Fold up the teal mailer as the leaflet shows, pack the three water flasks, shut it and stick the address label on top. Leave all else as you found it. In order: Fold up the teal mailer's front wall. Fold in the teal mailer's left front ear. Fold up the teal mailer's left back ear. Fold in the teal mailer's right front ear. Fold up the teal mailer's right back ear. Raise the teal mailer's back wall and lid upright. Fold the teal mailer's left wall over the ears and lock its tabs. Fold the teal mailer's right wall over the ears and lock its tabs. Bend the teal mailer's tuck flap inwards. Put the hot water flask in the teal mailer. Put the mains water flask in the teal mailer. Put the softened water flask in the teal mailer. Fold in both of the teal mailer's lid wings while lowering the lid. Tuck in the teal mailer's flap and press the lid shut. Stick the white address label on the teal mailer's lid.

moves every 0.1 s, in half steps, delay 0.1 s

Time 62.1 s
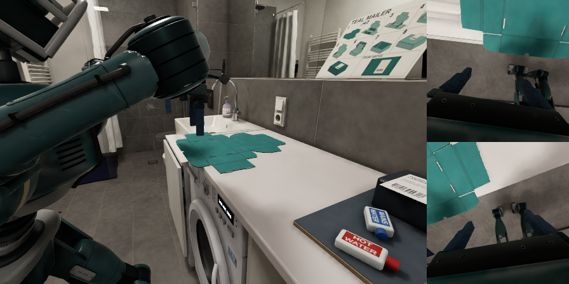C518 R488538397499600500526500403110e488495322 L449536481500600500524500403110e375494480

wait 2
R500502500e502496499 L500502500e499498503
Re503492498 Le498494505
Re506488499 Le498490505
Re508484498 Le498488508
Re508482498 Le498486508
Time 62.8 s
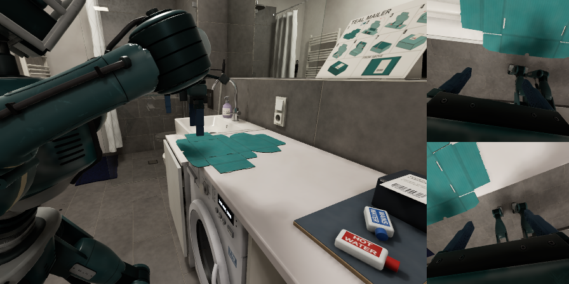C518 R488538397499600500526500403110e488493322 L449536481500600500524500403110e374493480

Re508478498 Le498484508
Re508478498 Le498482508
Re508476498 Le498482508
Re508478498 Le498482508
Re506480499 Le498482505
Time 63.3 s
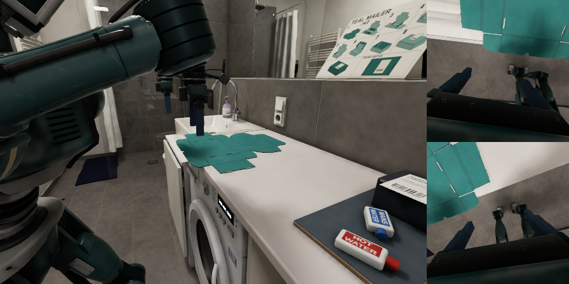C518 R488538397500600500526500403110e490488321 L449536481500600500525500403110e374489482

Re504482500 Le498482505
Re504486500 L499498498e498486504
R500498500e504488500 Le499488503
Re502492499
hold
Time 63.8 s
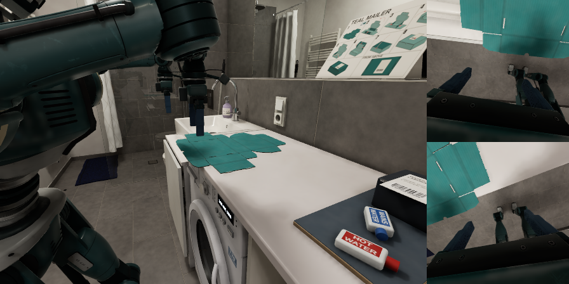C518 R488538397500600500526500403110e492483321 L449536481500600500525500403110e373485484

hold
hold
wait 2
B501503501
B501508502
B502513503
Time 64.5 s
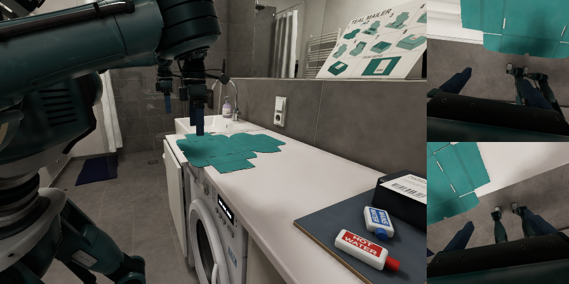C518 R488538398500600500526501403110e492483322 L448536482500600500525500403110e373484484

B503517504
B503520506
R500500500 B504524507
B504528507
B505532508
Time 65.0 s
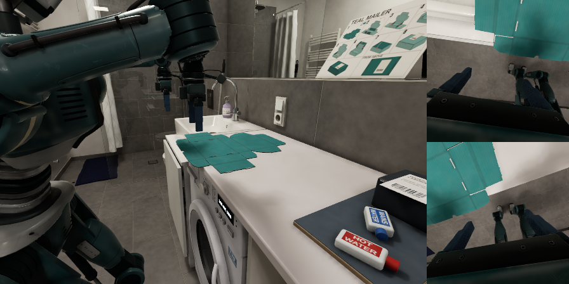C518 R486538410500600500528501404110e491483333 L445536493500600500527500404110e370484493

B505534509
B506535510
B506537510
B506538510
B506539510
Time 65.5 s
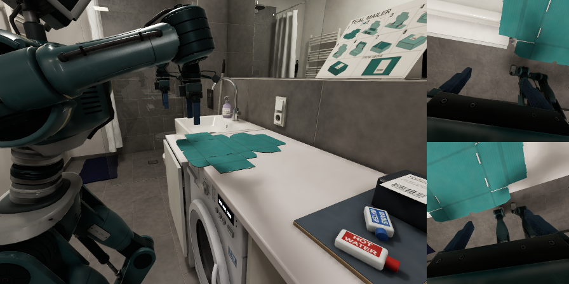C518 R482538432499600500531500405110e490483354 L438536514500600500530500405110e364484510

B506539510
B506538510
B506537510
B505536510
B505534509
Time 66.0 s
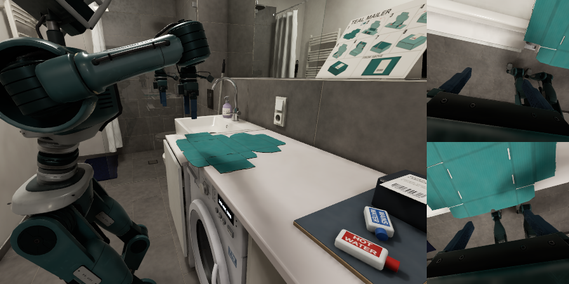C518 R476538456500600500534500406110e488483378 L430536536500600500533500406110e355484530

B505531508
B505528507
B504525507
B503521506
B502517504
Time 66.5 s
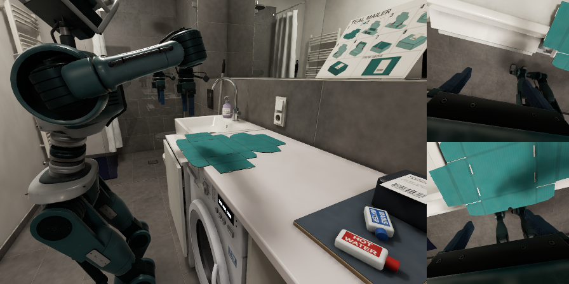C518 R472538474500600500537500407110e485483397 L423536552500600500536499407110e348484545

B502512503
B502508502
hold
hold
hold
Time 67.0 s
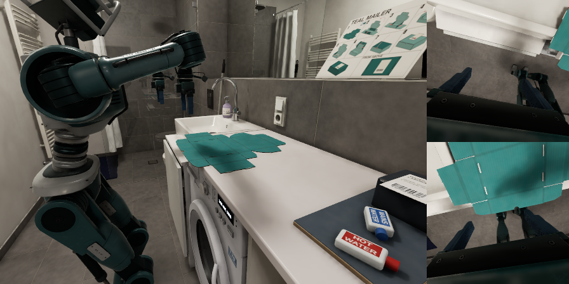C518 R470538479500600500538500407110e484483404 L421536557500600500537499407110e346484550

hold
hold
R531514482500500500496 L496542484501500497460
R563530464 L491582468502500495460
R578538456 L490600458503500494460
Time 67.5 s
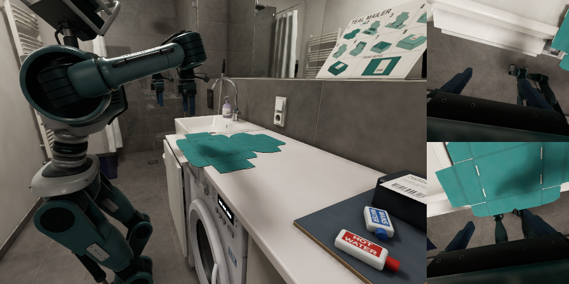C518 R475540476500600500538500407106e485483403 L420542555501600500537499407102e345485550

R577536457 L491596457503500494460
R576536455 L500590443502500492466
R577536457 L512576431502500492500
R578536458 L529552417502500492500
R578536458499498498500 L543528409502500492500
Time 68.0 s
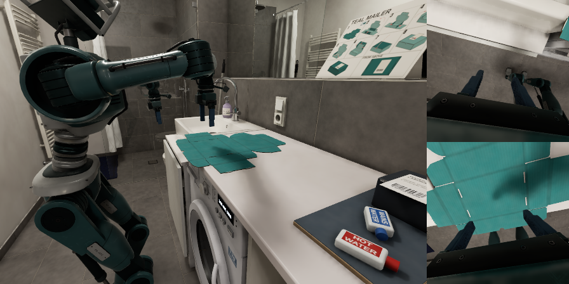C518 R495549465499600500538501407106e491490390 L421565540508600503537500407057e344489551

R575536458 L550506410502498492500e556674517
R570532461 L554494412503498494500e583672504
R547522473 L557488410503498494500
L560486406503500494500e625600485
L557486406501500493500e630554482
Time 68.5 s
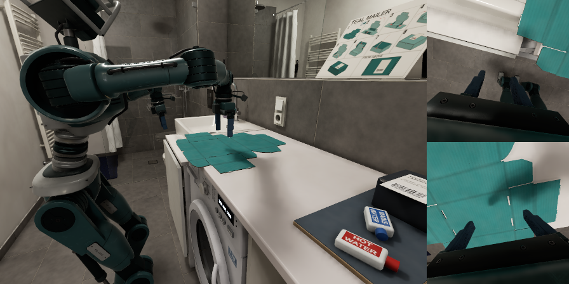C518 R511557456500600500539500408106e493496383 L434566516514599506538500408055e362528553

L557486406502500492500e630522482
L557486406503500494500e632504478
L558486407502500495500e628486471
L556488408502500495500e622470468
L553488410501500493500e612460462
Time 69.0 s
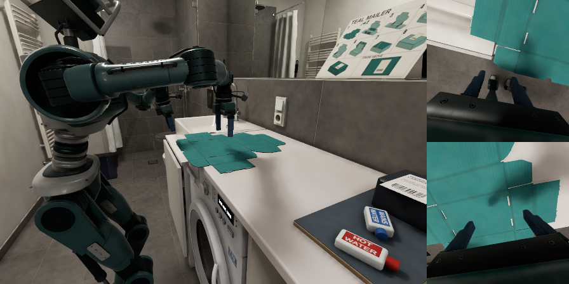C518 R511557456500600500539500408106e493496383 L450562492520598509538500408055e397534548

L535492441e570470474
L512496477
hold
hold
R513532523 L499516482505500488460e510492497
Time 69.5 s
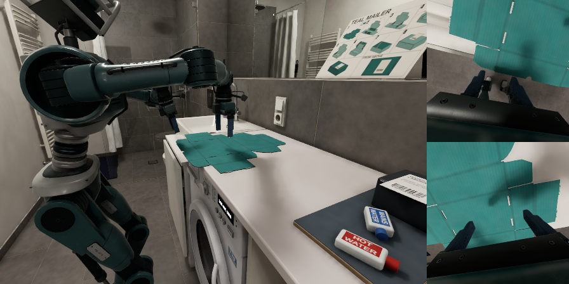C518 R511557457500600500539500408106e493496383 L456561482522597509538500408055e413529542

R525564543500502500500 L499532462509500479460e526484490
R523588544 L498540453510502473460e537492477
R514588529 L497540454510502473460e537512468
R507568512 L496538452510502473467
R503538505 L496540456509500474500
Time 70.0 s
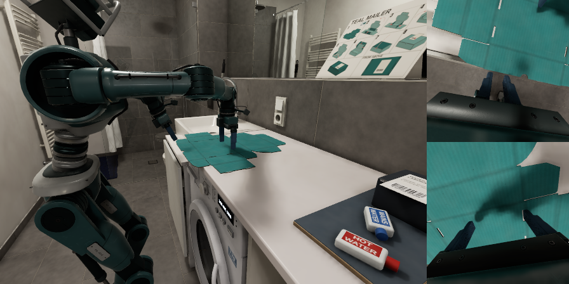C518 R515575464500600500538500407106e491505394 L455569472541590517538500407019e420528538

R501518502 L501548474505500484500
R500512500 L509554495
R500516500 L521552509
R500520500 L527538512
R500522500 L521506509e499490507
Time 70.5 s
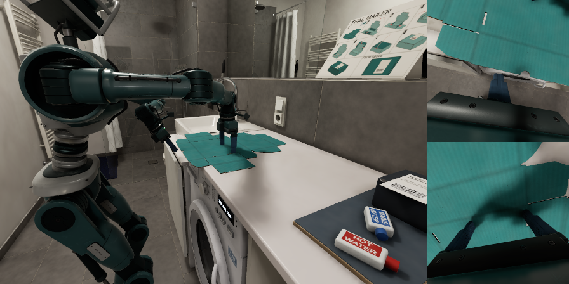C518 R515577465500600501538500407106e491508395 L458582469549585520538500407000e422536532

L512472505e509478504
L512454505
L516448505
L526444509495500498500
R499524498 L535444513490500494500
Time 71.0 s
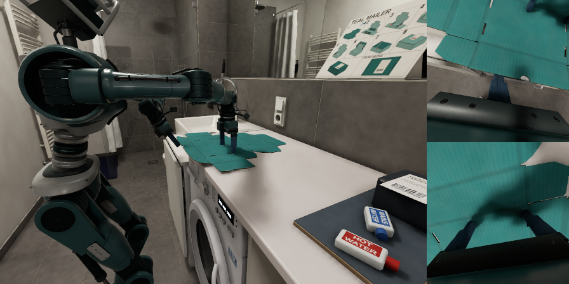C518 R515577465500600501537500407106e491508395 L460574470549585519538500407000e423532533

L547454517486500492500
L552468519483500491500
L555482520482500492500e469486531
L553494521482500492500e469492527
L551504522483498491500e469500522
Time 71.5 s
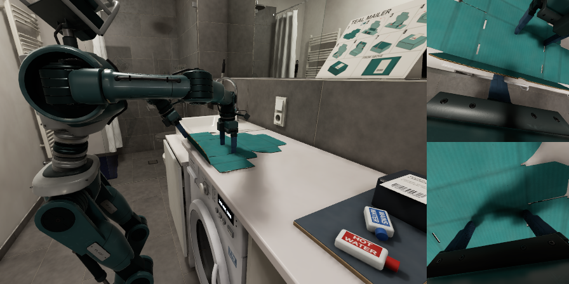C518 R516577465500600501536500407106e491508395 L471565474553584507537484408000e418527540

L546512520483498491500
L541518516483500491500
L536522514487500494500
L527522512493500495500
L522520510
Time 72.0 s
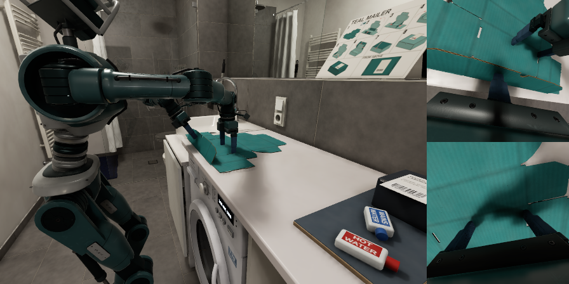C518 R516577465501600501536500407106e491508395 L480569477559581496535470411000e411528544

L513516506
L503510505500500504500
L477488499503502517500
L451470498503502530500
L436462497504504535500
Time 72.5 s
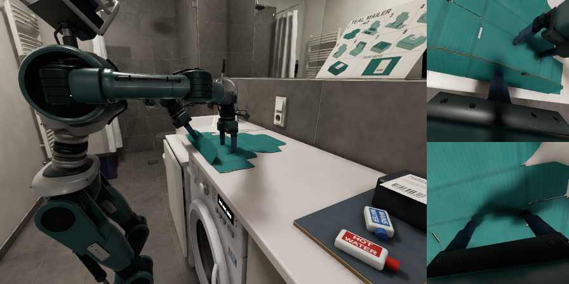C518 R516577465500600501536500407106e491508395 L479568477554584495536472411000e410528544

L431468500504504535500
L428484506506504535500e506470506
L429502513506504535500
L441516529505506536500
L457524545505506536500
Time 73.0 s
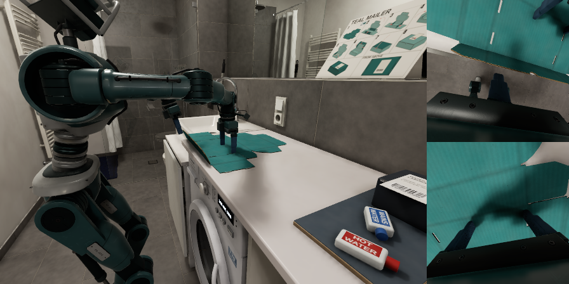C518 R516577465500600501536500407106e491508395 L460564479525597498539488409000e412521545

L473532561505504536500
L482534565505504534500
L491522544503502521500
L498508517
hold
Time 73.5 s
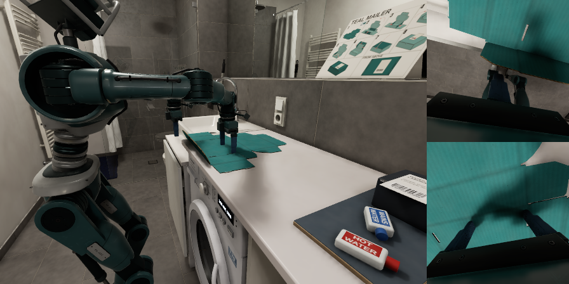C518 R516577465500600501536500407106e491508395 L454570491500600500538500407000e406520549

hold
hold
hold
L507502501
hold
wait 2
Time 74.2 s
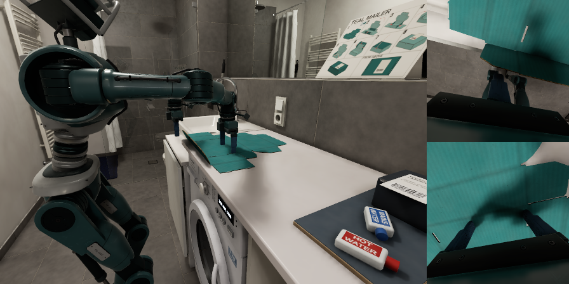C518 R516577465500600501536500407106e491508395 L455570491500600500538500407000e406521548

L527502531500502500500
L550502559500504500500
L554502555
L548506535
L547508517
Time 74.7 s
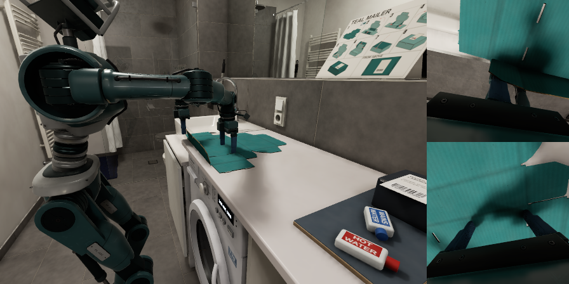C518 R516577465501600501536500407106e491508395 L463569500501600500536499407000e406519549

L547508510
L549508497496500500500
L551508485492500498500e530498483
L555508467483500491500
L551508453475500489500
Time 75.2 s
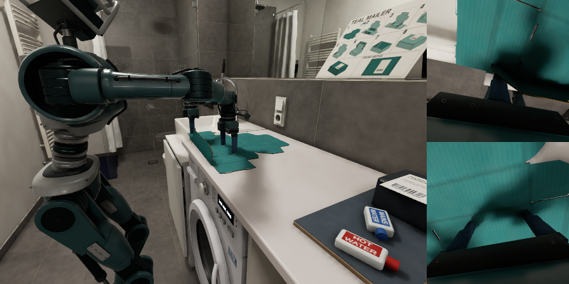C518 R516577465501600501536500407106e491508394 L474569501501600496536496407000e412519546

L532508452473500490500
L520508454473500490500
L510508453472500491500
L504504450472500491500
L493502447473500490500
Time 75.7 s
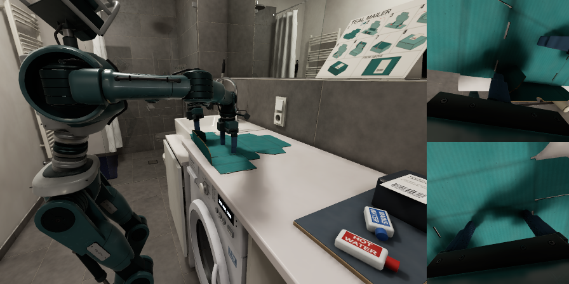C518 R516577465501600501536500407105e491508395 L481570489511596473535471411000e413524544

L485502453476500490500
L489502472483500494500
L499498494495500498500
L517480530507500505500
L534458559517500506500
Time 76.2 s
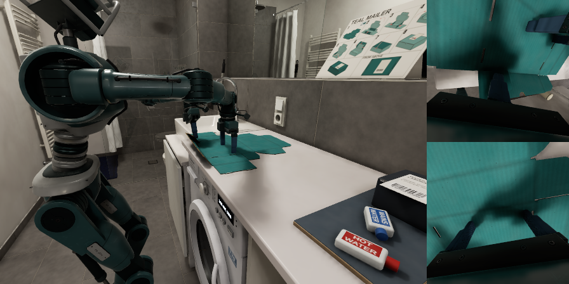C518 R516577465501600501537500407105e491508395 L479569482516591461533458416000e409528545

L535442574521500509500
L532440576524500510500
L530456582524500510500
L536480588526500509500
L544506585524500510500
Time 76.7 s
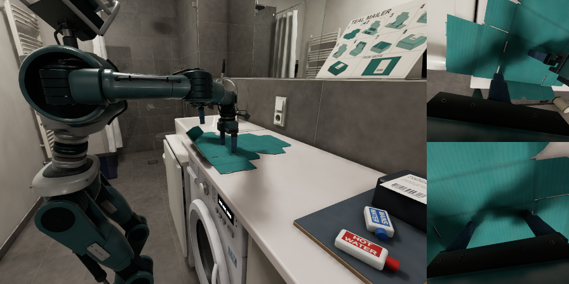C518 R516577465501600501537500407105e491508395 L487556502508597479536478409000e415517544

L551528577524500510500
L560548560518500508500e542494465
L565562546515500506500
L557574532514500504500
L544582521511500503500
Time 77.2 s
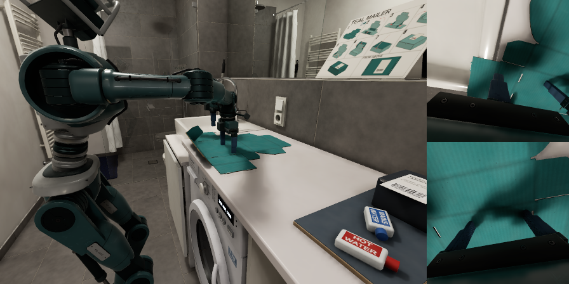C518 R516577465501600501537500407105e491508395 L501566519501600496537496407000e426514536

L525564511507500501500
L509540504
L503524501
L502516499
hold
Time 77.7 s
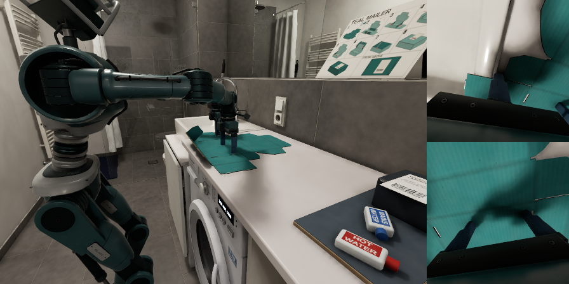C518 R516577465501600501537500407105e491508395 L505577521500600500537500407000e431519530

hold
L523502501
L540496502
L530496513
L507500524
L496508521
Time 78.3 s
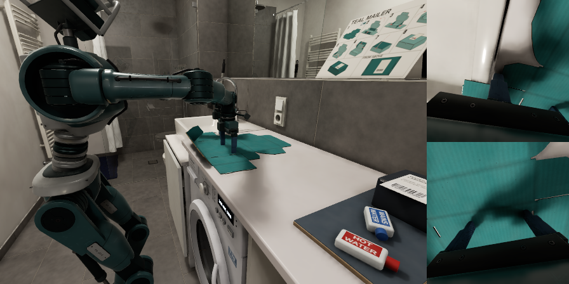C518 R516577465500600501536500407105e491508395 L510576522500600500536500407000e436518524

L499512507
L503510501
hold
hold
hold
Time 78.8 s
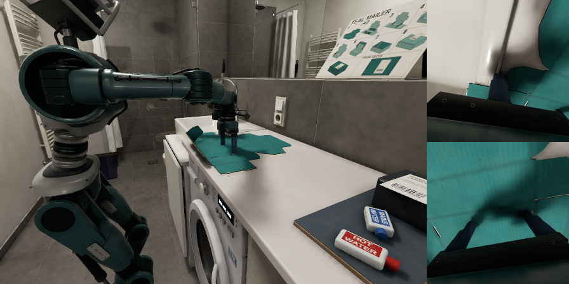C518 R516577465501600501536500407105e491508395 L510577524500600500537500407000e435519525

hold
L501502502
L499502503
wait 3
L504504495
L509506492
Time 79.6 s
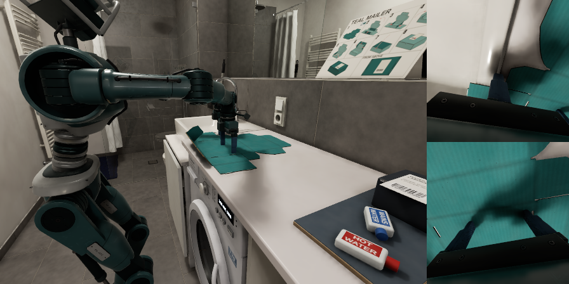C518 R516577465501600501536500407105e491508395 L510577524500600500537500407000e435519525

L508508493
L505510497
L503512498
hold
hold
L503504498509506504500
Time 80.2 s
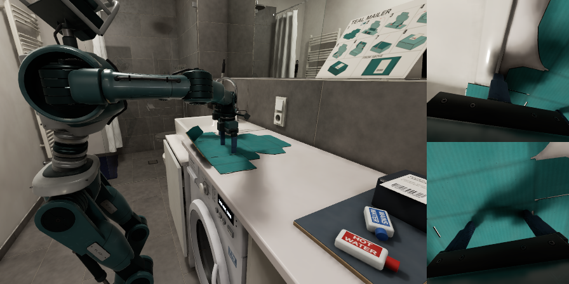C518 R516577465501600501536500407105e491508395 L510577524500600501537501407000e436519524

L503500498520510507500
L505500497526508509500
L503502498523504508500
L502504496
L504504495504500502500
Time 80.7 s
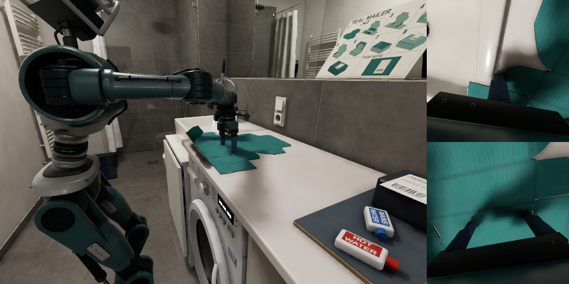C518 R516577465501600501536500407105e491508395 L511577523494598518531519407000e439517519

L503506494
L504504491
L503498494
L504488495497500499500
L505478493489500497500e492484514
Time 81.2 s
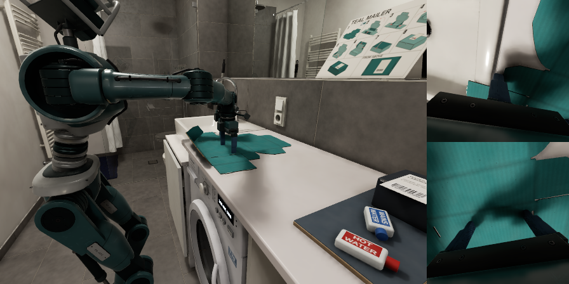C518 R516577465501600501536500407105e491508395 L511577522493598519531520407000e440517517

L506472490480500493500
L507470484474500491500
L509468479472500491500
L511468471472502491500
L514472464472502491500
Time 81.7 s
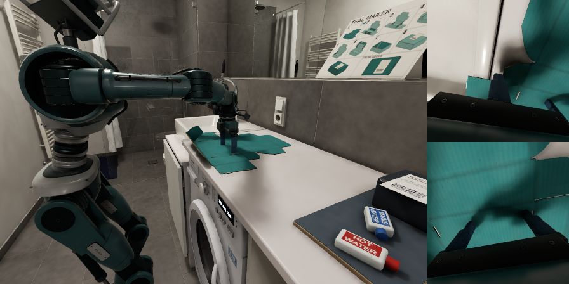C518 R516577465501600501536500407105e491508395 L512569520500600501532501405000e437514523

L517478453469502490500
L521490444466500489500
L521500444465500490500
L520506445466500489500
L519516448469500490500
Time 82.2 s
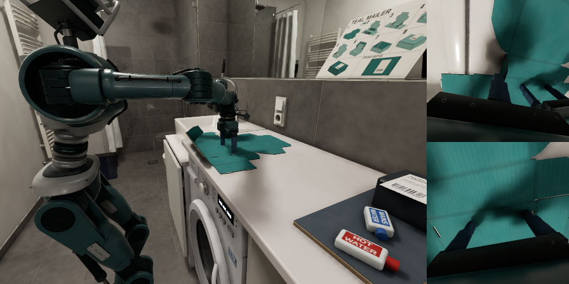C518 R516577465501600501536500407105e491508395 L516564508509596473530472409000e436516524

L517526449472500491500
L517530456475500493500
L514532464481500495500
L510532473489500497500
L508532482
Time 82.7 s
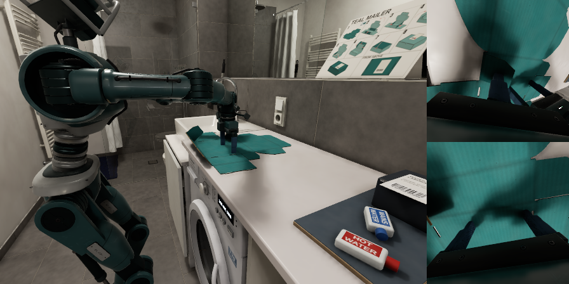C518 R516577465501600501536500407105e491508395 L520571496515587453528451417000e436523521

L506526490
L502512495502500499518e498500504
L484488488510500501500e487490526
R495516496 L468468479521498504535
R493482479498498501500 L458468471528498505500
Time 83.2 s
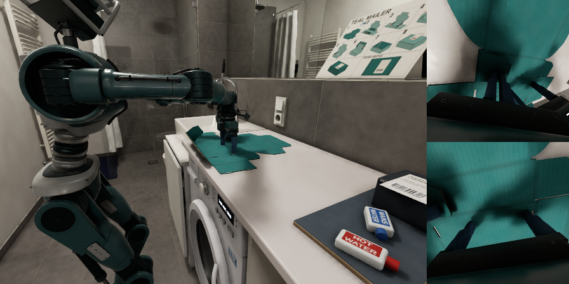C518 R516577465501600501537500407105e491508395 L518572492515589457528455415012e436525521

R491442459498500501460 L456478463528498505537
R490410446500502500460 L453488453528500505500
R482410436500502500460 L454494450528500505536
R468432424500502500460 L456506456527500508500
R458454414499502503460e497462401 L464516461527498508536
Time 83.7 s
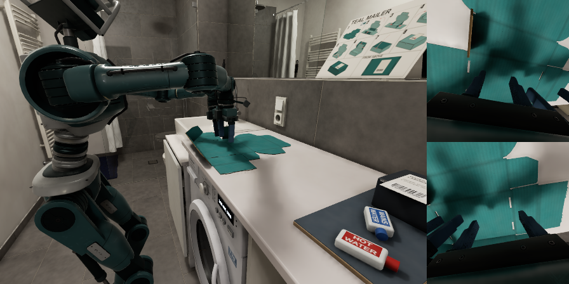C518 R513561452501600500536500407083e493499382 L506568481511598482531480407057e433521526

R444472410499502503460 L478534473528498505500
R433482414499502503460 L489550488525500504536
R420492424498502501460 L496548498516500505500
R412502435498502501460 L500534500
R408518444498502501460 L501522502
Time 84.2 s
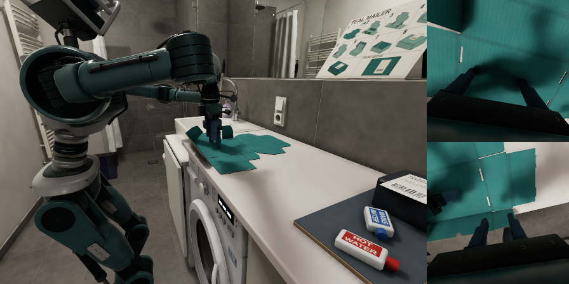C518 R496555430501600500534500406038e491493357 L502577477507600502532500405101e438522520

R414536454499504503467 L499526498
R437568478e499524487
R462584501e508530518
R481562511 Le498502501
hold
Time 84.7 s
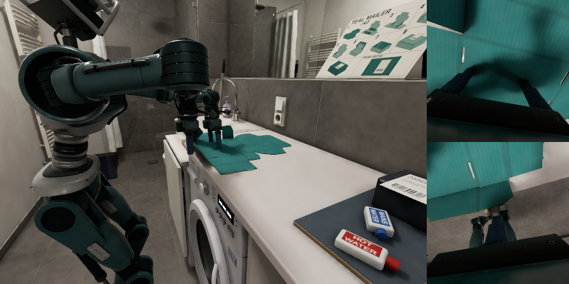C518 R479569424500600500532500405000e489497350 L502577477507600502532500405106e438522520

R503502501
hold
hold
hold
R505502502
R507502501
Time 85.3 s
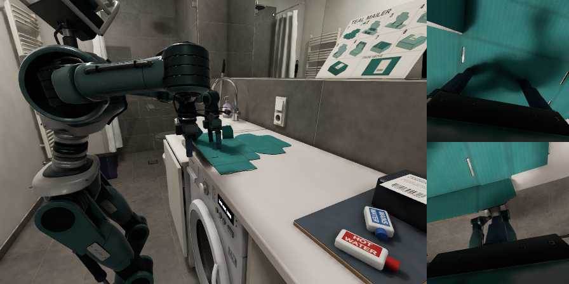C518 R479570424500600500532500405000e490498351 L502577477507600502532500405106e438521520

hold
hold
hold
R546502492
R584502487
R585502491
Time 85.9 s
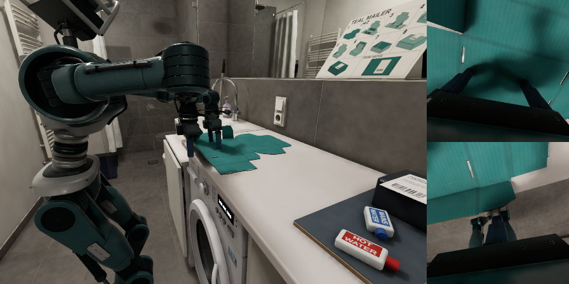C518 R482570423500600500532500405000e490498350 L502577477507600502532500405106e438521520

R564504503
R547504517
R542506525500500500500
R535506538505500502500
R528508549511500503500
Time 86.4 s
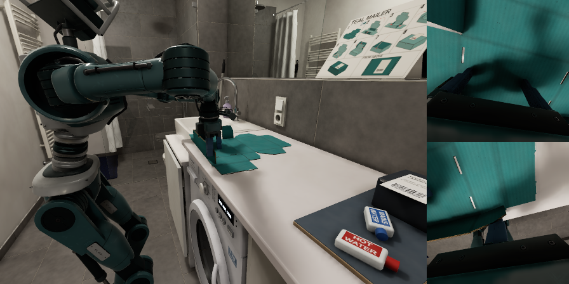C518 R498569425500600500532500405000e490499351 L502577477507600502532500405106e438521520

R517508555516500505500
R508506558523498508500
R498506554527498510500
R491506549527500510500
R482502545527500508500
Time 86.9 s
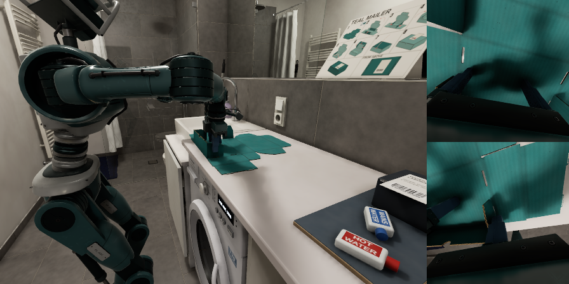C518 R502570437494599516532517407000e491503355 L502577477507600502532500405106e438521520

R473500541527500508500
R463502532528500509500e495512482
R461502524526502509500e493514479
R474500515515500506500
R498498504
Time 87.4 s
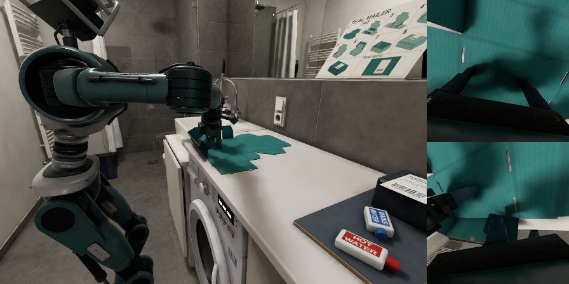C518 R494570447487591539530541414000e490507351 L502577477507600502532500405106e438521520

R540482493493500499500
R574464481484500495500
R583444471477500492500
R580438462475500493500
R583452455474500491500
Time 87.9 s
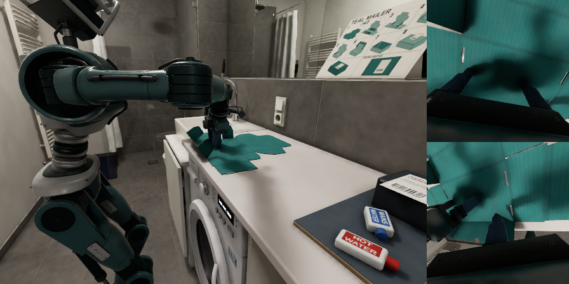C518 R504562444489594532531533411000e491504353 L502577477507600502532500405106e438521520

R589478450474500491500
R593506454474500491500
R596528462477500492500
R593550473480500493500
R587564483485500494500
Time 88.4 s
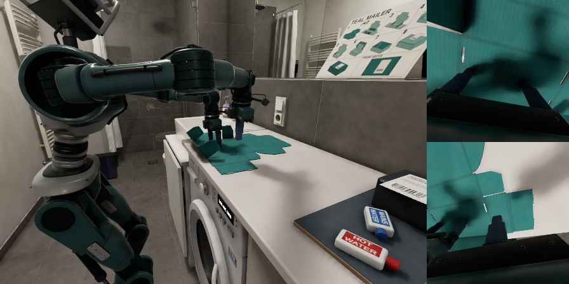C518 R526558432496599511532511406000e492499360 L502577477507600502532500405106e438521520

R571578492488500495500
R553582495490500494500
R531566498494500497500
R513542499
R503524501
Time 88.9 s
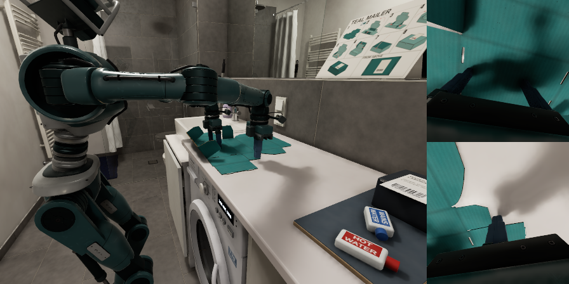C518 R542575430499600500532500405000e494507374 L502577477507600502532500405106e438521520

R501516502
hold
hold
hold
hold
hold
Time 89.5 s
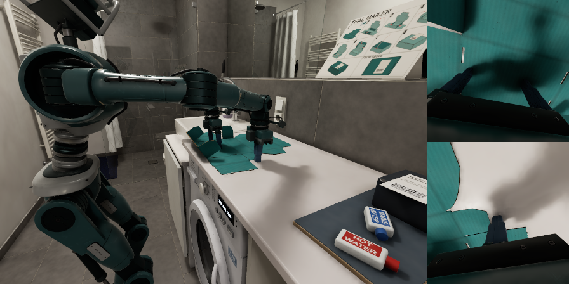C518 R542578430500600500532500405000e494509374 L502577477507600502532500405106e438521520

R501504502
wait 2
R498504505
R497504511e499490507
R496502514e500492509
R496500514
R499494507
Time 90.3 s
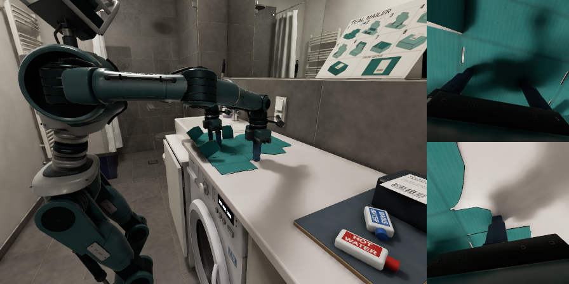C518 R541578432500600500532500405000e494508375 L502577477507600502532500405106e438521520

R499486507
R499476510
R498470513
R495468516
R494468522
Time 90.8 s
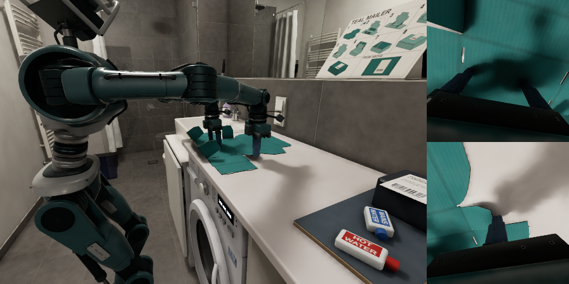C518 R541572433500600499532499405000e494505376 L502577477507600502532500405106e438521520

R493468532512498505500
R489470538523498508500
R487480546531500510500
R484492553534500511500
R484502557535500513500
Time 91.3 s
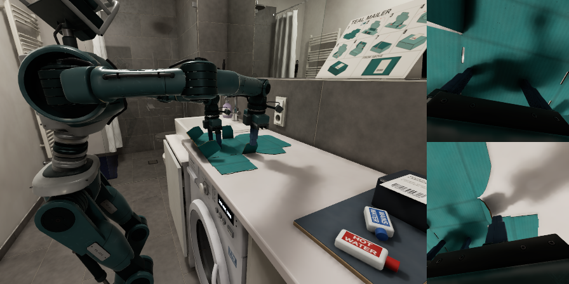C518 R538564441495599515532516407000e494503374 L502577477507600502532500405106e438521520

R485504555532500512500
R486516552529500511500
R486526552528500509500
R487532546525500507500
R489532538519500505500
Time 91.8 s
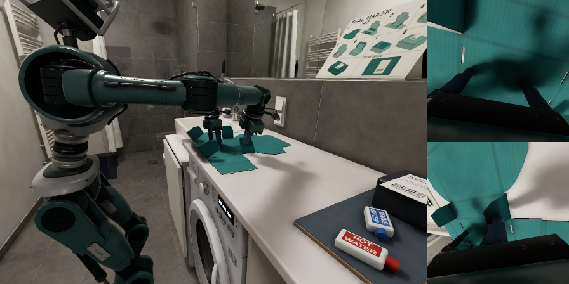C518 R533567455486590541529544415000e493511374 L502577477507600502532500405106e438521520

R493534529512500505500
R497534520
R500526512
R502510503497500499500
R502472499495500498500
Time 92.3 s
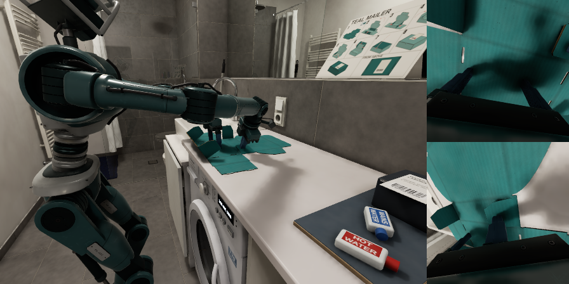C518 R531574460484587547528550418000e493517376 L502577477507600502532500405106e438521520

R503436498492500498500
R505416497489500497500
R504420495487502498500
R503450489488514502500
R504486482489528509500
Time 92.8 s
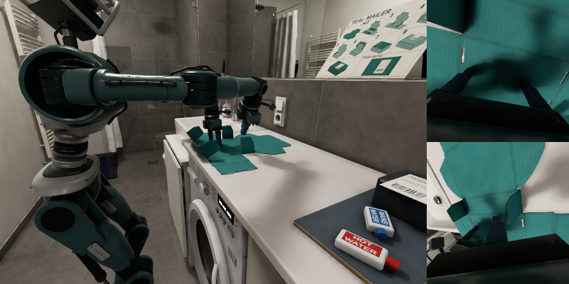C518 R532557459487591540528542414000e494507377 L502577477507600502532500405106e438521520

R504504479488534511500e500484488 Le497510499
R504506479488534511540
R505504481488534511540
R505504481488536511540
R505502484488536511540
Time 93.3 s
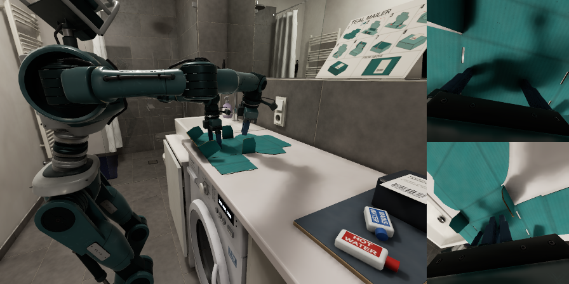C518 R532557454489594533496533406013e494503375 L502577477507600502532500405106e438521520

R503504485486534512540
R504502486486534512540
R505502488488536511540
R506502490488536511540
R506502490488534511540
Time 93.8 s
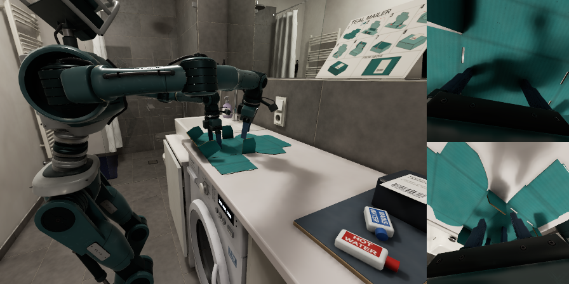C518 R532557450489596526463520409058e494501375 L502577477507600502532500405106e438521520

R507500492488534511540
R508500491488536511539
R508502493488534511500
R509502495488534511500
R509500495488534511500
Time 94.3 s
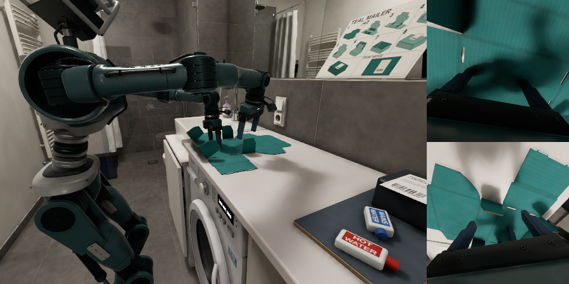C518 R534556448486597519435505424103e493500379 L502577477507600502532500405106e438521520

R511500496488536511500
R511500496488536511500
R512502500488534511500
R513504502487534510500
R509510504487532510500
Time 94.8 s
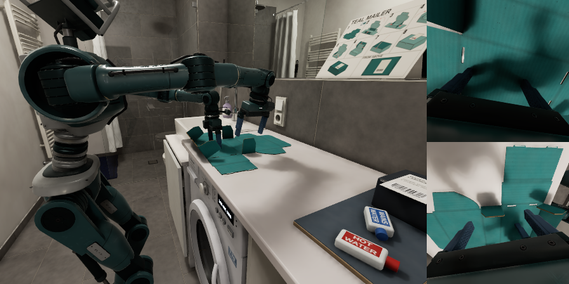C518 R536556447481597513414490449110e493500386 L502577477507600502532500405106e438521520

R504534507491524508500
R500558512494516506500
R500548509
hold
R503502501500500500500
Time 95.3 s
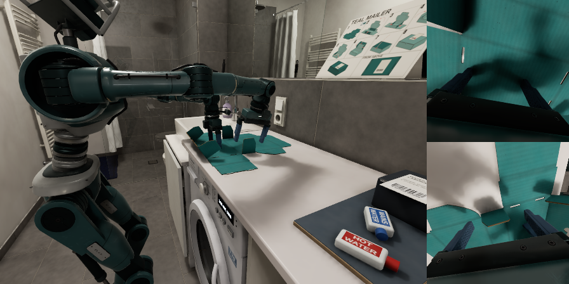C518 R536564448478597510408483465110e491505394 L502577477507600502532500405106e438521520

hold
R500504500 L499526498
R486520496 L499530498
R473530492 L499536498
R470514492
R476486495e504476463
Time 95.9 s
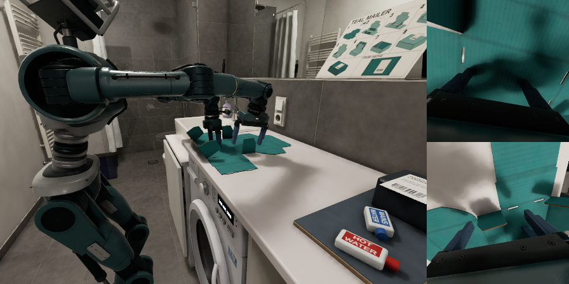C518 R532567448478597510408483465110e492505389 L502577477507600502532500405106e438521520

R475474493
R469474490
R463480487
R459486489
R456492488
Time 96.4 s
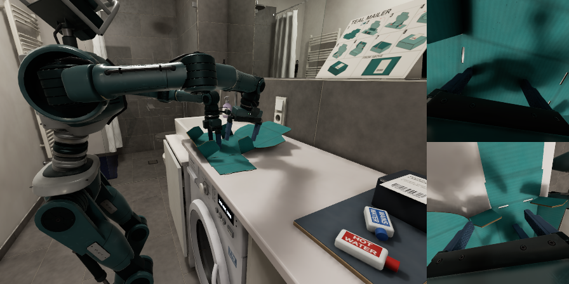C518 R526561445481597511407486465110e493499378 L502577477507600502532500405106e438521520

R455498486
R454506484
R457510485
R460516486497498511500
R464518486495498512500
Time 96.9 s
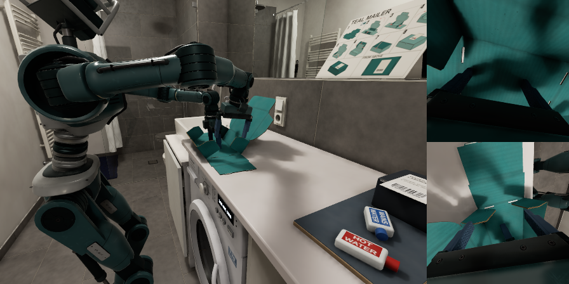C518 R516557442482598512407487465110e493496369 L502577477507600502532500405106e438521520

R469520486494500513500
R474520487494500513500
R481518490495500512500
R484516493497500506500
R491520496501502493500
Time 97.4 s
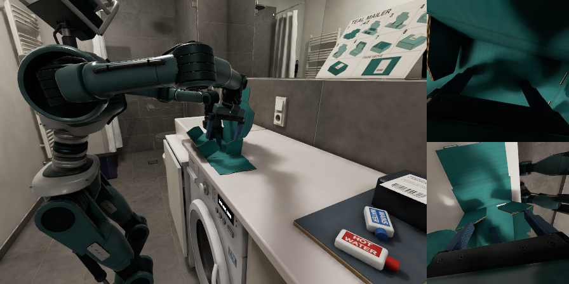C518 R508558439477597510408482464110e493496365 L502577477507600502532500405106e438521520

R496524500505504481489
R505518504
R511510507499500503479
R517514509
R519512510498500505480
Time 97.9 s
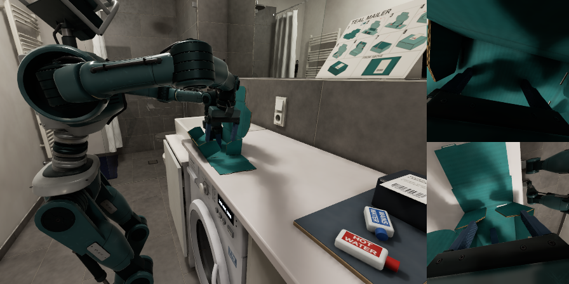C518 R507560440485598513407490465090e492496362 L502577477507600502532500405106e438521520

R520512511500500500500
R520514511502500495484
R519516510504502486500
R515516510505504484500e498494492
R510516506503502489500e498490497
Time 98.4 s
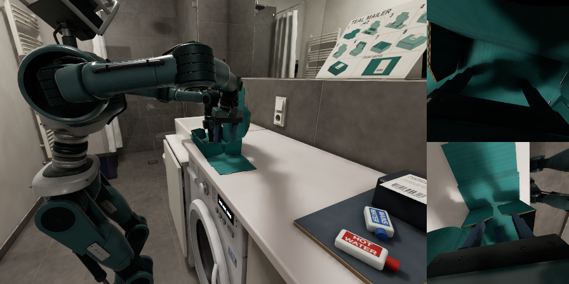C518 R511561442489598515406495466059e492496363 L502577477507600502532500405106e438521520

Re500500500
hold
hold
R505520502499500503492 L495494507
R505522502 L491450512499500503460
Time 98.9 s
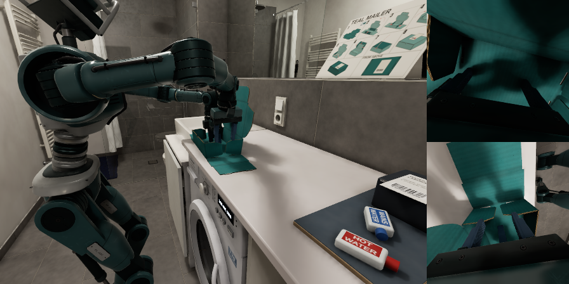C518 R511561443495598517406501467059e492495362 L502577477507600502532500405106e438521520

R504520500498500501500 L493408516499500503460
L490398519499500503460
L482420542499500503460
L475448569499500503460
L468476589499500503460e452484562
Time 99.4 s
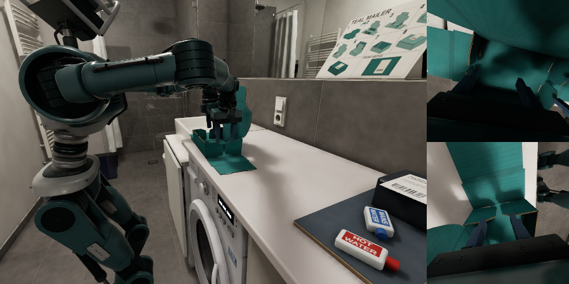C518 R512561443495598518406501467050e492495362 L498558482505600502531500405078e436513525

L467496597499500503460e447494560
L465504600498500504460e443500558
L465508600498500504460e440504552
L467516599499500503460e442504547
L469526596502500503467e444508539
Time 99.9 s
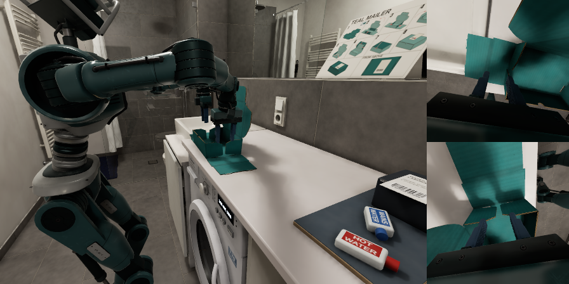C518 R512561443495598517406501467050e492495362 L488555507503600500531499405033e421511541

L473544591500500504500e449516531
L481562584e458516524
L485580571499500503500
L490580552
L495562528501500502500
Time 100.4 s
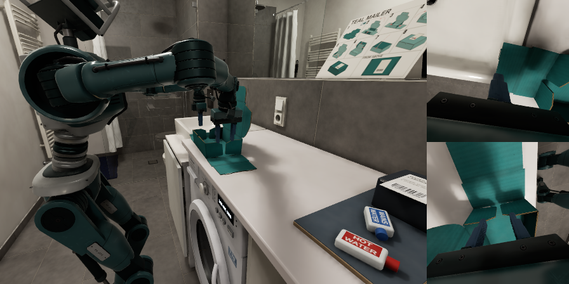C518 R512561443495598517406501467050e492495362 L481567530501600500531500405000e409515548

L499538510
L503520501
L502514499
hold
hold
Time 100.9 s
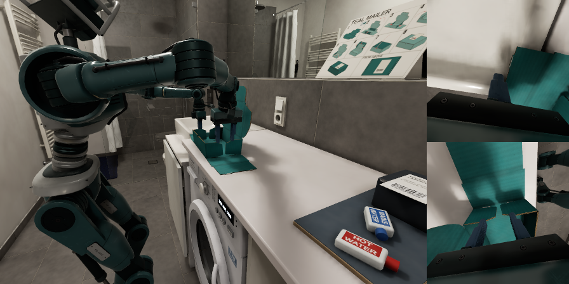C518 R512561443495598517406501467050e492495362 L480577533500600500531500405000e407519548

L503502501
hold
L504502500
L504502495
L507502492
L507502489
L507502489
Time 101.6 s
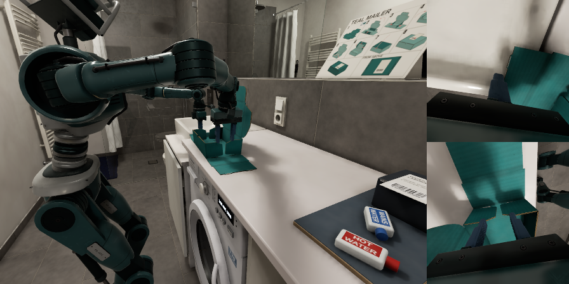C518 R512561443495598517406501467050e492495362 L481577532500600500531500405000e408519548

L505496493
L505488497
L506478494
L507470492497500499500
L507466484486500496500
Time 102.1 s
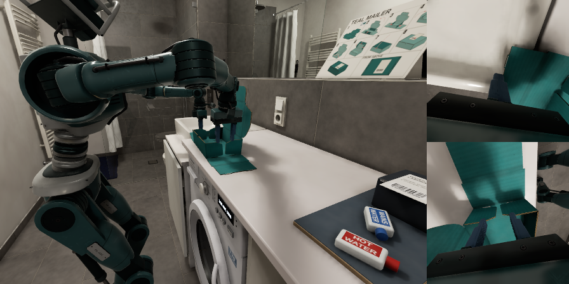C518 R512561443495598517406501467050e492495362 L482574531500600501532501405000e409518548

L509466479477500492500
L511468471469500490500
L515472462464500488500
L518482455464500488500
L519492452466500489514
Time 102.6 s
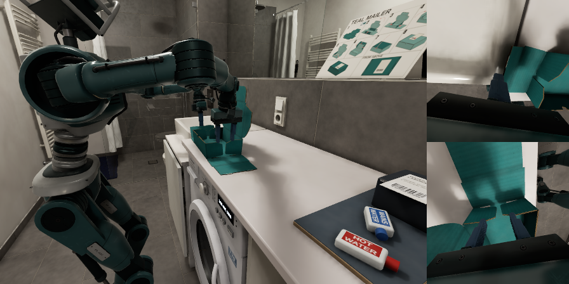C518 R512561443495598517406501467050e492495362 L484565525508597478531477408000e406518549

L516494459475500493500
L513492465484500495528
L513486465489500497500e508494498
L513480463489500497525e510494497
L516478459492500498500
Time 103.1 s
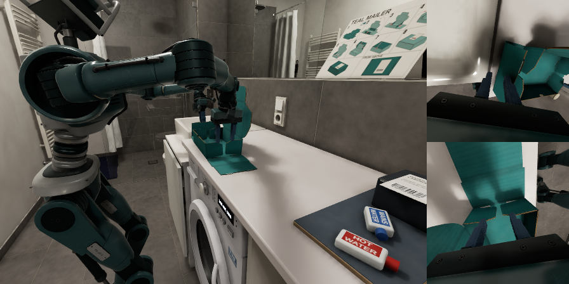C518 R512561443495598517406501467050e492495362 L487562515513592462529460413031e406520549

L517482456495500498520
L517490453495500498500
L517500453495500498500
L518506451495500498500
L520510450492500498500
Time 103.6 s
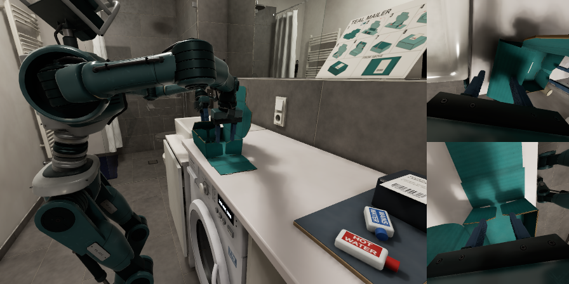C518 R512561443495598517406501467050e492495362 L491558503514589457528454416055e411520546

L517512453492500498500
L513512463495500498500
L509508479
L505506493
hold
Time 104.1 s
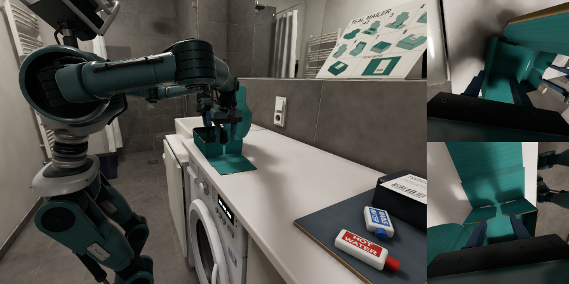C518 R512561443495598517406501467050e492495362 L494560494516587453528450418055e415523543

hold
L508502486505498497500
L513502474512494493500
L512506477525494491500
L510510490532494491500e516474496
L510512497536492491500e518472495
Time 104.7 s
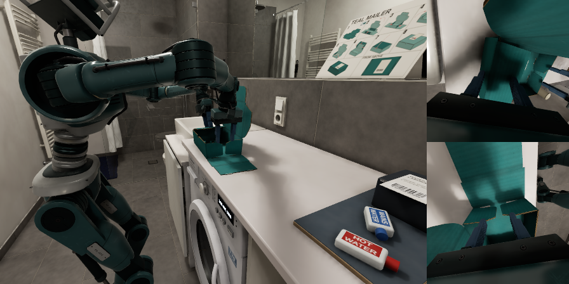C518 R512561443495598517406501467050e492495362 L495560490521590461528456414055e416522542

L509512500538492490495e523482487
L510516501537494488500e518492487
L511518503534496483500e515492489
L509520504533496481500
L509520504533496481500
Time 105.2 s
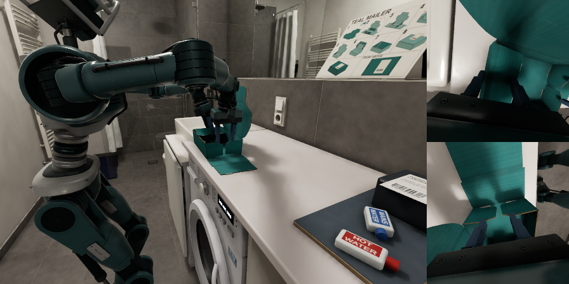C518 R512561443495598517406501467050e492495362 L497564490533594494530483406055e421517540

L507522508529496481500
L506524515525498479474
L504522519519500477500
L504520519515500482468
L500520516513500490500
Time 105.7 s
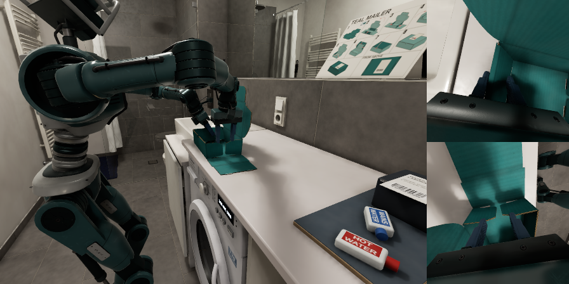C518 R512561443495598517406501467049e492495362 L498568493550585517531501405034e422519539

L500518512511500499500
L499522514512498505500
L498528517516498507500
L496540518
L497556515
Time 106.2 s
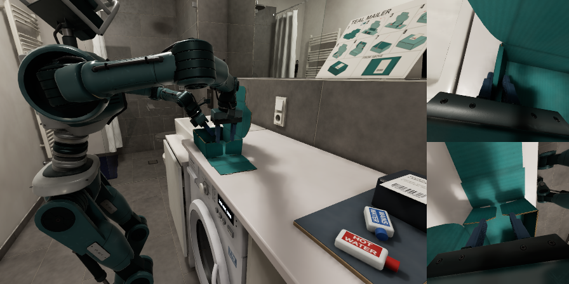C518 R512561443495598518406501467050e492495362 L498569494555581521530504405022e420520540

L495564516
L495572516e511518487
L495578516
R506506503498500501500 L506506503498500501500
L506506503499500503500
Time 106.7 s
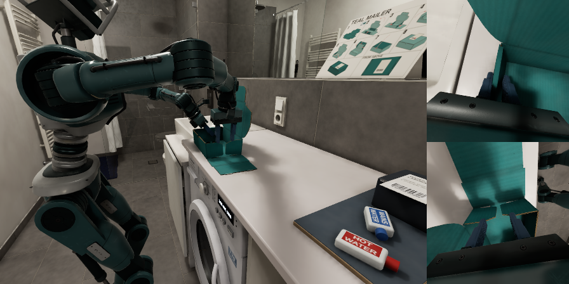C518 R512561443496598518406502467050e492495363 L499569494558578522530505405022e420520540

hold
hold
hold
hold
L502512496502498512516
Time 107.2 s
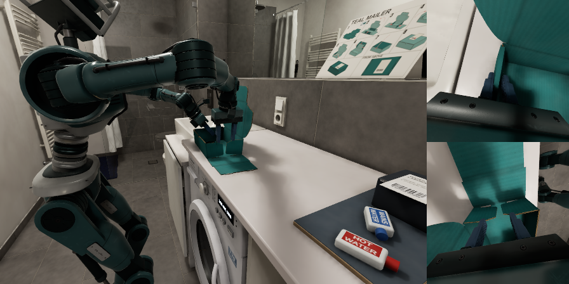C518 R512561443496598517406502467051e492495362 L499569495559578520530502405018e419520541

L502518492500498516500
L502522492500498512500
L501526497501500506490
L499522503504500502500
L498512505506500503474
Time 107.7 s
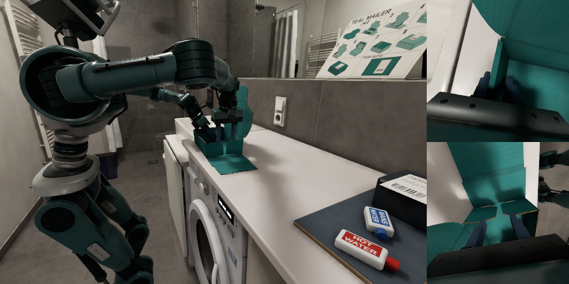C518 R512561443496598517406502467051e492495362 L500573493553583519530503405033e421521539

L497506506509500504500
L497504511512498505500
L499502510513498506500
L500500512515498506500
L498504513
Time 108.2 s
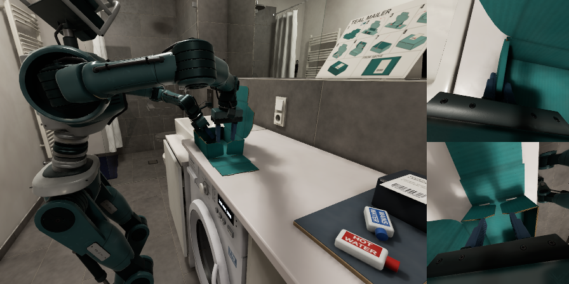C518 R512561443496598517406502467051e492495362 L499573495552582522530506405010e421521539

hold
hold
L500508512512494505508
L499510514514492504500
L500516509
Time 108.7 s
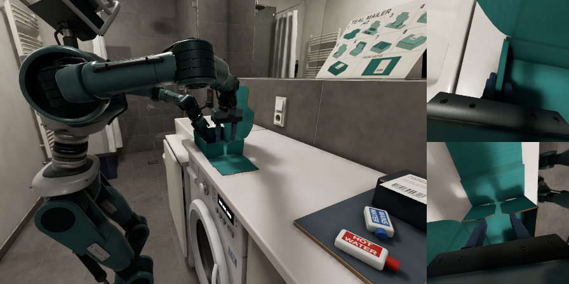C518 R512561443496598517406502467050e492495362 L499573495551582526531510405013e422521538

L500524509
L500532509
L499540510508496502500
L499546510e507510489
L499548510
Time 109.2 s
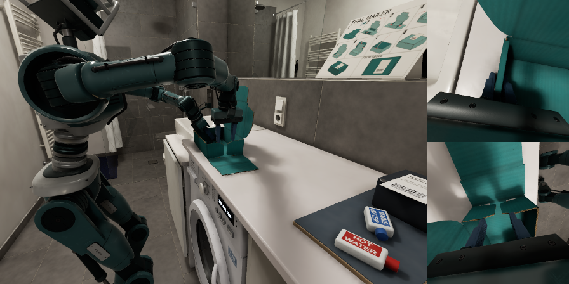C518 R512561443497598518406503467050e492495362 L499574495552581526531510406014e422522538

hold
R503510501499500503500 L499546510510496506516
L497544511513496506500
L498538513515496506500
hold
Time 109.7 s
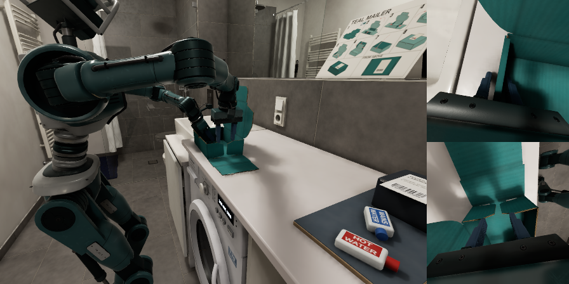C518 R512561443496598518406502467050e492495362 L498575496549582529531514406030e423521537

hold
hold
R495494491498484501500 L506516503492496493494
R487480482497468499460 L509498500478496490479
R488472475498460497460 L510498501485496490500
R494474469497462495460 L505504502496498493500
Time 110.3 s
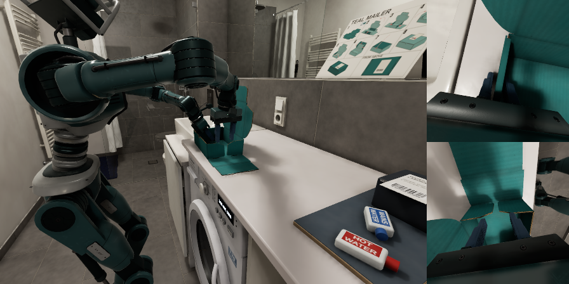C518 R511559441494598517410502457046e492494360 L499575496550583523532507405017e421521538

R502486460497462495463 L503510501
R512496456498462497500 L501514502
R517502453496460498500 L501518502
R519506452496460498500 L501520502
R519506452496462498500 L499522503
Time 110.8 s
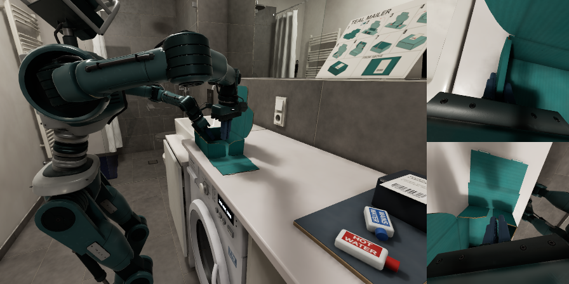C518 R512555431494599512431505428001e490493353 L499575495552583521532503405011e420522539

R520506454498462497500
R521510456498462497500
R519512457498462497500
R518516460495462496500
R519520461497462495500
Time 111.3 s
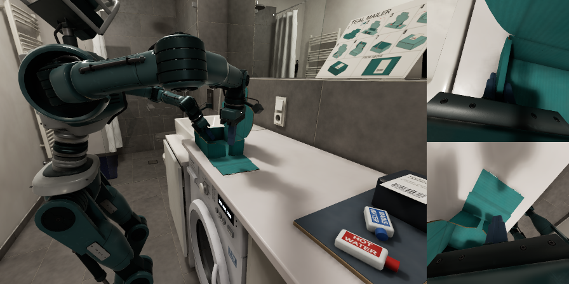C518 R517557419494599508460505409000e488495346 L499575495552583521532503405011e420522539

R519526464498460497500e494504485
R519530464498462497500
R520532466495462496500
R520532466495462496500
R521532468498462497500
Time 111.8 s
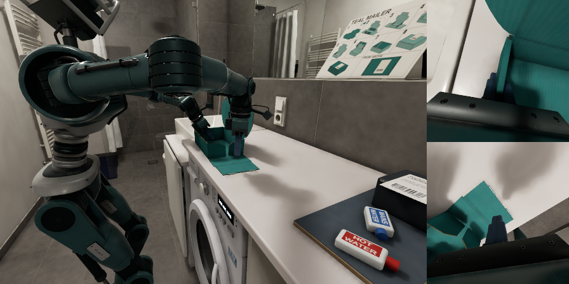C518 R521564409496600504494503400000e486497342 L499575495552583521532503405011e420522539

R519534469498462497500
R514538476498460497500
R510540485498464497500
R507534496498478497500
R503528501
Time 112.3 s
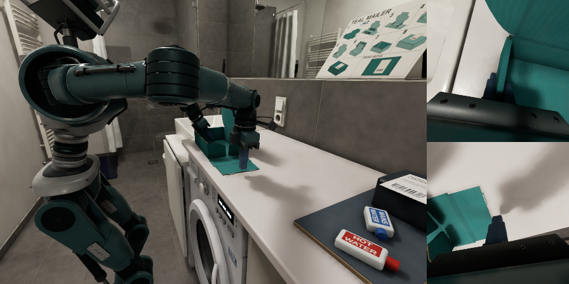C518 R525573402498600501529501404000e486501339 L499575495552583521532503405011e420522539

R501520502
R503514501
R503506501
hold
hold
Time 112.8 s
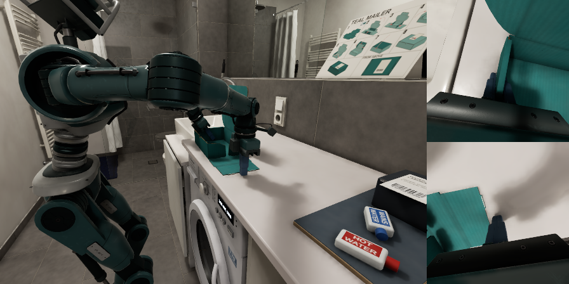C518 R525577401499600500532500405000e486503340 L499575495552583521532503405011e420522539

hold
R504504507
R506508510
R505508513
R502504512
R500502512
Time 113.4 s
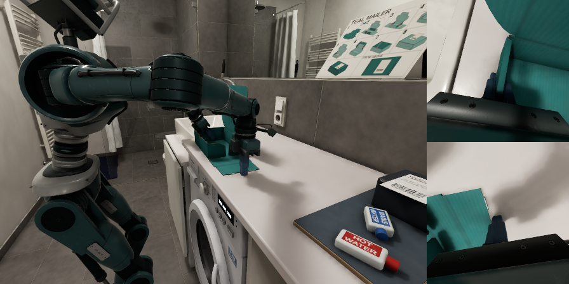C518 R526578403499600500532500405000e487504342 L499575495552583521532503405011e420522539

R499500510
R499494507
R500484504500498500500
R499474507
R499470510503500501500
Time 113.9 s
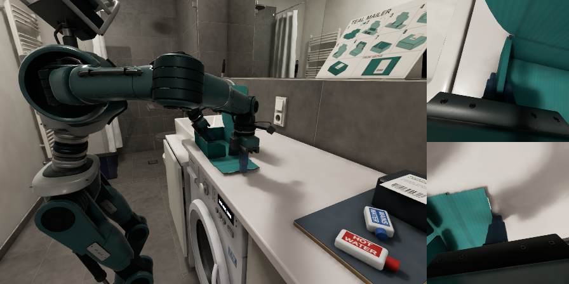C518 R525576405500600500532500405000e487503343 L499575495552583521532503405011e420522539

R497468515512500505500
R496466521523500508500
R493466532531500510500
R489472541536498512500e487500477
R487482546536498512500 Le502504496
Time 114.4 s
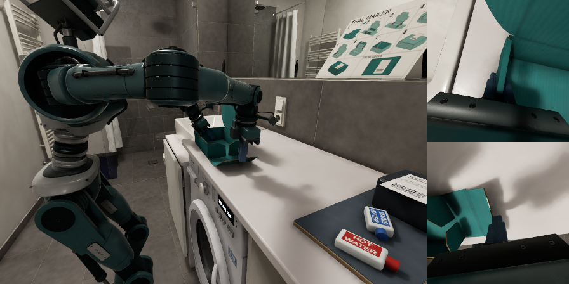C518 R524567409494599516531517407000e485502339 L499575496552583521532503405011e420522539

R486492549534500511514
R488496544526500509500
R489492534515500506528
R489484534511500503500
R488480539509498504526
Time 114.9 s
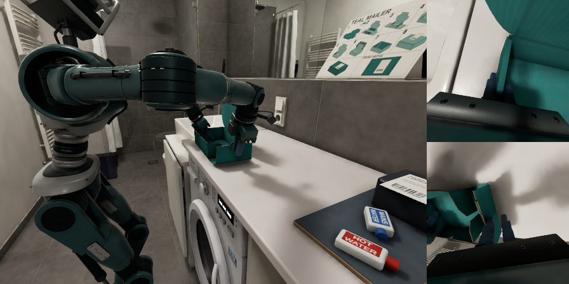C518 R521563418488592537529539413021e484503337 L499575496552583521532503405011e421522539

R488478544506498503500
R487482546506500503521
R485490547505500502500
R485498550505500502500
R485504550506500503500
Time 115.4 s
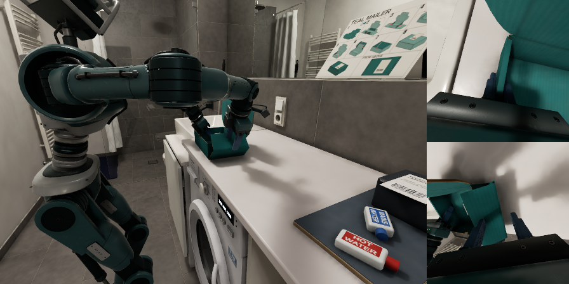C518 R517558429486589542529545415055e486502341 L499575496552583521532503405011e421522539

R485510550506500503500
R487512546506500503500
R489512538505498502500
R495510524
hold
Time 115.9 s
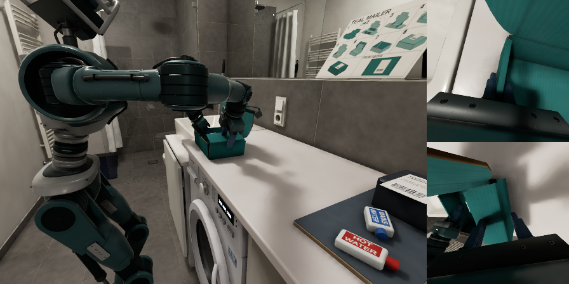C518 R513560441484586548528550418055e489505347 L499575496552583521532503405011e421522539

hold
hold
R498502513497504495500
R493502525493506488500
R495506524486506480500
R502510512479506475500
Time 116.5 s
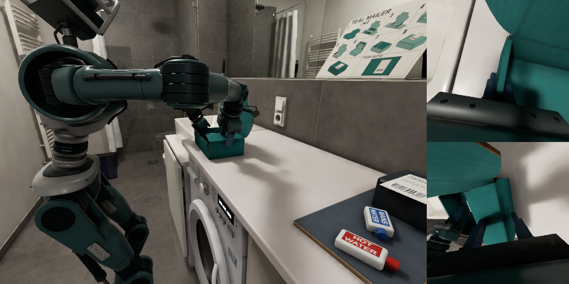C518 R512560444489588546528548417055e489504349 L499575496552583521532503405010e421522539

R506512506474508471500
R506514506474508471495
R507518505478506469500
R511520503481506467500
R511520503485504465500
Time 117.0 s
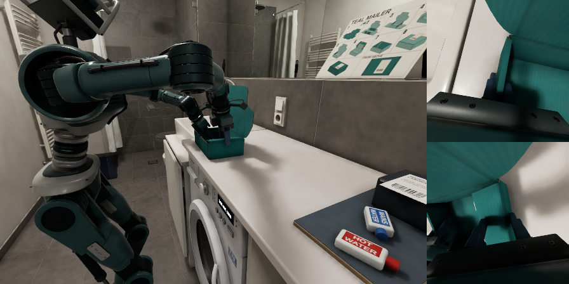C518 R512563446515595528532522408050e491496357 L499575496552583521532503405010e421522539

R512520500485504465490e505486536
R511524496488504467500e503490530
R512526498494500469494
R513528495499500473500 L501520502
R510528494502500478493
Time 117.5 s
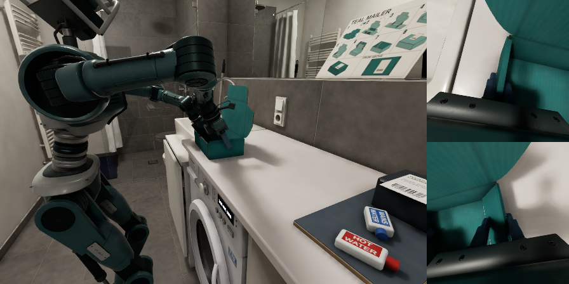C518 R515567445545588517532502405037e492494365 L499575496552583521532503405010e421522539

R508528493499500487500
R506526494497500495489
R505518493
R506514490496500500490
R506510490490500499490
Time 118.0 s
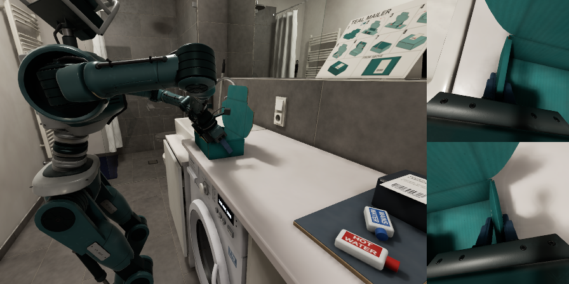C518 R516572444555582517532498405022e493497365 L499575496552583521532503405010e421522539

R506506490490500499491
R504502491490502499492
R505502493489502497497
R506502494489502497497
R506506494489502497497
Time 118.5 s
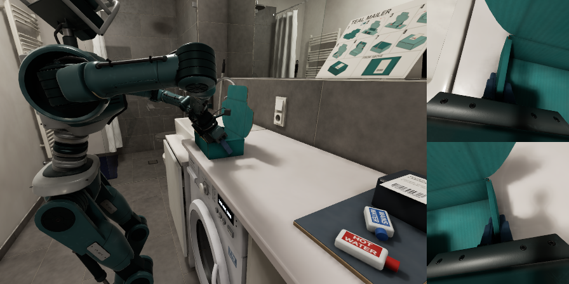C518 R517573442556582515533495406012e493497365 L499575495552583520532503405010e421522539

R506514494
R504526495
R504534495
R504540495493502499507
R504544495
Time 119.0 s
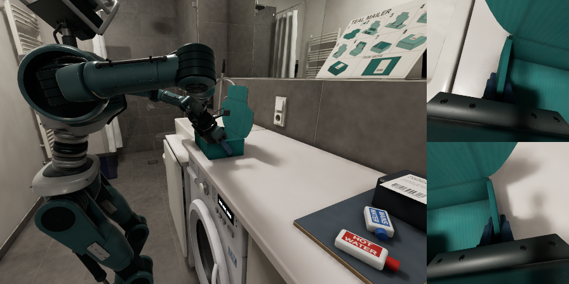C518 R517573442557581514533493406012e493497366 L499575495552583521532503405010e421522539

R504546495
hold
R504542495493500499517
R506538494492500498500
R508534493490500494500
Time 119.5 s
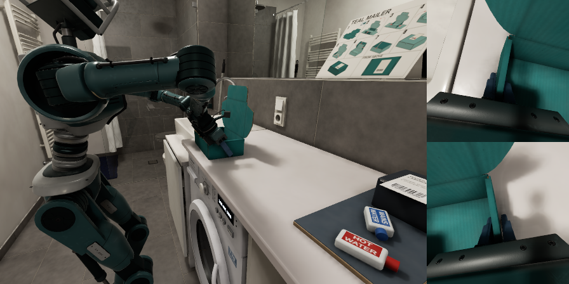C518 R517575442556582512533491406022e493498367 L499575495552583521532503405010e421522539

R509532495
hold
hold
R507508501505504497500
R503482505514504501500
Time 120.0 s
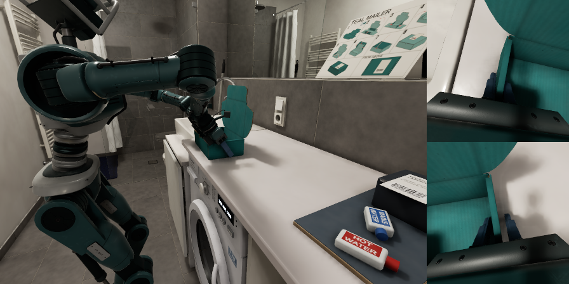C518 R517575441556583509533488407030e493497368 L499575495552583521532503405010e421522539

R488450500515502506503
R470420492508500509500
R464408486503500514500
R473408490501502518500
R490406506498502517500e485446490
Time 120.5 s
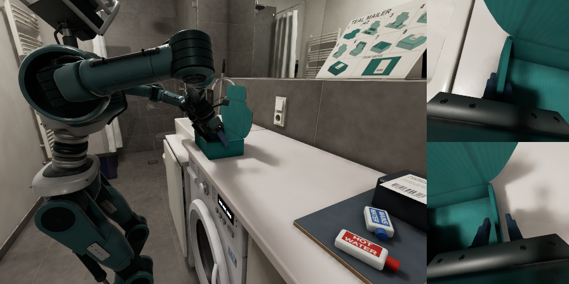C518 R512561439549586515533498405033e491490359 L499575495552583521532503405010e421522539

R504406523496500518467e488446516
R515408538494500517500e494456533
R517412543494500517500e497466543
R518414545494500517500e496468550
R520412544495500516500
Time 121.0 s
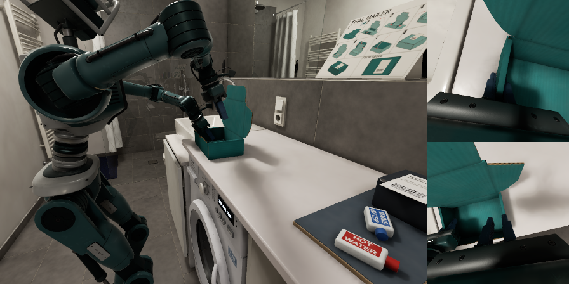C518 R512536445534593512532500405014e488478363 L499575495552583521532503405010e421522539

R520412544495500516500
R520412544494500517500
R520412544493500516500
R525416543494500515500
R546450541497500511500
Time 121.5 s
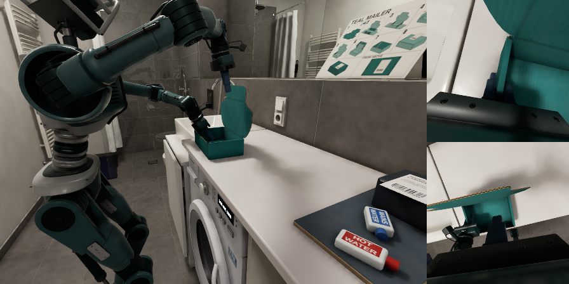C518 R516512456519598507532500405000e486471381 L499575495552583521532503405010e421522539

R562486536498502508500
R548504523
hold
R509504500
R506504499
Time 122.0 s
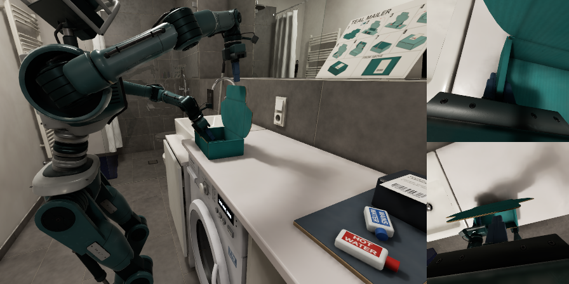C518 R524505464512599504532500405000e482471398 L499575495552583521532503405010e421522539

hold
R507510501
R510518501
R511524503
R509522504
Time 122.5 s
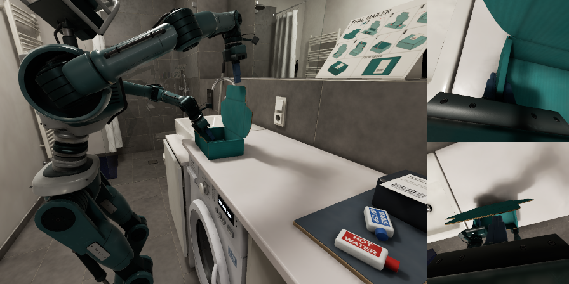C518 R525507464513599505532500405000e483472398 L499575495552583521532503405010e421522539

R497514499499500503500
R483506494498500508500
R468506488495500512500
R460510486496500514500
R454518484495500512500
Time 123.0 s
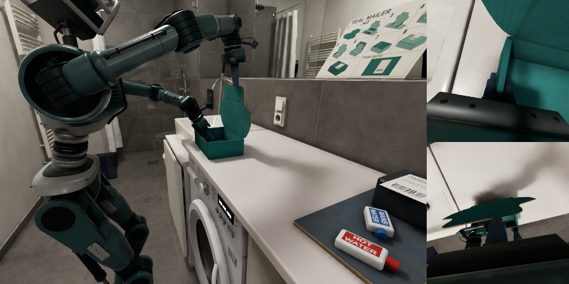C518 R522510463509600503532500405000e484473396 L499575495552583521532503405010e421522539

R457526485495500512500
R460536486496500509500
R466546489496500509500e509510472
R476556490
R485562494
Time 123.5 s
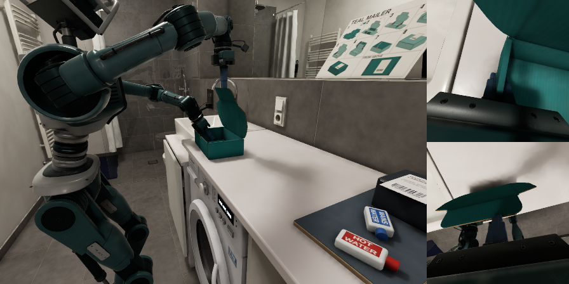C518 R510512459501600501532501405000e485473389 L499575495552583521532503405010e421522539

R491556496
R495548498
R497544499
R500540500
R503528501
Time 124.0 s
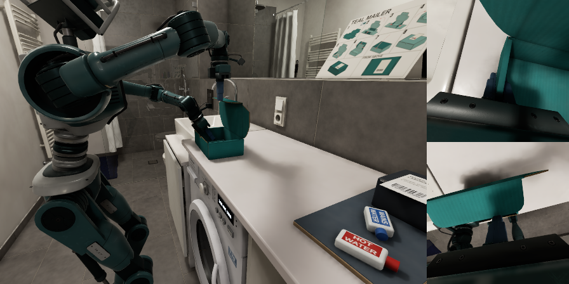C518 R507524458500600500532500405000e488477385 L499575495552583521532503405010e421522539

hold
R503506501
hold
hold
hold
R478504473500502500500 L502514503503498498522
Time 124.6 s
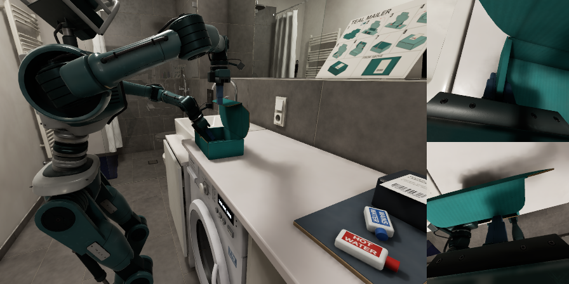C518 R507527458500600500532500405000e488478385 L499575495552583521532503405010e421522539

R456506442500508500500 L503506505
R469512412500514500500 L504500507
R492518401501520497500e495500397 L503488505502498499500
R508524397499522498500e489506396 L488458502499498503500
R512526396499522498500e485514400 L466424496496498509500
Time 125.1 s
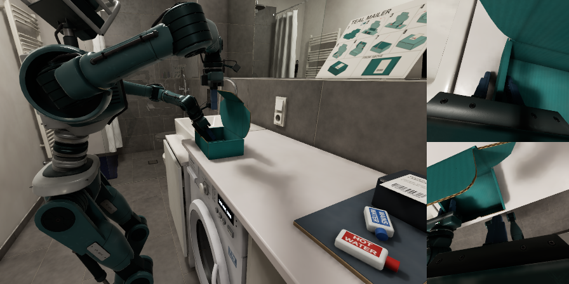C518 R502530439502600500521500402000e489478367 L499573496551583522533504406032e421521539

R520534401499522498500e484522410 L454410496496498514500
R533542408499522498540e482526420 L450414501495498516500
R545550417499522498540e484528435 L436432518494498517500
R551554420501522497540 L419452532494498517500
R552550422501522497540 L411470541492498518500
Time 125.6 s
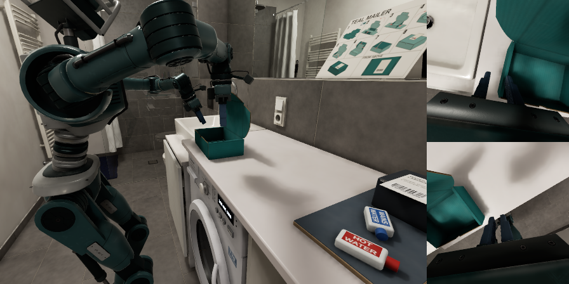C518 R510540414504600500501500400016e485484344 L485553498540590518534504406032e417511544

R553542419499522498535 L409478542493496520500
R554530412497524495500 L408480545493496520500
R553516408496524493500 L407480546495498519500
R552506406496524493500 L407480546494498517500
R552502406496524493500e476508465 L406480544492496518500
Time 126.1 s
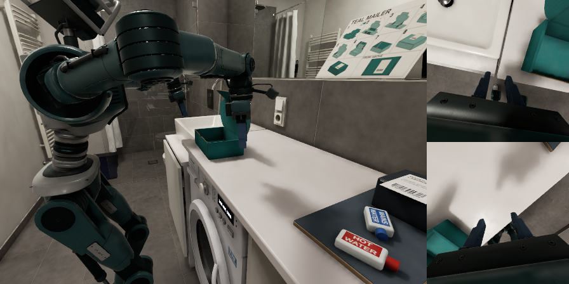C518 R525548392507600498480499402056e479491331 L461547509524596513535504407032e398507554

R550502405496524493500e475502468 L407480543493496520500
R550502405496524493500 L408480545493496520500
R551502404496524493500 L407480546493496520500
R552502406496524493500 L407480546495498519500
R552502406496524493500 L406480544495498519500
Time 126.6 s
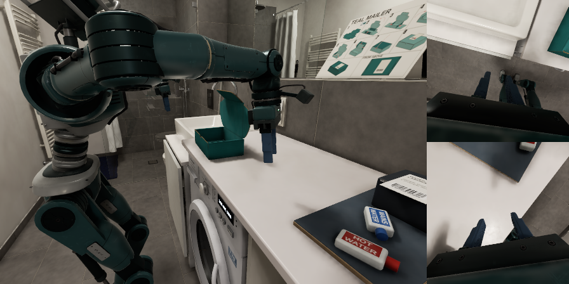C518 R539549366512599493458498409056e474493323 L437541520508599507538504408032e375504558

R551502404496524493500 L413482540494496517500
R551502404496524493500 L446488526495498512500
R552502406496524493500 L481496511
R554502405496524493500
R553502403496524493500e515494519
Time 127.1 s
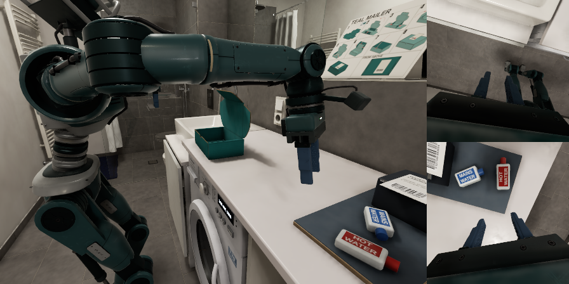C518 R553549341515598487439499421056e473495322 L422538527498600504538504408032e358503556

R551500404493522492500
R549498412495522491500
R531502446497514495500 L500500500
hold
R503498501
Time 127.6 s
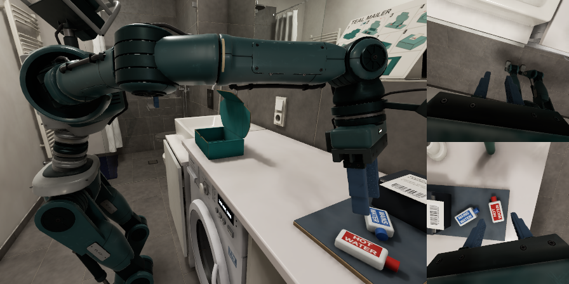C518 R563550321517597481426500432056e478495329 L422538526498600504538504408032e359503556

hold
hold
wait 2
L498500501
R498500501
hold
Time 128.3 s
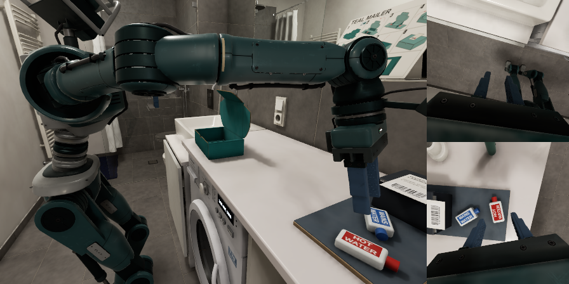C518 R564549322517597481427500432056e478495329 L422538527498600504539504408032e358503556

hold
hold
R512538498
R521578497500502500500
R517600497
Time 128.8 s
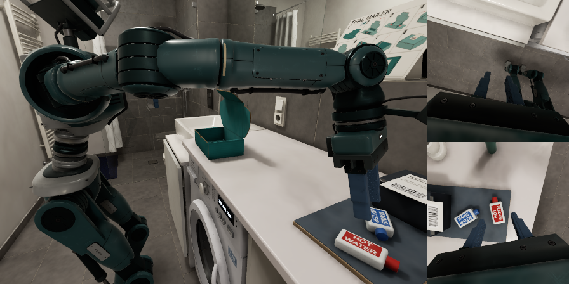C518 R565555321517597481427500432056e479496330 L422538527498600504539504408032e358503556

R506596499 L500498500
R499572498
R500544500
R501522502
L500502500
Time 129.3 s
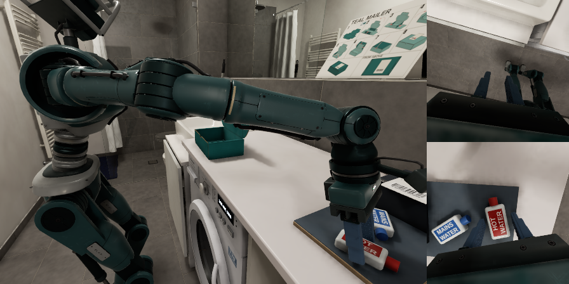C518 R566574321517597481426500433056e483506334 L422538527498600504538504408032e358503556

hold
R499498498500500500480
hold
R500500500
hold
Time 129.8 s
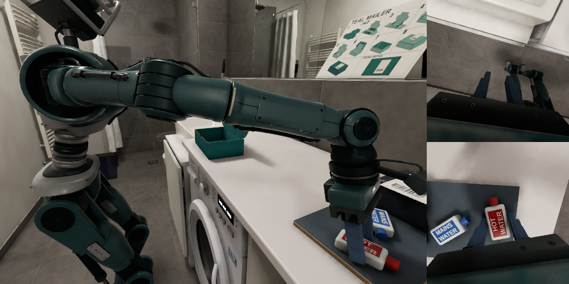C518 R566574321517597481426500433041e483506334 L422538527498600504538504408032e358503556

hold
hold
R500482500
R500458500
R497426499
R493406499
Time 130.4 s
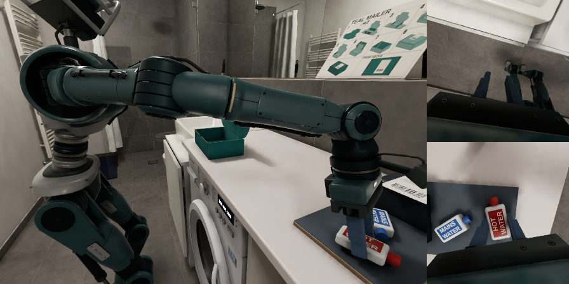C518 R566570321517597481426500433039e482504334 L422538527498600504539504408032e358503556

R485400511501498502500
R477412529501494502500
R464446557502486503500
R454478581502478508500
R448496594504476507500e478490473
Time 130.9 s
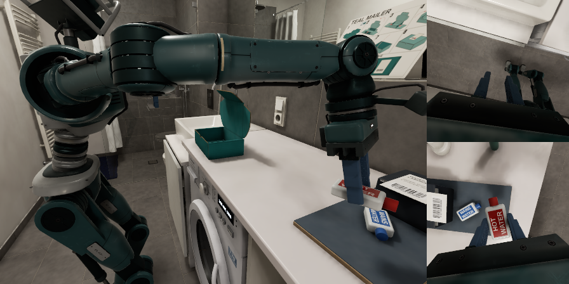C518 R561548327517597482430500429039e477495327 L422538527498600504538504408032e358503556

R447502597504476507500e482492480
R447504597504476507500e489498488
R447504597505476509500e495498496
R447502597505476509500e501496502
R447502597505476509500e503494505
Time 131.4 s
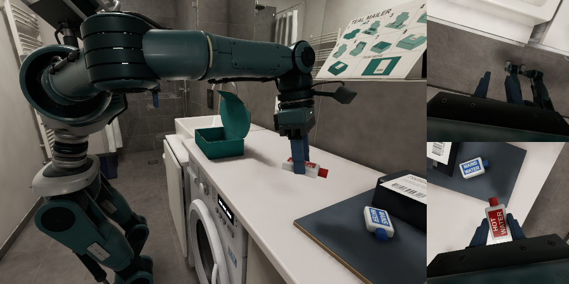C518 R547547352515598488447498415039e473494322 L422538527498600504538504408032e358503556

R447502597504476507500
R447502597504476507500
R448502594504476507500
R449500596504476507500
R448500594504476507500e522488531
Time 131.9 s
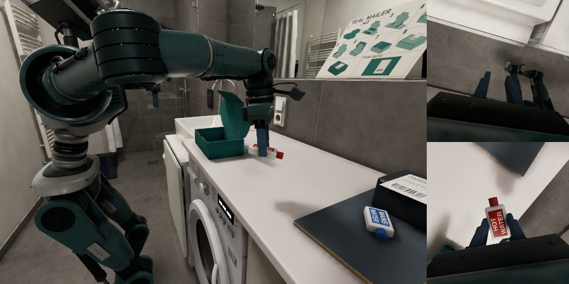C518 R533548377511599494467498406039e475492325 L422538527498600504539504408032e358503556

R448500594504476507500e521482534
R450500595504476507500
R453502596503478505500
R459504599503480501500
R463506601502482496500
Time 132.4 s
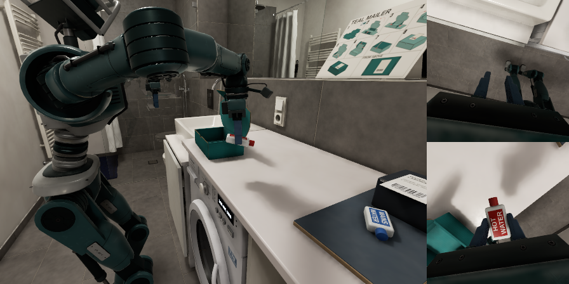C518 R519548402506600498488499401039e482489335 L422538527498600504538504408032e358503556

R469506603502482492500
R471508604502484492500e526488575
R471508604502484492500e523486581
R471508604502484492500
R470508602501482490500
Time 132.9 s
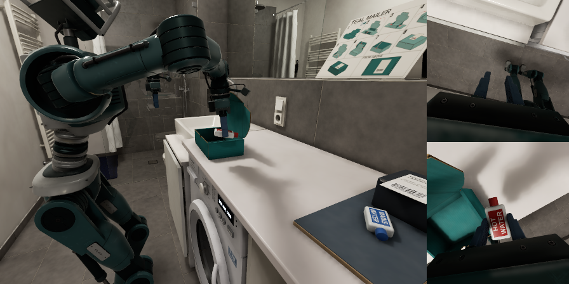C518 R510550429511599501504501400039e489487355 L422538527498600504538504408032e358503556

R472508601502482492500
R471506604502484492500
R471506604502484492500
R473506603501484490500
R471508604501482490500e486500597
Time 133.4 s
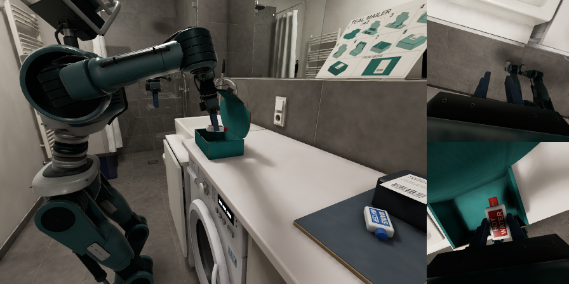C518 R502552457518598505519501402039e491487379 L422538527498600504538504408032e358503556

R471508604502482492500e481502596
R474506595502484492500
R483504560
hold
R500500500
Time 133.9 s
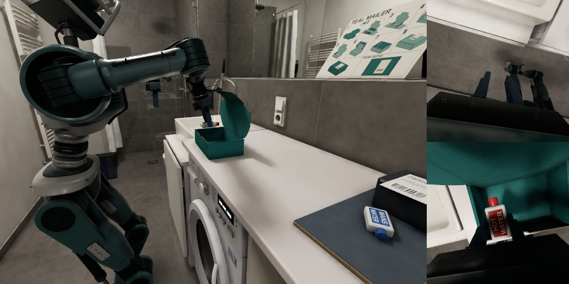C518 R495554481524597508532500405039e487488402 L422538527498600504538504408032e358503556

hold
R500500500500498500500
hold
R504518500
R511554503
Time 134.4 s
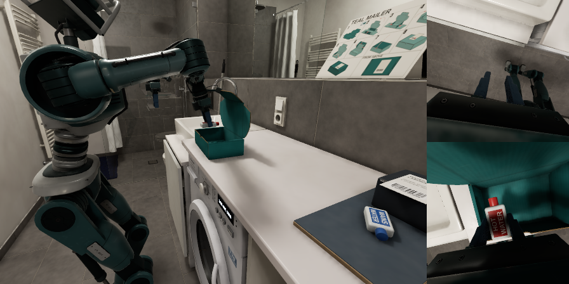C518 R495554481524597509533500406039e487488401 L422538527498600504538504408032e358503556

R512580505
R509590504
R505574502
R503550501
R500526500500500500510
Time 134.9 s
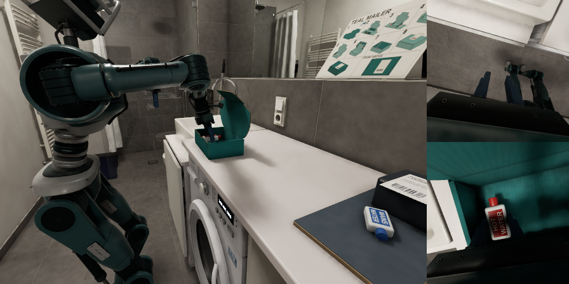C518 R497572482524597509533500406039e487498404 L422538527498600504539504408032e358503556

hold
R500502500
hold
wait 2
R497456499500502500500
R494410497
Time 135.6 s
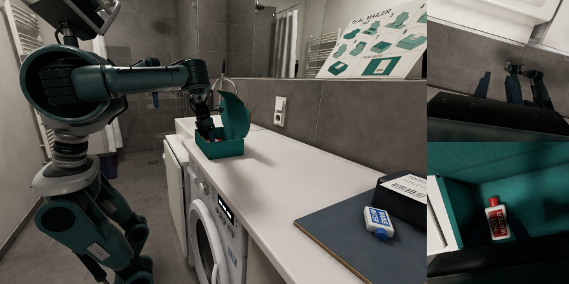C518 R497576482524597509533500406049e487500405 L422538527498600504538504408032e358503556

R495388491
R499400478500502500500
R509432447500510504500
R520464413498516508500
R526484396499518510500e516482410
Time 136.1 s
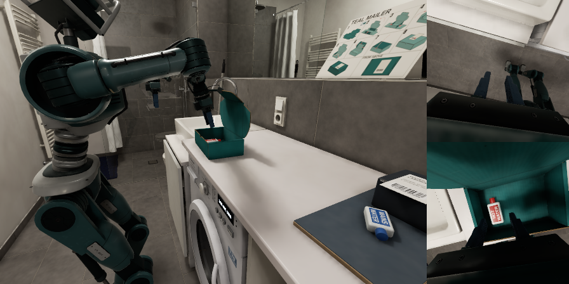C518 R497553476524597508530501404049e488488397 L422538527498600504538504408032e358503556

R528492395499518510500
R526496396499518510500
R528496395498516508500
R527496393498516508500
R527496393498516508500
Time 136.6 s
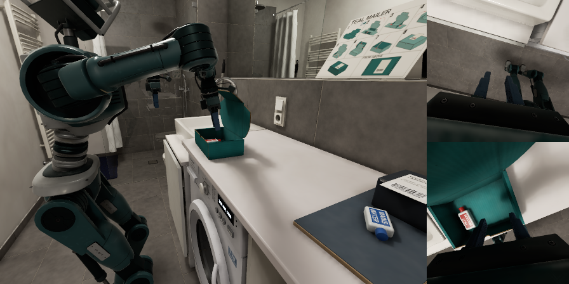C518 R505550449517599504514502401049e491485371 L422538527498600504538504408032e358503556

R528496395498518508500
R527496397498518508507
R527496397499518510500e474504418
R527496397499516510500
R530496398499518507500
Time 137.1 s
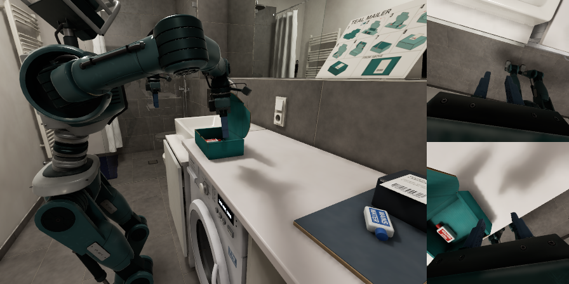C518 R512549421509600501498501400056e487487347 L422538527498600504539504408032e358503556

R530498407498522505500
R527498425498528501500
R525500442499534498500
R523500452500538496500
R525500451502538495500
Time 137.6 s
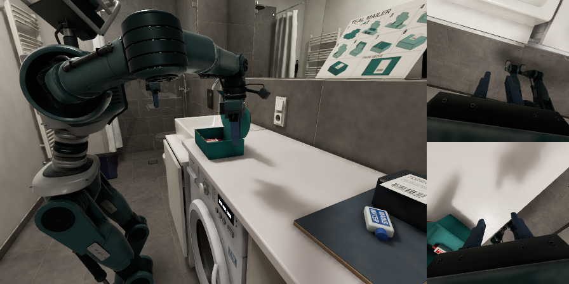C518 R520548399506600499476501403056e480490333 L422538527498600504539504408032e358503556

R525500451502538495500
R523502452500538496500e485496481
R525502451500538496500e486498483
R526500453500538496500
R525502451500538496500
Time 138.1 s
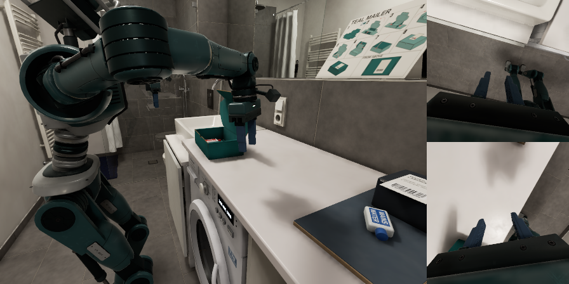C518 R527548386510599497444503417056e476491326 L422538527498600504538504408032e358503556

R525500451500538496500
R525502451500538496500
R525502451502538495500
R523502452502538495500
R525500451500538496500
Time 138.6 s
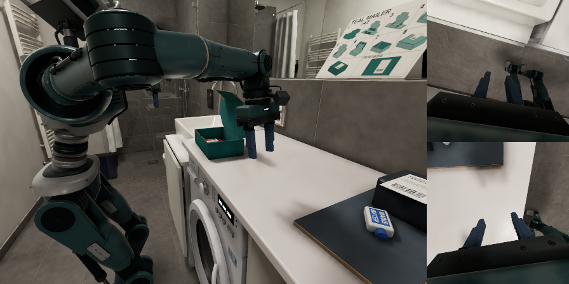C518 R533549373512599494419506442056e473493323 L422538527498600504538504408032e358503556

R526500453500538496500
R526502453500538496500
R525502451502538495500
R525500451502538495500
R525500451500538496500e500498500
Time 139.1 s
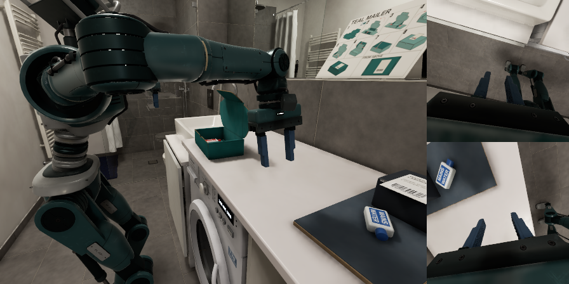C518 R540549360513599490404510474056e472495321 L422538527498600504538504408032e358503556

R526500453500536496500e501494502
R526500453500536496500
R525500451500538496500
R523502452500538496500
R525502451502538495500
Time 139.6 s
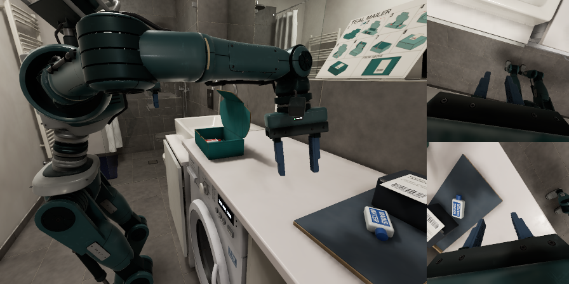C518 R547549347513598486401514508056e472494321 L422538527498600504539504408032e358503556

R525502451502538495500
R525500451500538496500
R525500451500538496500
R525500451499538494500
R525500451499538494500
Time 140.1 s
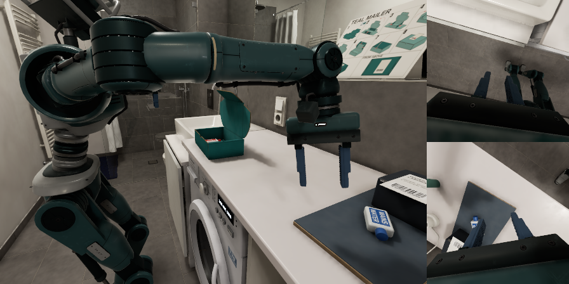C518 R554549335511598483411518542056e475495324 L422538527498600504539504408032e358503556

R524500454500536496500
R515500471501522497500
hold
hold
hold
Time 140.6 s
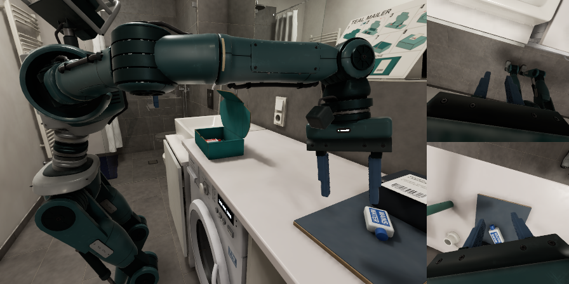C518 R558550326510598481424520562056e478495328 L422538527498600504539504408032e358503556

hold
B500495505
B501488514
B501479523
B502473529
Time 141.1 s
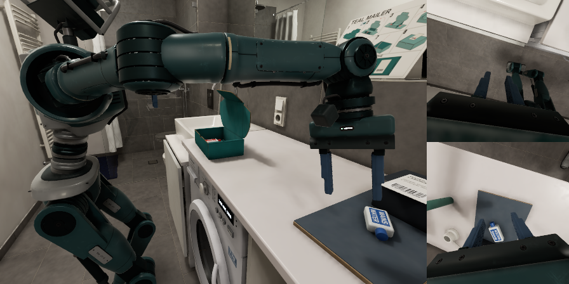C518 R562549328511598481422520559056e480495327 L420538525498600504541504409032e357503554

R501502497500502500500 B502470533
B502470534
B502472531
B501477525
B501484518
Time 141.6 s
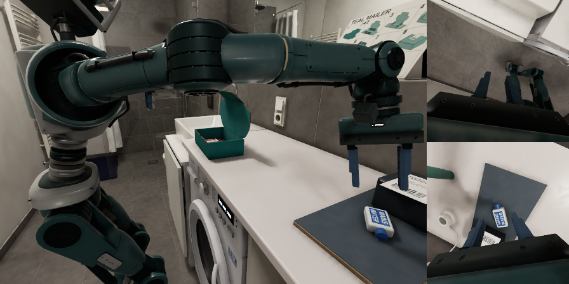C518 R579550335513598482416520551056e497495326 L416538515498600504551504414032e349503537

hold
hold
R499498503
hold
hold
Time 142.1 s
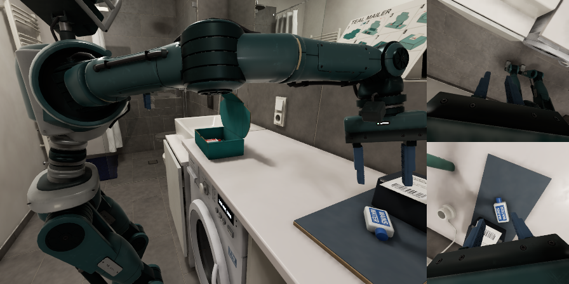C518 R582549337513598482415520549056e502495326 L415538513497600504553504415032e347503532

hold
hold
R511536499
R521574497
R518596499
R507592501499498498500
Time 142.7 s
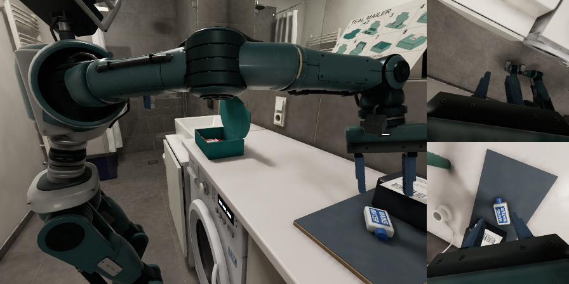C518 R584557337513598482415520549056e504498329 L415538513497600504553504415032e347503532

R500570500
R499544498
R500520500
R500506500
hold
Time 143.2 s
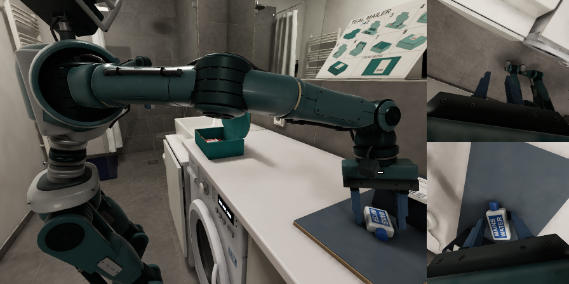C518 R585573337514597482415521548056e505505331 L415538513497600504553504415032e347503532

R500502500500500500480
hold
hold
hold
hold
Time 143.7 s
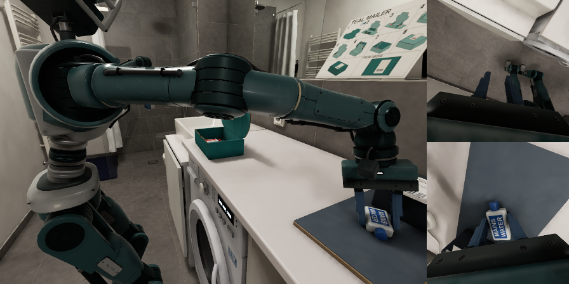C518 R585573337514597482415521548042e505505331 L415538513497600504553504415032e347503532

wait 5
R499480498
R496456498
R480428493
R464412488
R452408493501498502500
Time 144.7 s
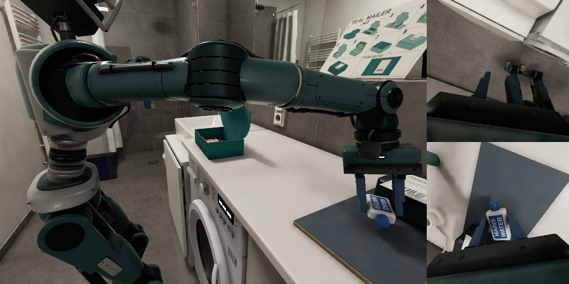C518 R582562336514597482415521548042e503501327 L415538513497600504553504415032e347503532

R449418504501494502500
R454446519499482503500
R460474532498468505500
R462492542499462507500
R459500546499462507500
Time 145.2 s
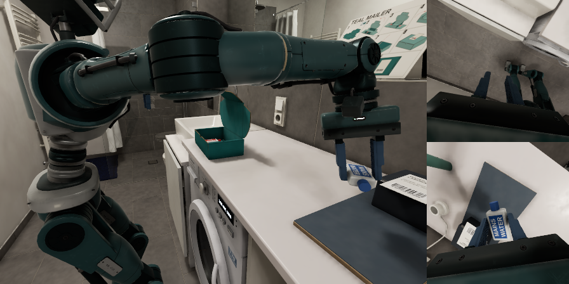C518 R570547339515598484408520533042e495496315 L415538513497600504553504415032e347503532

R459500549498460505500e488496486
R460500550498460505500
R461500549498462505500
R461502549498462505500
R460502548500460504500
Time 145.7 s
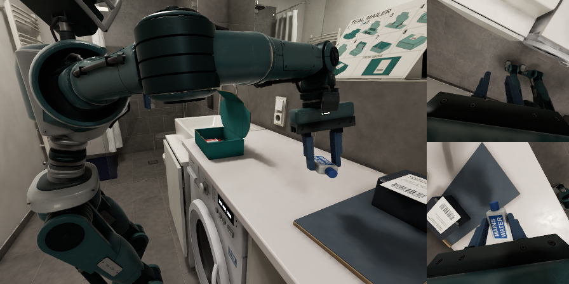C518 R560547352516598487401515498042e492496311 L415538513497600504553504415032e347503532

R459502549500460504500
R459500549498462505500
R461500549498462505500
R461500549498462505500
R461500549498462505500
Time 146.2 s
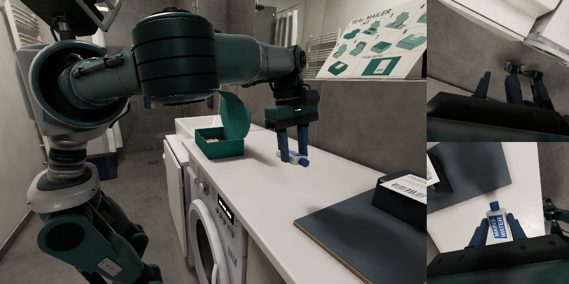C518 R549547365515598492408511463042e492497311 L415538513497600504553504415032e347503532

R461500549499460507500
R461500549499460507500e510490513
R460500548500462504500e507486512
R459500549500462504500e510492513
R459500549498462505500e513492518
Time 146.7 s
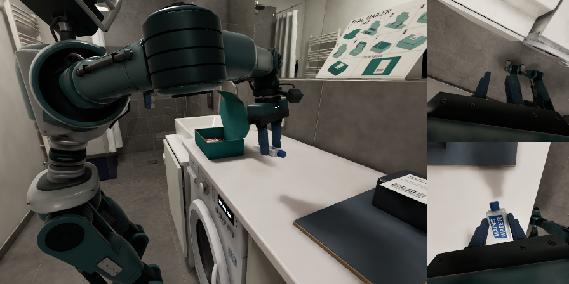C518 R538548378513599496426507433042e494495314 L415538513497600504553504415032e347503532

R460500548498460505500
R460500548498460505500
R461498549498462505500
R461500549498462505500
R461502549500462504500
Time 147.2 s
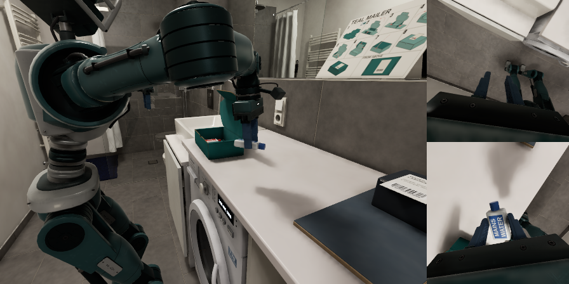C518 R528548391509600498455502411042e498493319 L415538513497600504553504415032e347503532

R461502549500462504500
R462500551498462505500
R463502560499464503500
R464504571500468500500e524484558
R467506588501472497500e527480579
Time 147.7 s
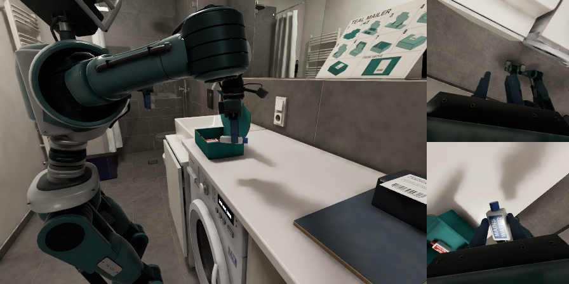C518 R517548405506600499487500401042e503491329 L415538513497600504553504415032e347503532

R470508602500476496500
R473512607500480496500
R474510609502480495500
R473510607502478495500
R472510608502478495500e502496605
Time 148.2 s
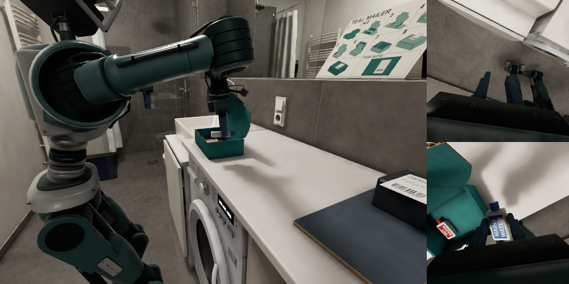C518 R509551432510599501509500400042e509488354 L415538513497600504553504415032e347503532

R473510607502478495500e495498604
R474510609502478495500e488502604
R472510608502478495500
R475508602502480495500
R484504564502488496500
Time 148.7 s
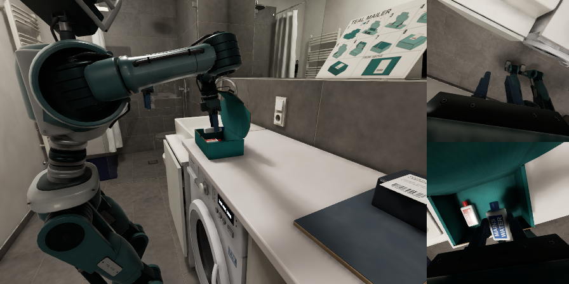C518 R501554461514599504528500404042e507488382 L415538513497600504553505415032e347503532

hold
R502500499
hold
hold
hold
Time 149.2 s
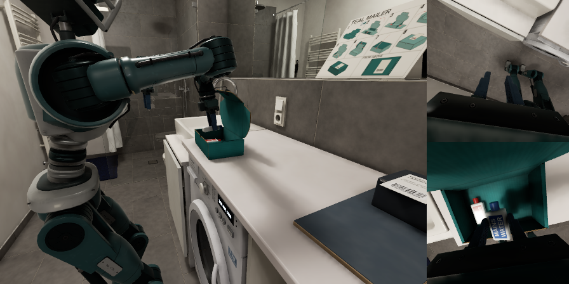C518 R500554466515599505532500405042e504489389 L415538513497600504553504415032e347503532

R518534504
R533568509
R529590507
R514586504
R503566501
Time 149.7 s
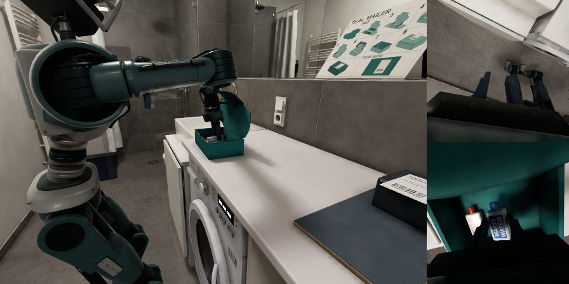C518 R505569468514599505531500405042e505496391 L415538513497600504553504415032e347503532

R501540502499500498510
R500518500499500498507
R499510498
hold
hold
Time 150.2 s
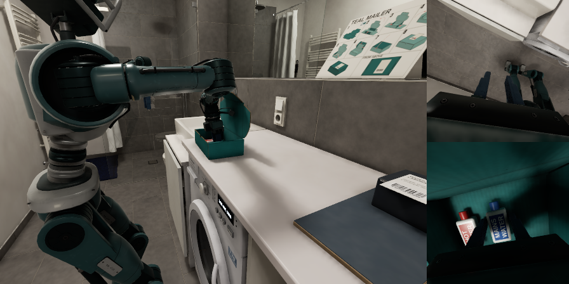C518 R505576468515599505531499405049e505501393 L415538513497600504553504415032e347503532

hold
hold
R493458499502500496500
R485416494504500491500
R482396489505500488500
R485404481503502489500e498434476
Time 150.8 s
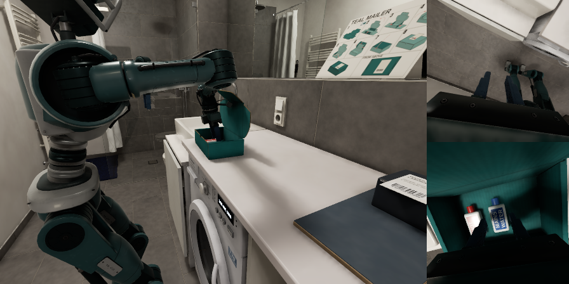C518 R503565467519598507532500405049e505496391 L415538513497600504553504415032e347503532

R499426454502510495500
R512454424499518503507
R522476405500524509500
R524488401499524510500
R524494401499524510500
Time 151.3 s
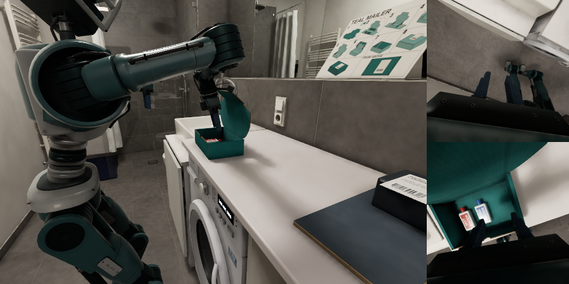C518 R505550450521598505518502402056e507485376 L415538513497600504553504415032e347503532

R525496398497524511500
R525494398497524511500
R525494398499524510500e491502406
R524494401499524510500
R525494403499524510500
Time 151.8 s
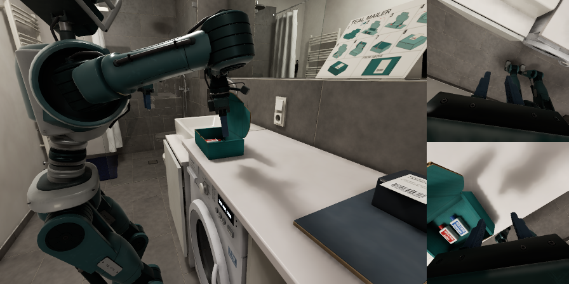C518 R512549423512599501497501400056e508486350 L415538513497600503553504415032e347503532

R527494402498534505500
R525496403499546503500
R526498405498552501500
R527498406498552501500
R527498406500552500500e462514432
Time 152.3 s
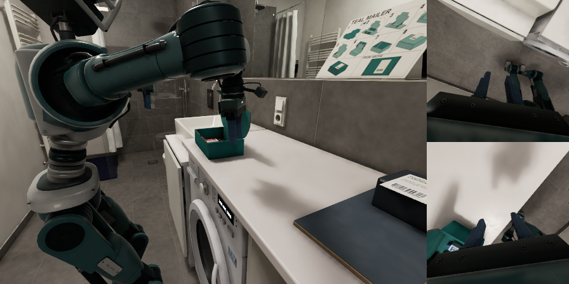C518 R520548398508600497460500408056e502490327 L415538513497600503553504415032e347503532

R527498406499552498500
R527498406499552498500
R529498405500552500500
R529498405500552500500
R527498414498548501500
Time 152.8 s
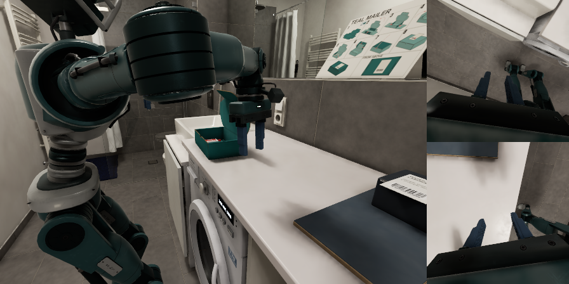C518 R527547372505600494422500437056e491496310 L415538513497600504553504415032e347503532

R515498445498530501500
R505500481
R502500499
R501500502499500498500
hold
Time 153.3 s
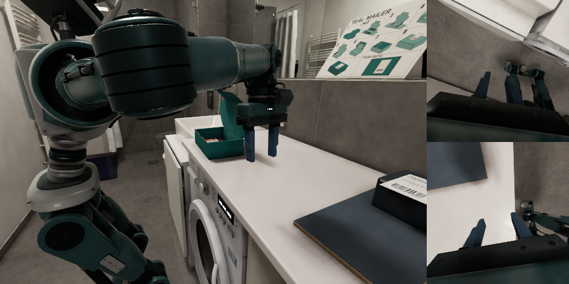C518 R530547363504600493412500452056e486499304 L415538513497600504553504415032e347503532

R500500500500500500500
R500500500
B499498503
B497495508
B494491513
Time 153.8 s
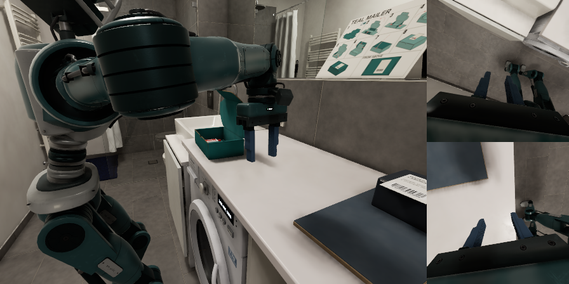C518 R531547363504600492412500452056e486499304 L414538513497600503553504416032e346503532

B492487519
B490483525
B489479530
B487475534
B485472539
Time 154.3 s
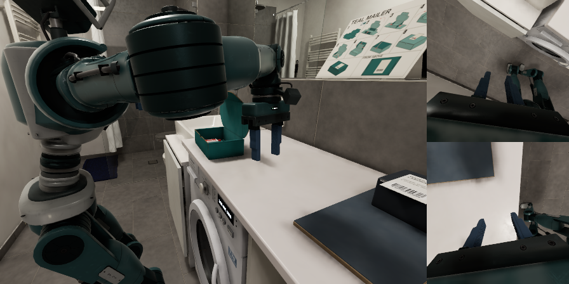C518 R534547365505600493417500445056e494499303 L405538504497600503560504420032e337503519

B483470543
B482467547
B481465550
B480463552
B480461555
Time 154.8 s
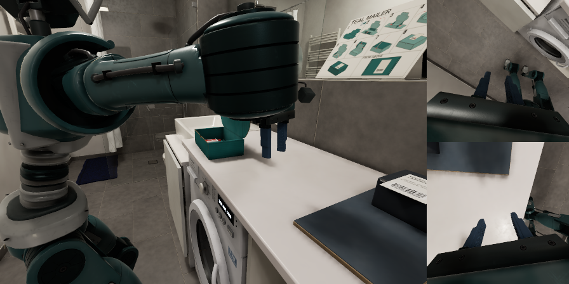C518 R540547370506600494427500431056e511499302 L390538486497600503573504432032e321503490

B479460556
B479459558
B479460557
B479459557
B478460557
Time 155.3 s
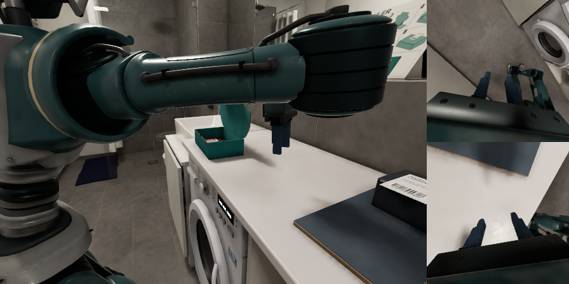C518 R547547378507600495443500418056e532499305 L376538459496600502586504448032e308503450

B479461555
B480462554
B481464551
B482466547
B483469544
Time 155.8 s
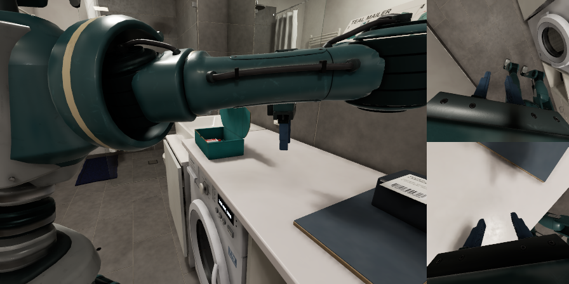C518 R552547386508600497460500408056e551499312 L368538432496600501594504466032e303503408

B484471541
B486475537
B488478532
B490481527
B492485521
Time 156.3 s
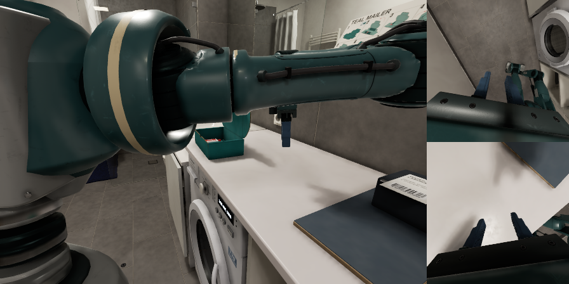C518 R554547392508600498473500404056e564499319 L365538413496600501598504480032e304503379

B494489515
B496494510
hold
hold
hold
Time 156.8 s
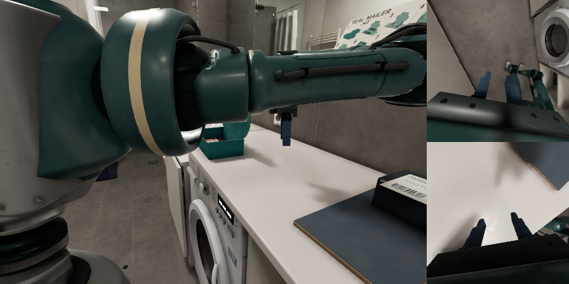C518 R554547394508600498477500403056e569499322 L365538407496600501599504484032e306503368

hold
hold
R539502485501516497500
R579502469502532495500
R597504461501540493500
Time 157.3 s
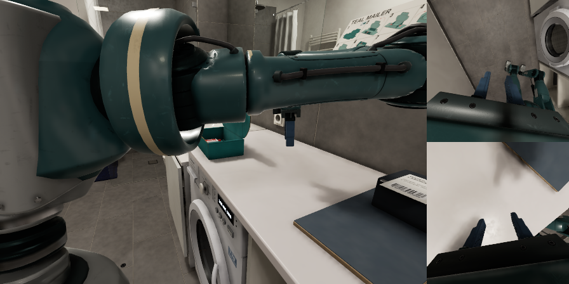C518 R560547392510600498470501405056e569500321 L365538407496600500599504483032e306503369

R596504462501540493500
R595504465501540493500
R597504464501540493500
R597502461501540493500
R597502461501538493500
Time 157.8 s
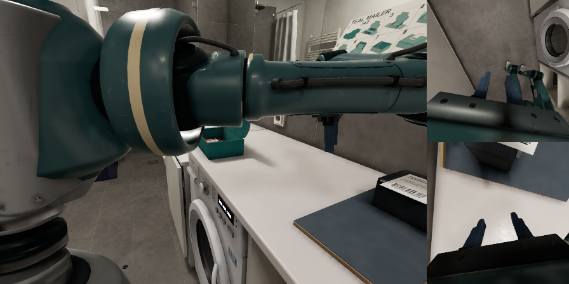C518 R585548382514599494438504422056e568504311 L365538407496600500599504484032e306503369

R596504462501538493500
R597504464501540490500
R597502464501540490500
R597502464501540493500
R597502464501538493500
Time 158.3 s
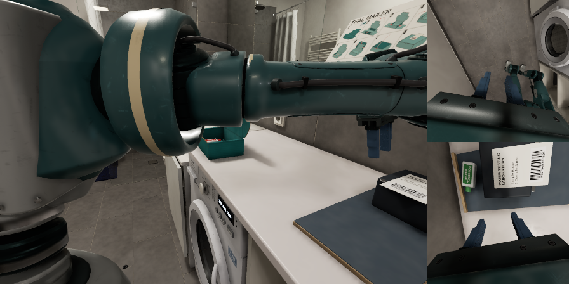C518 R611549372517598489414509449056e568504310 L365538407496600500599504484032e306503369

R597502464501538490500
R597502464501540490500
R591502467501538493500e501480555 Le500502500
R557500479500522496500e499484542
R520498495e496492514
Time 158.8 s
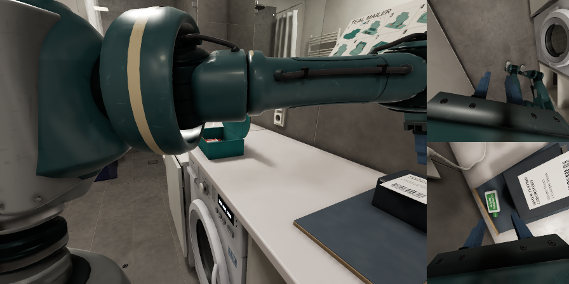C518 R635549363517597484403514482056e569501320 L365538407496600500599504484032e306503369

R503498501501500497500e500502500 Le500496500
Re499498498
hold
hold
hold
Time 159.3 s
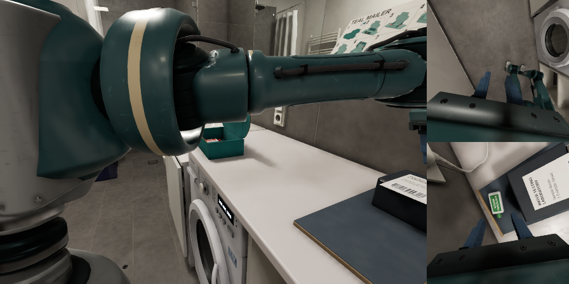C518 R636549362518597484403516483056e569500322 L365538407496600500599504484032e306503369

hold
hold
R499502503
hold
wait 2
R518536483499502503496
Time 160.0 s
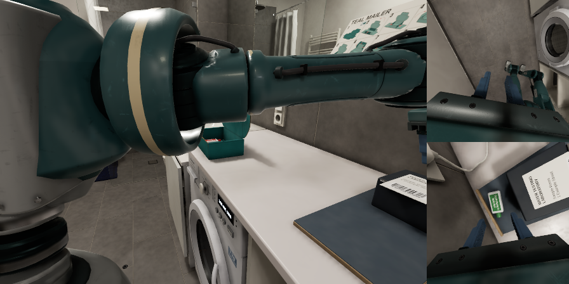C518 R636549363519597484403516483056e569500322 L365538407496600500599504484032e306503369

R534574467498506505500
R531596473
R517596490
R506576499500500500500
R503546501
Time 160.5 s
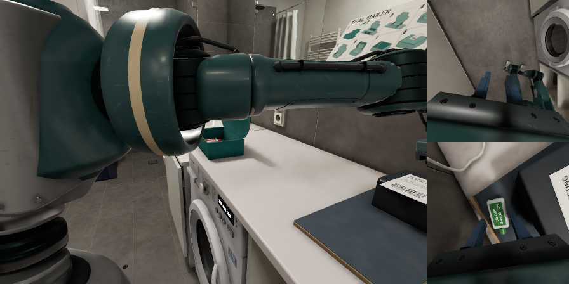C518 R641570358515597483402513485052e568504330 L365538407496600500599504484032e306503369

R501520502
hold
R500510500501500502484
hold
hold
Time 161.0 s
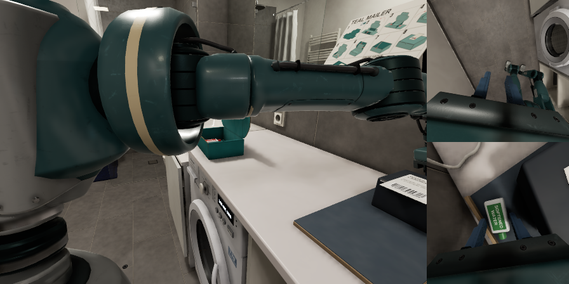C518 R642573359517597484402515485047e568507332 L365538407496600500599504484032e306503369

hold
hold
hold
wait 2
R491490500
R489468501
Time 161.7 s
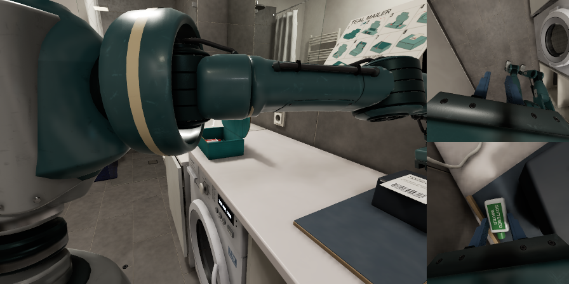C518 R642573359517597484402515486041e568507332 L365538407496600500599504484032e306503369

R488434511
R480408525
R470402536498498501500
R458414540498494501500
R437442547500482504500
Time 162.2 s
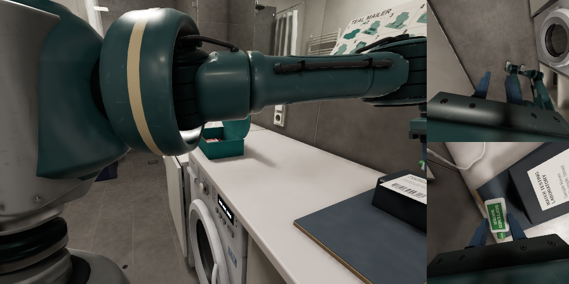C518 R637553364515597483402512484041e568501328 L365538407496600500599504484032e306503369

R417470552499474507500
R408488552499470507500
R402496551500468509500
R397498542500466509500
R392500533499462507500
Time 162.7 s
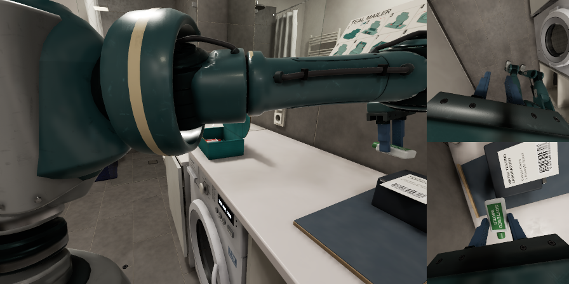C518 R614547377514598487409508460041e569500320 L365538407496600500599504484032e306503369

R391502527498460505500
R391502523498462505500
R390502521498462505500
R390502521499460507500
R390504521499460507500
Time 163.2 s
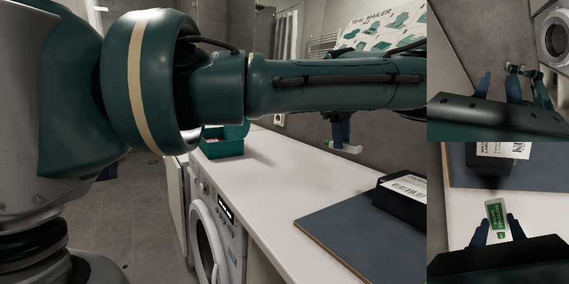C518 R586546383515598491428505431041e568503314 L365538407496600500599504484032e306503369

R390504521498460505500
R392502520498460505500
R390502521498460505500
R392502520500462504500e500480532 Le500502500
R390502521500462504500e498474540
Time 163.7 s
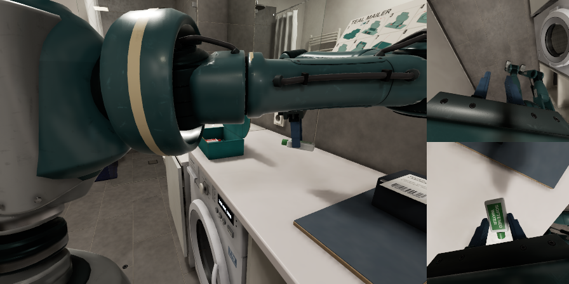C518 R558547388514599495457502410041e569502317 L365538407496600500599504484032e306503369

R393500522498462505500
R393500522498460505500 Le499496498
R394500523498460505500
R398502528500462504500
R413504549500468500500
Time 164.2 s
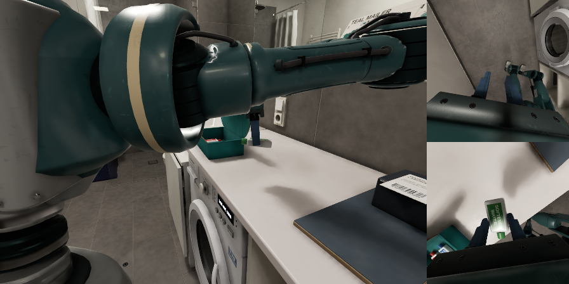C518 R530547394512599499491500400041e568494331 L365538407496600500599504484032e306503369

R431502576501472497500
R449502593502478495500
R460502601502482492500
R466504602502482492500
R465504605502482492500
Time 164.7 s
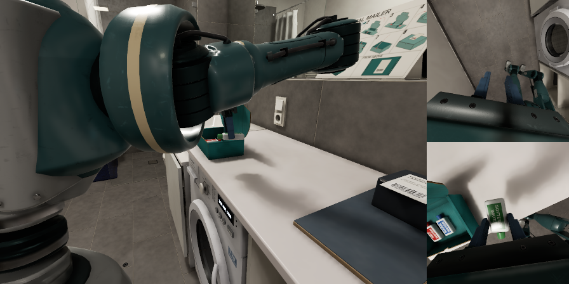C518 R513548415516599502513500401041e558488357 L365538407495600500599505484032e306503369

R467502604504482491500e433490581
R466502607503482489500e427494578
R468502606503482489500e424500573 Le499496498
R468502598504484491500e426504565
R482500561e454504537
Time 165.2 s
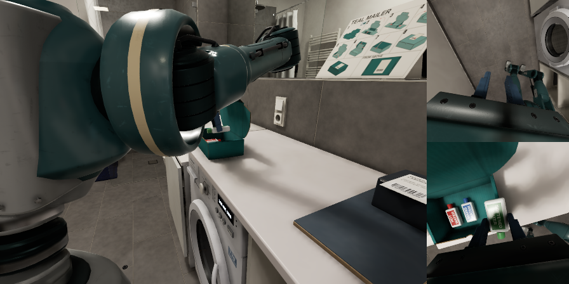C518 R503549442523597507530499404041e540487378 L365538407496600500599504484032e306503369

R497500523502496499500e485500511
R505498504
hold
R504504502
R518528511
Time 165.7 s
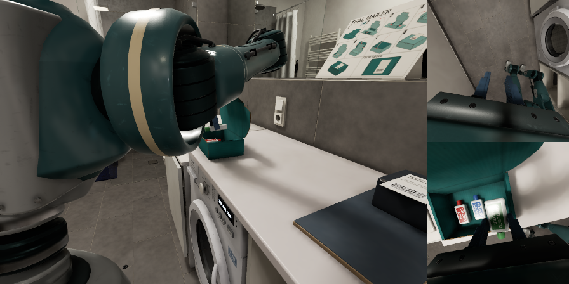C518 R502549448524597508533500405041e534487383 L365538407496600500599504483032e306503369

R532554521
R538572522
R531576519
R520578511
R509576504
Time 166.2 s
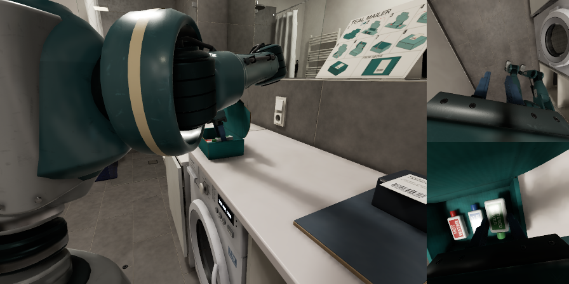C518 R509565452524597508532500405041e534494384 L365538407496600500599504484032e306503369

R503560501
R500538500502500499510
R498518501500500500508
hold
hold
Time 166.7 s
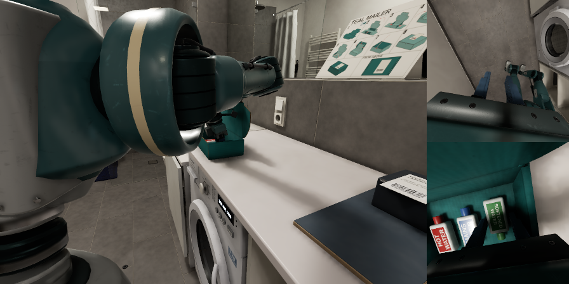C518 R509576453524597508532500405049e533501386 L365538407496600500599504484032e306503369

hold
hold
hold
hold
R495460498 L531498510500516500500
R488420495 L561496523499532498500
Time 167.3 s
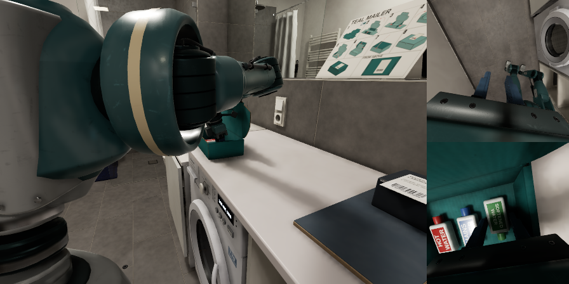C518 R509576452524597508532500405049e533501386 L365538407496600500598504483032e306503369

R484402495 L576494528499538498500
R483408487500500500486 L576494528499538498503
R481418467498494504500 L575494527498540497500
R482434444495488507500 L575496527498540497500
R483450422493484511500e547470453 L577496526501540497500e555492565
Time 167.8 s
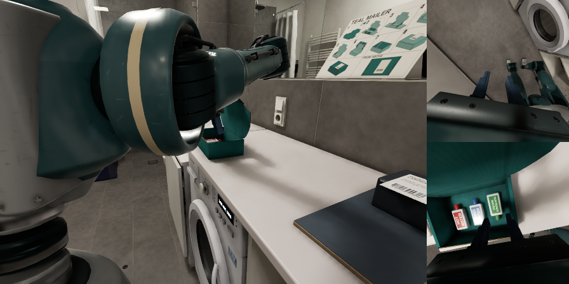C518 R505552447522597508535500406035e536490383 L385537414498600500586502449035e317503389

R482462411492482514500e549476449 L577494526501538497500e557478555
R483468409492480514500 L575494527499538498500e559482552
R483470409492478514500 L569496525499536498500e555490545
R483472409492478514500 L544498517499524498500
R482470407492480514500
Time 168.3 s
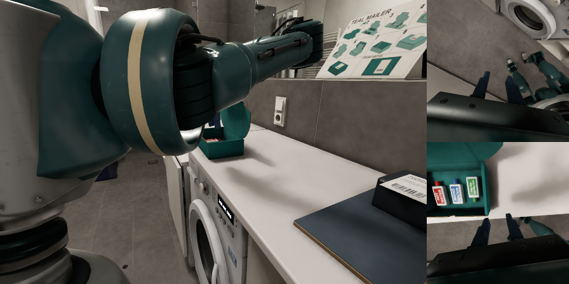C518 R501542424510599505551499414035e548485370 L404535421499600500564500423035e333500404

R480468408492480514500
R481470414492482514500
R490484446493488508500
R497496479
hold
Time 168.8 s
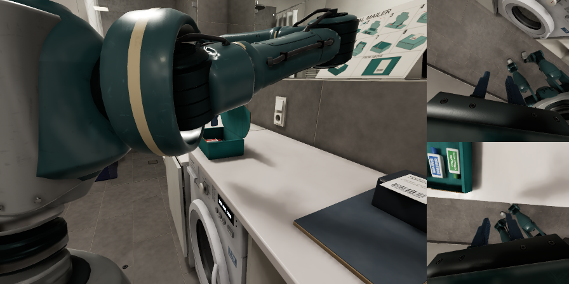C518 R498536405500600501563500423035e557485358 L405535422500600500563500422035e334500405

hold
hold
B501502498
B502504495
B503507491
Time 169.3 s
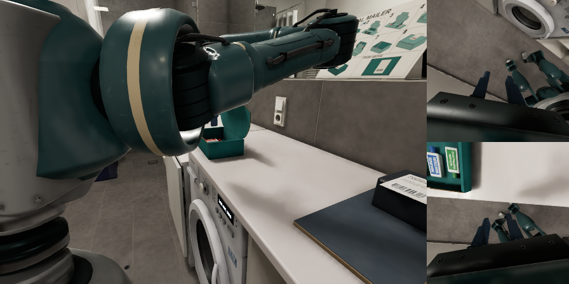C518 R497536405500600500563500422035e556485358 L405535422500600500563500422035e334500405

B503510487
B505513483
L500500500 B506516480
B507518477
B508521473
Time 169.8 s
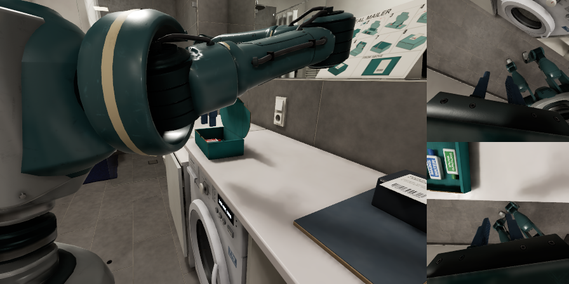C518 R496536405500600500559500419035e553485355 L405535427500600500558500419035e334500413

B510523470
B511525467
B512528463
B512530461
B513532459
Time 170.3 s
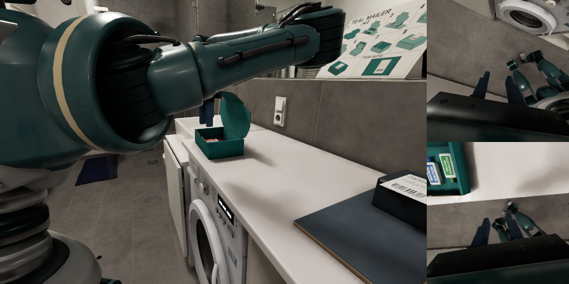C518 R495536405500600500548500412035e545485348 L406535438500600500548500412035e334500431

B514533457
B515535454
B515536452
B516537450
B516538450
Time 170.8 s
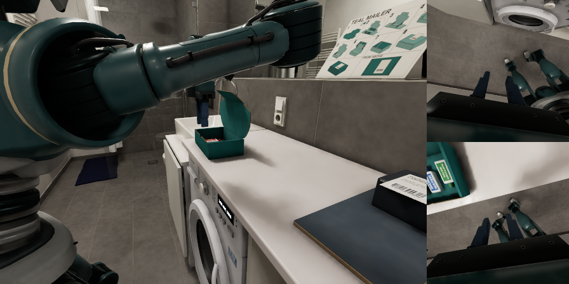C518 R492536405500600500533500406035e533485341 L410535452500600500533500406035e338500457

B517539449
B517540448
B517540448
B517540447
B517540447
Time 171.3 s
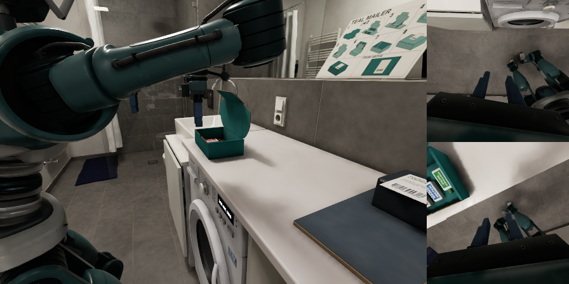C518 R489536405500600500515500401035e517485335 L418535467500600500514500401035e347500486

B517539448
B517539449
B517539450
B516538450
B515536452
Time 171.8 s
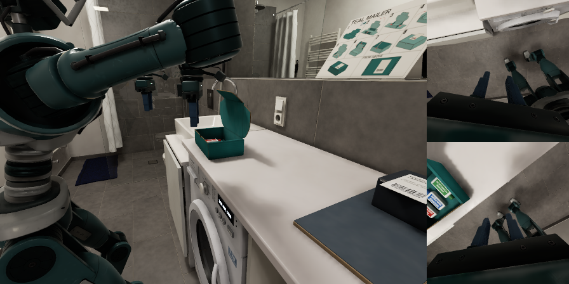C518 R486536406500600500495500400035e500485332 L428535481500600500495500400035e363500513

B515535453
B515534456
R501500502 B514533458
B512531460
B511528463
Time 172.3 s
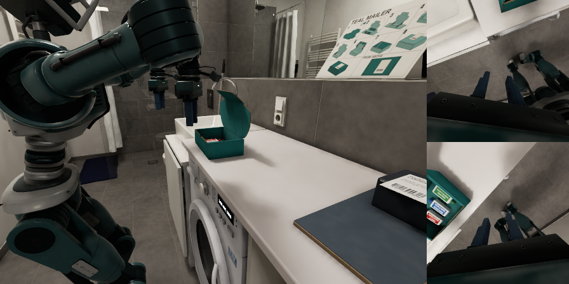C518 R484536408500600500479500402035e485485332 L439535491500600500479500402035e380500533

B511526466
B510524468
B509521472
B508519475
B507517479
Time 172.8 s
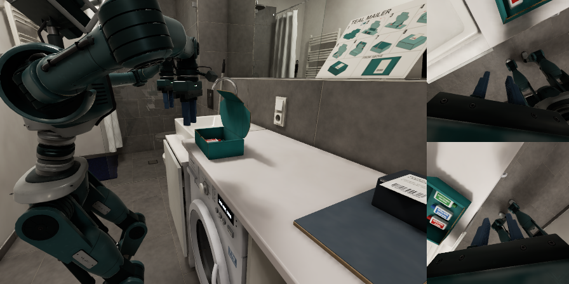C518 R482536409500600500468500405035e474485334 L447535496500600500468500405035e395500546

B505514482
B504511486
B503508489
B502505494
hold
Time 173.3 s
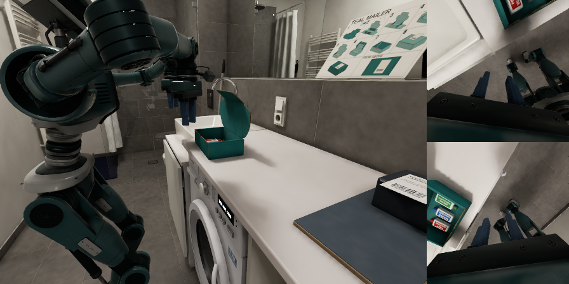C518 R482536410500600500462500407035e469485335 L452535499500600500462500407035e403500552

hold
hold
hold
hold
R529490511505514504500 L530490508495514496500
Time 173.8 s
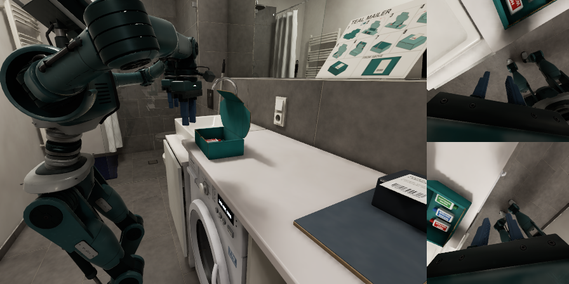C518 R482536410500600500462500407035e469485335 L452535499500600500462500407035e403500553

R557478520511526507500 L558478518490526490500
R572474526515532510500 L575474522489532488500
R570474527513532511500 L573476523490532487500
R569474525513532511500 L572476521489532485500
R569474525514532508500 L572476521488532486500
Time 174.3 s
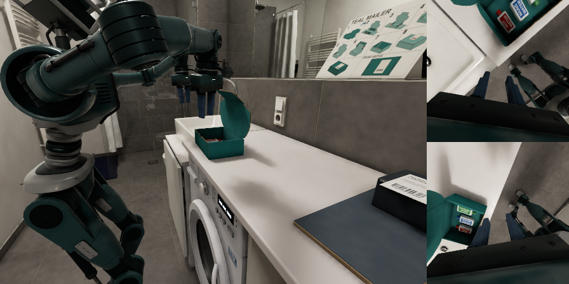C518 R497530415493599511441504419035e471485339 L467530504508599491441497419035e406500551

R571476524514532508500e512492530 L572476521489532488500
R571474524514532508500 L572474521490534487500
R569472525514532508500 L572474521489534485500
R570474527514532508500 L572474521488532486500
R570474527515532510500 L572476521488532486500
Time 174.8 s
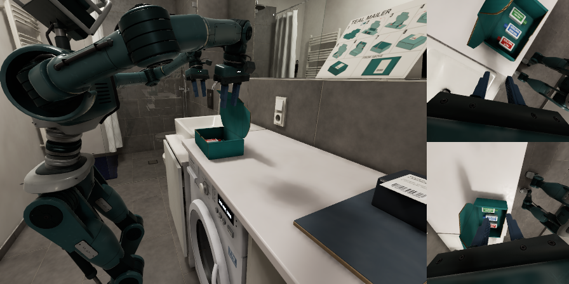C518 R515523422489596526420507441035e475484348 L486523510514596476420497441035e413500547

R572474526513532511500 L574474520489532485500
R569476525512532509500 L571478520490532487500
R561486527513530506500 L566486515490532487500
R542518534510522506500 L555518499492522491500
R522548536506512503500 L540548482497512495500e522512474
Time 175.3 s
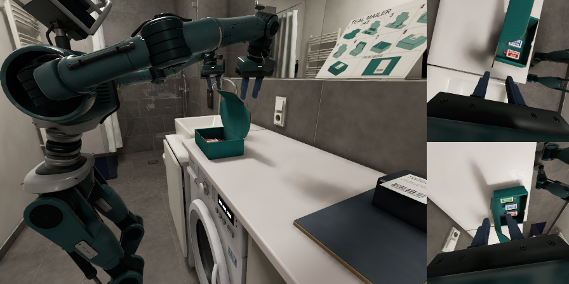C518 R532518430490591540406504466035e479485362 L504518515516591462406503466035e425497536

R509542525 L521544484
R502516508 L508516493
hold
L498498501499500498500
L500500500
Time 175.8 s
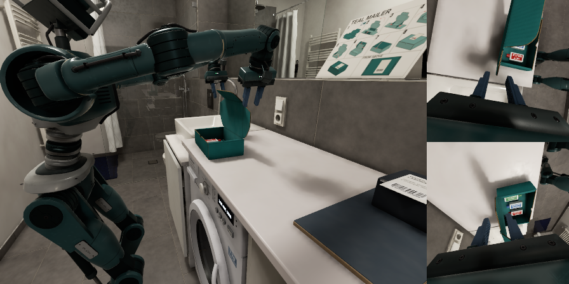C518 R534525434490590542405504469035e480488366 L508525512516591461405504469035e428499532

hold
hold
hold
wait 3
R495516507498498501500 L501516490
R491534517498496501500 L502534483
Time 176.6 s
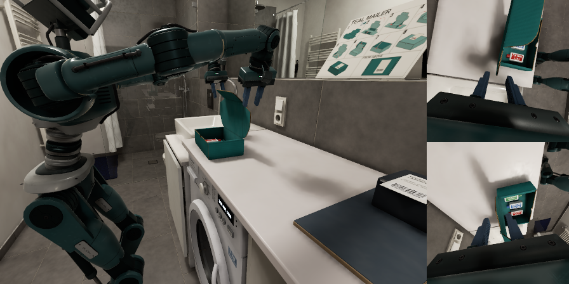C518 R534525434490590542405504469035e480488366 L508525512517590461405504469035e428499533

R491544521500494500500 L503544480
R493540520500496500500 L504540482500498500500
R495526512500498500500 L502526487
hold
L500500500
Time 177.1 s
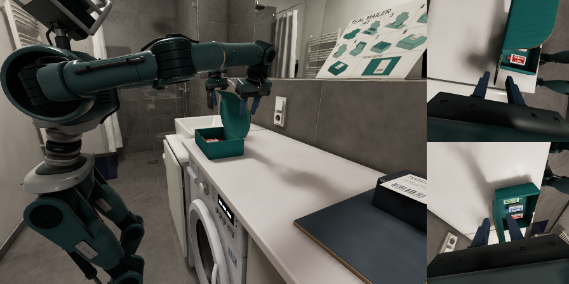C518 R532534438488591541406504465035e481492367 L509534508517590461405504468035e428504533

R500500500500500500465 L500498500500500500465
R500500500
L500500500
hold
hold
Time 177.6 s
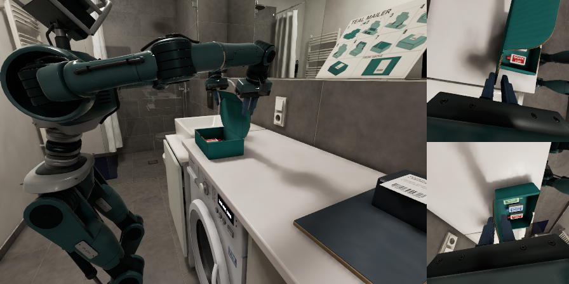C518 R532534438488591541406504465011e481492367 L509534508517590461405504468011e428504533

hold
R499500498500502500500 L500500500500498500500
R495500498500516500500 L495500498500486500500
R489500497500530500500e490488458 L489500497498470501500
R485500497503536501500e489486453 L487500494498464501500
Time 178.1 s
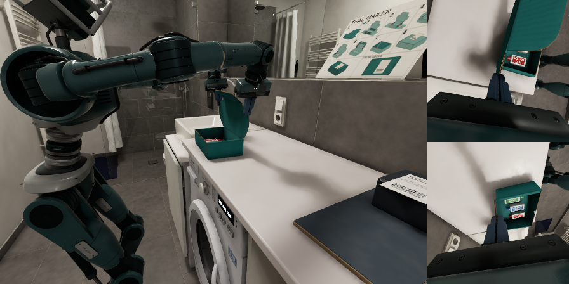C518 R531534438492591542404504473002e481492365 L509534507520590462408504462002e427505535

R485500497503538501500 L487500494497462499500
R486502499503538501500 L489500493497462499500
R487502501503538501500 L488500491498462501500
R485502502501538502500 L490500490498462501500e482494517
R485502502501538502500 L490500490497462499500
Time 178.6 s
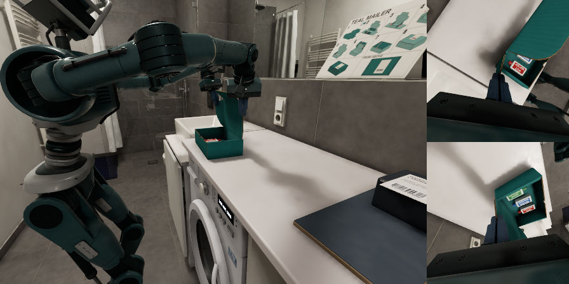C518 R527534437507590543400504507002e478489354 L505534505532590470426504433002e420507542

R486502503501538502500 L491498489497462499500
R486502503501540502500 L491498489498462501500
R487502505501540502500 L493498488497462499500
R487502505501538502500 L493500488497462499500
R486500508501538502500 L495500487496462500500
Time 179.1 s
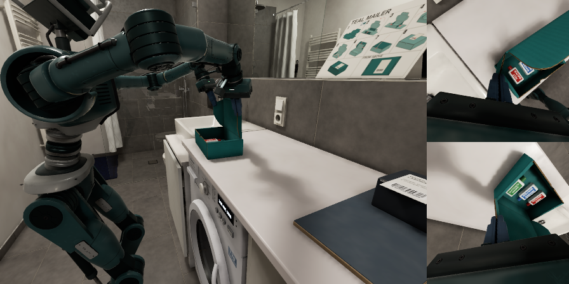C518 R524534438521589540409503541002e476485350 L503534502541589482453503412002e416506544

R486500508501538502500e496472509 L495498487496462500500
R489500509501538502500 L497498486497462499500
R489502509501540502500 L497498486497464499500
R490502510501540502500 L498500485497464499500
R490502510501538502500 L498498485497462499500
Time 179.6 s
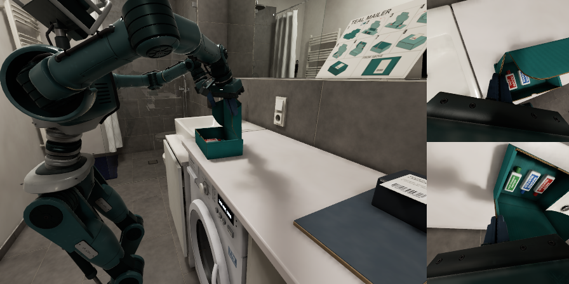C518 R521534440533589531429502571002e475479352 L502534499545589495486502401002e418505543

R492500509501538502500 L500498484497462499500
R493500511501538502500 L501498486497464499500
R494500513501538502500 L501500486497464499500
R494500513500538500500 L502500487497464499500e520488479
R495500512500538500500 L504498486496462498500
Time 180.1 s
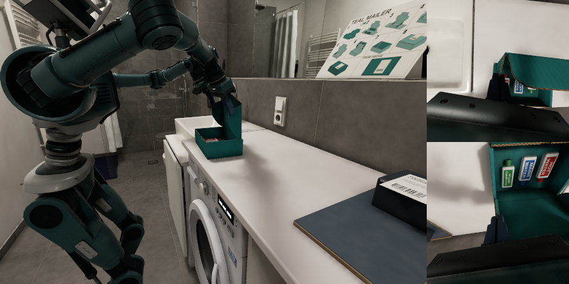C518 R518534444541589519458500591002e475475360 L502534495544589510520501402002e423504539

R495502512502536499500 L502498487498464497500
R485510502506524490500 L490506487502478487500
R473518492507510480500e492486491 L475514489506492478500
R465522487507502475500e492488482 L466520489508500473500
R466526489507500475500e496496489 L468524488507500475500
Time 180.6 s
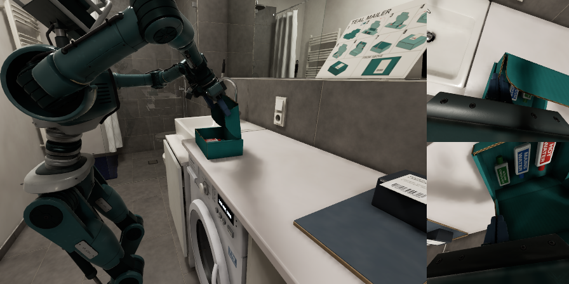C518 R514536444554583514477499597002e474471365 L499536492551583521540499408002e425504537

R469532490508500477500e501504493 L472526491507500475500
R471536489507500480500 L472530491507500475500
R471540489507500480500 L473534490506500478500
R473544490505500481500 L476538490507500480500
R476548490505500481500 L479540491507502480500
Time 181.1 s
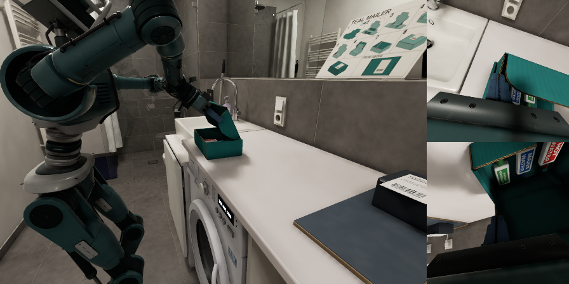C518 R507541442574564520477496597002e474472363 L492542490571564528539496408002e420510541

R479550491505500481500 L482544492507502480500
R483552491505500481500e517540530 L484546493507500480500e495530498
R487552494506500483500e516540532 L489544493506500483500
R494540497502500492500 L495532496504502491500
L501516497
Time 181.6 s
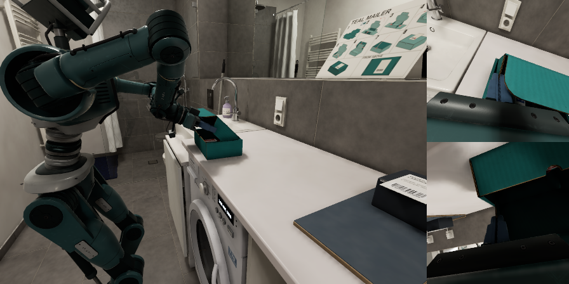C518 R502550441587543525475494597002e479481370 L487551488584544532538494408002e418518541

hold
hold
L503506498498500505518
hold
hold
hold
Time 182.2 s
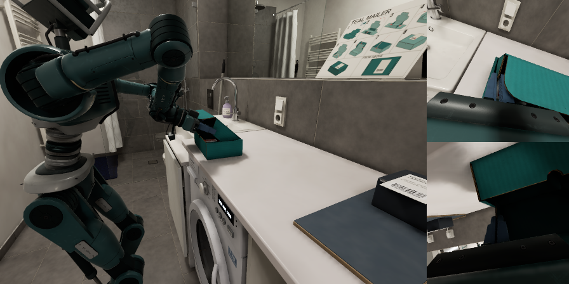C518 R502551441587543525475494597002e479483371 L487552488584544532538494408012e418520541

hold
hold
L486502496
L458500491
L446496510497500515500
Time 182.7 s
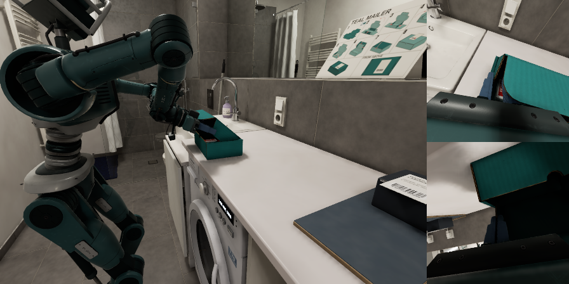C518 R502551441587543525475494597002e479483371 L486552488584545532538494408020e418520541

L455484551490500540500e449458547
L470468570491506553500e433428561
L482454558497518552500e440428548
L496446537508534542540
L506438519518546531540
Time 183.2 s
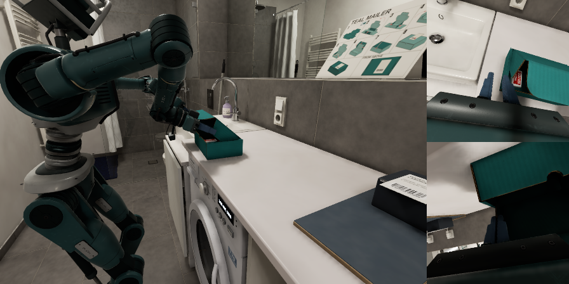C518 R502551441587543525475494597002e479483371 L476546498567571524533502406020e406509551

L513436511524554526540
L518436504525558525540
L519446494525558525540
L520458479525558525532
L523474464525558525500
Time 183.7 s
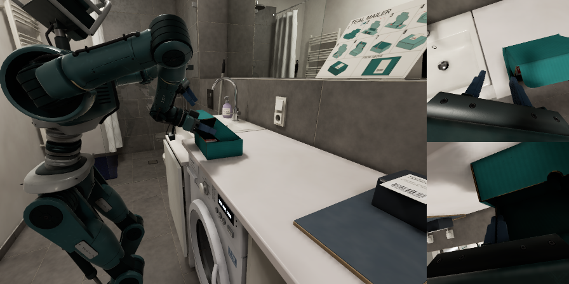C518 R502551441587543525475494597002e479483371 L478529500555583510483523404057e403497553

L527490450525558525500
L528502440525558525500
L528506436525556525500e565476445
L529506433524556523500e562476439
L529506433524558523500
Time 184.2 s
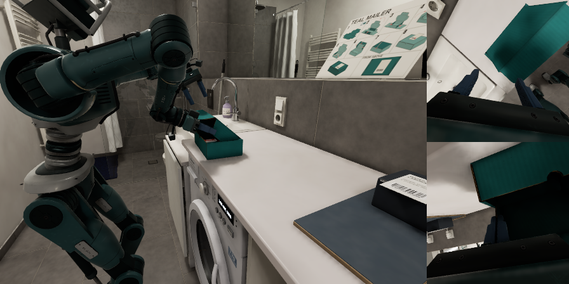C518 R502551441587543525475494597002e479483371 L485526487538592505432531433080e418491541

L527520439521552520500
L523538443516538516500
L516552459509524508500
L507550480504510502500
R501510497498500505518 L500534496
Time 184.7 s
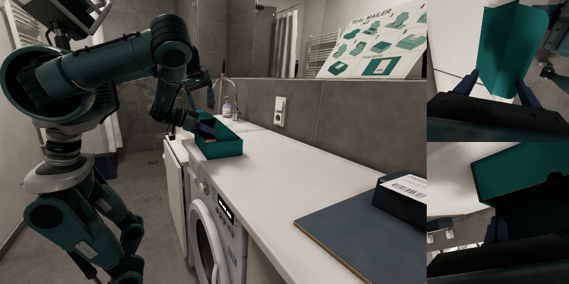C518 R502551441587543525475494597002e479483371 L491533471525597508408526471080e432490526

L497518499
hold
L500502500
R486498496
R460498486
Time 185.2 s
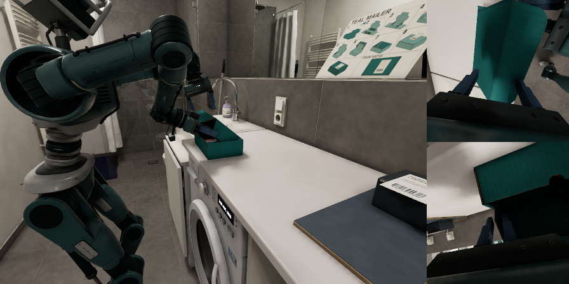C518 R502552440586545525475494597020e479483371 L491537471525597508408526472080e432492526

R458494462494502515500
R483486434486502540500e469450405
R517478424484500553500e453454361
R540480433487498551500e452482366
R564488447493498541540e464512401
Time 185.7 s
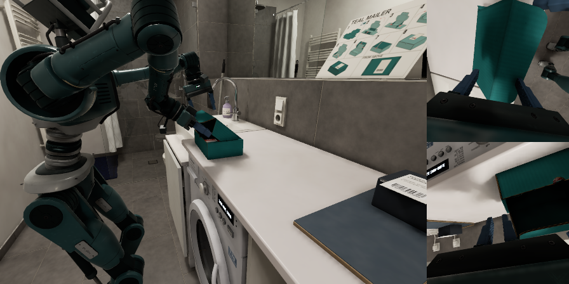C518 R498549428574565520477497597020e474477354 L491537471525597507408526471080e432493526

R583494464496496530540e480526440
R595500481495496524540
R597504498496496521540
R594504520496496521540
R588508542495496519540
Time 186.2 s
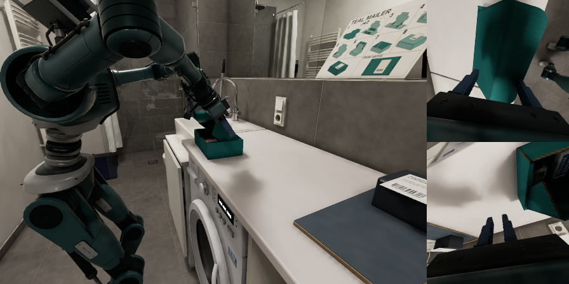C518 R520548421552584518475495597020e470480341 L491537471525597507408526471080e432493526

R582508559495496519540
R575510568496496521540
R551514574496496521540
R514520586496496521540
R485524596494496522540
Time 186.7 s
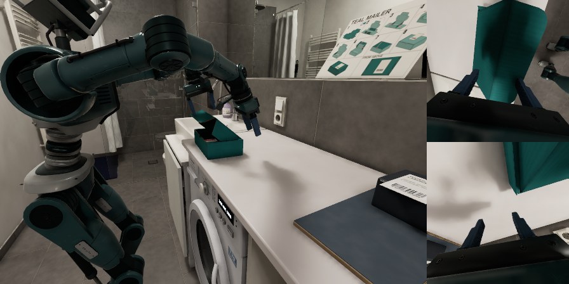C518 R539550436534593516473493596065e479486365 L491537471525597507408526471080e432493526

R470524597496496521536
R465524596495496519500
R464522594495496519500
R472518573497498515500
R486510536
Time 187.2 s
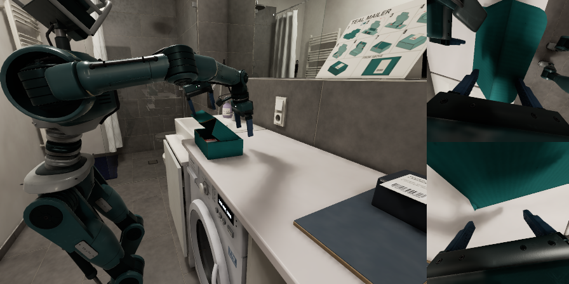C518 R532557461514598512471492595110e479494394 L491537471525597507408526471080e432493526

hold
hold
hold
hold
hold
L501502502
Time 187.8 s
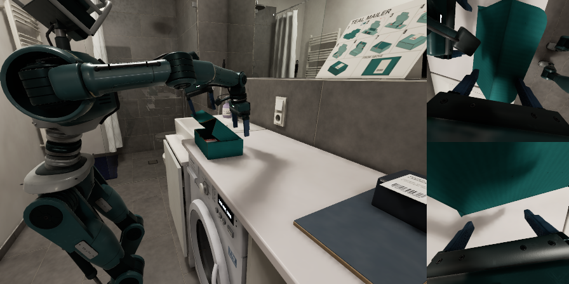C518 R530558465511599512471491595110e478496399 L491537471525597507408526471080e432493526

hold
hold
hold
R488524519500498500500 L495512498500498500497
R476548534500496500500 L489524497500498500487
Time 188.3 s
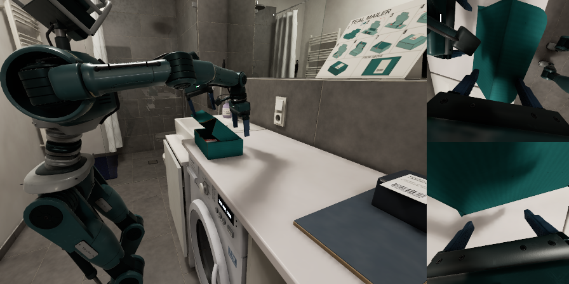C518 R530558465511599512471491595110e478496399 L491538471525597507408526471080e432493526

R473548529 L491534496500498500500
R483528510 L495538498500498500488e501512502
R490510499 L500536500e501512502
L505528502501500497490e499508503
L508518502502500492500
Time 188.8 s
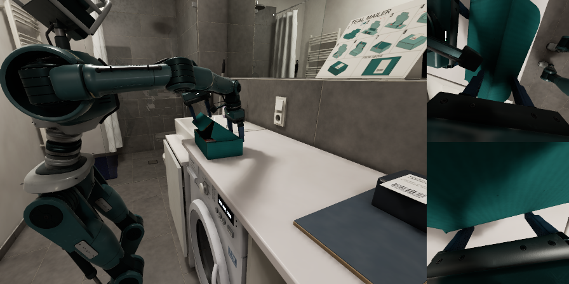C518 R525566470511599512469492595110e477499401 L489546470525597508408526470055e432496527

L510512501506500483492
L511508503509500472500
L508508502511500466495
L506508503509500467500
L505510502508500470500
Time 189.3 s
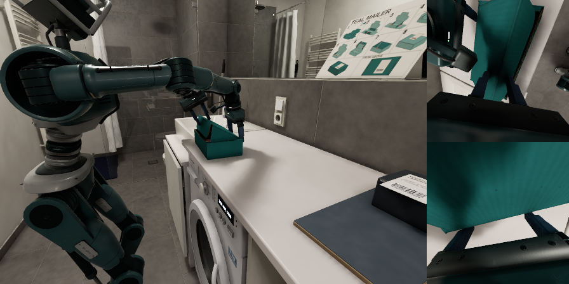C518 R525566470511599512469492595110e477500401 L491548471544589515416546473039e431496528

L503516501509500474500
L499522498507500480500
L494528497505500484500
L494530497503500485500
L496522498503500489500
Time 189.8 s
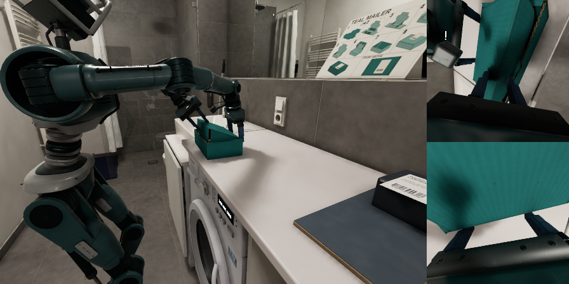C518 R525566470511599512469492595110e477500401 L489553470560578519426563476039e431499529

hold
hold
hold
L500506500498500508514
L497510499494502517500
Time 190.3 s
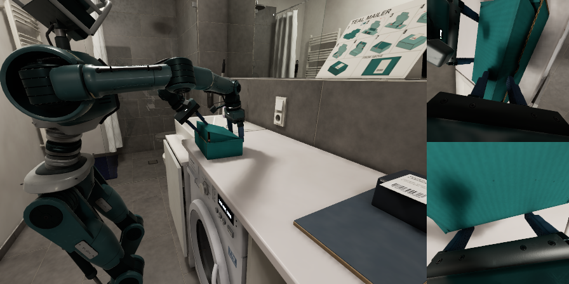C518 R525566470511599512469492595110e477500401 L489555470562576520428565476040e431501529

L497510499493502520500
R498502501 L495510498494500522512
L489516497492500527500
L485518494491500533500
L485520494492500530500
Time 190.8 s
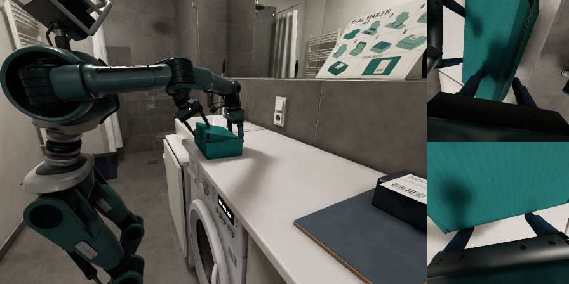C518 R525566470511599512469491595110e477500401 L487558470545588514416547473065e431501529

L488522495492500523500e502506496
L494526497493502516500e502508496
L497526499495500512500
L498518501
hold
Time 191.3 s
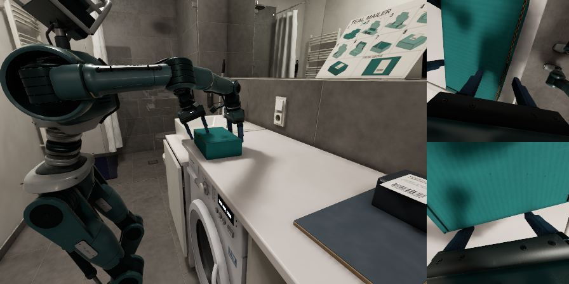C518 R524566470511599512469491595110e477499401 L485563469530595509410532471065e432503528

hold
R509458495 L496460500
R516418488 L487422505
R524406466497494495500 L468416525498490504500
R524430441491484489500 L446442547495482507479
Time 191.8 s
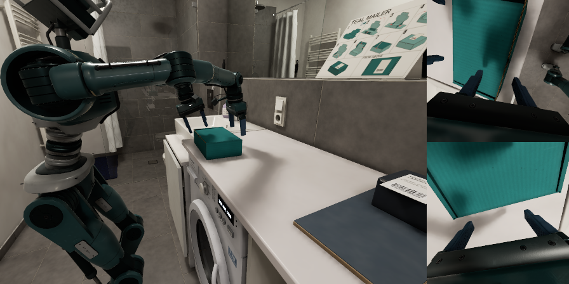C518 R527555468511599512469492595110e477496400 L483554470530595509410531470065e431500529

R527462418488478484500e510454428 L434466563493476508500
R528486404486474480500 L428482568493474508500e440490560
R527494397485472478500 L425490570494472510500e434492558
R529494396485470478460 L424490573494472510500e425494559
R527496397485470478460 L424490573493472508500
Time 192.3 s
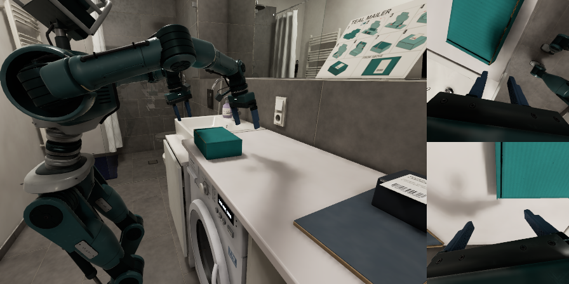C518 R535547445527596506449509585109e479485381 L465546486520598509417522449044e417496544

R526496400485472478460 L426490572493472508500
R527498397484472479460 L426490572494472510500
R528496399484472479460 L425490570494472510500
R528496399485472478466 L425490570494472510500
R527496397485470478500 L424490573492472509500
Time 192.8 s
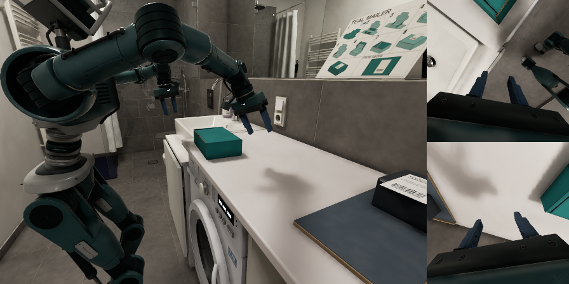C518 R542546418545589502432532566064e477481358 L445544505511599506431512428044e393497557

R527496397485470478500e469504417 L424490573492472509500
R528496399485472478500e463514415 L426490572494472510500
R528496399485472478500e462530416 L426490572494472510500
R528498399485472478500 L431490565494474510500
R529496401485472478500 L456494541497484506500
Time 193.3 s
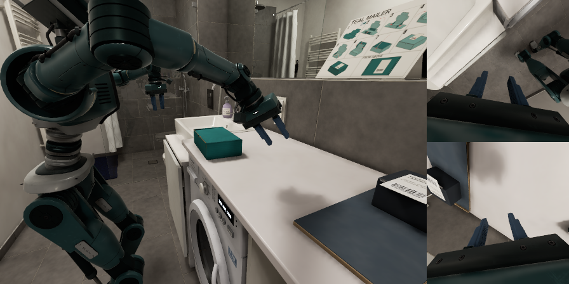C518 R550545391561579505427554541044e468485335 L425541523502600501451501413044e363500561

R529494401487470477500e451538429
R530496398486470476500 L501500502
R529498396484472477500
R530494398484472477500
R529494401485472478500
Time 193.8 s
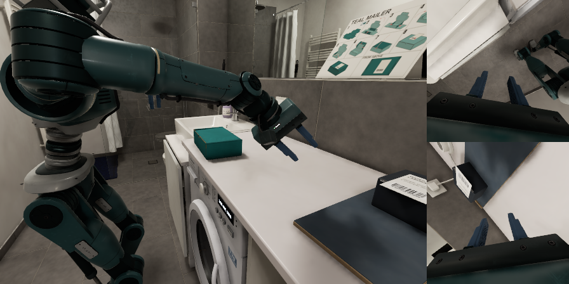C518 R558544364574566514433573514044e456494317 L421540527500600500455500411044e356501560

R526496405486472480500
R524498413486474480500
R523496418486478480500
R523494423487478482500
R520494426488480484500
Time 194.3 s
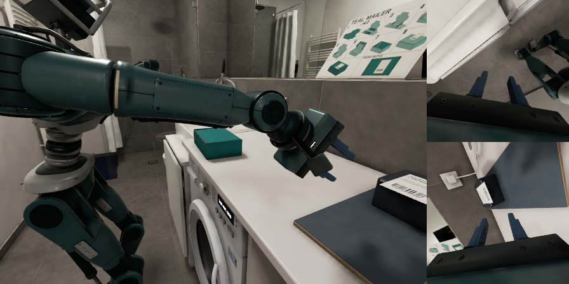C518 R565543340580554524446584491044e448500311 L421540527500600500455500411044e356501560

R514496451491486489500e501522497
R505498481
hold
hold
hold
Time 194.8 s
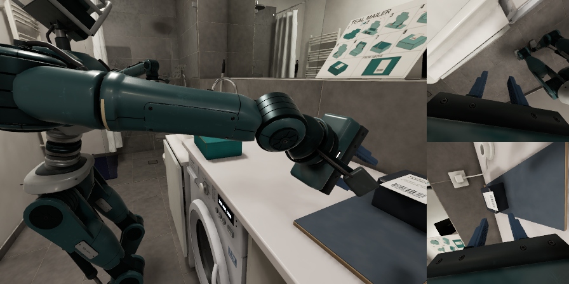C518 R567542332582550529453586483044e448503310 L421540527500600500455500411044e356502560

hold
R501502502
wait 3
B501498501
B505493506
B510484513
B515477519
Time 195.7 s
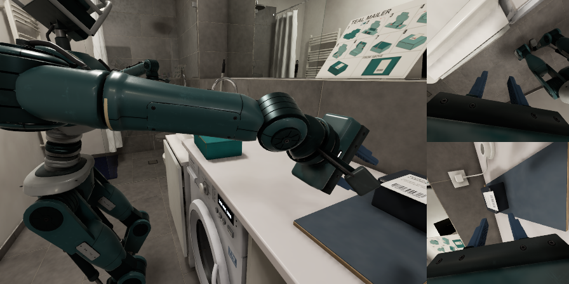C518 R569542332581550529453587483044e450503310 L421540526500600500456500410044e356502559

B518474521
B517475520
B512481515
B506490508
hold
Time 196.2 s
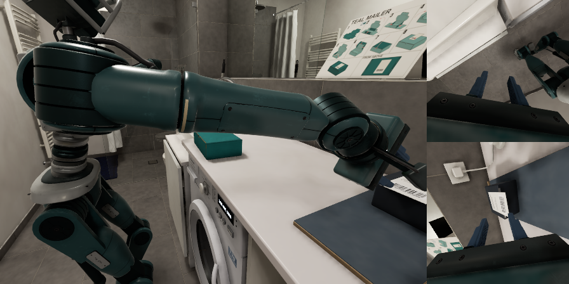C518 R587543337579550535454586480044e469503307 L426540520500600500462500408044e359502549

hold
hold
hold
hold
hold
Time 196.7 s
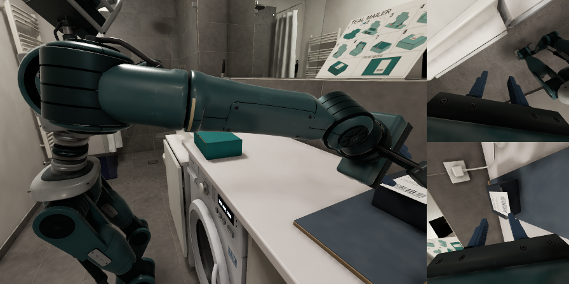C518 R587542337579550535454586480044e470503307 L426540520500600500462500407044e359502548

R501532497500502500500
R507562496500504500500
R529562502
R547540515
R548520519
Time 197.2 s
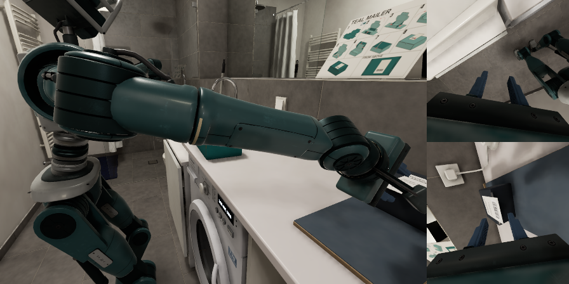C518 R590552337580550534454586480044e473506309 L426540520500600500462500407044e359502548

R537506516499500498460
R520496507499502498460
R505494502500502500460
R502492499500500500465
R500492500
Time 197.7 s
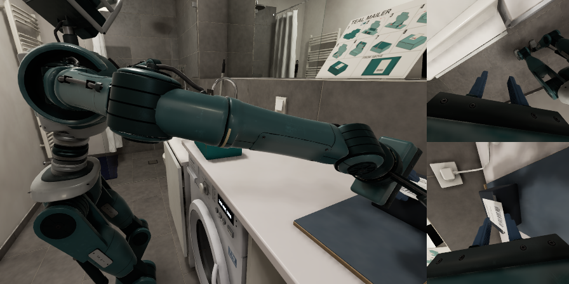C518 R597554340580550533454587481026e480509317 L426540520500600500462500407044e359502548

hold
hold
hold
hold
hold
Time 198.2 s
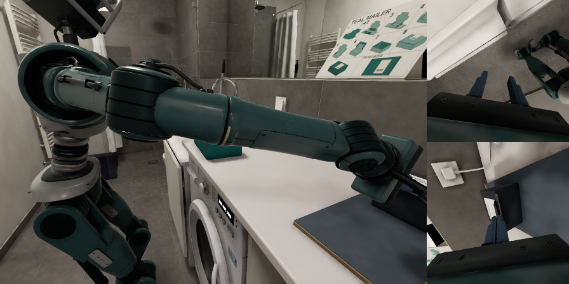C518 R597553340580550534454587481000e480509317 L426540520500600500462500407044e359502548

R497486499 L529502490500510500480
R495466498 L559506478500520500500
R484438495 L574508472500524500500
R469414499 L572506473500524500500
R450428529 L570504474500524500500
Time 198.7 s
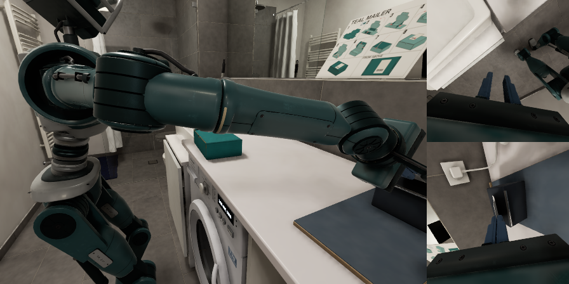C518 R595543340580550533454587480000e478505314 L438541516500600500450500413024e371500550

R436458562501502502500 L570506474500524500500
R434486583e465478474 L571508476499522498500
R432498591 L573506475499524498500
R431504594 L573506475499524498500e575494483
R433506593 L572506473500524500500e572490480
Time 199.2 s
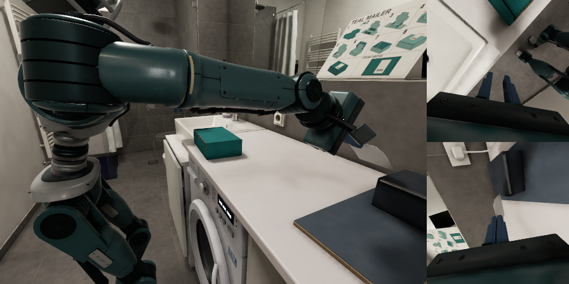C518 R578535357580550532454586481000e468498306 L457543509500600500432499426024e392500549

R435502592502502499500 L570506474502522499500
R432504591 L570506474502524499500
R432504591500502500500 L571506476499524498500
R434504590501502502500 L571506476499524498500
R433504593501502502500 L571506476500524500500
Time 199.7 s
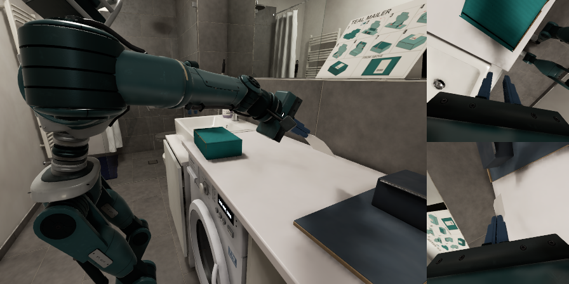C518 R560536381581550531454587482000e468499305 L476544503500600500418499443024e411498542

R434504590e538482534 L570506474500524500500
R434504590500502500500 L572506473502522499500
R434504590 L571506476501522497500
R434506590 L571508476499524498500
R436504589500502500500e556480574 L567506476499522498500
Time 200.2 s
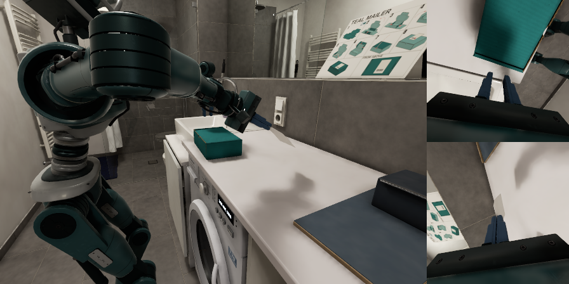C518 R542537405581550530453587483000e478496315 L495546496500600500408500461024e427499532

R435504588e556478586 L541504484502514499500
R434504590498502501500e555482597
R432504591e550486605 L501498502
R432504591500502500500e544490618
R436504589e534494621 L500500500
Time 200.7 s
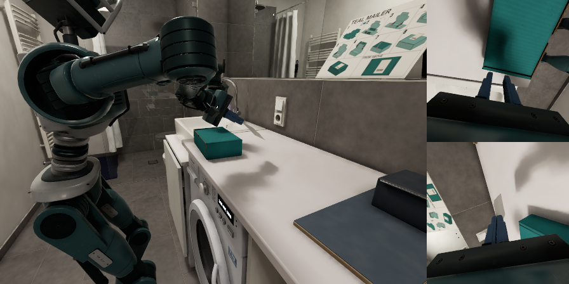C518 R524538429582550528453586483000e492491339 L502547494500600500405500469024e435499525

R436504589500502500500
R436504589
R434504590
R434504590500502500500e493502626
R438504586e480480622
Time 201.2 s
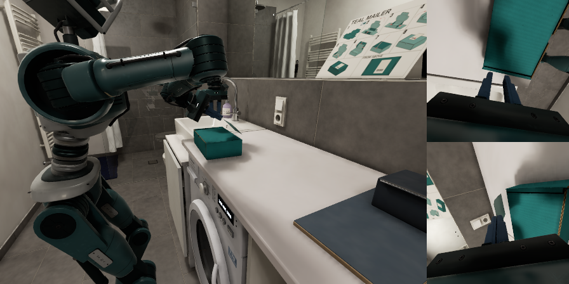C518 R507539453582550527452586484000e498492371 L502547494500600500405500469024e435499525

R462502554e478474579
R486500520e489486529
R500500500500500500500e499500503
hold
hold
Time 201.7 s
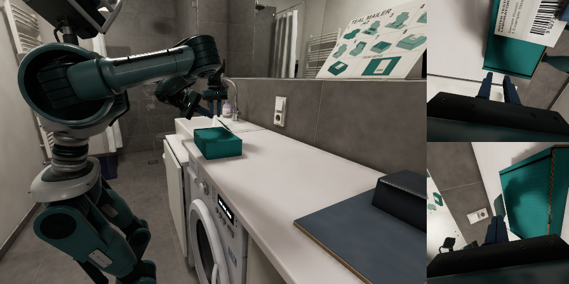C518 R500540462583550526452587485000e494488388 L502547494500600500405500469024e435499525

hold
hold
R501518497
R498536497 L502500495
R490540494e495506516 L509504467
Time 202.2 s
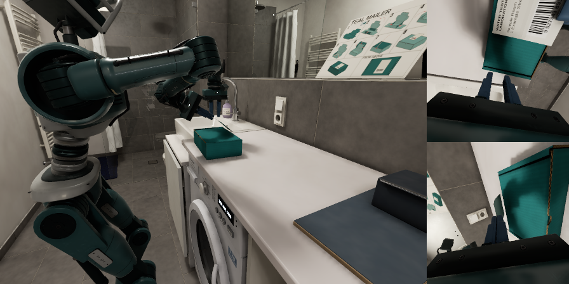C518 R500542462582550526452587485000e495489388 L502547494500600500405500469024e435499525

R483534494e490492524 L516508436
R479536491e492500523 L519510416
R480542493 L521510415
R485544494 L522512416e536500443
R492536498 L520514422e529502447
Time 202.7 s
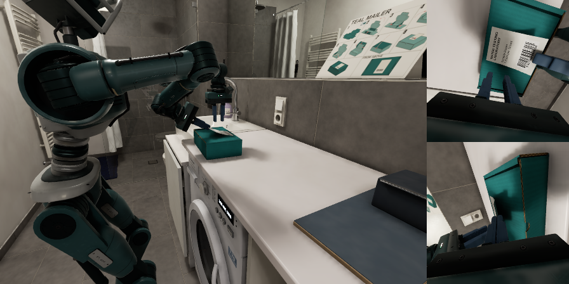C518 R495553460583550527453587485000e493491393 L507549476500600500405500469024e442500515

R495526498 L511534439e521514460
R497516499 L504554459e510526478
L499550482
R500504500 L500530496
L500522500
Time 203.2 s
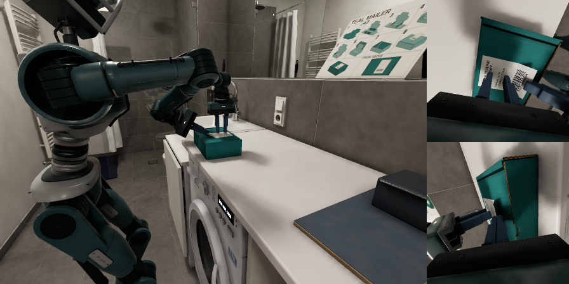C518 R494557460583549527453587485000e493495395 L509559464500600501405500469024e447504506

L500520500
L500512500
L500512500498500501500
hold
hold
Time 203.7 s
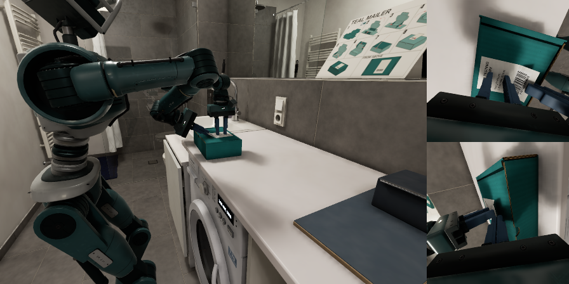C518 R494557460583549527453587485000e493495395 L509560464501600500405501469024e447505506

R503498501499500503514
R505494502
R505492502
R498496501
R478494494e489478518
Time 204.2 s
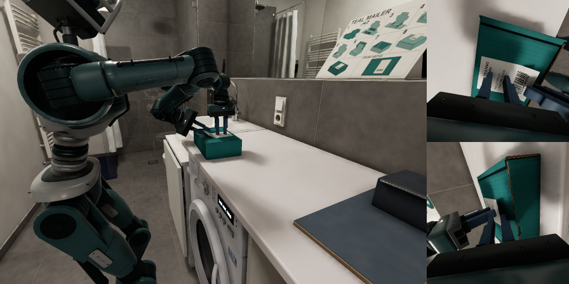C518 R495556460582550527452587485014e494495394 L509560464501600500405501469024e447505506

R458488482499500503500e481452527 L500510500
R465474458495500512500e490432490 L497494499
R489468435491502526540e509438431 L489480497
R507466420490502531540 L466478489
R517470417491500533540 L447488484
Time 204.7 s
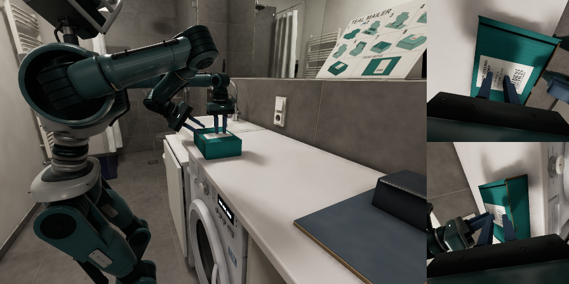C518 R489551450576560524442580482025e492483391 L507558464500600500405500469024e447504507

R523474415491500533500 L458506487
R526476416491500533500 L483518494
R526478416490500531500 L495524498
R526478416490500531500 L497520499
R526476416490500531500 L497512499
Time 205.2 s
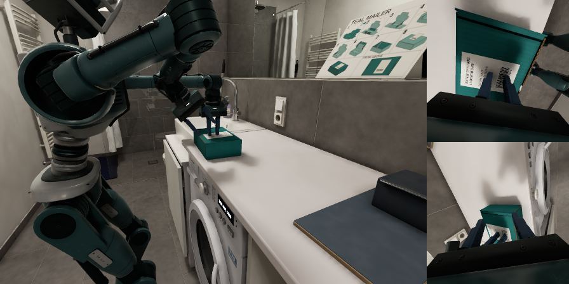C518 R496544428555581518423558475060e493478354 L500561461500600500405500469024e444506511

R527478422490500531500e461506398
R516488452493500520500
hold
R502500499
hold
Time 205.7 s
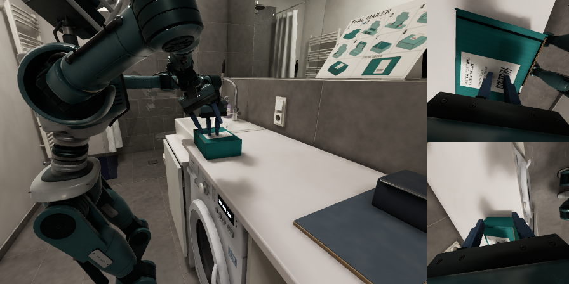C518 R500540415540591513414542472060e486479333 L500561461501600500405501469024e444506512

L498504501
Re501500502 L495468503e498476504
L488430511499500503536
R498500501 L470424536500500500500
L448448559
L436468573
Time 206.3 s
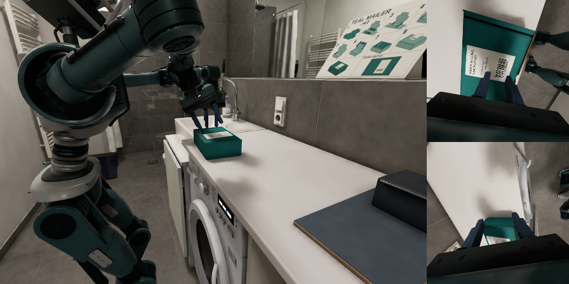C518 R500540414540591513414542472060e486479333 L497550464500600500405500469037e442500515

L432476575
L431478576e431492569
L432478578e423488567
L432478578
L431480576
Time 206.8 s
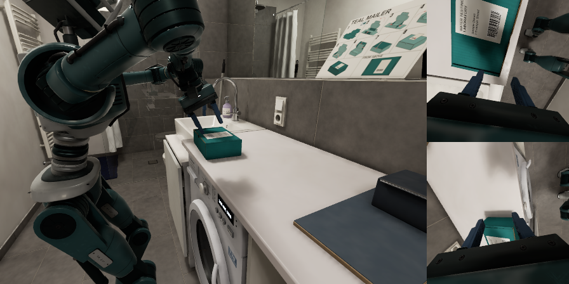C518 R500541415540591513414542472060e486479333 L479543484501600500405501469060e424498534

L431480576
L437480570
L461488545
L487496517
hold
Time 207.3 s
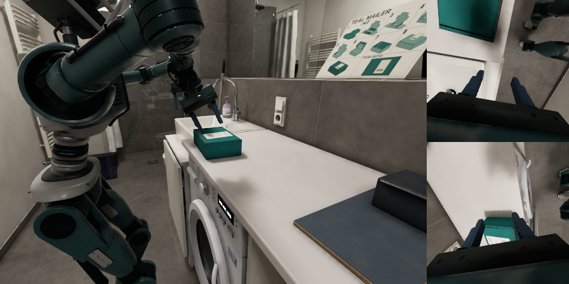C518 R500540415540591513414542472060e486479333 L463538502501600500405500469060e404498546

hold
hold
hold
hold
hold
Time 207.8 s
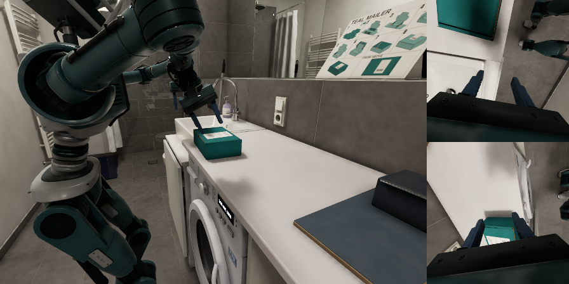C518 R500541415540591513414542472060e486479333 L463538502500600500405500469060e404498546

hold
hold
hold
hold
hold
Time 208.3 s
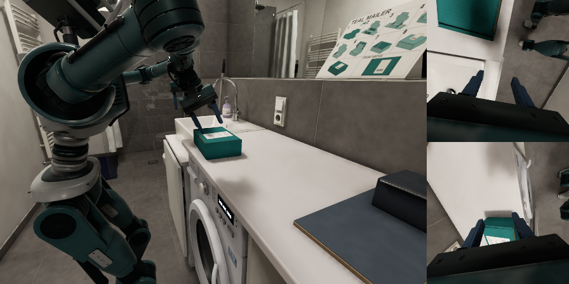C518 R500541415540591513414542472060e486479333 L463538502500600500405500469060e404498545

done
